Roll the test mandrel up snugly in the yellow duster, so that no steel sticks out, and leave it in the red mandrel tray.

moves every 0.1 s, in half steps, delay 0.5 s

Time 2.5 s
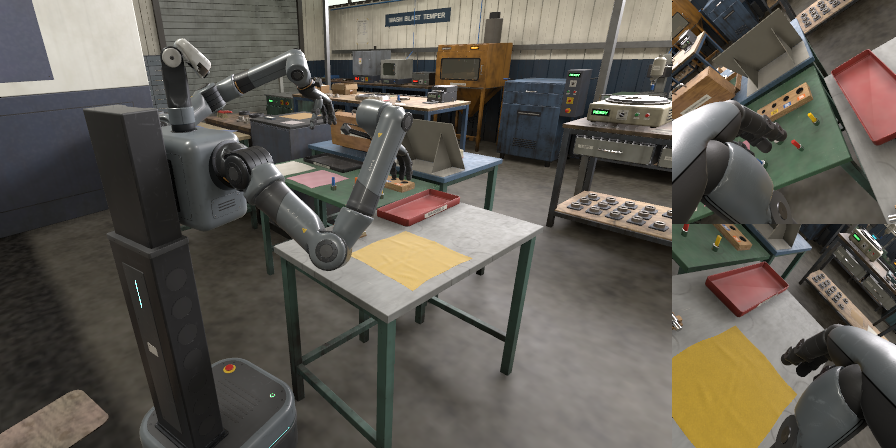C523 R534587526500600500560500580096t517487622i529606624m506607625r482607621e493611468 L485564634499600500440499420096t517513622i529394623m506393625r482393621e385538631

hold
B499500503
B498500509
B496500519
L497498501 B493500530
R498498503 B491500540
R496498502 L495498501 B489500547
B487499554
B485499561
L498500499 B484499567
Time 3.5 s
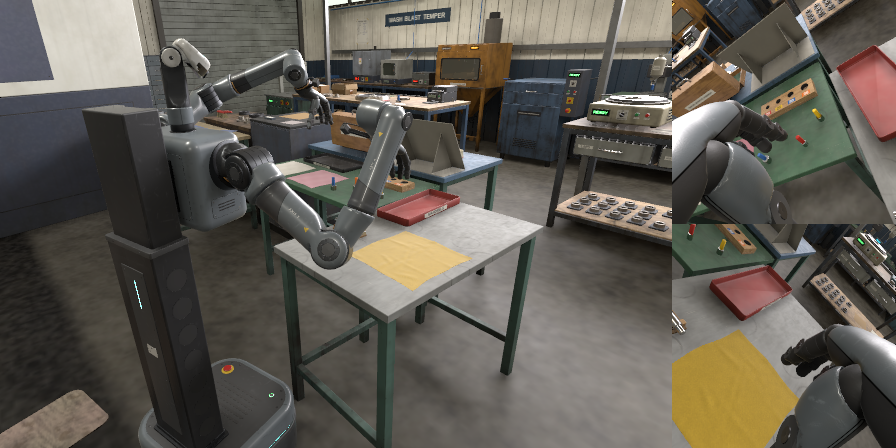C523 R533587530500600500557500582096t517487622i529606624m506607625r482607621e493611470 L481564636499600500443499418096t517513622i529394623m506393625r482393621e382538631

R497498501 B483499572
L497500501 B481499576
B480499580
B480498582
B481498584
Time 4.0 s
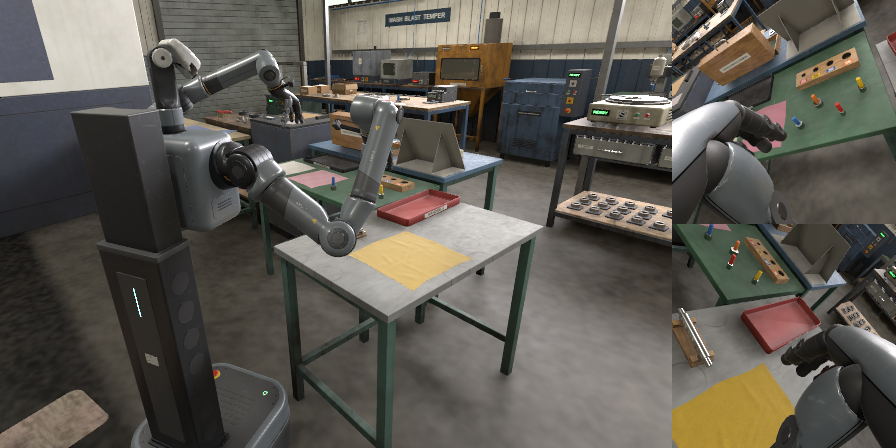C523 R524587553500600500540500592096t517487622i529606624m506607625r482607621e497611485 L452564647499600500460499408096t517513622i529394623m506393625r482393621e358538622

R500500500 B481498583
B481498580
B481498577
R501500498 B482498573
B483499568
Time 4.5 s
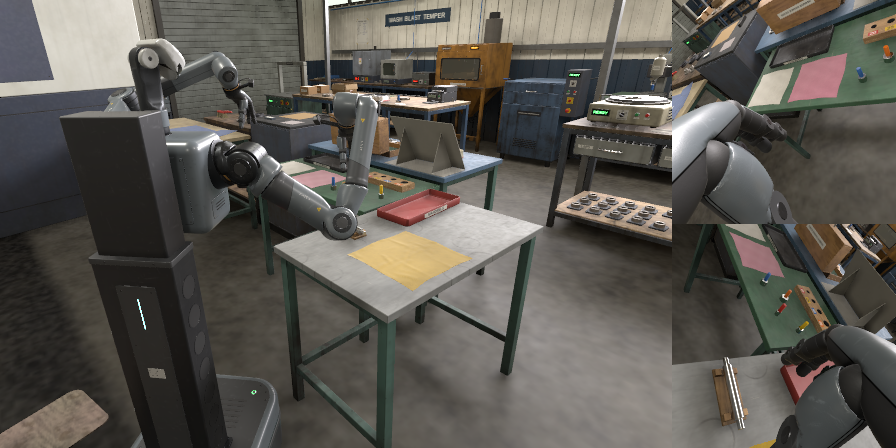C523 R503587582500600500512500599096t517487622i529606624m506607625r482607621e497611508 L406564651500600499488499401096t517513622i529394623m506393625r482393621e325538601

B485499562
L502500501 B486499556
B488499550
R501500498 B490499542
L503500499 B492499533
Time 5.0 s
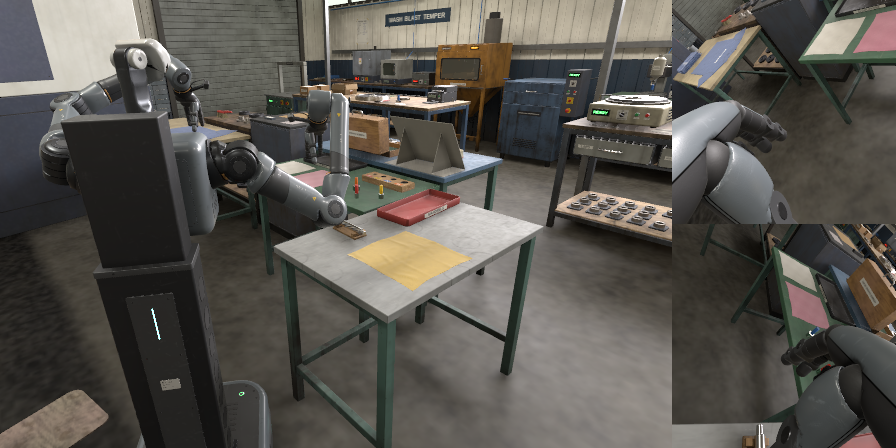C523 R474587604500600500483500598096t517487622i529606623m506607625r482607621e490611532 L362564641500600499518499402096t517513622i529394623m506393625r482393621e298538569

R503500499 B494499524
L503500502 B497499514
R504500500 L503500502
B498499503
B494499505
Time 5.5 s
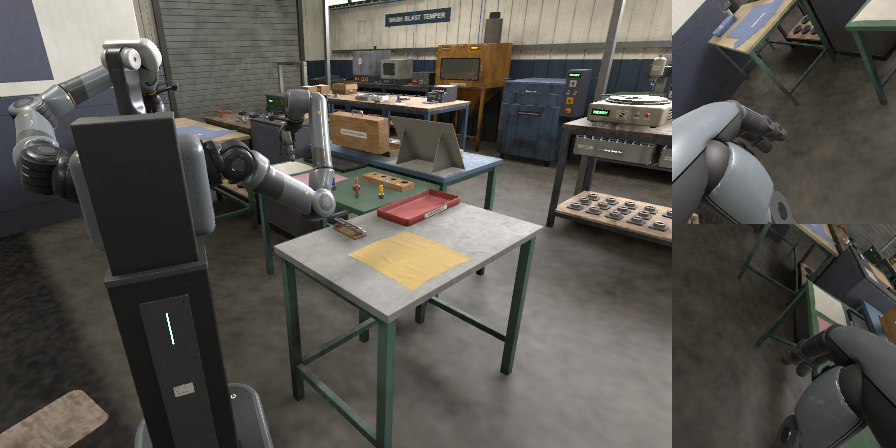C523 R453587613500600500464500593096t517487622i529606623m506607625r482607621e482611546 L336564628500600499536499407096t517513622i529394623m506393625r482393621e286538544

B490499510
R499498495 B487499513
B483499517
B479499519
B475499522
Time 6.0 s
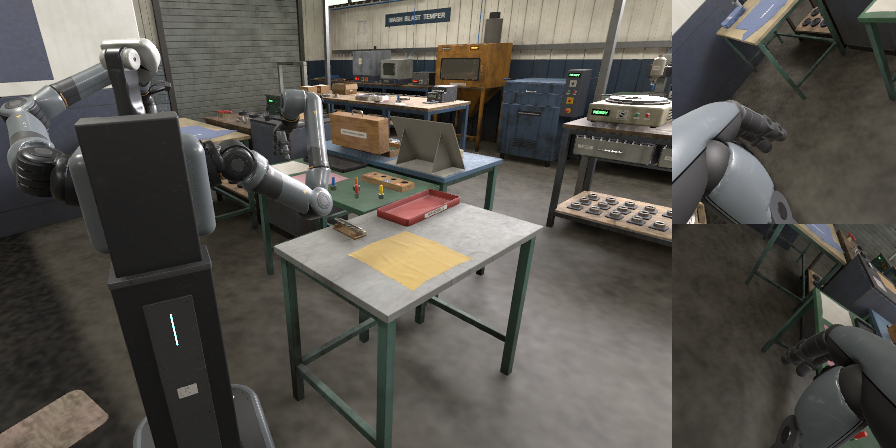C523 R449587614500600500461500592096t517487622i529606623m506607625r482607621e479611549 L331565626500600499540499408096t517513622i529394623m506393625r482393621e284538537

B472499524
R499498497 B468499528
L499498497 B465499533
B462498537
B458498541
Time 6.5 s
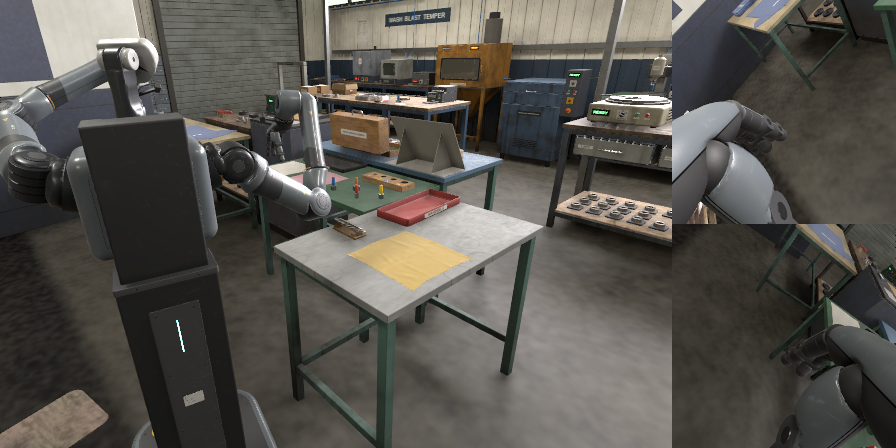C523 R443587610500600500454500589096t517487622i529606623m506607625r482607621e478611548 L325565613500600499546499411096t517513622i529394623m506393625r482393621e284538524

L499498497 B455498543
R501498498 B452498545
B450498549
B447497552
R500500500 B444497556
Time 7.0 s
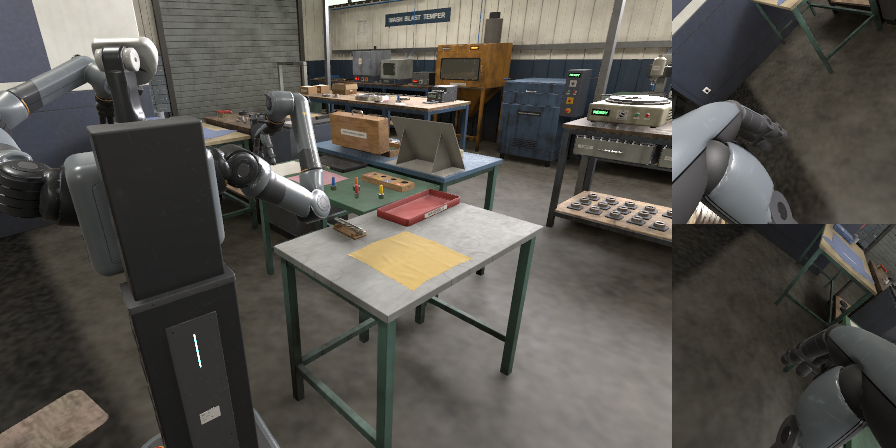C523 R435587600500600500443500582096t517487622i529606623m506607625r482607621e478611543 L317564588500600499557499418096t517513622i529394623m506393625r482393621e288538495

B442497558
B439497560
B437496563
L501498498 B435496566
B433496567
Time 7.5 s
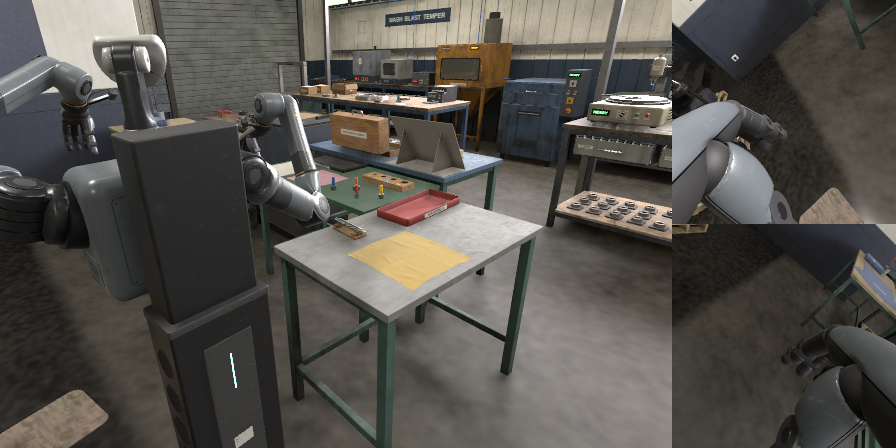C523 R425587584500600500428500570096t517487622i529606623m506607625r482607621e478611537 L312564549500600499572499430096t517513622i529394623m506393625r482393621e300538454

R500500500 B431495569
B429495571
B428495572
B427495571
L503500502 B426494574
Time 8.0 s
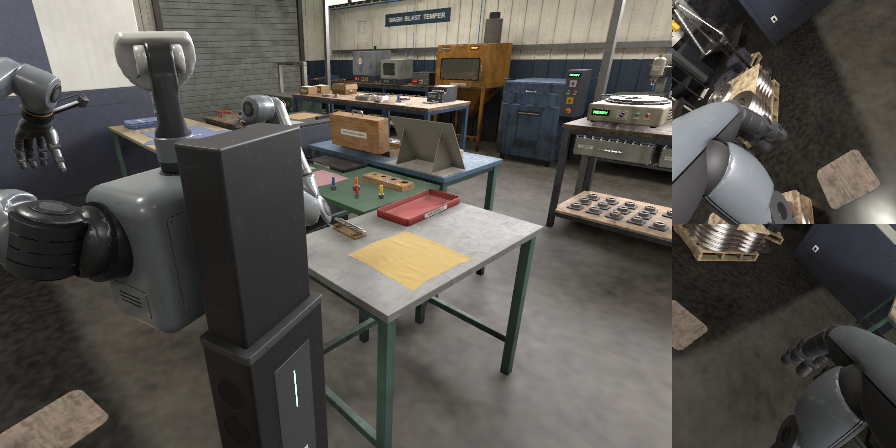C523 R417587561500600500414500551096t517487622i529606623m506607625r482607621e479611528 L315564500500600499586499450096t517513622i529394623m506393625r482393621e326538406

B426494574
B425494574
B425494573
B424494574
R502500501 B424494573
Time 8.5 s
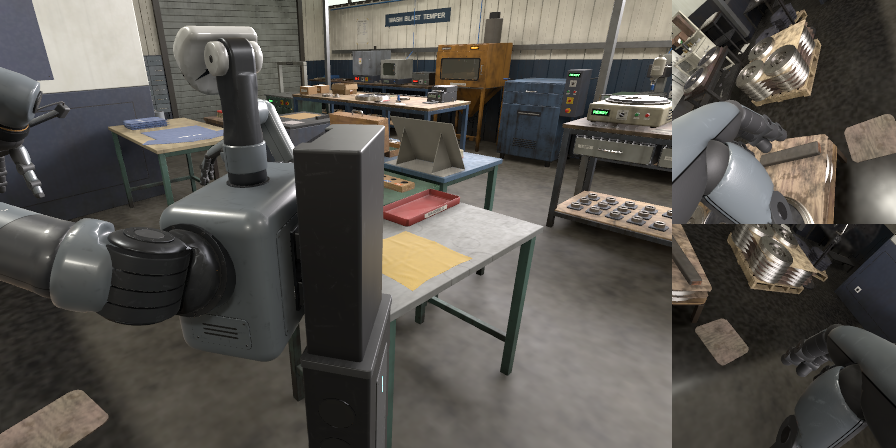C523 R414587533500600500403500525096t517487622i529606623m506607625r482607621e484611519 L334564447501600500597499475096t517513622i529394623m506393625r482393621e370538360

B424495573
B425495572
B426495573
B427495573
B427495571
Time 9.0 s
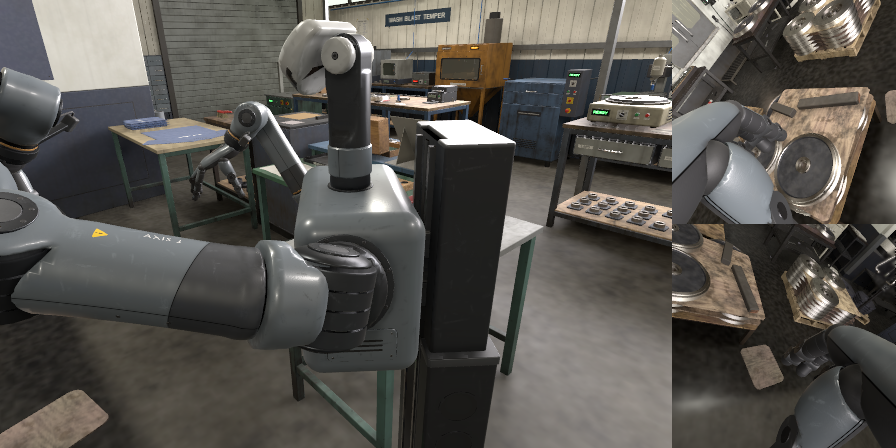C523 R420587504500600500400500495096t517487622i529606623m506607625r482607621e490611511 L368564398501600500600499505096t517513622i529394623m506393625r482393621e428538325

B428495569
B430495568
B431496567
B432496565
B434496564
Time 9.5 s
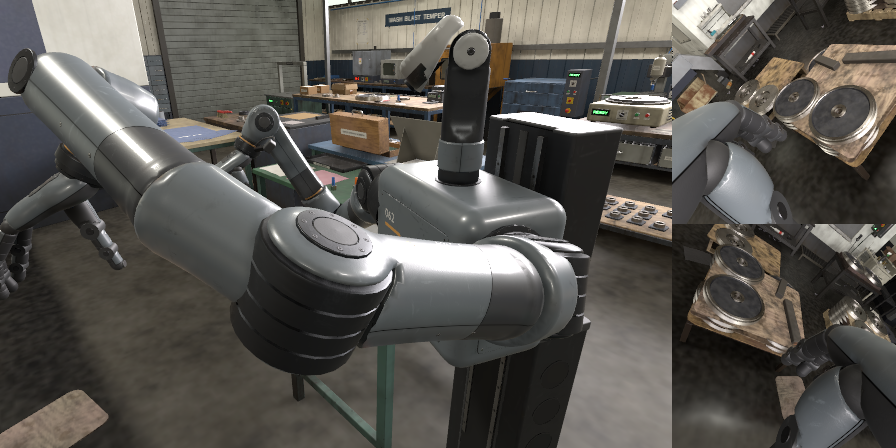C523 R434587479500600500406500467096t517487622i529606623m506607625r482607621e499611506 L415564362501600500594499533096t517513622i529394623m506393625r482393621e493538310

R501500503 B436496563
B438496560
B441497557
B443497555
B446497552
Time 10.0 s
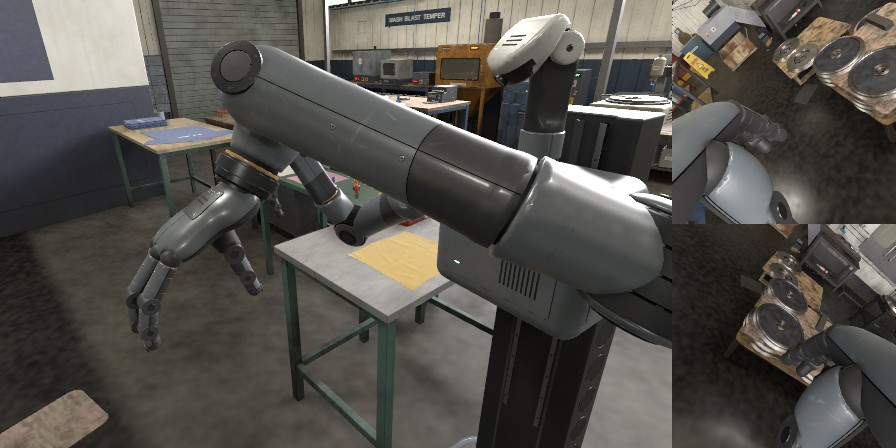C523 R453587460500600500418500443096t517487622i529606623m506607625r482607621e509611504 L465564343501600500582499557096t517513622i529394623m506393625r482393621e555538313

L497500501 B448497551
B451498547
B454498543
B457498540
R497502501 B460498538
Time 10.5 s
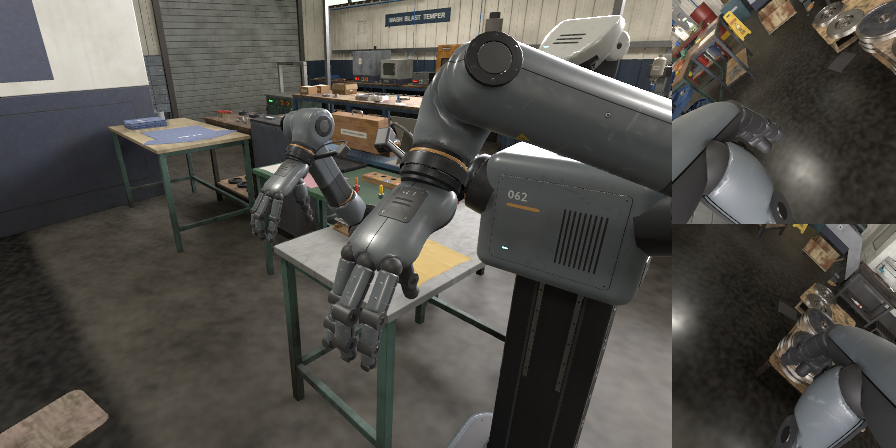C523 R473587449500600500433500426096t517487622i529606623m506607625r482607621e517611504 L512564337501600500567499574096t517513622i529394623m506393625r482393621e607538329

L498502499 B464499534
R499500502 B467499530
B470499526
L497500501 B474499524
B478500519
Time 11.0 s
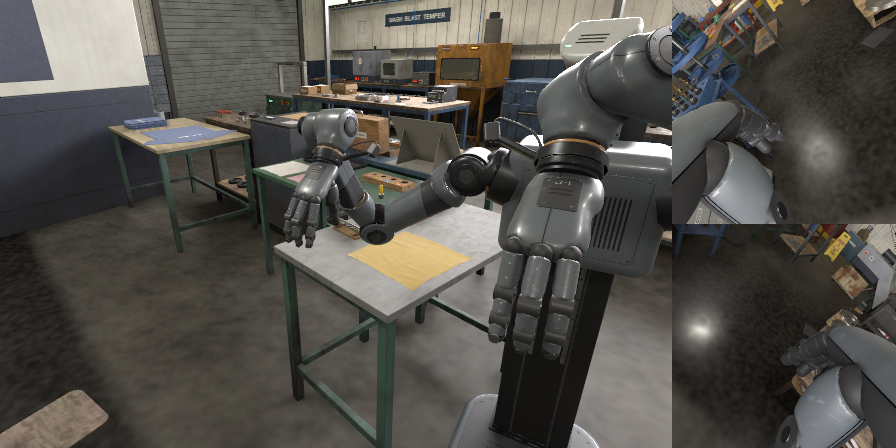C523 R490587443500600500448500415096t517487622i529606623m506607625r482607621e524611505 L549564340500600500552499585096t517513622i529394623m506393625r482393621e645538351

B482500516
L497502498 B485500513
B488500512
R500500500 B492500508
B497500505
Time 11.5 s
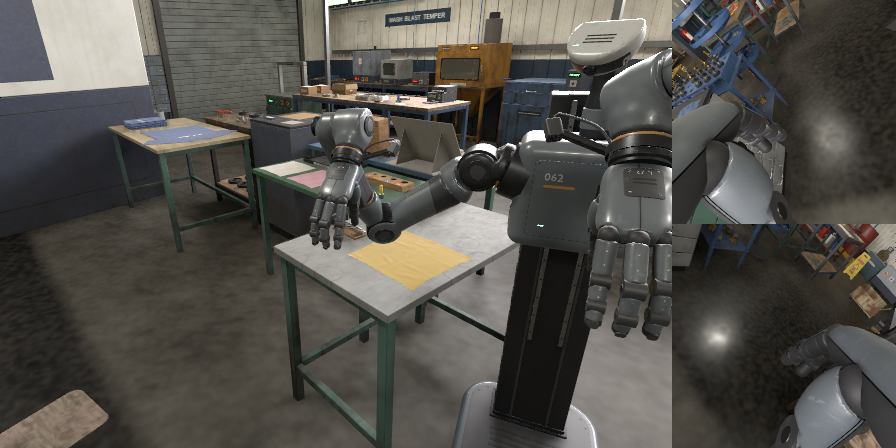C523 R501587441500600500458500409096t517487622i529606623m506607625r482607621e528611506 L572564346500600500542500591096t517513622i529394623m506393625r482393621e667538368

B500500500
B500500490
B500500477
R500500504 L500498504 B500500462
B500500450
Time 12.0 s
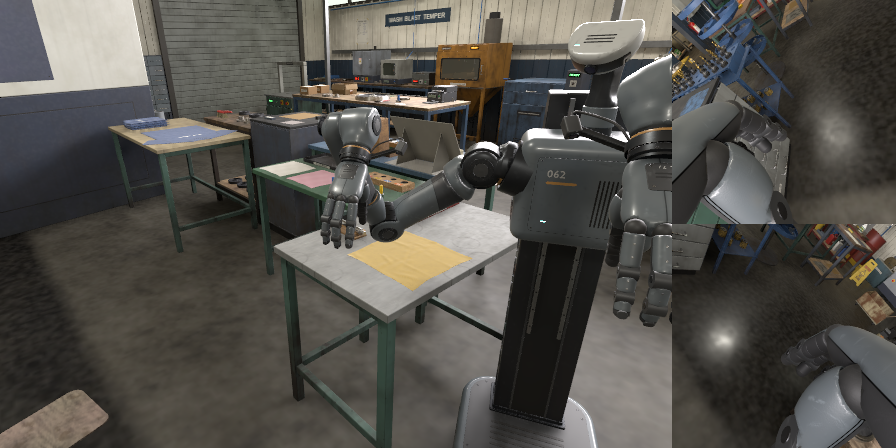C523 R505587442500600500461500408096t517487622i529606623m506607625r482607621e530611509 L579564350500600500538500592096t517513622i529394623m506393625r482393621e675538377

R497500505 L495498504 B500500440
L496500502 B500500433
B500500428
B500500424
B499500422
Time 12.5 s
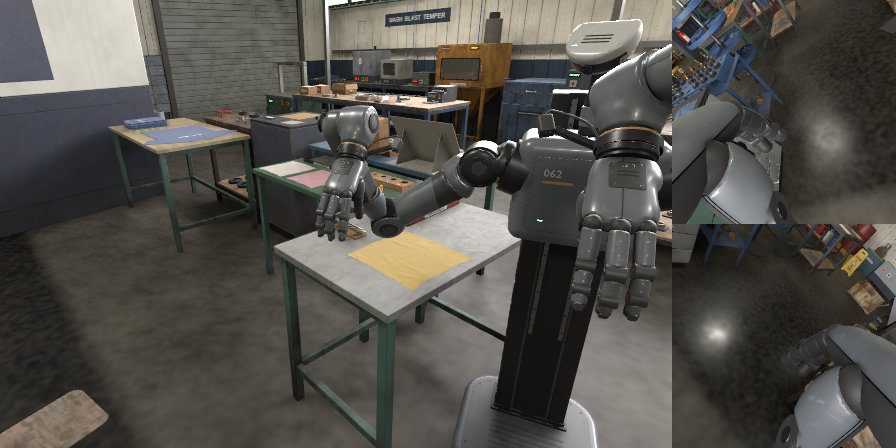C523 R502587453500600500454500411096t517487622i529606623m506607625r482607621e532611515 L568564355500600501546499589096t517513622i529394623m506393625r482393621e668538375

B499500422
R502500501 B500500425
B500500430
B499500438
B499500447
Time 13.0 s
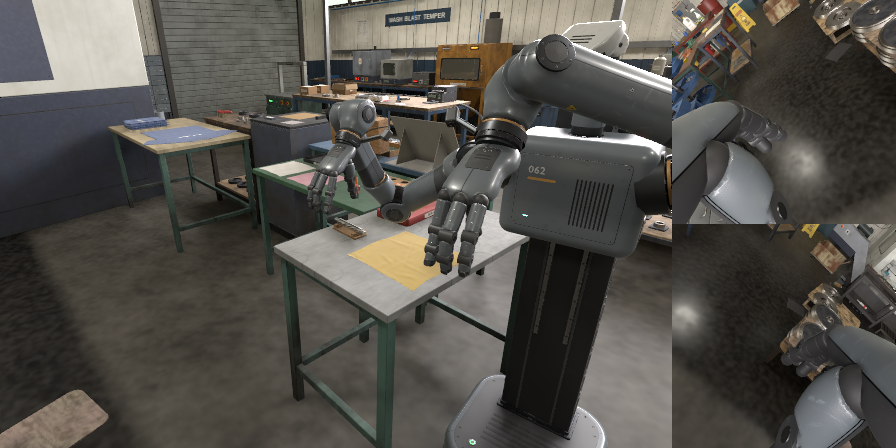C523 R498587492500600500433500426096t517487622i529606623m506607625r482607621e543611543 L536564379501600500567499574096t517513622i529394623m506393625r482393621e639538373

B500500457
R501498498 B500500469
R498500496 L500500496 B500500481
R499500495
L503500495
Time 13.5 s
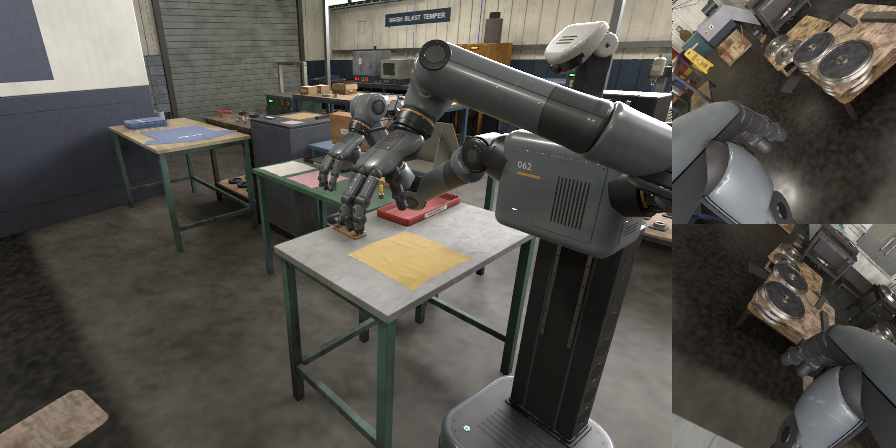C523 R505587529500600500416500446096t517487622i529606623m506607625r482607621e562611568 L512564411501600500584499554096t517513622i529394623m506393625r482393621e609538378

L502500497
hold
hold
hold
R500496500 L500496500
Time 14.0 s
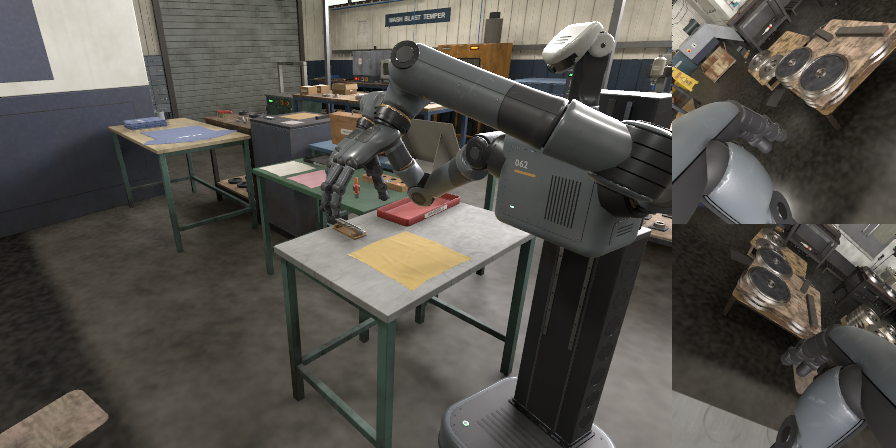C523 R509587541500600500412500453096t517487622i529606623m506607625r482607621e571611576 L506564423501600500588499547096t517513622i529394623m506393625r482393621e598538383

R501484498e500484500 L501484498e500484500
R500470500e503470499 L501470498e500468500
R502456501e500458500 L502456501e500458500
R502448501e495452501 L502448501e499454502
R500448500e495452501 L500448500e499454502
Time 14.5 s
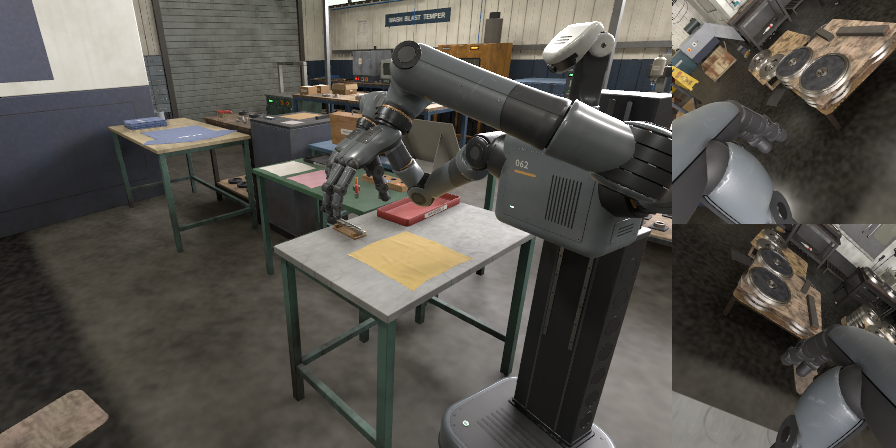C523 R509587540500600500412500453096t517487622i529606623m506607625r482607621e570611576 L507564422501600500588499547096t517513622i529394623m506393625r482393621e599538382

R500454500e497454501 L500454500e500456500
R501458498e500458500 L500460500e500458500
R500458500e500458500 L500458500e500458500
R500458500e500458500 L501458498e500458500
R500458500e500458500 L501460498e500458500
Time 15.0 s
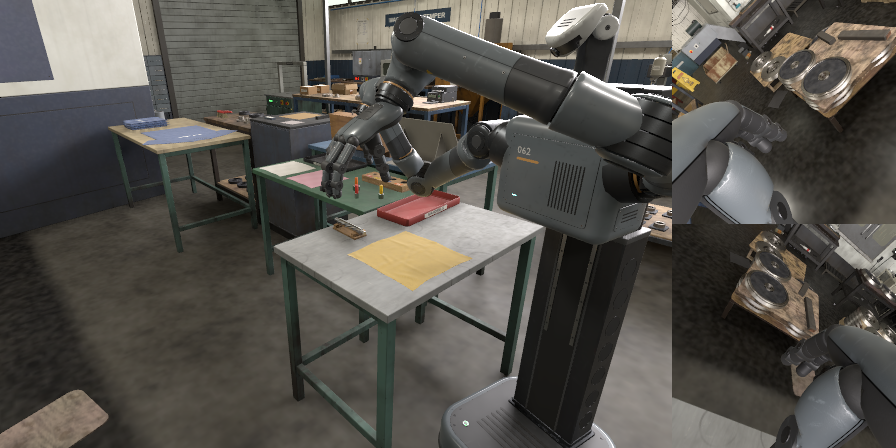C523 R509576540500600500412500453096t517487622i529606623m506607625r482607621e570602576 L507553422501600500588500547096t517513622i529394623m506393625r482393621e599529382

R500460500e502460501 L500460500e500460500
R500462500e503462499 L500462500e500460500
R500470500e508466498 L500470500e499464497
R501482498e508478498 L500482500e500476496
hold
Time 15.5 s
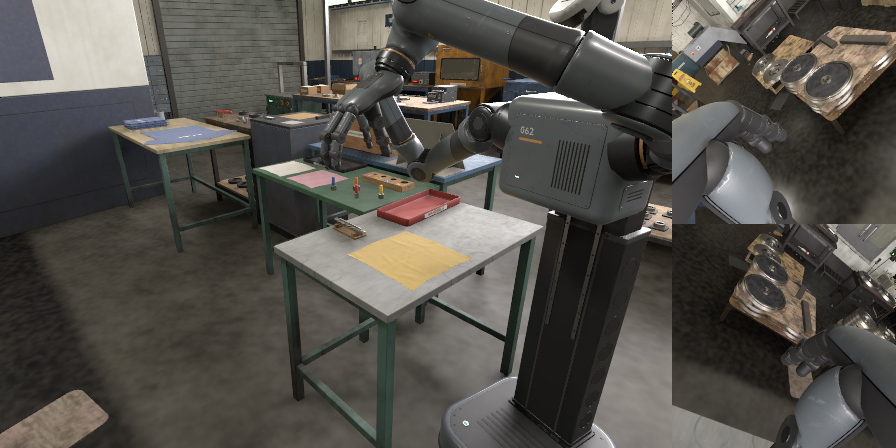C523 R509564540500600500412500453096t517487622i529606623m506607625r482607621e569590576 L507542422501600500588499547096t517513622i529394623m506393625r482393621e599518383

hold
hold
hold
hold
R502508508t500505501i499495501m500494500r500495500
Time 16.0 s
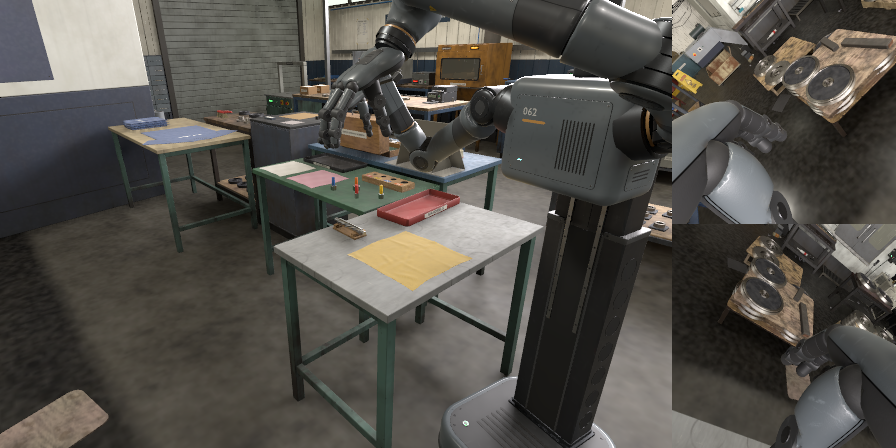C523 R509557540500600500412500453096t517487622i529606623m506607625r482607621e571581576 L507534422501600500588499547096t517513622i529394623m506393625r482393621e599508382

R501520517t500511502i499489501m500489500r501489500e528504512
R499536532500498500500i499489501m500488500r501488500e554502527
R498550546500496500500t500512501i499488500m500488500r501489500e571502533
R499566556t500511500i499488500m500488500r501488500e574516516
R500576563499496502500t500510500i499488500m500488500r501488500
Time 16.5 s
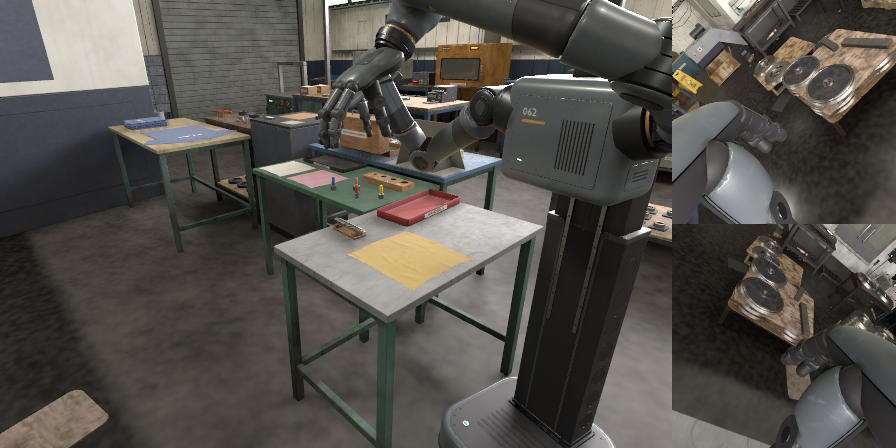C523 R509557540500600500412500453096t517487622i529606624m506607625r482607621e571581576 L507534422501600500588499547096t517513622i529394623m506393625r482393621e599508382

R499578564t500509500i499488500m500488500r501488500
R499580564500496500500t500510500i500495500m500489500r501490500
R498578566t500509500i500495500m500495500r500495500
R498580566500496500500t500498500i500499500m500499500r500496500
R498580566500496500500t500505499i499492499m500497499
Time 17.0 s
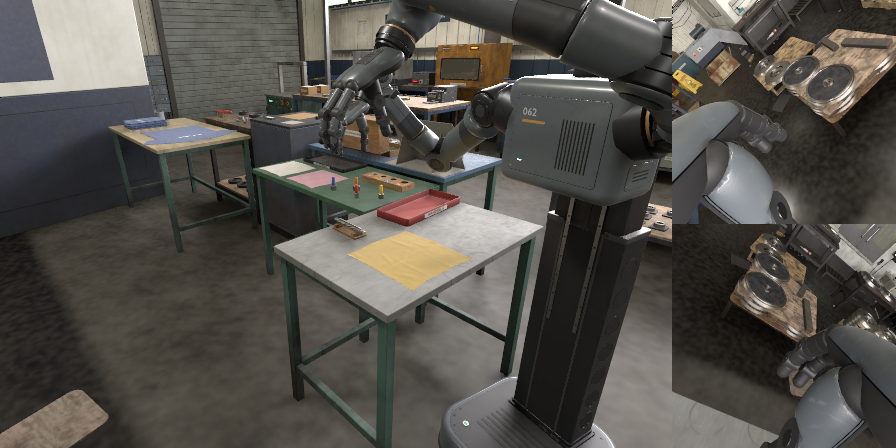C523 R508570552500600500413500451067t517504624i527587625m506589625r484589621e585583581 L507534422501600500588499547096t517513622i529394623m506393625r482393621e599508382

R500580566502496501500t500501500i500498500m500498500
R499578564502496501500t500504500
R499578564500496500500t500505499i500498500m500498500
R498578566500496500500t500501500i500501500m500501500
R498578566m500501500
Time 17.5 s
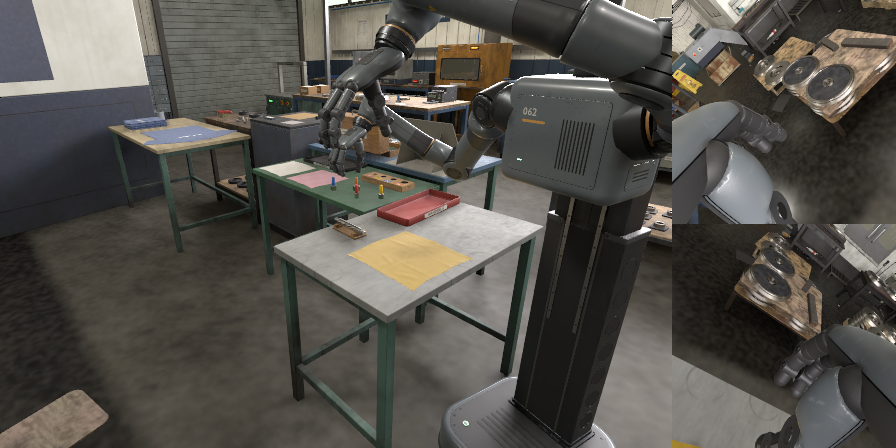C523 R508592570500600499415500448048t517513624i526578625m506578625r485577621e599589578 L507534422501600500588499547096t517513622i529394623m506393625r482393621e599508382

R499578564502496501500m500501500e489504496
R499578564e483504497
R499578564502496501500e477498503
R499576564e471492506
R497568559500498500500e468490507
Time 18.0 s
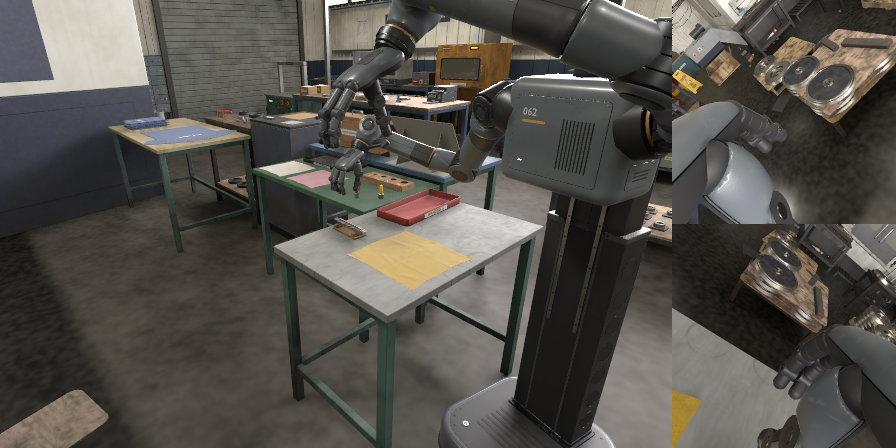C523 R508614588500600499417500445040t517518623i526575625m506576624r485576621e603591576 L507534422501600500588499547096t517513622i529394623m506393625r482393621e599508382

R499560548500498500500
R500542535502498501500
R499524521
R501510510
R501502503
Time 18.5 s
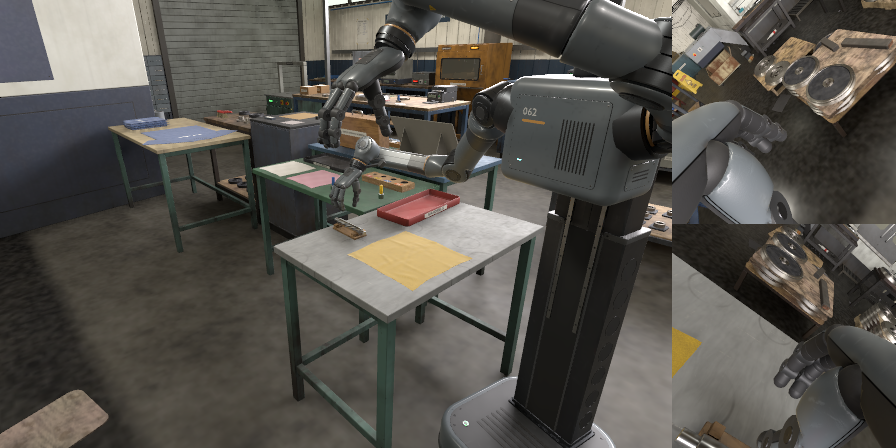C523 R507635605500600499419500442043t517517624i526576625m506576624r485576621e598591576 L507534422501600500588499547096t517513622i529394623m506393625r482393621e599508382

hold
hold
R500502500t500503500i500499500r500499500
R502506501t500507499i500497500m500498500
R501510503t500501500i500499500m500499500
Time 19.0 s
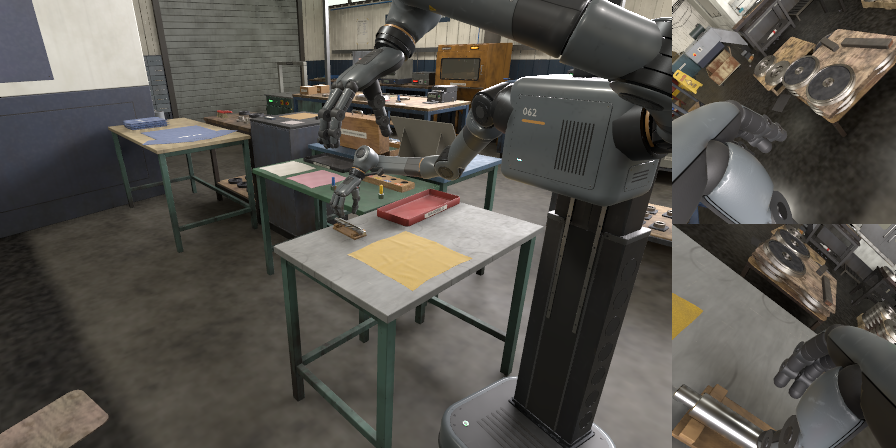C523 R507644612500600500419500441043t517517624i526576625m506576624r485576621e592589578 L507534422501600500588499547096t517513622i529394623m506393625r482393621e599508382

R501512503
R502510501
R502510501
R503510502
R502510504
R502510504
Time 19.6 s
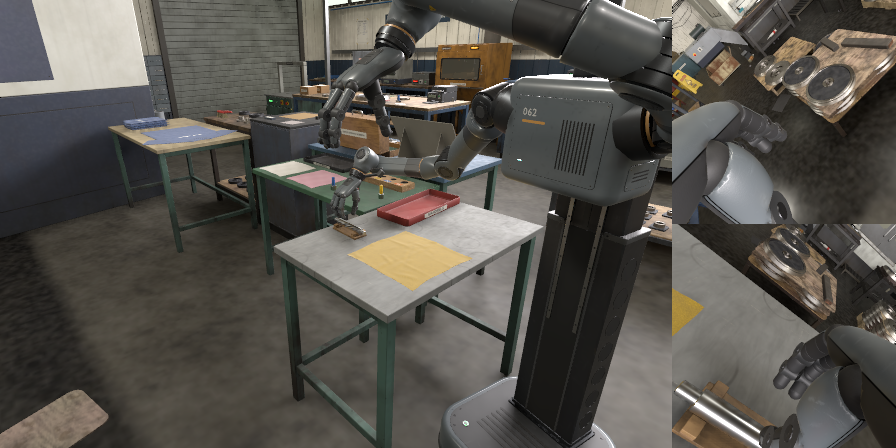C523 R507646613500600500419500441037t517521623i526574625m506575624r485576621e592589578 L507534422501600500588499547096t517513622i529394623m506393625r482393621e599508382

R502510501
R502512501503498499500
R502512501
R501510503500500500500
R502510501
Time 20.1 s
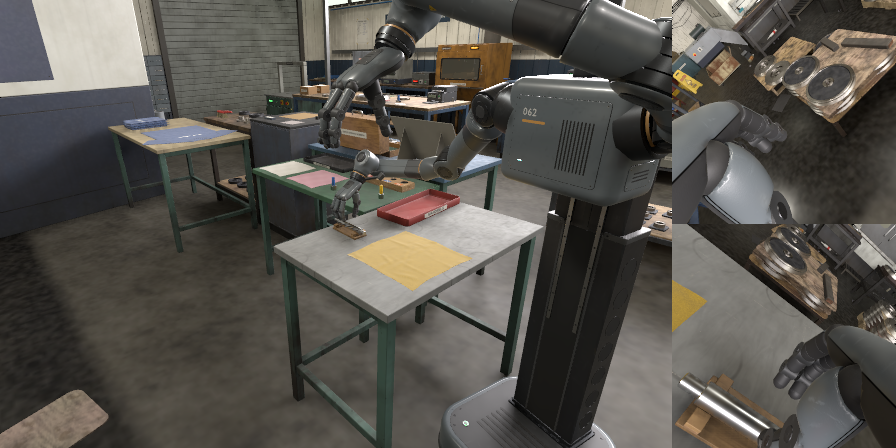C523 R508648613500600500419500441040t517519624i526575625m506575624r485575621e591589577 L507534422501600500588499547096t517513622i529394623m506393625r482393621e599508382

R502510501
R500510500
R500510500
R500512500
R500512500
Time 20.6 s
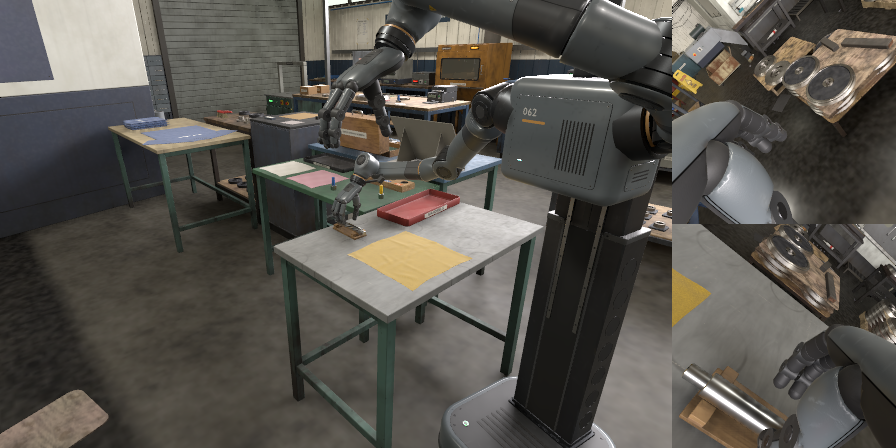C523 R508652614500600500420500440040t517519624i526575625m506575624r485575621e590589577 L507534422501600500588499547096t517513622i529394623m506393625r482393621e599508382

R500510500
R500510500
R500510500
R500512500
R501512498
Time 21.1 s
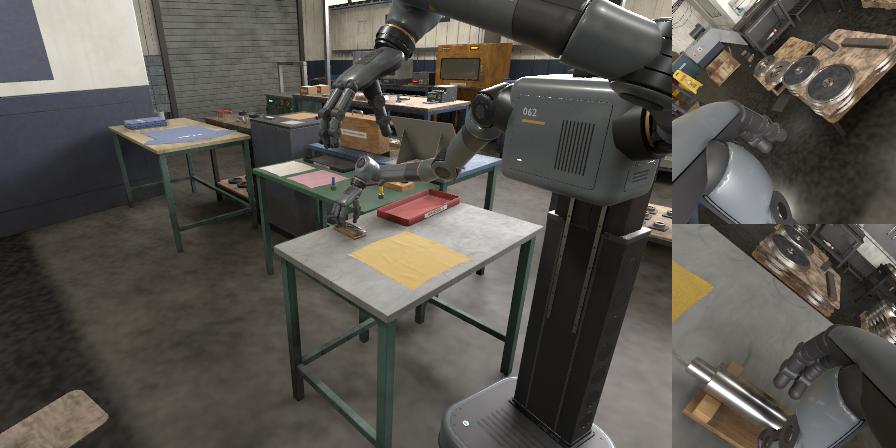C523 R508655614500600500420500440040t517519624i526575625m506575624r485575621e589589577 L507534422501600500588499547096t517513622i529394623m506393625r482393621e599508382

R500510500
R500510500
R500512500
R500512500
R500510500
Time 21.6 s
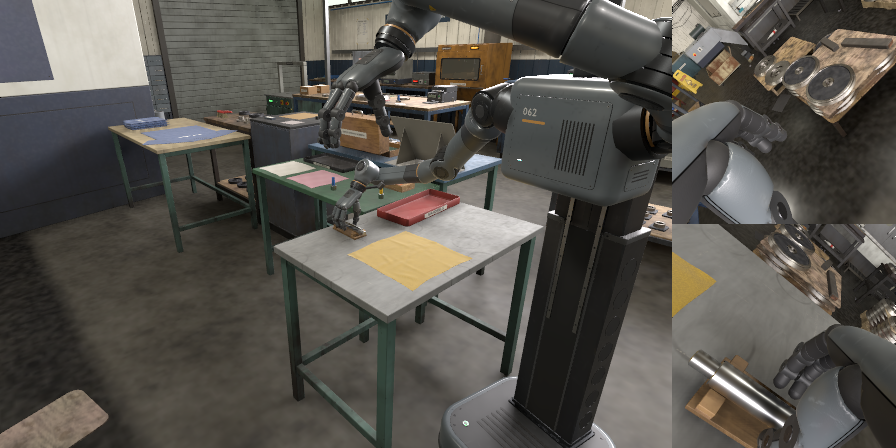C523 R508658614500600500420500440040t517519624i526575625m506575624r485575621e588589576 L507534422501600500588499547096t517513622i529394623m506393625r482393621e599508382

R503500499
hold
hold
R500500500
hold
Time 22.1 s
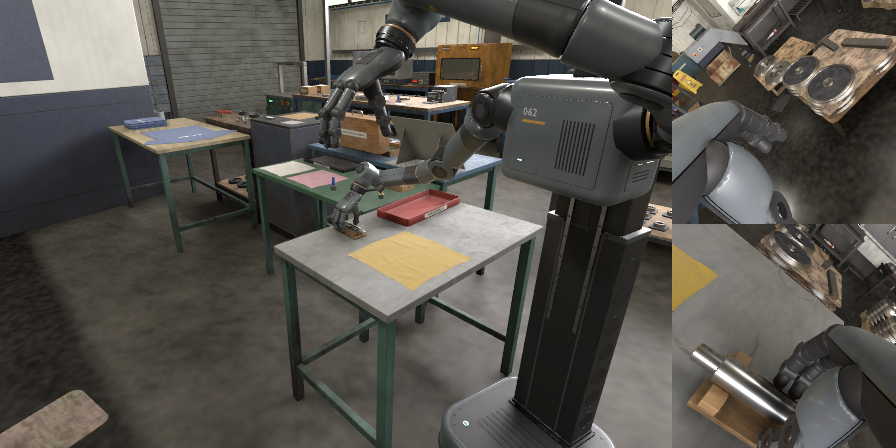C523 R508660614500600500420500440040t517518624i526575625m506575624r485575621e586589576 L507534422501600500588499547096t517513622i529394623m506393625r482393621e599508382

hold
R500494500
R500490500t500503500i500497500m500498500r500497500
R500492500t500505500i500495500m500495500r500495500
Rr500495500
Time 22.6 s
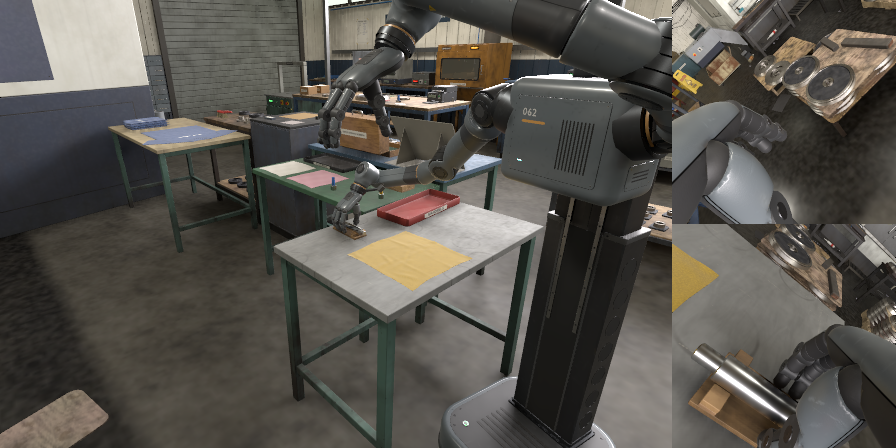C523 R509660614500600500420501440040t517518624i526575625m506575624r485575621e587589576 L507534422501600500588499547096t517513622i529394623m506393625r482393621e599508382

Rt500505500i500495500m500495500r500495500
Rt500505500i500495500m500495500r500495500
Rt499500500i500495500m500495500r500495500
Rt500499500i500495500m500495500r500494500
Ri500495500m500495500r500494500
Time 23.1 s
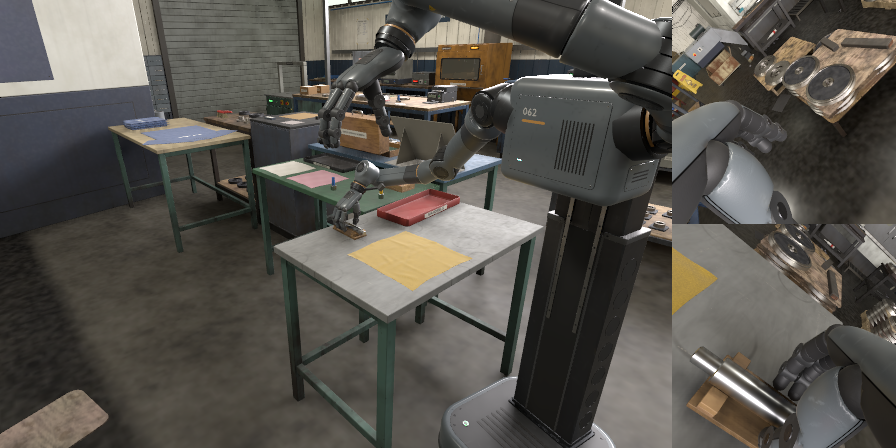C523 R508659614500600500420500440034t517521624i526572625m506572624r485572621e588589576 L507534422501600500588499547096t517513622i529394623m506393625r482393621e599508382

Ri500495500m500495500r500494500
Ri500495500m500495500r501494500
Ri500495500m500495500r501494500
Ri500499500m500498500r500500499
Rt501515497i500495498m500498499r500497499
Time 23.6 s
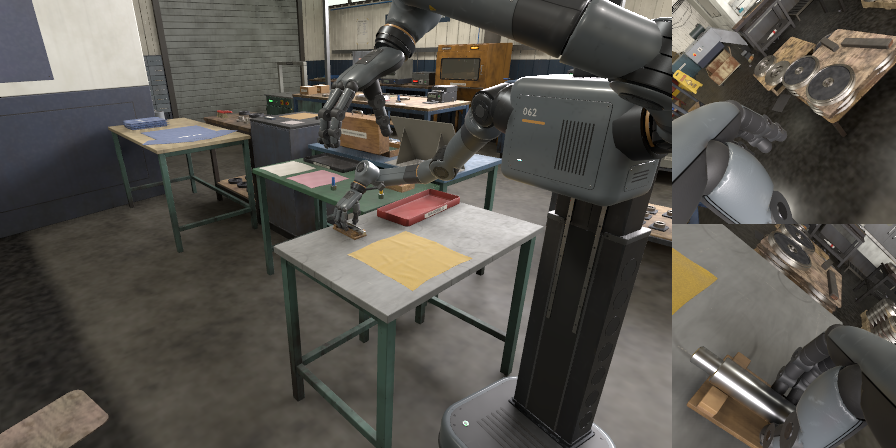C523 R509659614500600500420500440026t517523624i525565625m506565624r486564621e588589577 L507534422501600500588499547096t517513622i529394623m506393625r482393621e599508382

Rt502528492i499489495m500496497r500496498
Rt503535488i499484493m500493496
Rm500492496r500494498
Ri499483493m500491496
hold
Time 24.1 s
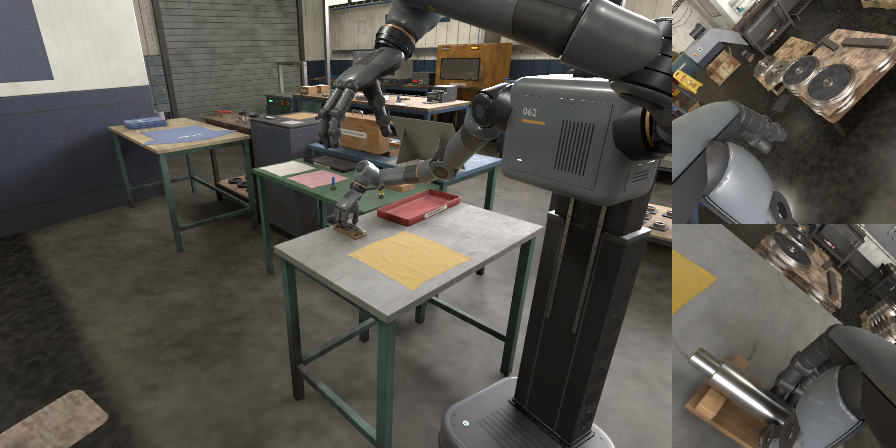C523 R508659614500600500420500440022t517521624i525560625m506560625r486560621e587589576 L507534422501600500588499547096t517513622i529394623m506393625r482393621e599508382

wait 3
R500496500
hold
hold
R500486500
R503476499
R510466492
R520460482
R538460467
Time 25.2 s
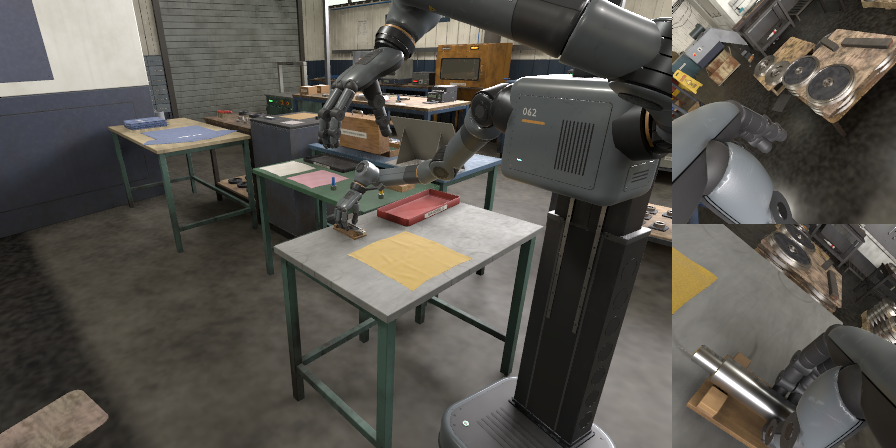C523 R508659614500600500420500440018t517525623i525560624m506560624r486560621e587589576 L507534422501600500588499547096t517513622i529394623m506393625r482393621e599508382

R559470452
R575484437500498500500e593530465
R582490430
R583492428
R583494428
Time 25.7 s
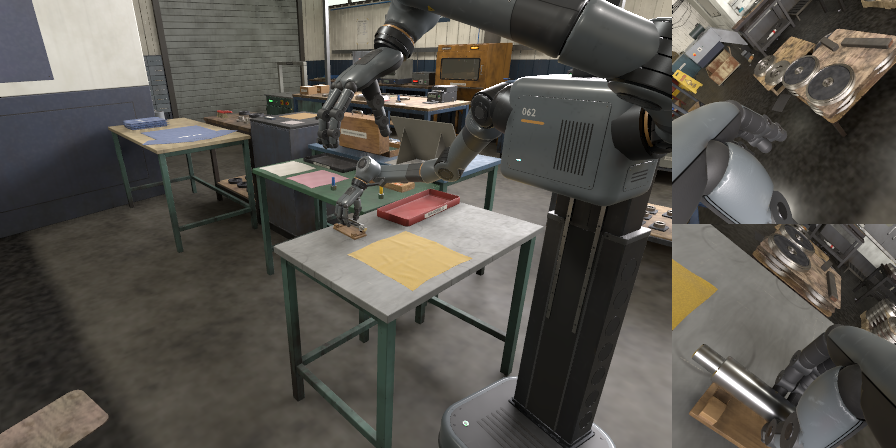C523 R510653612500600501420501440018t517525624i525560624m506560624r486560621e593590577 L506534422501600500588499547096t517513622i529394623m506393625r482393621e599508382

R585496427498498499500e595496454
R585496427e602474470
R583494428497498501500e600462473
R584496429e589466456
R579500433
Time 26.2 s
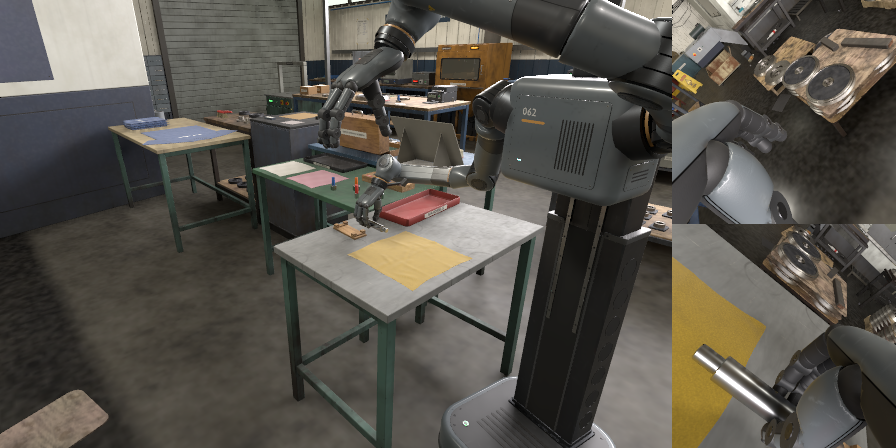C523 R530649596500600501420501440018t517525624i525560624m506560624r486560621e619596567 L507534422501600500588499547096t517513622i529394623m506393625r482393621e599508382

R572506438e566468448
R552516452500498500500e549466476
R535524469e531472495
R517524487e512484507
R507518497e502492513
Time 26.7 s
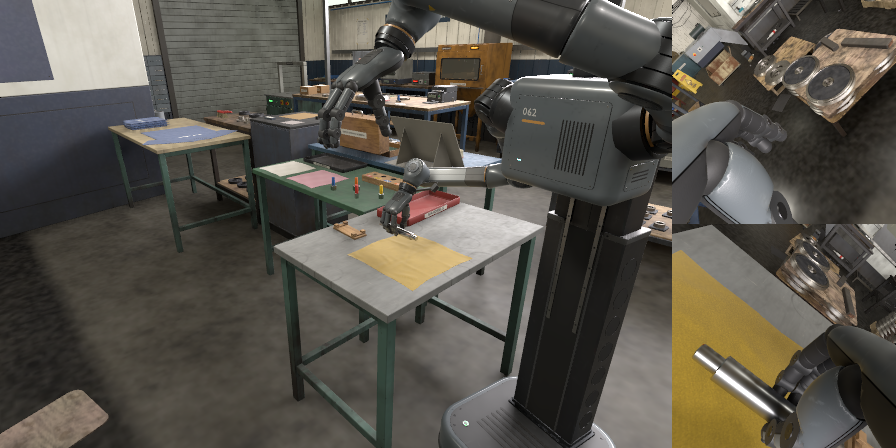C523 R552649577500600500421500439018t517525624i525560624m506560624r486559621e645591556 L507534422501600500588499547096t517513622i529394623m506393625r482393621e599508382

R503508499e498496511
R501500498
hold
R500496500
R500498500
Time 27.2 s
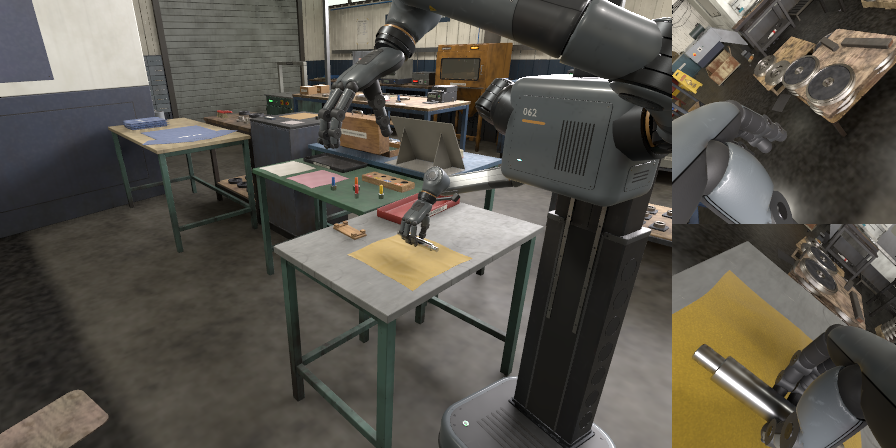C523 R565654566500600500421500439018t517525624i525560624m506560624r486559621e657584549 L507534422501600500588499547096t517513622i529394623m506393625r482393621e599508382

R496506500
R493514496
R493516496
R495516497498500499500
R498512499
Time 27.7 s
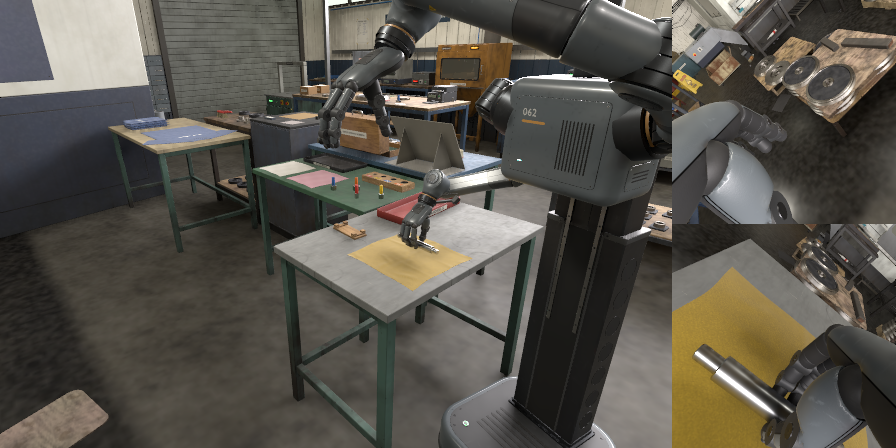C523 R565656566500600500421500439018t517525624i525560624m506560624r486559621e657583550 L507534422501600500588499547096t517513622i529394623m506393625r482393621e599508382

R500508500
R501502498
R501502498t502524493i499487496m500494498r500495498
Rt501509498i500495498m500498499r500498499
Rt500499500i500501500m500501500r500501500
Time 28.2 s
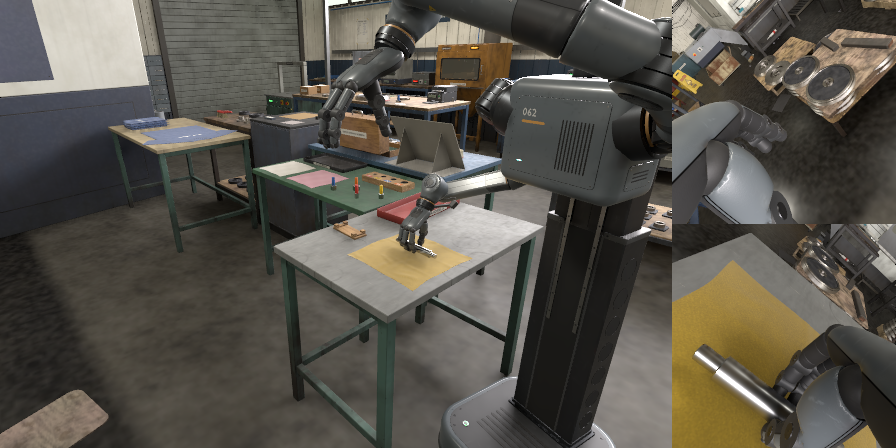C523 R563660565500600500421500439018t517525624i525560624m506560624r486559621e655585551 L507534422501600500588499547096t517513622i529394623m506393625r482393621e599508382

Rt500499500r500501500
Rt500498500i500501500m500502500r500502500
R502500501t500498500i500501500m500502500r500502500
Rt500495500i501507500m500507500r499507500
Rt500494500i501510499m500509500r499509500
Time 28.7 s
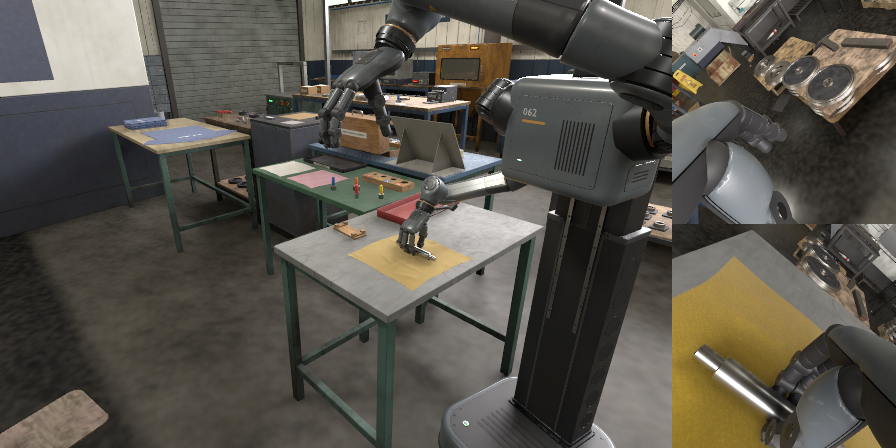C523 R563662565500600500421500439019t517525624i525560625m506560624r486560621e654586551 L507534422501600500588499547096t517513622i529394623m506393625r482393621e599508382

Rt500495500r499509500
Rt500499500i500504500
hold
Rt500502500
hold
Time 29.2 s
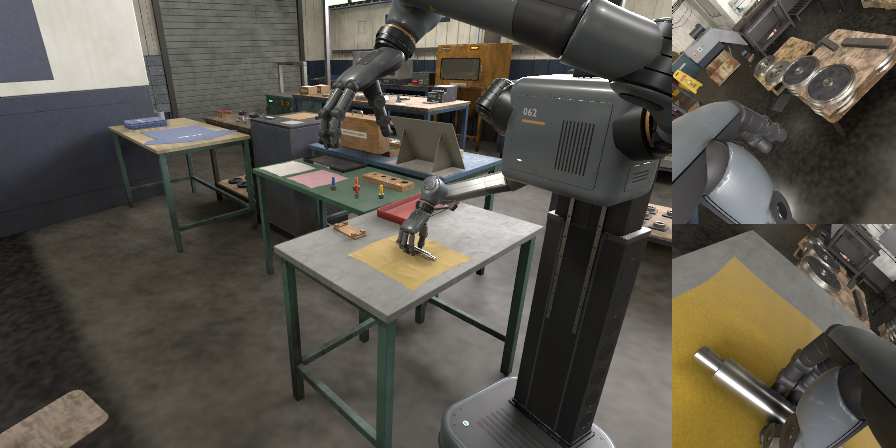C523 R563661565500600499421500439025t517522624i525564625m506564625r486563621e654586551 L507534422501600500588499547096t517513622i529394623m506393625r482393621e599508382

Rt500503500
hold
hold
Rt499502500
R500502500
hold
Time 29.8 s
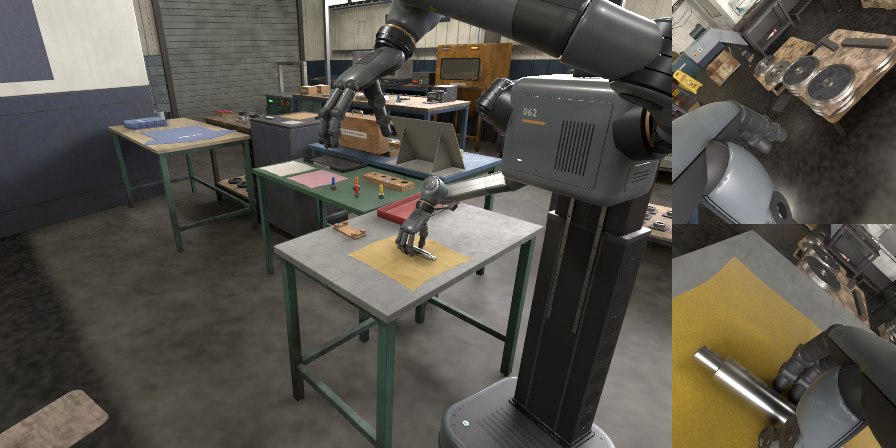C523 R563661565500600499421500439035t517520623i526572625m506572625r485572621e654586551 L507534422501600500588499547096t517513622i529394623m506393625r482393621e599508382

hold
R500484500t500496500i500504500m500504500r500504500
R502464501t500495500
R511454509
R524458519
R541476536
R556494550501500503500
R556502547
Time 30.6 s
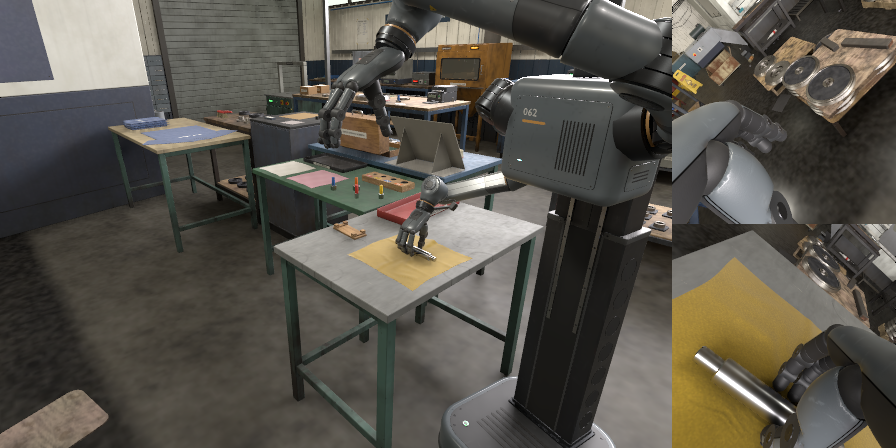C523 R563660565500600499421500439033t516522623i526572625m506572625r485573621e655585551 L507534422501600500588499547096t517513622i529394623m506393625r482393621e599508382

R545502538e514480504
R524502522
hold
hold
hold
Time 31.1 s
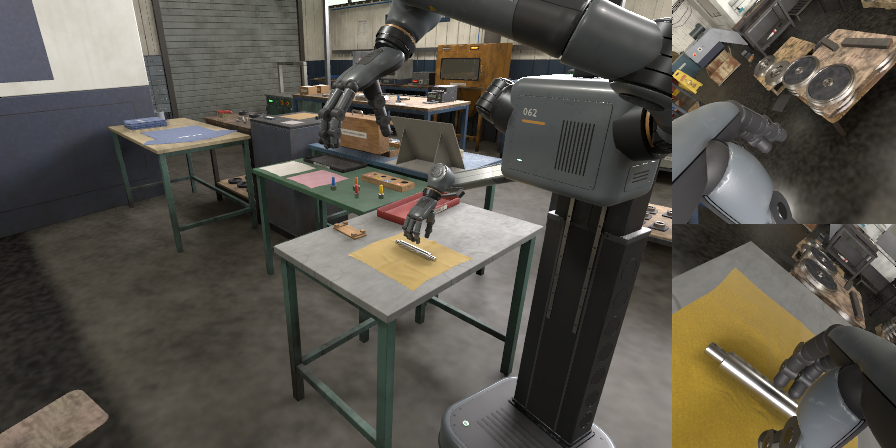C523 R572652573499600500421499439041t516518623i526575625m506575625r485576622e660579551 L507534422501600500588499547096t517513622i529394623m506393625r482393621e599508382

R499516497
R500532496
R500540496498502499500
R499538497
R498528499
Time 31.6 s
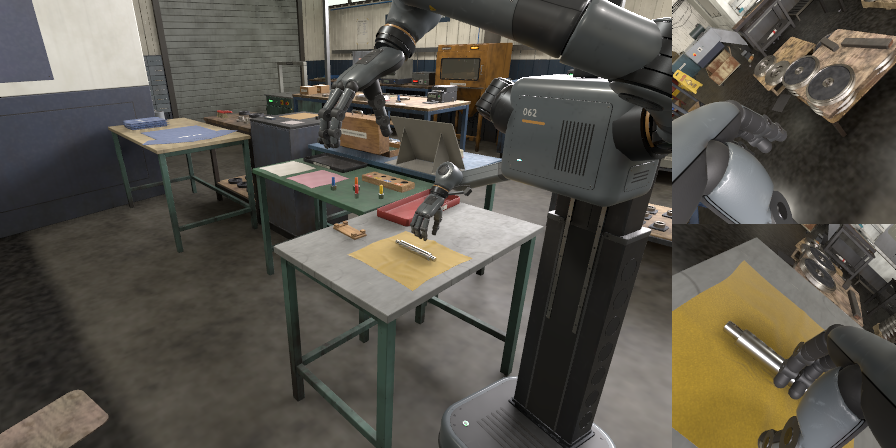C523 R578653578499600500421499439041t516518623i526575625m506575625r485576621e662577551 L507534422501600500588499547096t517513622i529394623m506393625r482393621e599508382

R500518500
Rt500501500
hold
R500508500
Rt501500501
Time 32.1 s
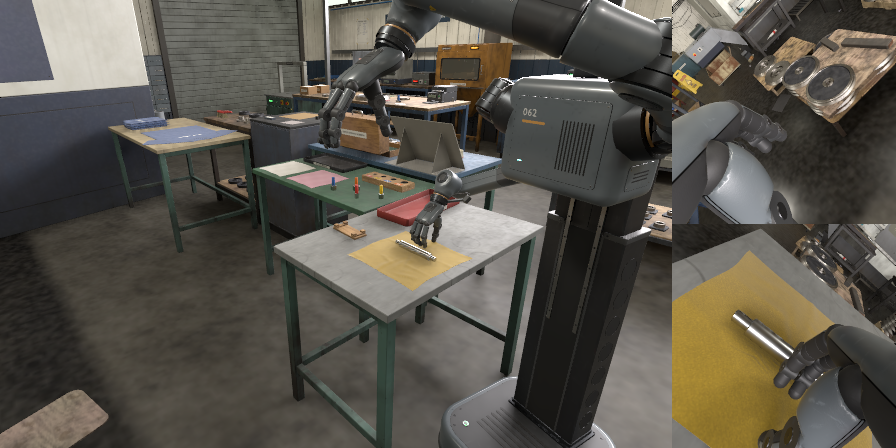C523 R578660577500600499420499439041t516518623i526575625m506575625r485576621e660580551 L507534422501600500588499547096t517513622i529394623m506393625r482393621e599508382

Rt501503500i500497500m500497500r500496499
R498506499t500505500i500495500m500495500r501494499
R498506496
R494506494i500495500m500495500r500495500
R494506494t501505500i500495500m500495500r500496500
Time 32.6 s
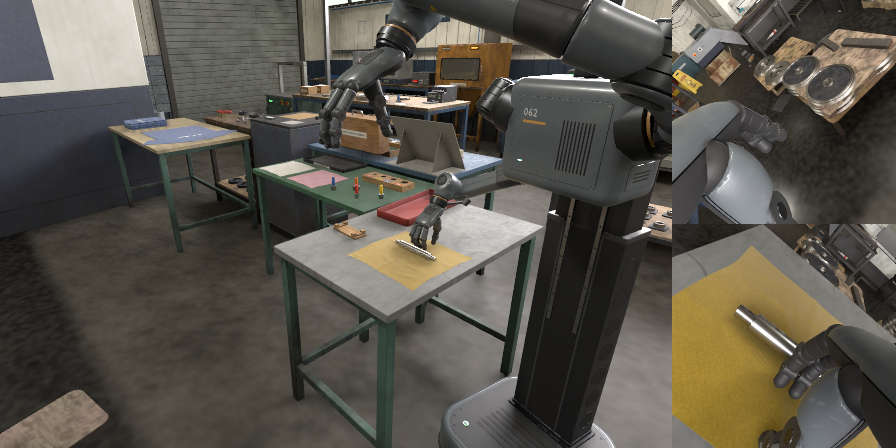C523 R578662577500600500421500439041t516518623i526575625m506575625r485576621e659580551 L507534422501600500588499547096t517513622i529394623m506393625r482393621e599508382

R491506495i500495500m500495500r500496500
R491506495t501501500i499495500m500495500r500496500
R494506494i499495500m500495500r500496500
R494506494i499495500m500495500r500496500
R494506494i499494500m500495500r500496500
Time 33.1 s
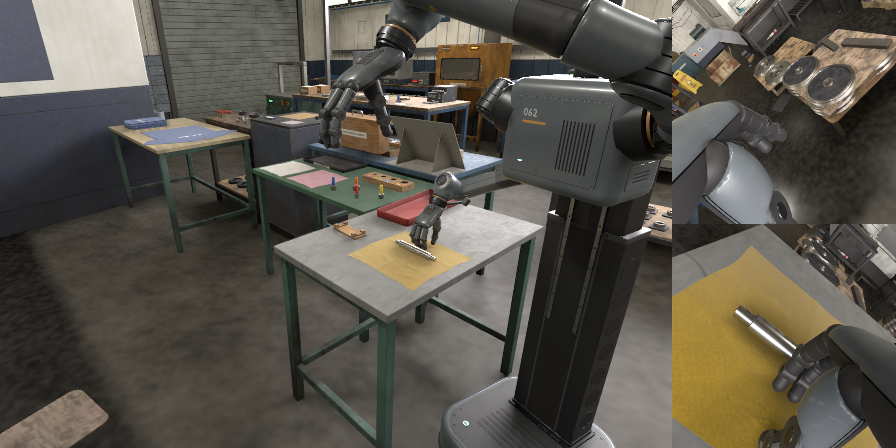C523 R577661577500600500420500439036t516518623i526571625m506570625r485570621e659580551 L507534422501600500588499547096t517513622i529394623m506393625r482393621e599508382

R493506496i499494500m500495500r500496500
R493506496i499494500m500495500r500496500
R493506496i499494500m500495500r500496500
R493506496i499494500m500495500r500496500
R494506494i499494500m500495500r500496500
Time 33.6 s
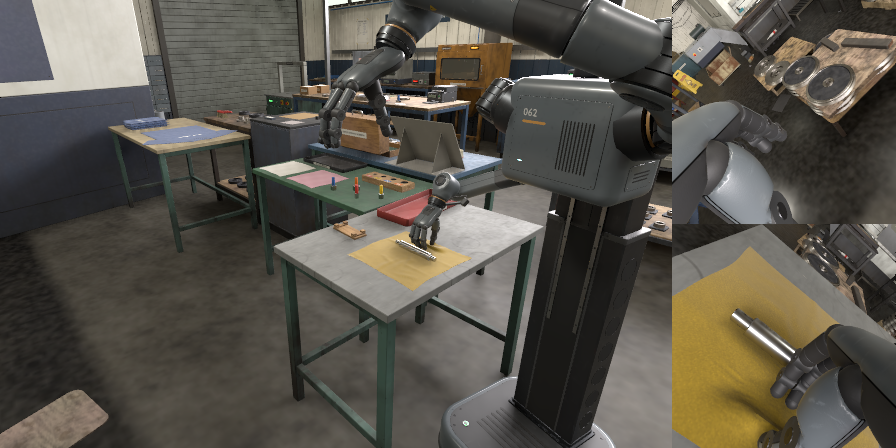C523 R576661576500600500421500439030t516516624i525563625m506563625r486564621e659580551 L507534422501600500588499547096t517513622i529394623m506393625r482393621e599508382

Ri499494499m500495500r500496500
Rm500495500r500496500
Rt500506500m500497500r500495500
R500504500t501518497i499494497m500497498r501493500
R500494500t502529493i499488494m500494496
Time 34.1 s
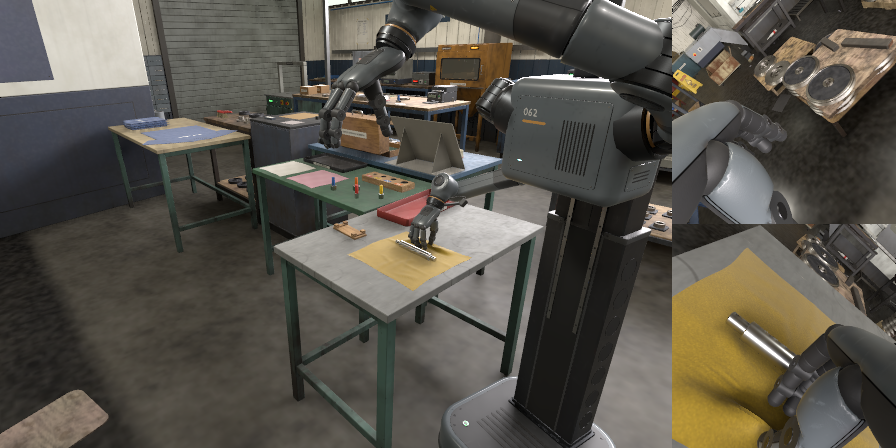C523 R574661574500600500421500439021t516517624i524554625m506555625r486558621e659581552 L507534422501600500588499547096t517513622i529394623m506393625r482393621e599508382

R498482499t504535489i499483492m500491495
R494468494
R486460489m500495498
R473466479t504526490m500494498e497500501
R458476468
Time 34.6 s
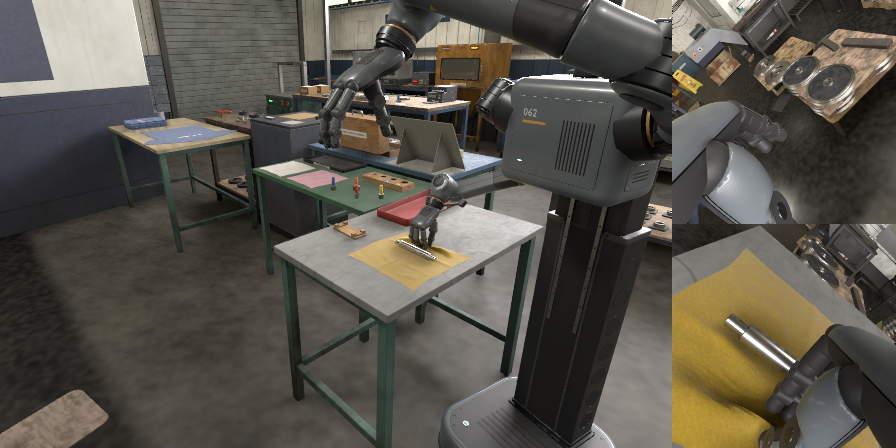C523 R574661574500600500421500439010t516521624i523547624m506550625r487551621e658581551 L507534422501600500588499547096t517513622i529394623m506393625r482393621e599508382

R447490459t504527489m500494497
R444500457
R446506458
R452510464
R460516469
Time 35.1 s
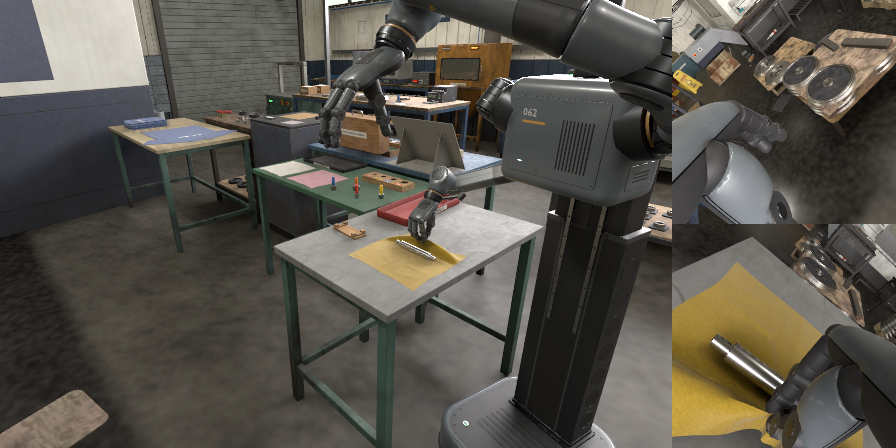C523 R570654571500600499421499439000t516533622i523545623m506545622r487548621e659579552 L507534422501600500588499547096t517513622i529394623m506393625r482393621e599508382

R468520476e477516512
R476522481e483508518
R482518487t504526490e487502518
R491510492t503520494i499492496m500499499r500503500
Rt502509499i500505500m500509501r499507500
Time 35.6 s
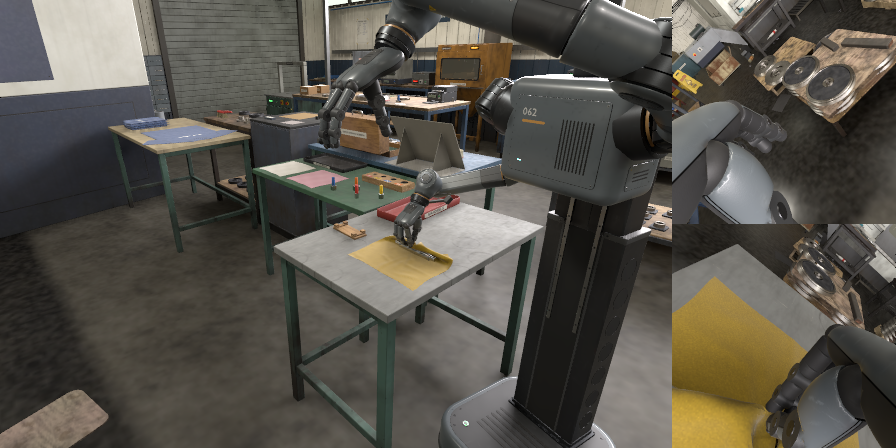C523 R556654561500600499420499439000t516533622i523545623m506544623r487548621e653585555 L507534422501600500588499547096t517513622i529394623m506393625r482393621e599508382

Rt501500501i501513502m500514502r499513501
Rt501497501i501515501m500515501r499510500
Rt500494502i501513500m500511501r499507500
Rt500496501i501506500m500505500r500503500
Rt500499500i500501500m500501500
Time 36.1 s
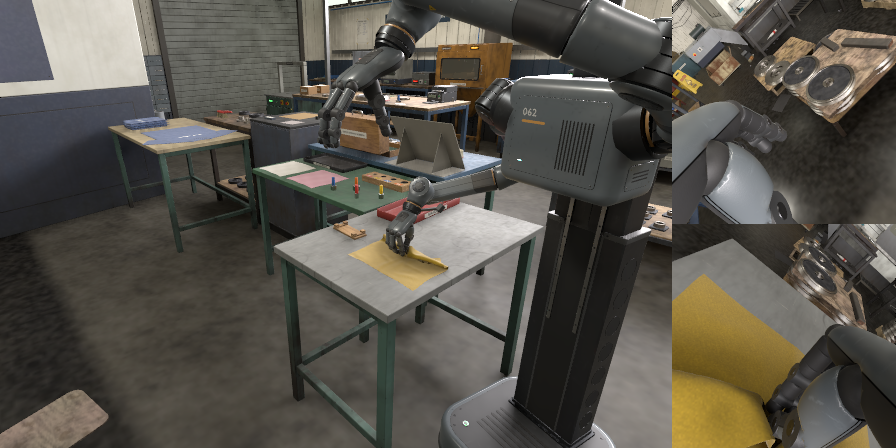C523 R550659556500600499421499439000t516534622i523546623m506545623r487548621e648587558 L507534422501600500588499547096t517513622i529394623m506393625r482393621e599508382

R500496500t500498500i500501500m500502500r500504500
R498482499e502486520
R497468498t500497500e506474534
R505460499495500501500e513474522
R521458503488502504500t500499500
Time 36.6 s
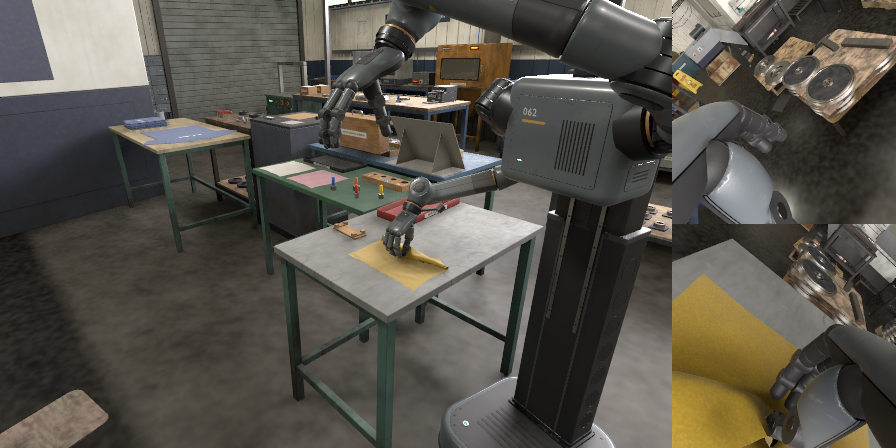C523 R550659556499600499421499439014t517532624i525563624m506562624r486560621e649587558 L507534422501600500588499547096t517513622i529394623m506393625r482393621e599508382

R547472514476504509500
R573486523467506513500
R585494530463506515500
R586496531463506515500
R573498525467506513500
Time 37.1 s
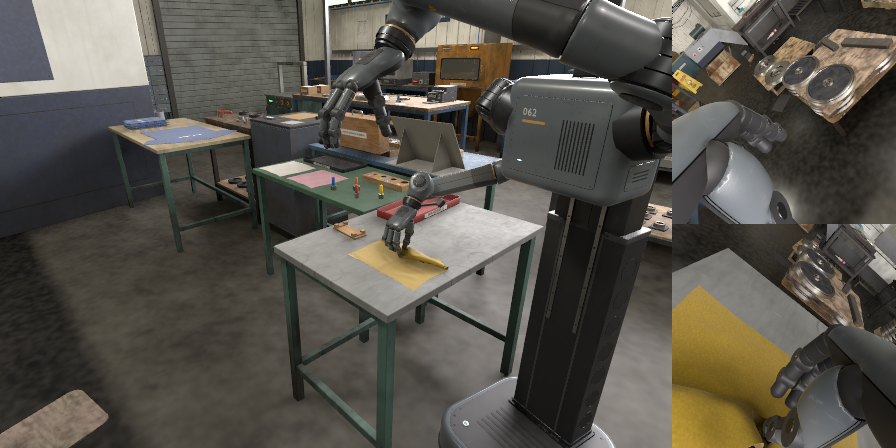C523 R550653556499600498420498439018t517530624i525564624m506564625r486564621e650583562 L507534422501600500588499547096t517513622i529394623m506393625r482393621e599508382

R558500520475504511500e514486492
R532502512485502505500e509486505
hold
R500500500
hold
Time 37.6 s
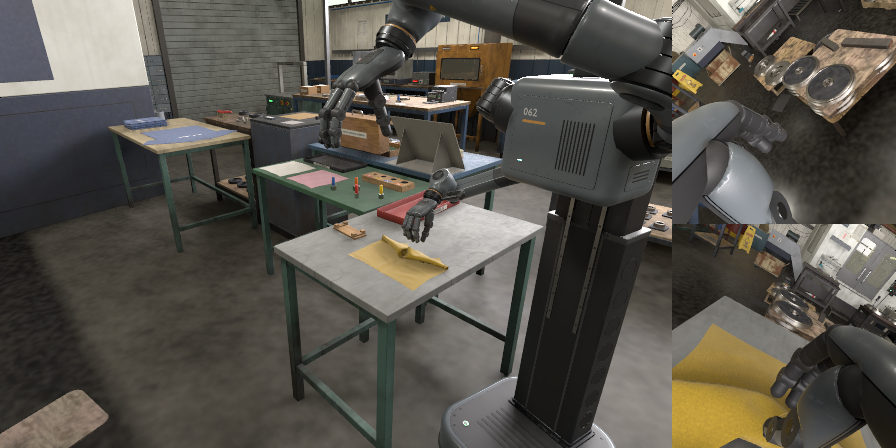C523 R568648561487595470419473448018t517529624i525564624m506564625r486564621e661578552 L507534422501600500588499547096t517513622i529394623m506393625r482393621e599508382

Ri500501500
Rt515506500i501511502m500505502r500501500
Rt539523492i504539498m500528505r499512503
Rt550541477i506562486m500558499r496542500
Rt537554462i507564473m500571485r494562489
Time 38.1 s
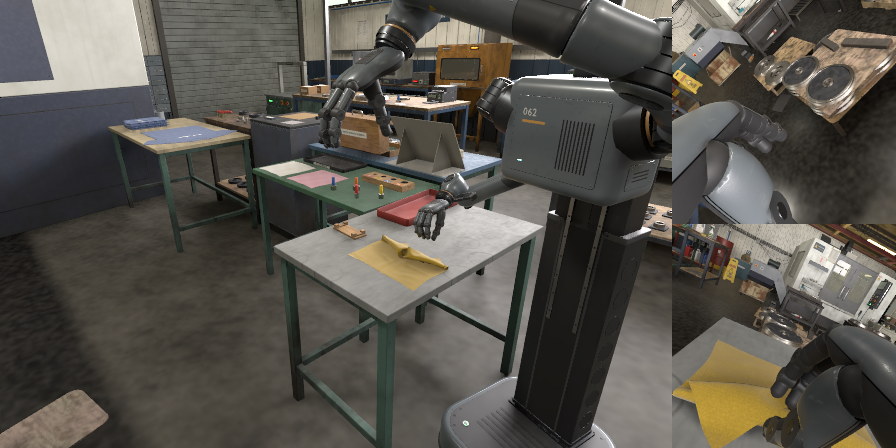C523 R575647563482589459420462453018t517529624i525564624m506564625r486564621e662576551 L507534422501600500588499547096t517513622i529394623m506393625r482393621e599508382

Rt505556457i504538478m500560474r494565474
Rt489538470i502517485
Rt488519486i501505494m500514488
Rt493506496i501506494m500506493r499506494
R500504500t497502498
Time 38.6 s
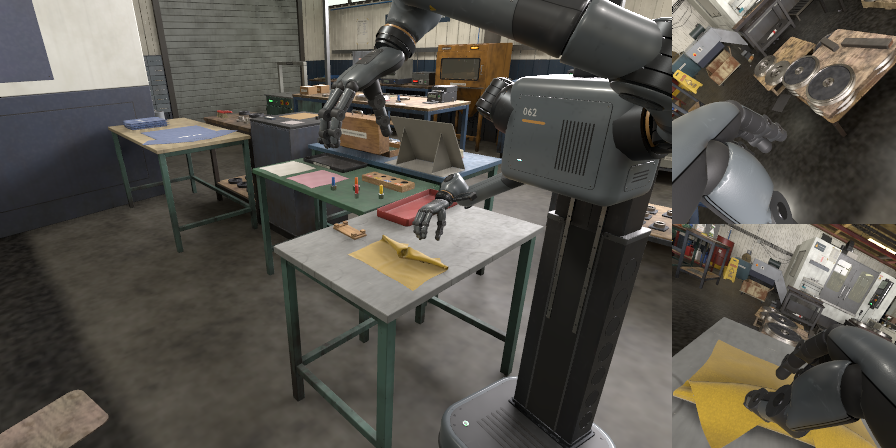C523 R575647563482590459420463453031t553547618i528599624m506590630r485578624e662576551 L507534422501600500588499547096t517513622i529394623m506393625r482393621e599508382

R500524500t497501499
R502548501t499501499m500501499
R502568501
R500580500
R500578500
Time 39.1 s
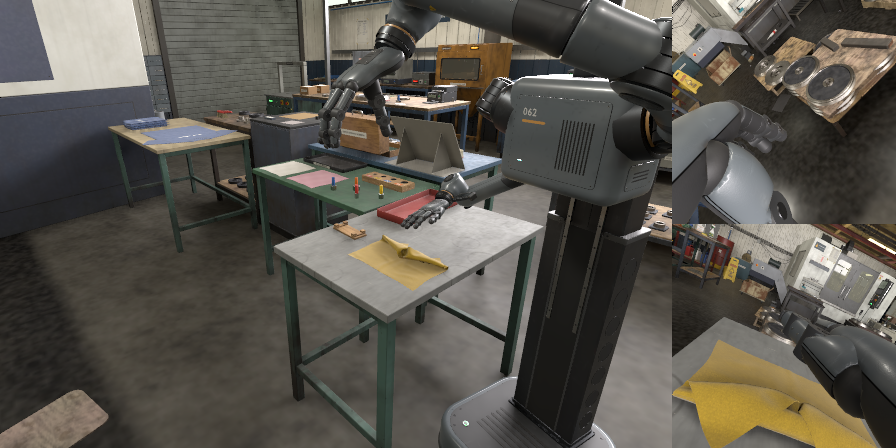C523 R575647563482590459420463453027t560602575i533640599m506651604r478643598e662576551 L507534422501600500588499547096t517513622i529394623m506393625r482393621e599508382

R498566499
R489546491502502501500
R476530481501502503500
R458520468497500505500
R442516456495500504500e472530485
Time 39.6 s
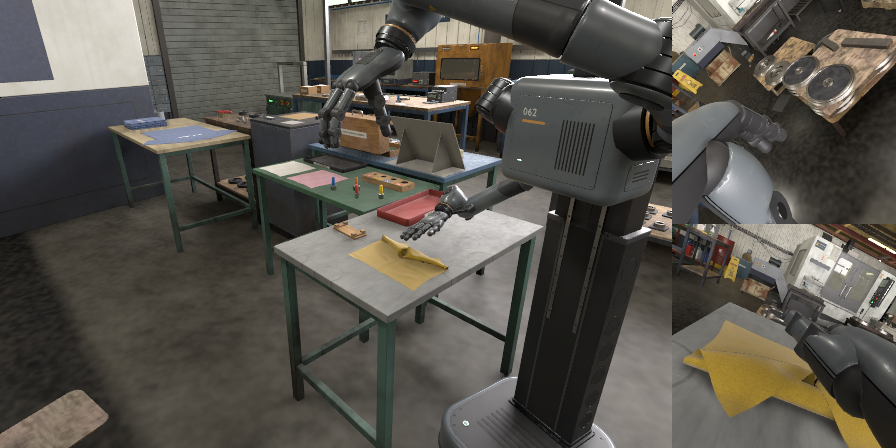C523 R576661563482589459420462453028t559603574i533643597m506653601r478644597e657582552 L507534422501600500588499547096t517513622i529394623m506393625r482393621e599508382

R434512451
R432508450500500500500e477518500
R433506448r500498503e478508517
R433506448r500497503e475506527
R435504449e470508526
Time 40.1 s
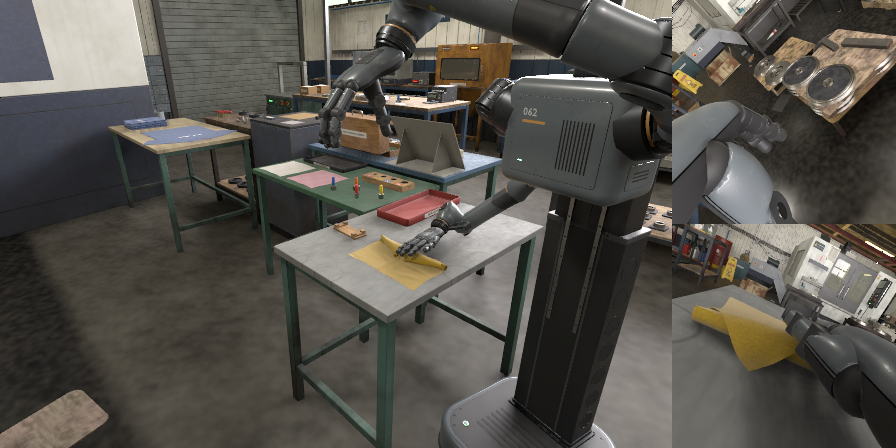C523 R571673559479588458421460454028t559603574i533643597m506653601r478646595e650589551 L507534422501600500588499547096t517513622i529394623m506393625r482393621e599508382

R433502448
R433504448
R433506448t499500501r500501499
R441506455r500502499
R452502464
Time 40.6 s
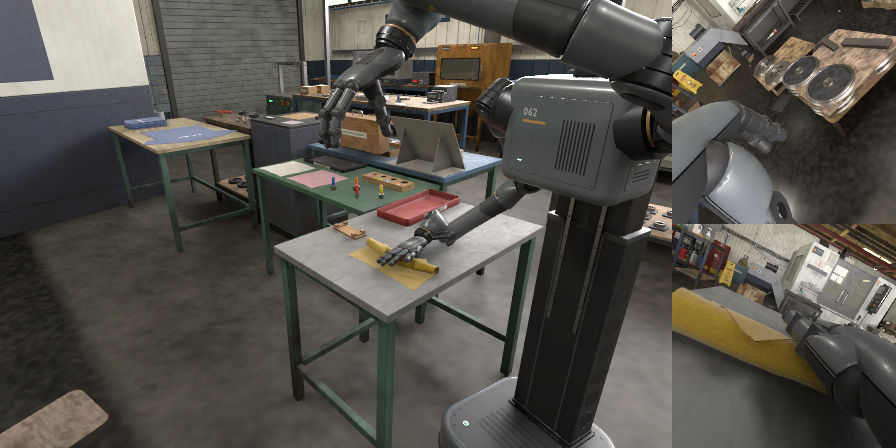C523 R553675546478588458422458454028t559603574i533643597m506653601r478644597e643593552 L507534422501600500588499547096t517513622i529394623m506393625r482393621e599508382

R470494480497500501500t498500500
R490482494r500500499
R507464504498500499500r500501498
R521456515503500495500t501500500
R549458534510500487500r500501498e546456537
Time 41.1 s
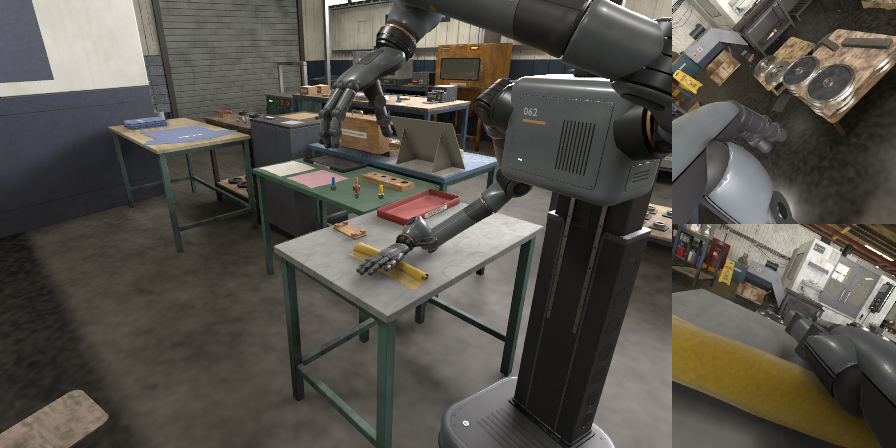C523 R535674532479588458421459454028t559603574i533643597m506653601r478644598e634598555 L507534422501600500588499547096t517513622i529394623m506393625r482393621e599508382

R573466553514500480500r500502497
R584470562516500477500
R582472561516498477500r500503497
R570478554515498479500
R556482543512500484500
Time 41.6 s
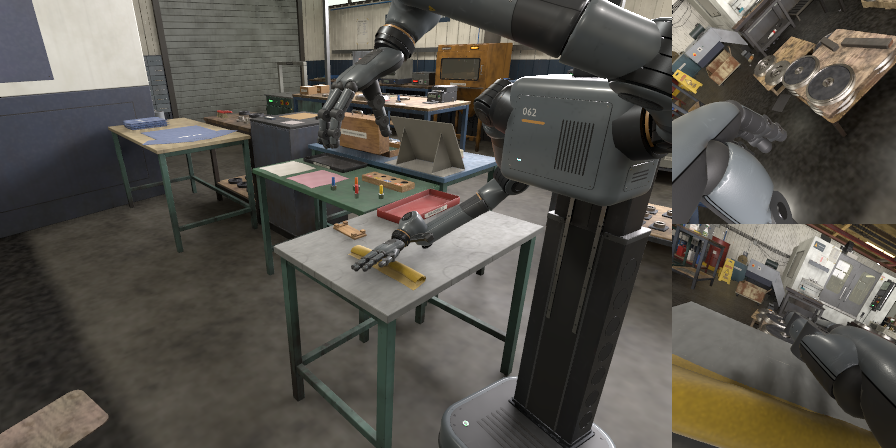C523 R533668531480589458420461454028t557603574i533643597m506653601r478643599e636595558 L507534422501600500588499547096t517513622i529394623m506393625r482393621e599508382

R531490523505500491500r500502497e515472509
R510496506r500501498e505494499
R500500500501500498500r500500499e500500500
Rr500499501
hold
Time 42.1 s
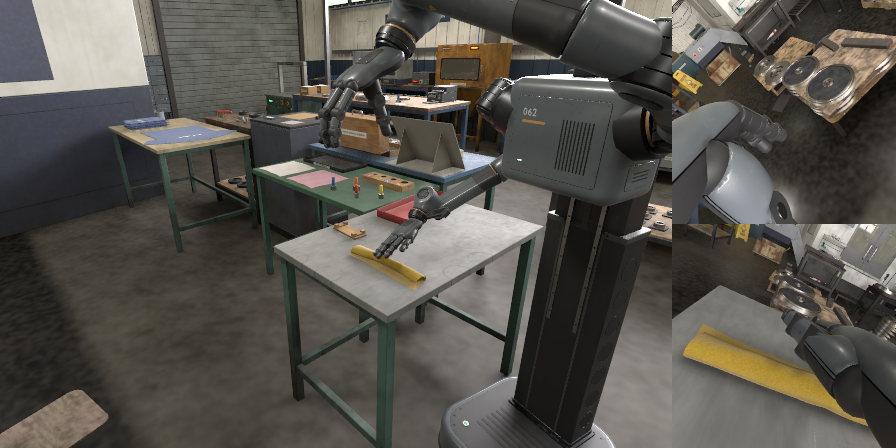C523 R555660547498596472415484450028t559603574i533643597m506653601r478644598e649576571 L507534422501600500588499547096t517513622i529394623m506393625r482393621e599508382

R498504499499500502500
R491518495491498511500
R483534490482498522500
R476546486478498529500
R475552483478498529500
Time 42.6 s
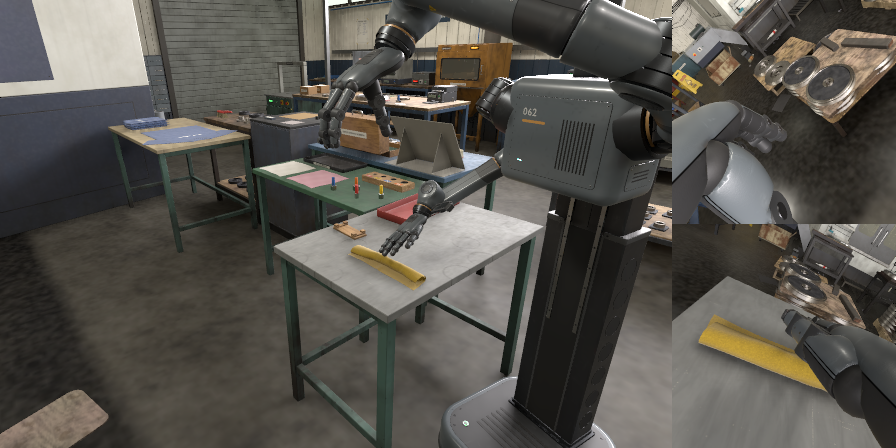C523 R559658550502597475414489450028t559603574i533643597m506653601r478645596e651572572 L507534422501600500588499547096t517513622i529394623m506393625r482393621e599508382

R479546485486500520500e469548470
R480536486495500509500e473522498
R468524476497500505500e468514514
R449516460497500505500e463518508
R440514452
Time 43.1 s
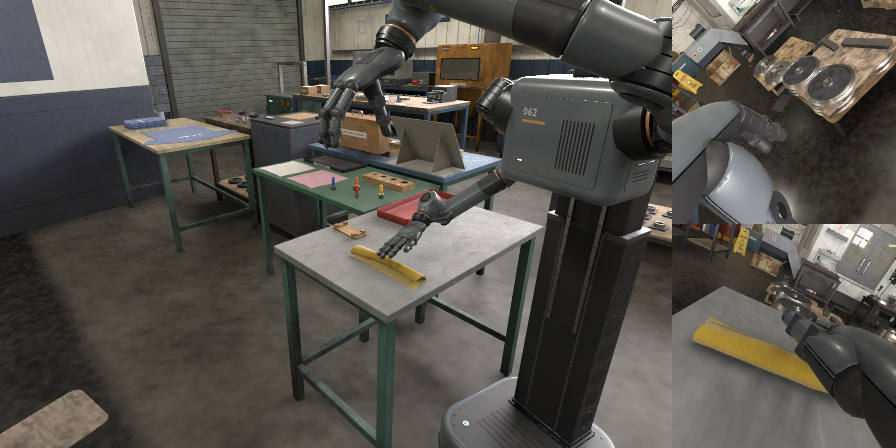C523 R555665548490593465418472451028t559603574i533643597m506653601r478644597e649583563 L507534422501600500588499547096t517513622i529394623m506393625r482393621e599508382

R435512449498500499500r500498502
R436510450
R440506452r500498503
R453504465
R473500479
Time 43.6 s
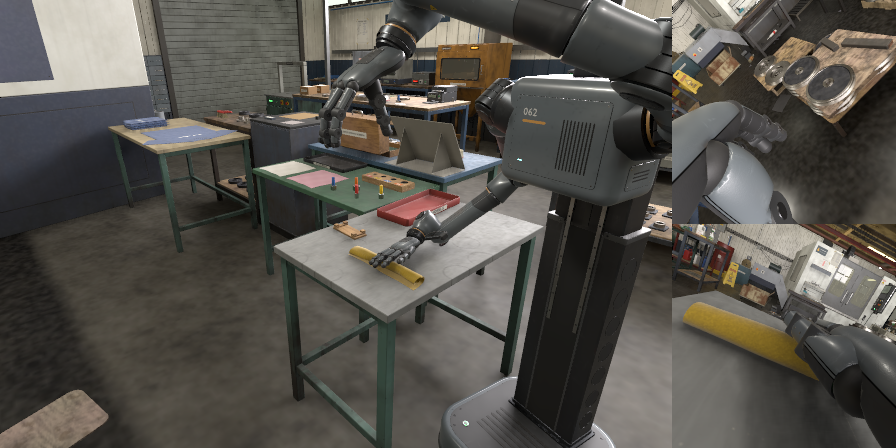C523 R546673541479588457422458453028t559603574i533643597m506653601r478646595e640591561 L507534422501600500588500547096t517513622i529394623m506393625r482393621e599508382

R489484491r500500499
R496466500501500498500
R492448509513498494500
R489436514526496488500e490442587
R486434520536494482500e466422608
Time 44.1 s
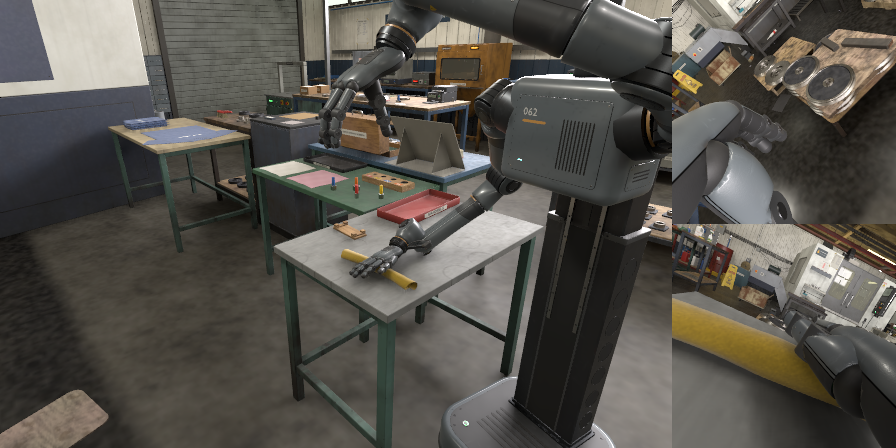C523 R530674528479587456423458453028t559603574i533643597m506653601r478644598e629597560 L507534422501600500588499547096t517513622i529394623m506393625r482393621e599508382

R484436523540494480500e436408611
R482440522541494482500e420402599
R483448520538496483500e419410573
R486462515526498488500e440438541
R495480509511500493500e473474514
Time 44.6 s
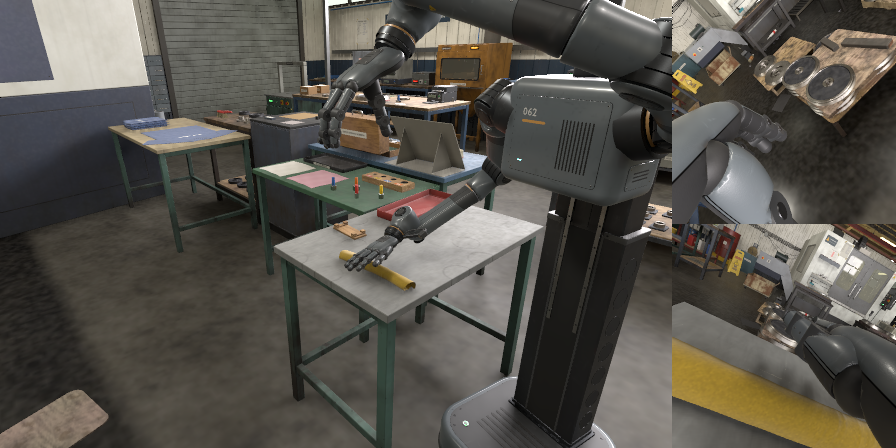C523 R527664529484592466421467448028t559603574i533643597m506653601r478644597e629590572 L507534422501600500588499547096t517513622i529394623m506393625r482393621e599508382

hold
R502500501500500500500
hold
hold
Rt503498501i500498502
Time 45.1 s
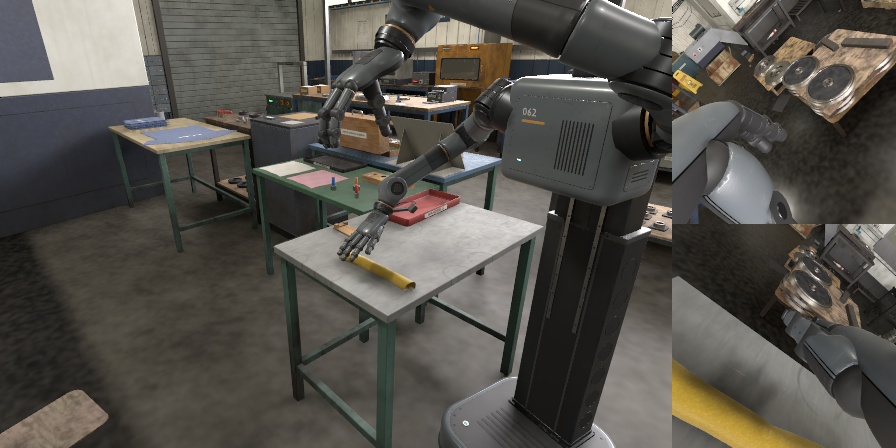C523 R523650536499600498421498438028t559603574i533643597m506653601r478644597e610567594 L507534422501600500588499547096t517513622i529394623m506393625r482393621e599508382

Rt516485509i499491510m500494506r501492508
Rt522458526i498481517m500480516r505453523
Rt505429542i497473521m500470519r508410506
Rt465410543i497473517m500462517r508408468
Rt444421526m500472509r504442448
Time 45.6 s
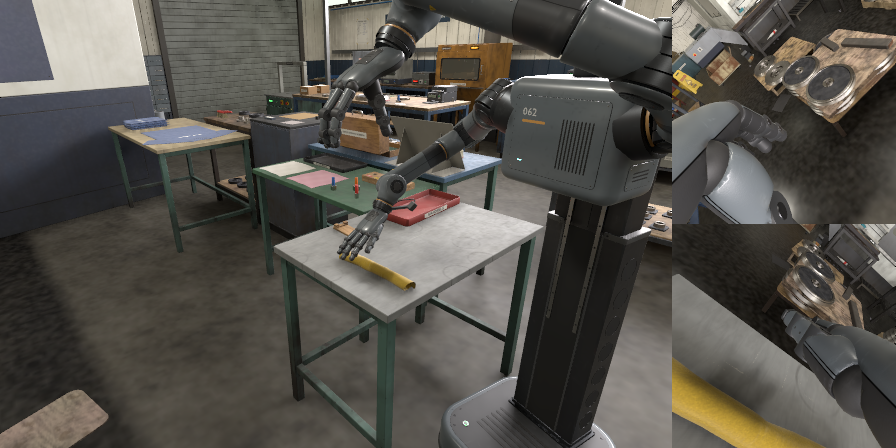C523 R523649536500600500421500438028t559603574i533643597m506653601r478644597e610567594 L507534422501600500588499547096t517513622i529394623m506393625r482393621e599508382

Rt448449508i499489505r501481460
Rt474475498
Rt487490497
Rr500500499
hold
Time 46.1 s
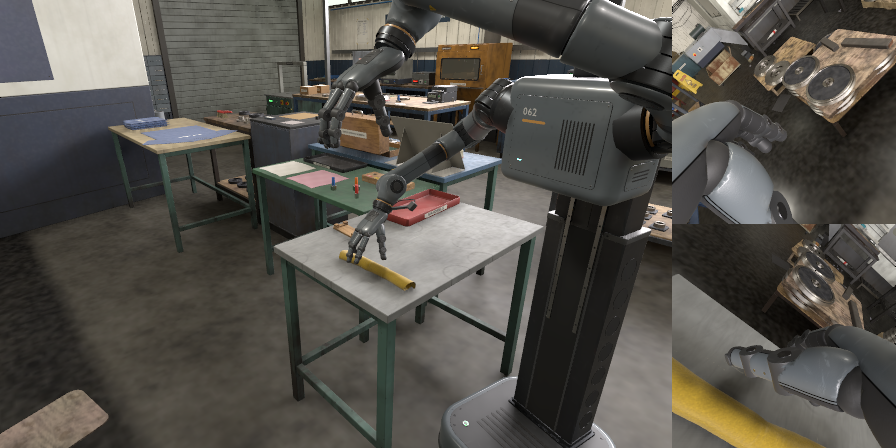C523 R523649536500600500421500438064t571540615i530617618m506623621r486559607e610567594 L507534422501600500588499547096t517513622i529394623m506393625r482393621e599508382

hold
hold
hold
hold
hold
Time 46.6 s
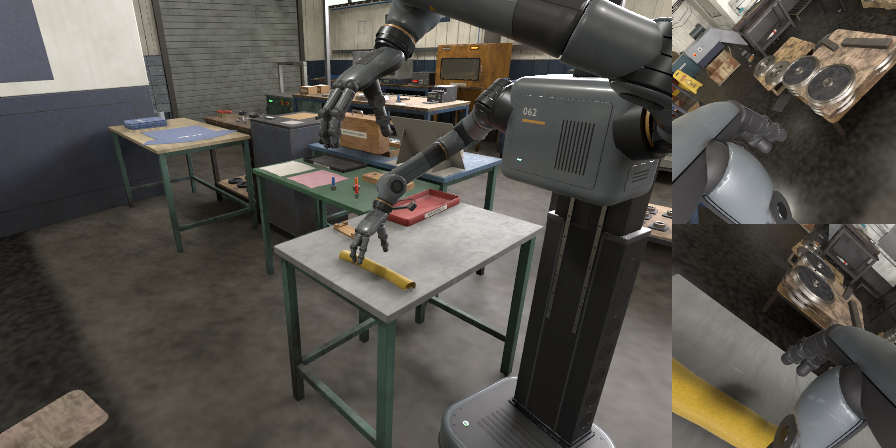C523 R523649536500600500421500438096t519488622i529606623m506607624r487540567e610567594 L507534422501600500588499547096t517513622i529394623m506393625r482393621e599508382

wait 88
R500504500t499512501i499490501m500494500
R502510501t499517501i498485501m500489500
R505516503500498500500t500517501i499485501m500488500
R507520504t500507500i499489500m500488500
R505522503500498500500t500505500m500488500
R505522503t500505500i500498500m500499500
R503524502500498500500t500514500i500495500m500497500r500500498
R502526501t500501500i500499500r500500499
R501526498m500495500r500500501
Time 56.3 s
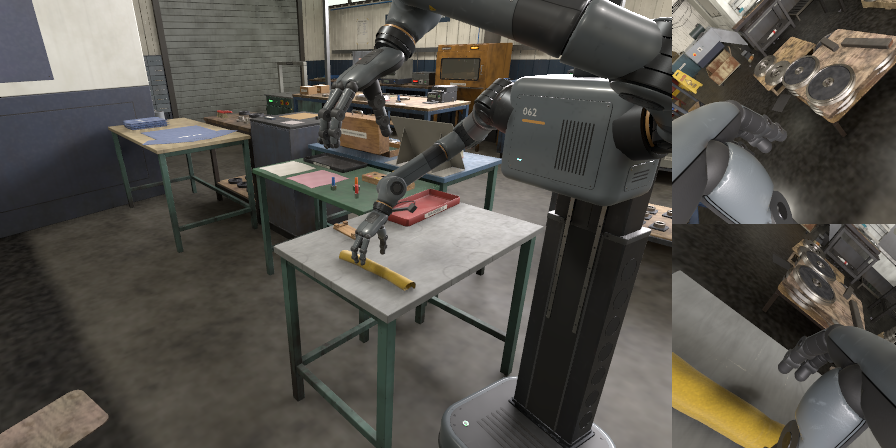C523 R524651537500600500422500438076t517502623i528592625m506598624r487540567e610568594 L507534422501600500588499547096t517513622i529394623m506393625r482393621e599508382

R500524500m500497500r500500501
R500518500
R500512500
hold
R500502500
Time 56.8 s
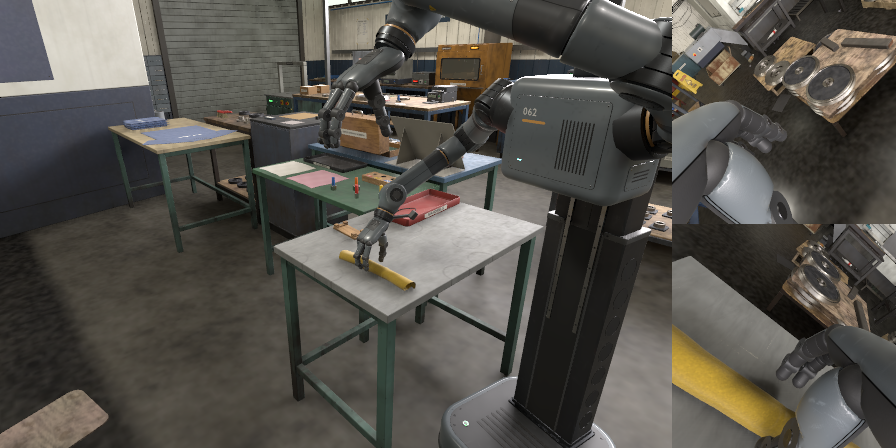C523 R525658537500600500423500437057t517513623i527584625m506589624r487540566e610571592 L507534422501600500588499547096t517513622i529394623m506393625r482393621e599508382

Rt500504500i500497500m500497500
Rt500506500i500495500m500495500
hold
Rt500506500i500495500m500495500
Ri500495500m500495500
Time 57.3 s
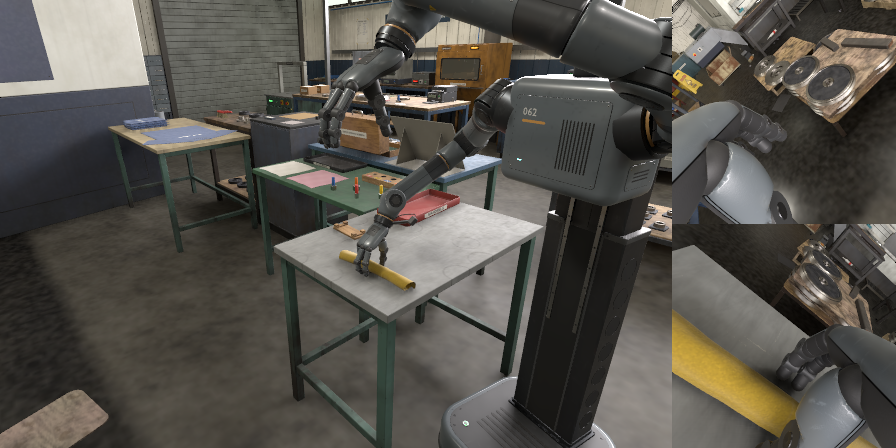C523 R525662537500600500423500437062t517507623i527585625m506586624r487540567e610573591 L507534422501600500588499547096t517513622i529394623m506393625r482393621e599508382

Rt500505500i500495500m500495500
Rt500505500i500495500m500495500
Ri500495500m500496500
Rt500504500i500495500m500496500
Rt500505500i500495500m500496500
Ri500495500m500496500
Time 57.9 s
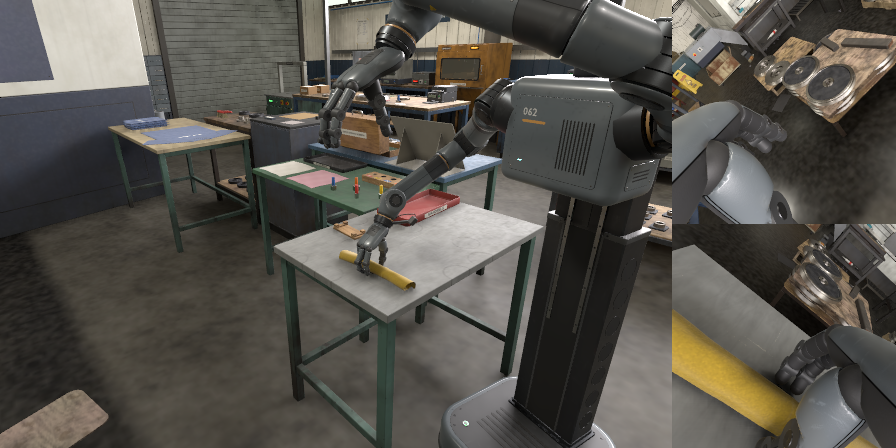C523 R525662537500600500423500437051t517512623i526579625m506580624r487540567e610573591 L507534422501600500588499547096t517513622i529394623m506393625r482393621e599508382

Rt500505500i500495500m500496500
Ri500495500m500496500
Rt500505500i500495500m500496500
Rt501505500i500495500m500496500
Rt501505500i499495500m500496500
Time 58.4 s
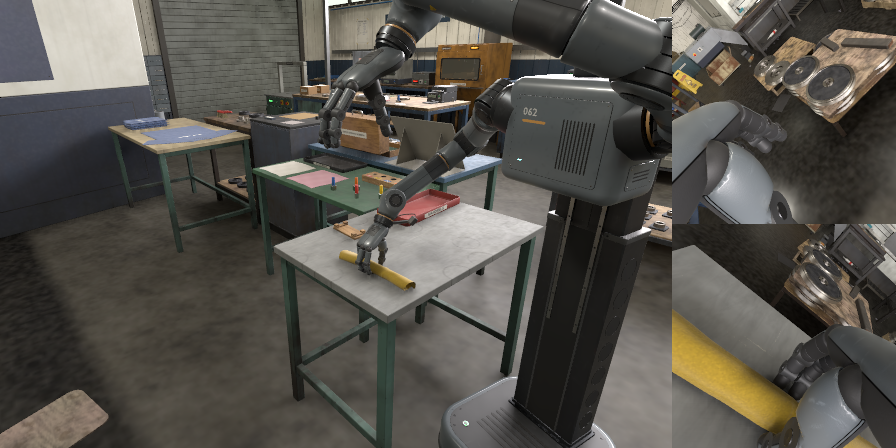C523 R525662537500600500423500437040t516516623i526573625m506573624r487540567e610573591 L507534422501600500588499547096t517513622i529394623m506393625r482393621e599508382

Rt501506500i499494500m500496500
Rt500506500i499494500m500496500
Rt500506500i499493499m500495500
Rt500504500m500495500
Rt500503500i500497499m500494500
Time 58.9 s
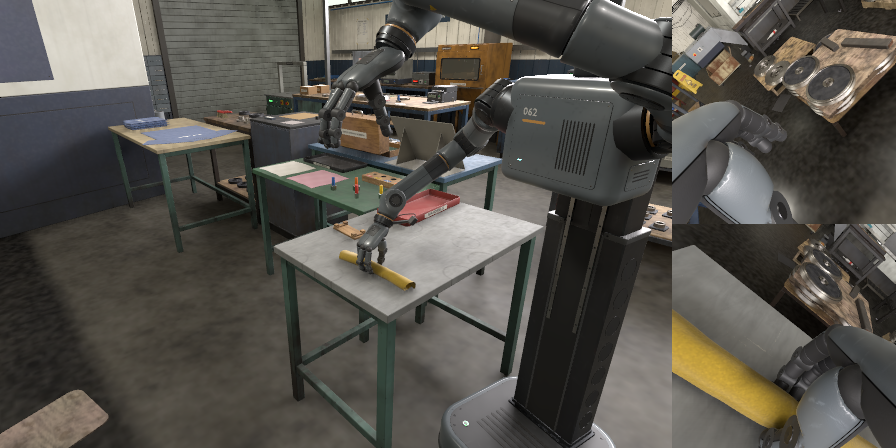C523 R525662537500600500423500437030t516520624i525566625m506567624r487540567e610573591 L507534422501600500588499547096t517513622i529394623m506393625r482393621e599508382

Rt500503499m500494499
Rt501511498i499493498m500495498
Rt502524494i499487496m500490495r500500497
Rt503535489i499482494m500486493
Rt504537487i498481493m500484492r500500497
Rr500500497
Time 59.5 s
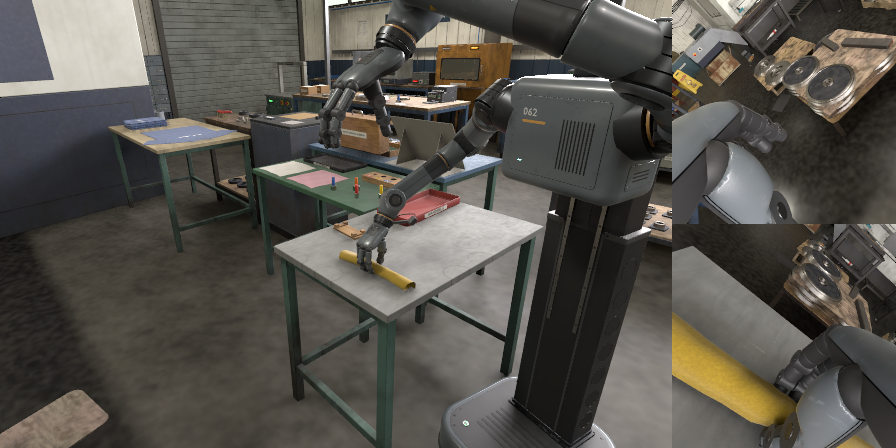C523 R525662537500600499422500437025t516521624i525562626m506563626r487540567e610573591 L507534422501600500588499547096t517513622i529394623m506393625r482393621e599508382

Rt504536488r500500497
Rr500500497
Rr500500497
Rt504537487
R502502501r500501497
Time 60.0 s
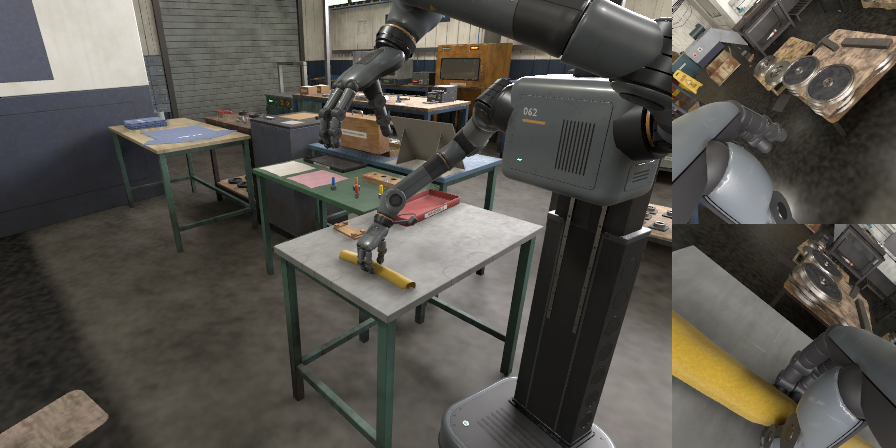C523 R525662537500600500423500437023t516522624i525561625m506562625r487540564e610573591 L507534422501600500588499547096t517513622i529394623m506393625r482393621e599508382

R502492501
R502478501m500483492
R501454503r500501499
R505436508502504501500
R514434527500510500500i498480492r500501499
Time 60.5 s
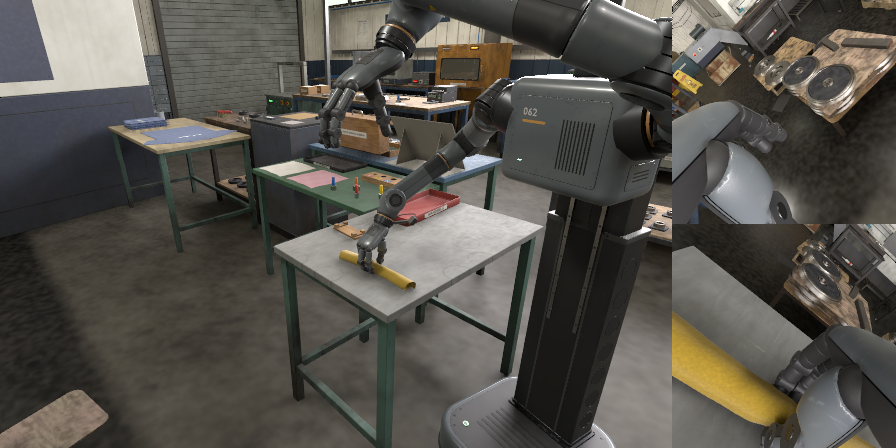C523 R525662537500600499422500437023t516522624i525561625m506562625r487540560e610573591 L507534422501600500588499547096t517513622i529394623m506393625r482393621e599508382

R526440550500518500500r500501499
R539458579500530500500e592478490
R548474603500538500500e625518454
R556484617500542500500e633540426
R557486618500542500500e614544410
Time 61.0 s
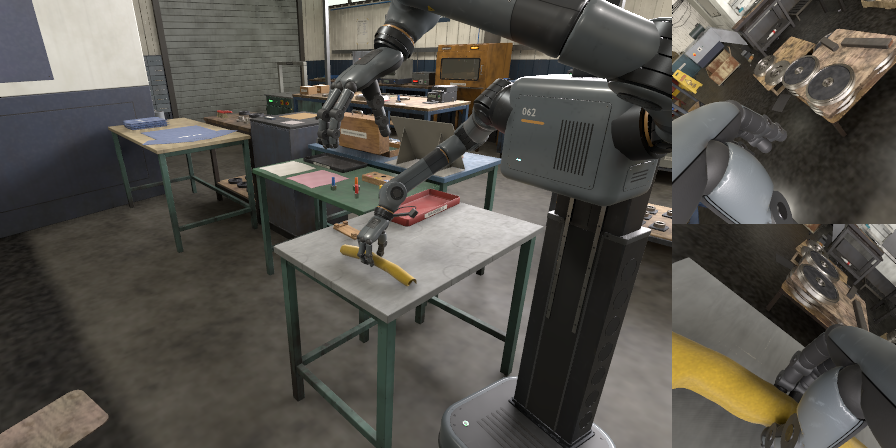C523 R525654538500600500422500438023t515522624i525561625m506562625r487542557e611568593 L506534422501600500588499547096t517513622i529394623m506393625r482393621e599508382

R556488620500544500500e591548403
R556490620500544500500e566550402
R557492618501544498500e542536425
R557492618501542498500
R555492619503542499500
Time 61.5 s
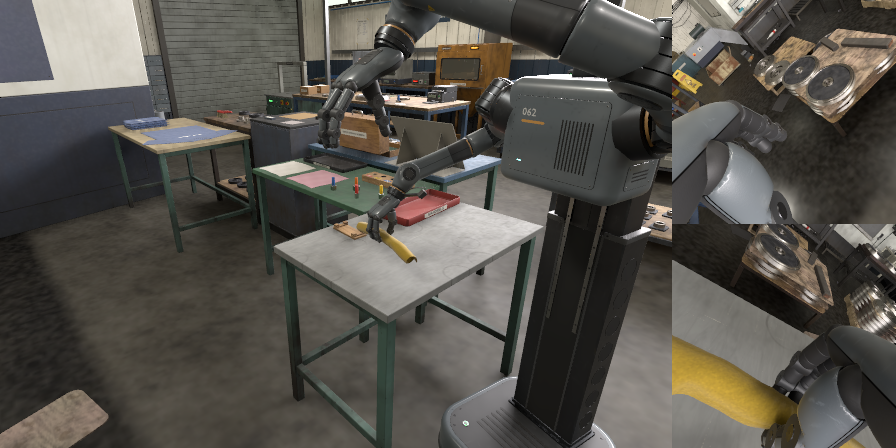C523 R536644561500600500407500462023t515522624i525561625m506562625r486543556e638567586 L507534422501600500588499547096t517513622i529394623m506393625r482393621e599508382

R555494619502540501500
R556496620500538500500
R555498619500538500500
R555498619503536499500
R555500619503536499500
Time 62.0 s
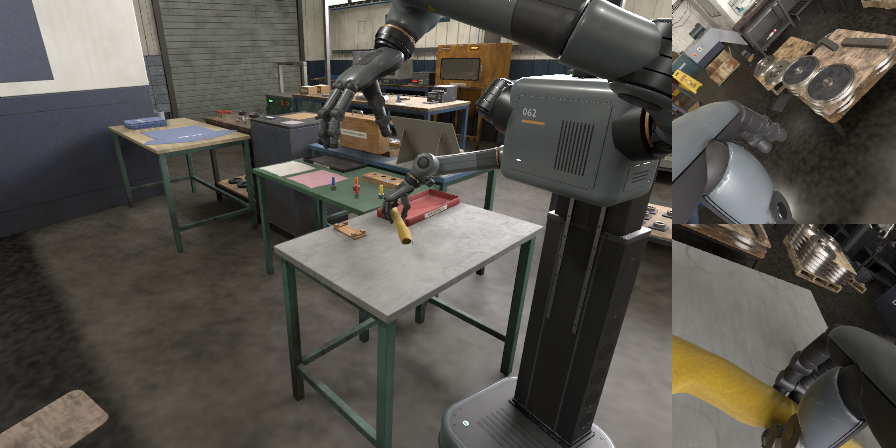C523 R551642594500600500400500502023t514522624i525561625m506562625r486543556e654576565 L507534422501600500588499547096t517513622i529394623m506393625r482393621e599508382

R554500621502536501500e472520511
R555500619502536501500e458538508
R554502616501536498500e455524520
R553502613501534498500e459504538
R545508597503528499500
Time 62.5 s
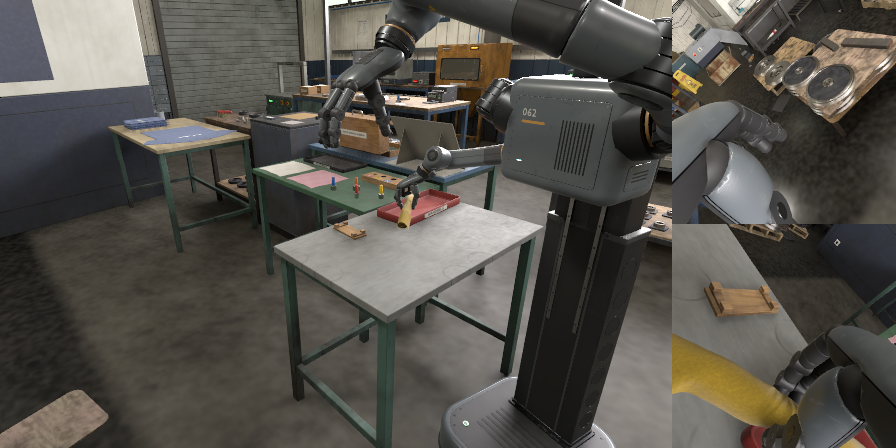C523 R566643626500600500407500537023t514522624i525561625m506562625r486543556e655575566 L507534422501600500588499547096t517513622i529394623m506393625r482393621e599508382

R535514577503524499500
R521514547503516499500
R507510523
R500504507
R499496502501500498500
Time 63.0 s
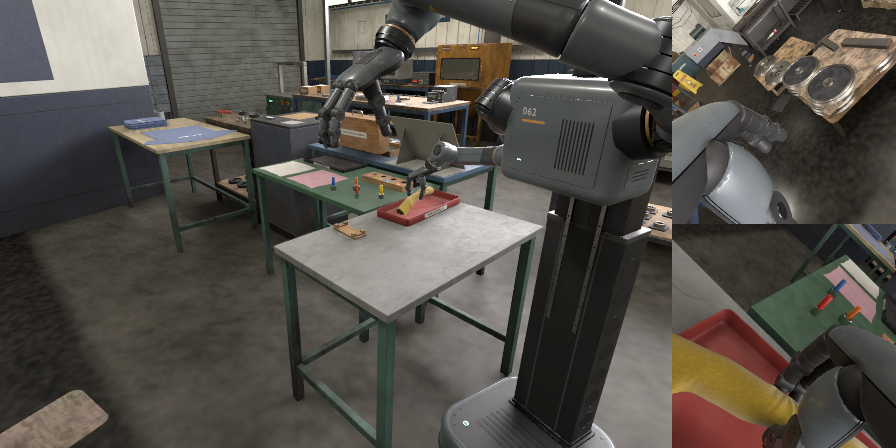C523 R581644659500600500424500565023t514522624i525561625m506562625r486543556e645579572 L507534422501600500588499547096t517513622i529394623m506393625r482393621e599508382

hold
hold
R501496498
hold
hold
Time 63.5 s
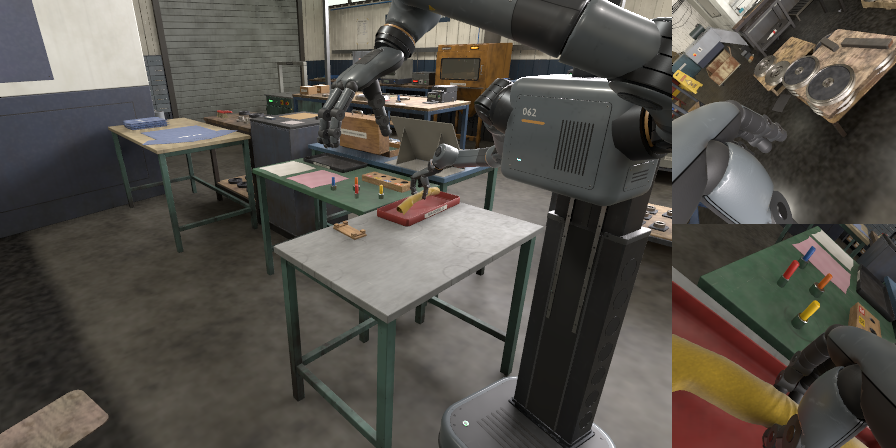C523 R587649671500600500433500574023t514522624i525561625m506562625r486543556e638580577 L507534422501600500588499547096t517513622i529394623m506393625r482393621e599508382

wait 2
R498506499
R498520499
R499530497
R501534498
R501530498500502500500
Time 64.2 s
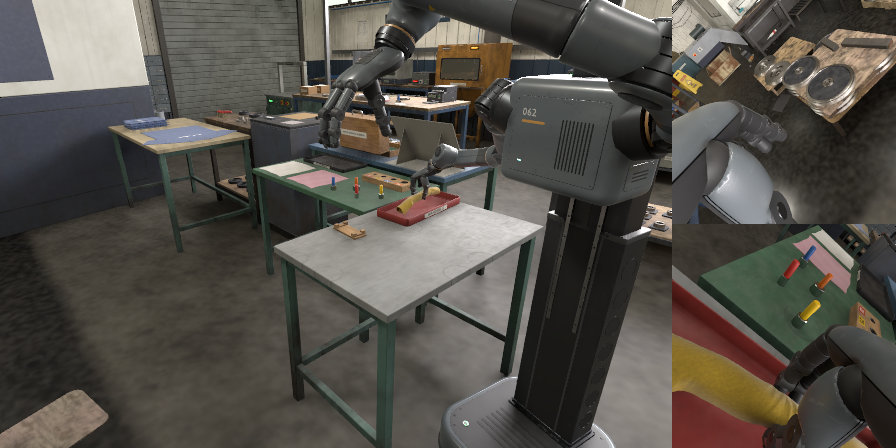C523 R587649671500600501433500574023t514522624i525561625m506562625r486543556e638580577 L507534422501600500588499547096t517513622i529394623m506393625r482393621e599508382

R501520498
R500510500
R500506500
R500500500
R501502498i498481493
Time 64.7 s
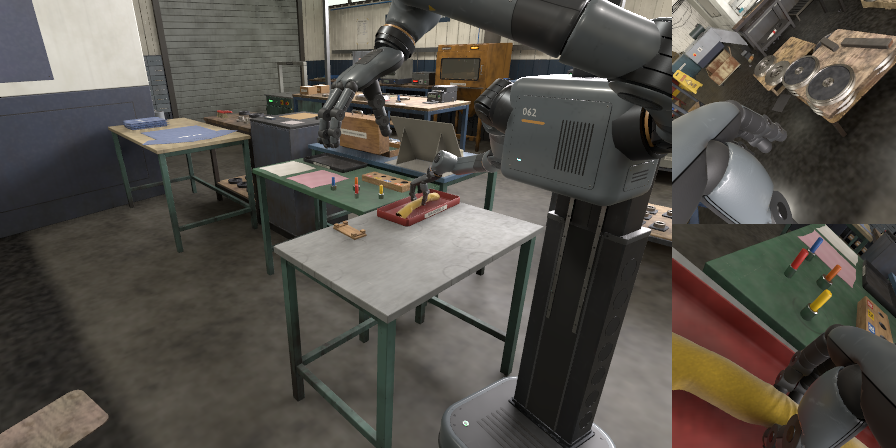C523 R587657670500600500433500574023t514522624i525561625m506562625r486543556e635582577 L507534422501600500588499547096t517513622i529394623m506393625r482393621e599508382

Rt505526492i499490496m500491495r500499502
R501498498t504506499i501507500m500507499r500499505
Rt503492500i502520500m500517500r500498509
Rt503488500i502518499m500518499
Rt501486500i501515499m500514500r500499505
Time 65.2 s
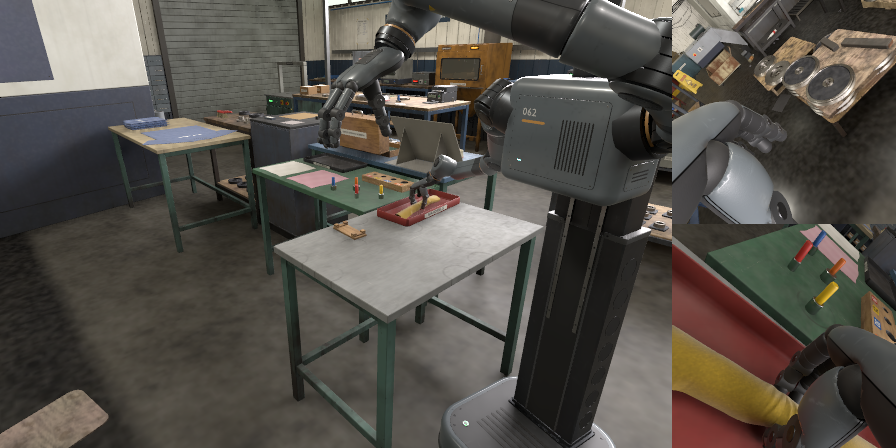C523 R587660671500600500433500575023t514522624i525561625m506562625r486543556e632583577 L507534422501600500588499547096t517513622i529394623m506393625r482393621e599508382

Rt500493500i501505499m500506500r500500503
Rt500499500m500501500
Rm500499500r500500501
hold
hold
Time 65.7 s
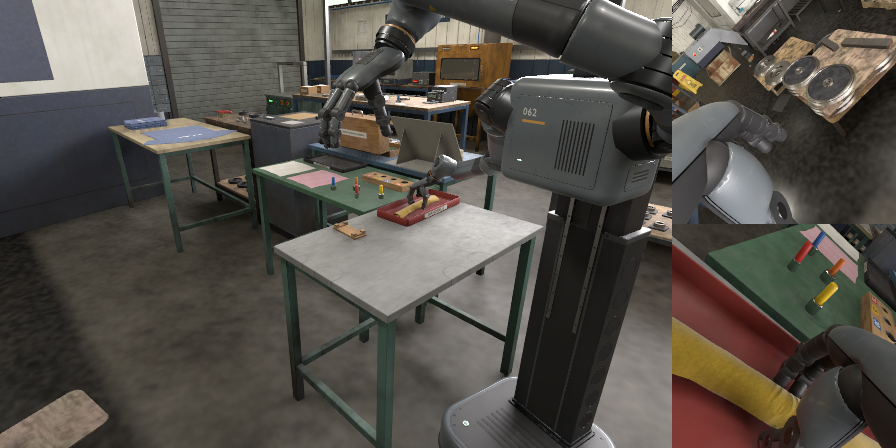C523 R587660670500600500433500575046t517516624i526578625m506579625r487541565e632583577 L507534422501600500588499547096t517513622i529394623m506393625r482393621e599508382

R501500498
hold
R504500498
R505498496
R505498496
R502500497
R502500497
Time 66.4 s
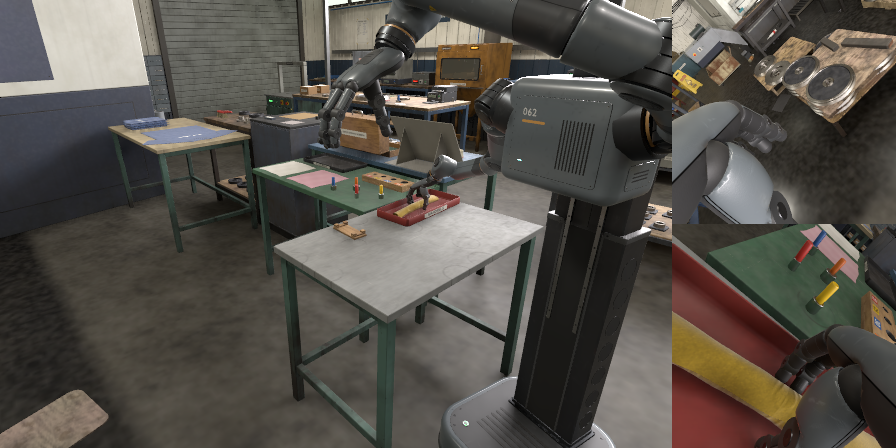C523 R587660670500600500433500575052t517512624i527581624m506581625r487541567e632584577 L507534422501600500588499547096t517513622i529394623m506393625r482393621e599508382

hold
hold
hold
R501488498t500494500i500505500m500506500
R501474498
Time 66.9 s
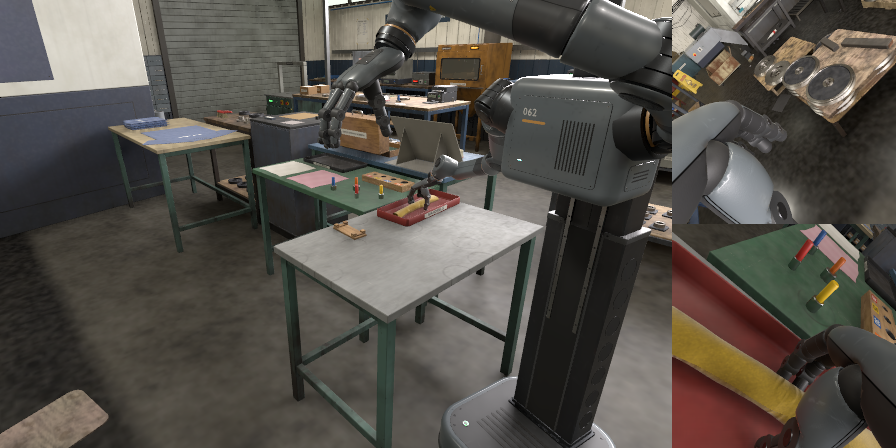C523 R588660669500600500433500575052t517512624i527581624m506581625r487541567e633584576 L507534422501600500588499547096t517513622i529394623m506393625r482393621e599508382

R503454499
R503438495t500498500m500501500
R506428482t500496500i500504500m500503500e545478487
R510422468m500503500e552480475
R513416454499498502500e553492462
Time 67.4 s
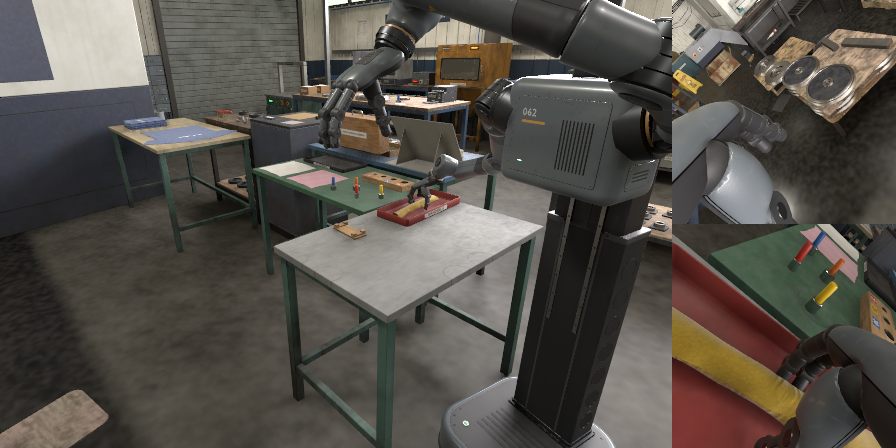C523 R588658669500600500433500575057t517510624i527584625m506584625r487541567e634583576 L507534422501600500588499547096t517513622i529394623m506393625r482393621e599508382

R515418448e540508452
R511434458e523516458
R507456472e507516472
R504480486e501510487
R500494496498500499500e499502497
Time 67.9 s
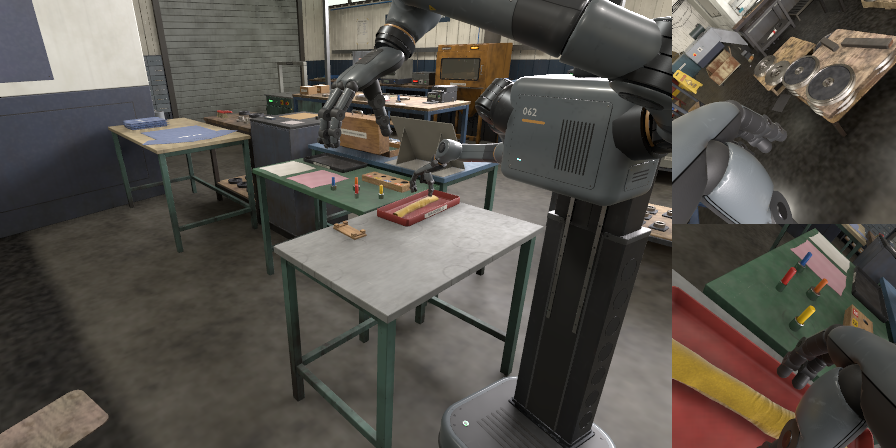C523 R589640664500600501433500575068t517504624i527589625m506589625r487541567e645578573 L507534422501600500588499547096t517513622i529394623m506393625r482393621e599508382

hold
hold
hold
hold
hold
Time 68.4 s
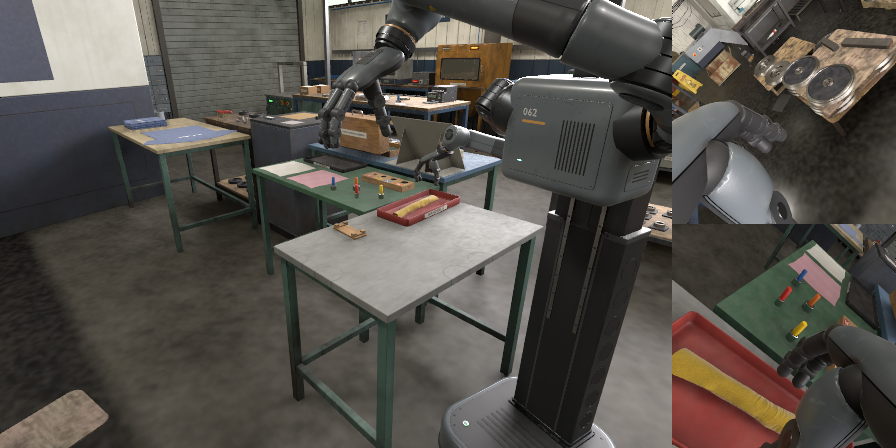C523 R591627656500600500433499574069t517504624i527590625m506590625r487541567e652580564 L507534422501600500588499547096t517513622i529394623m506393625r482393621e599508382

hold
hold
hold
hold
hold
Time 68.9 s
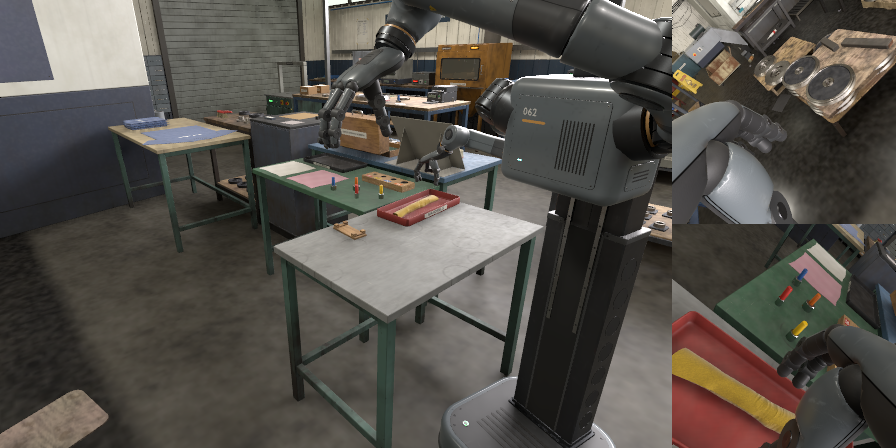C523 R591627656500600500433500574069t517504624i527590625m506590625r487541567e651580564 L507534422501600500588499547096t517513622i529394623m506393625r482393621e599508382

hold
hold
hold
hold
hold
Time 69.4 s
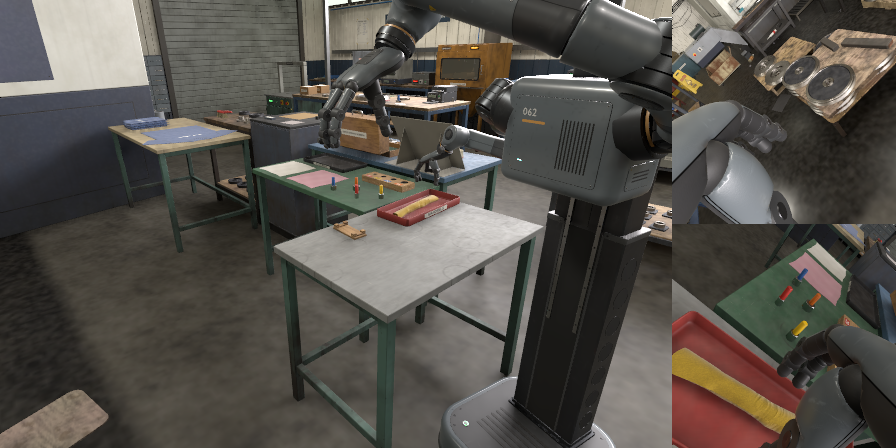C523 R591627656500600500433500574069t517504624i527590625m506590625r487541567e651580564 L507534422501600500588499547096t517513622i529394623m506393625r482393621e599508382

done
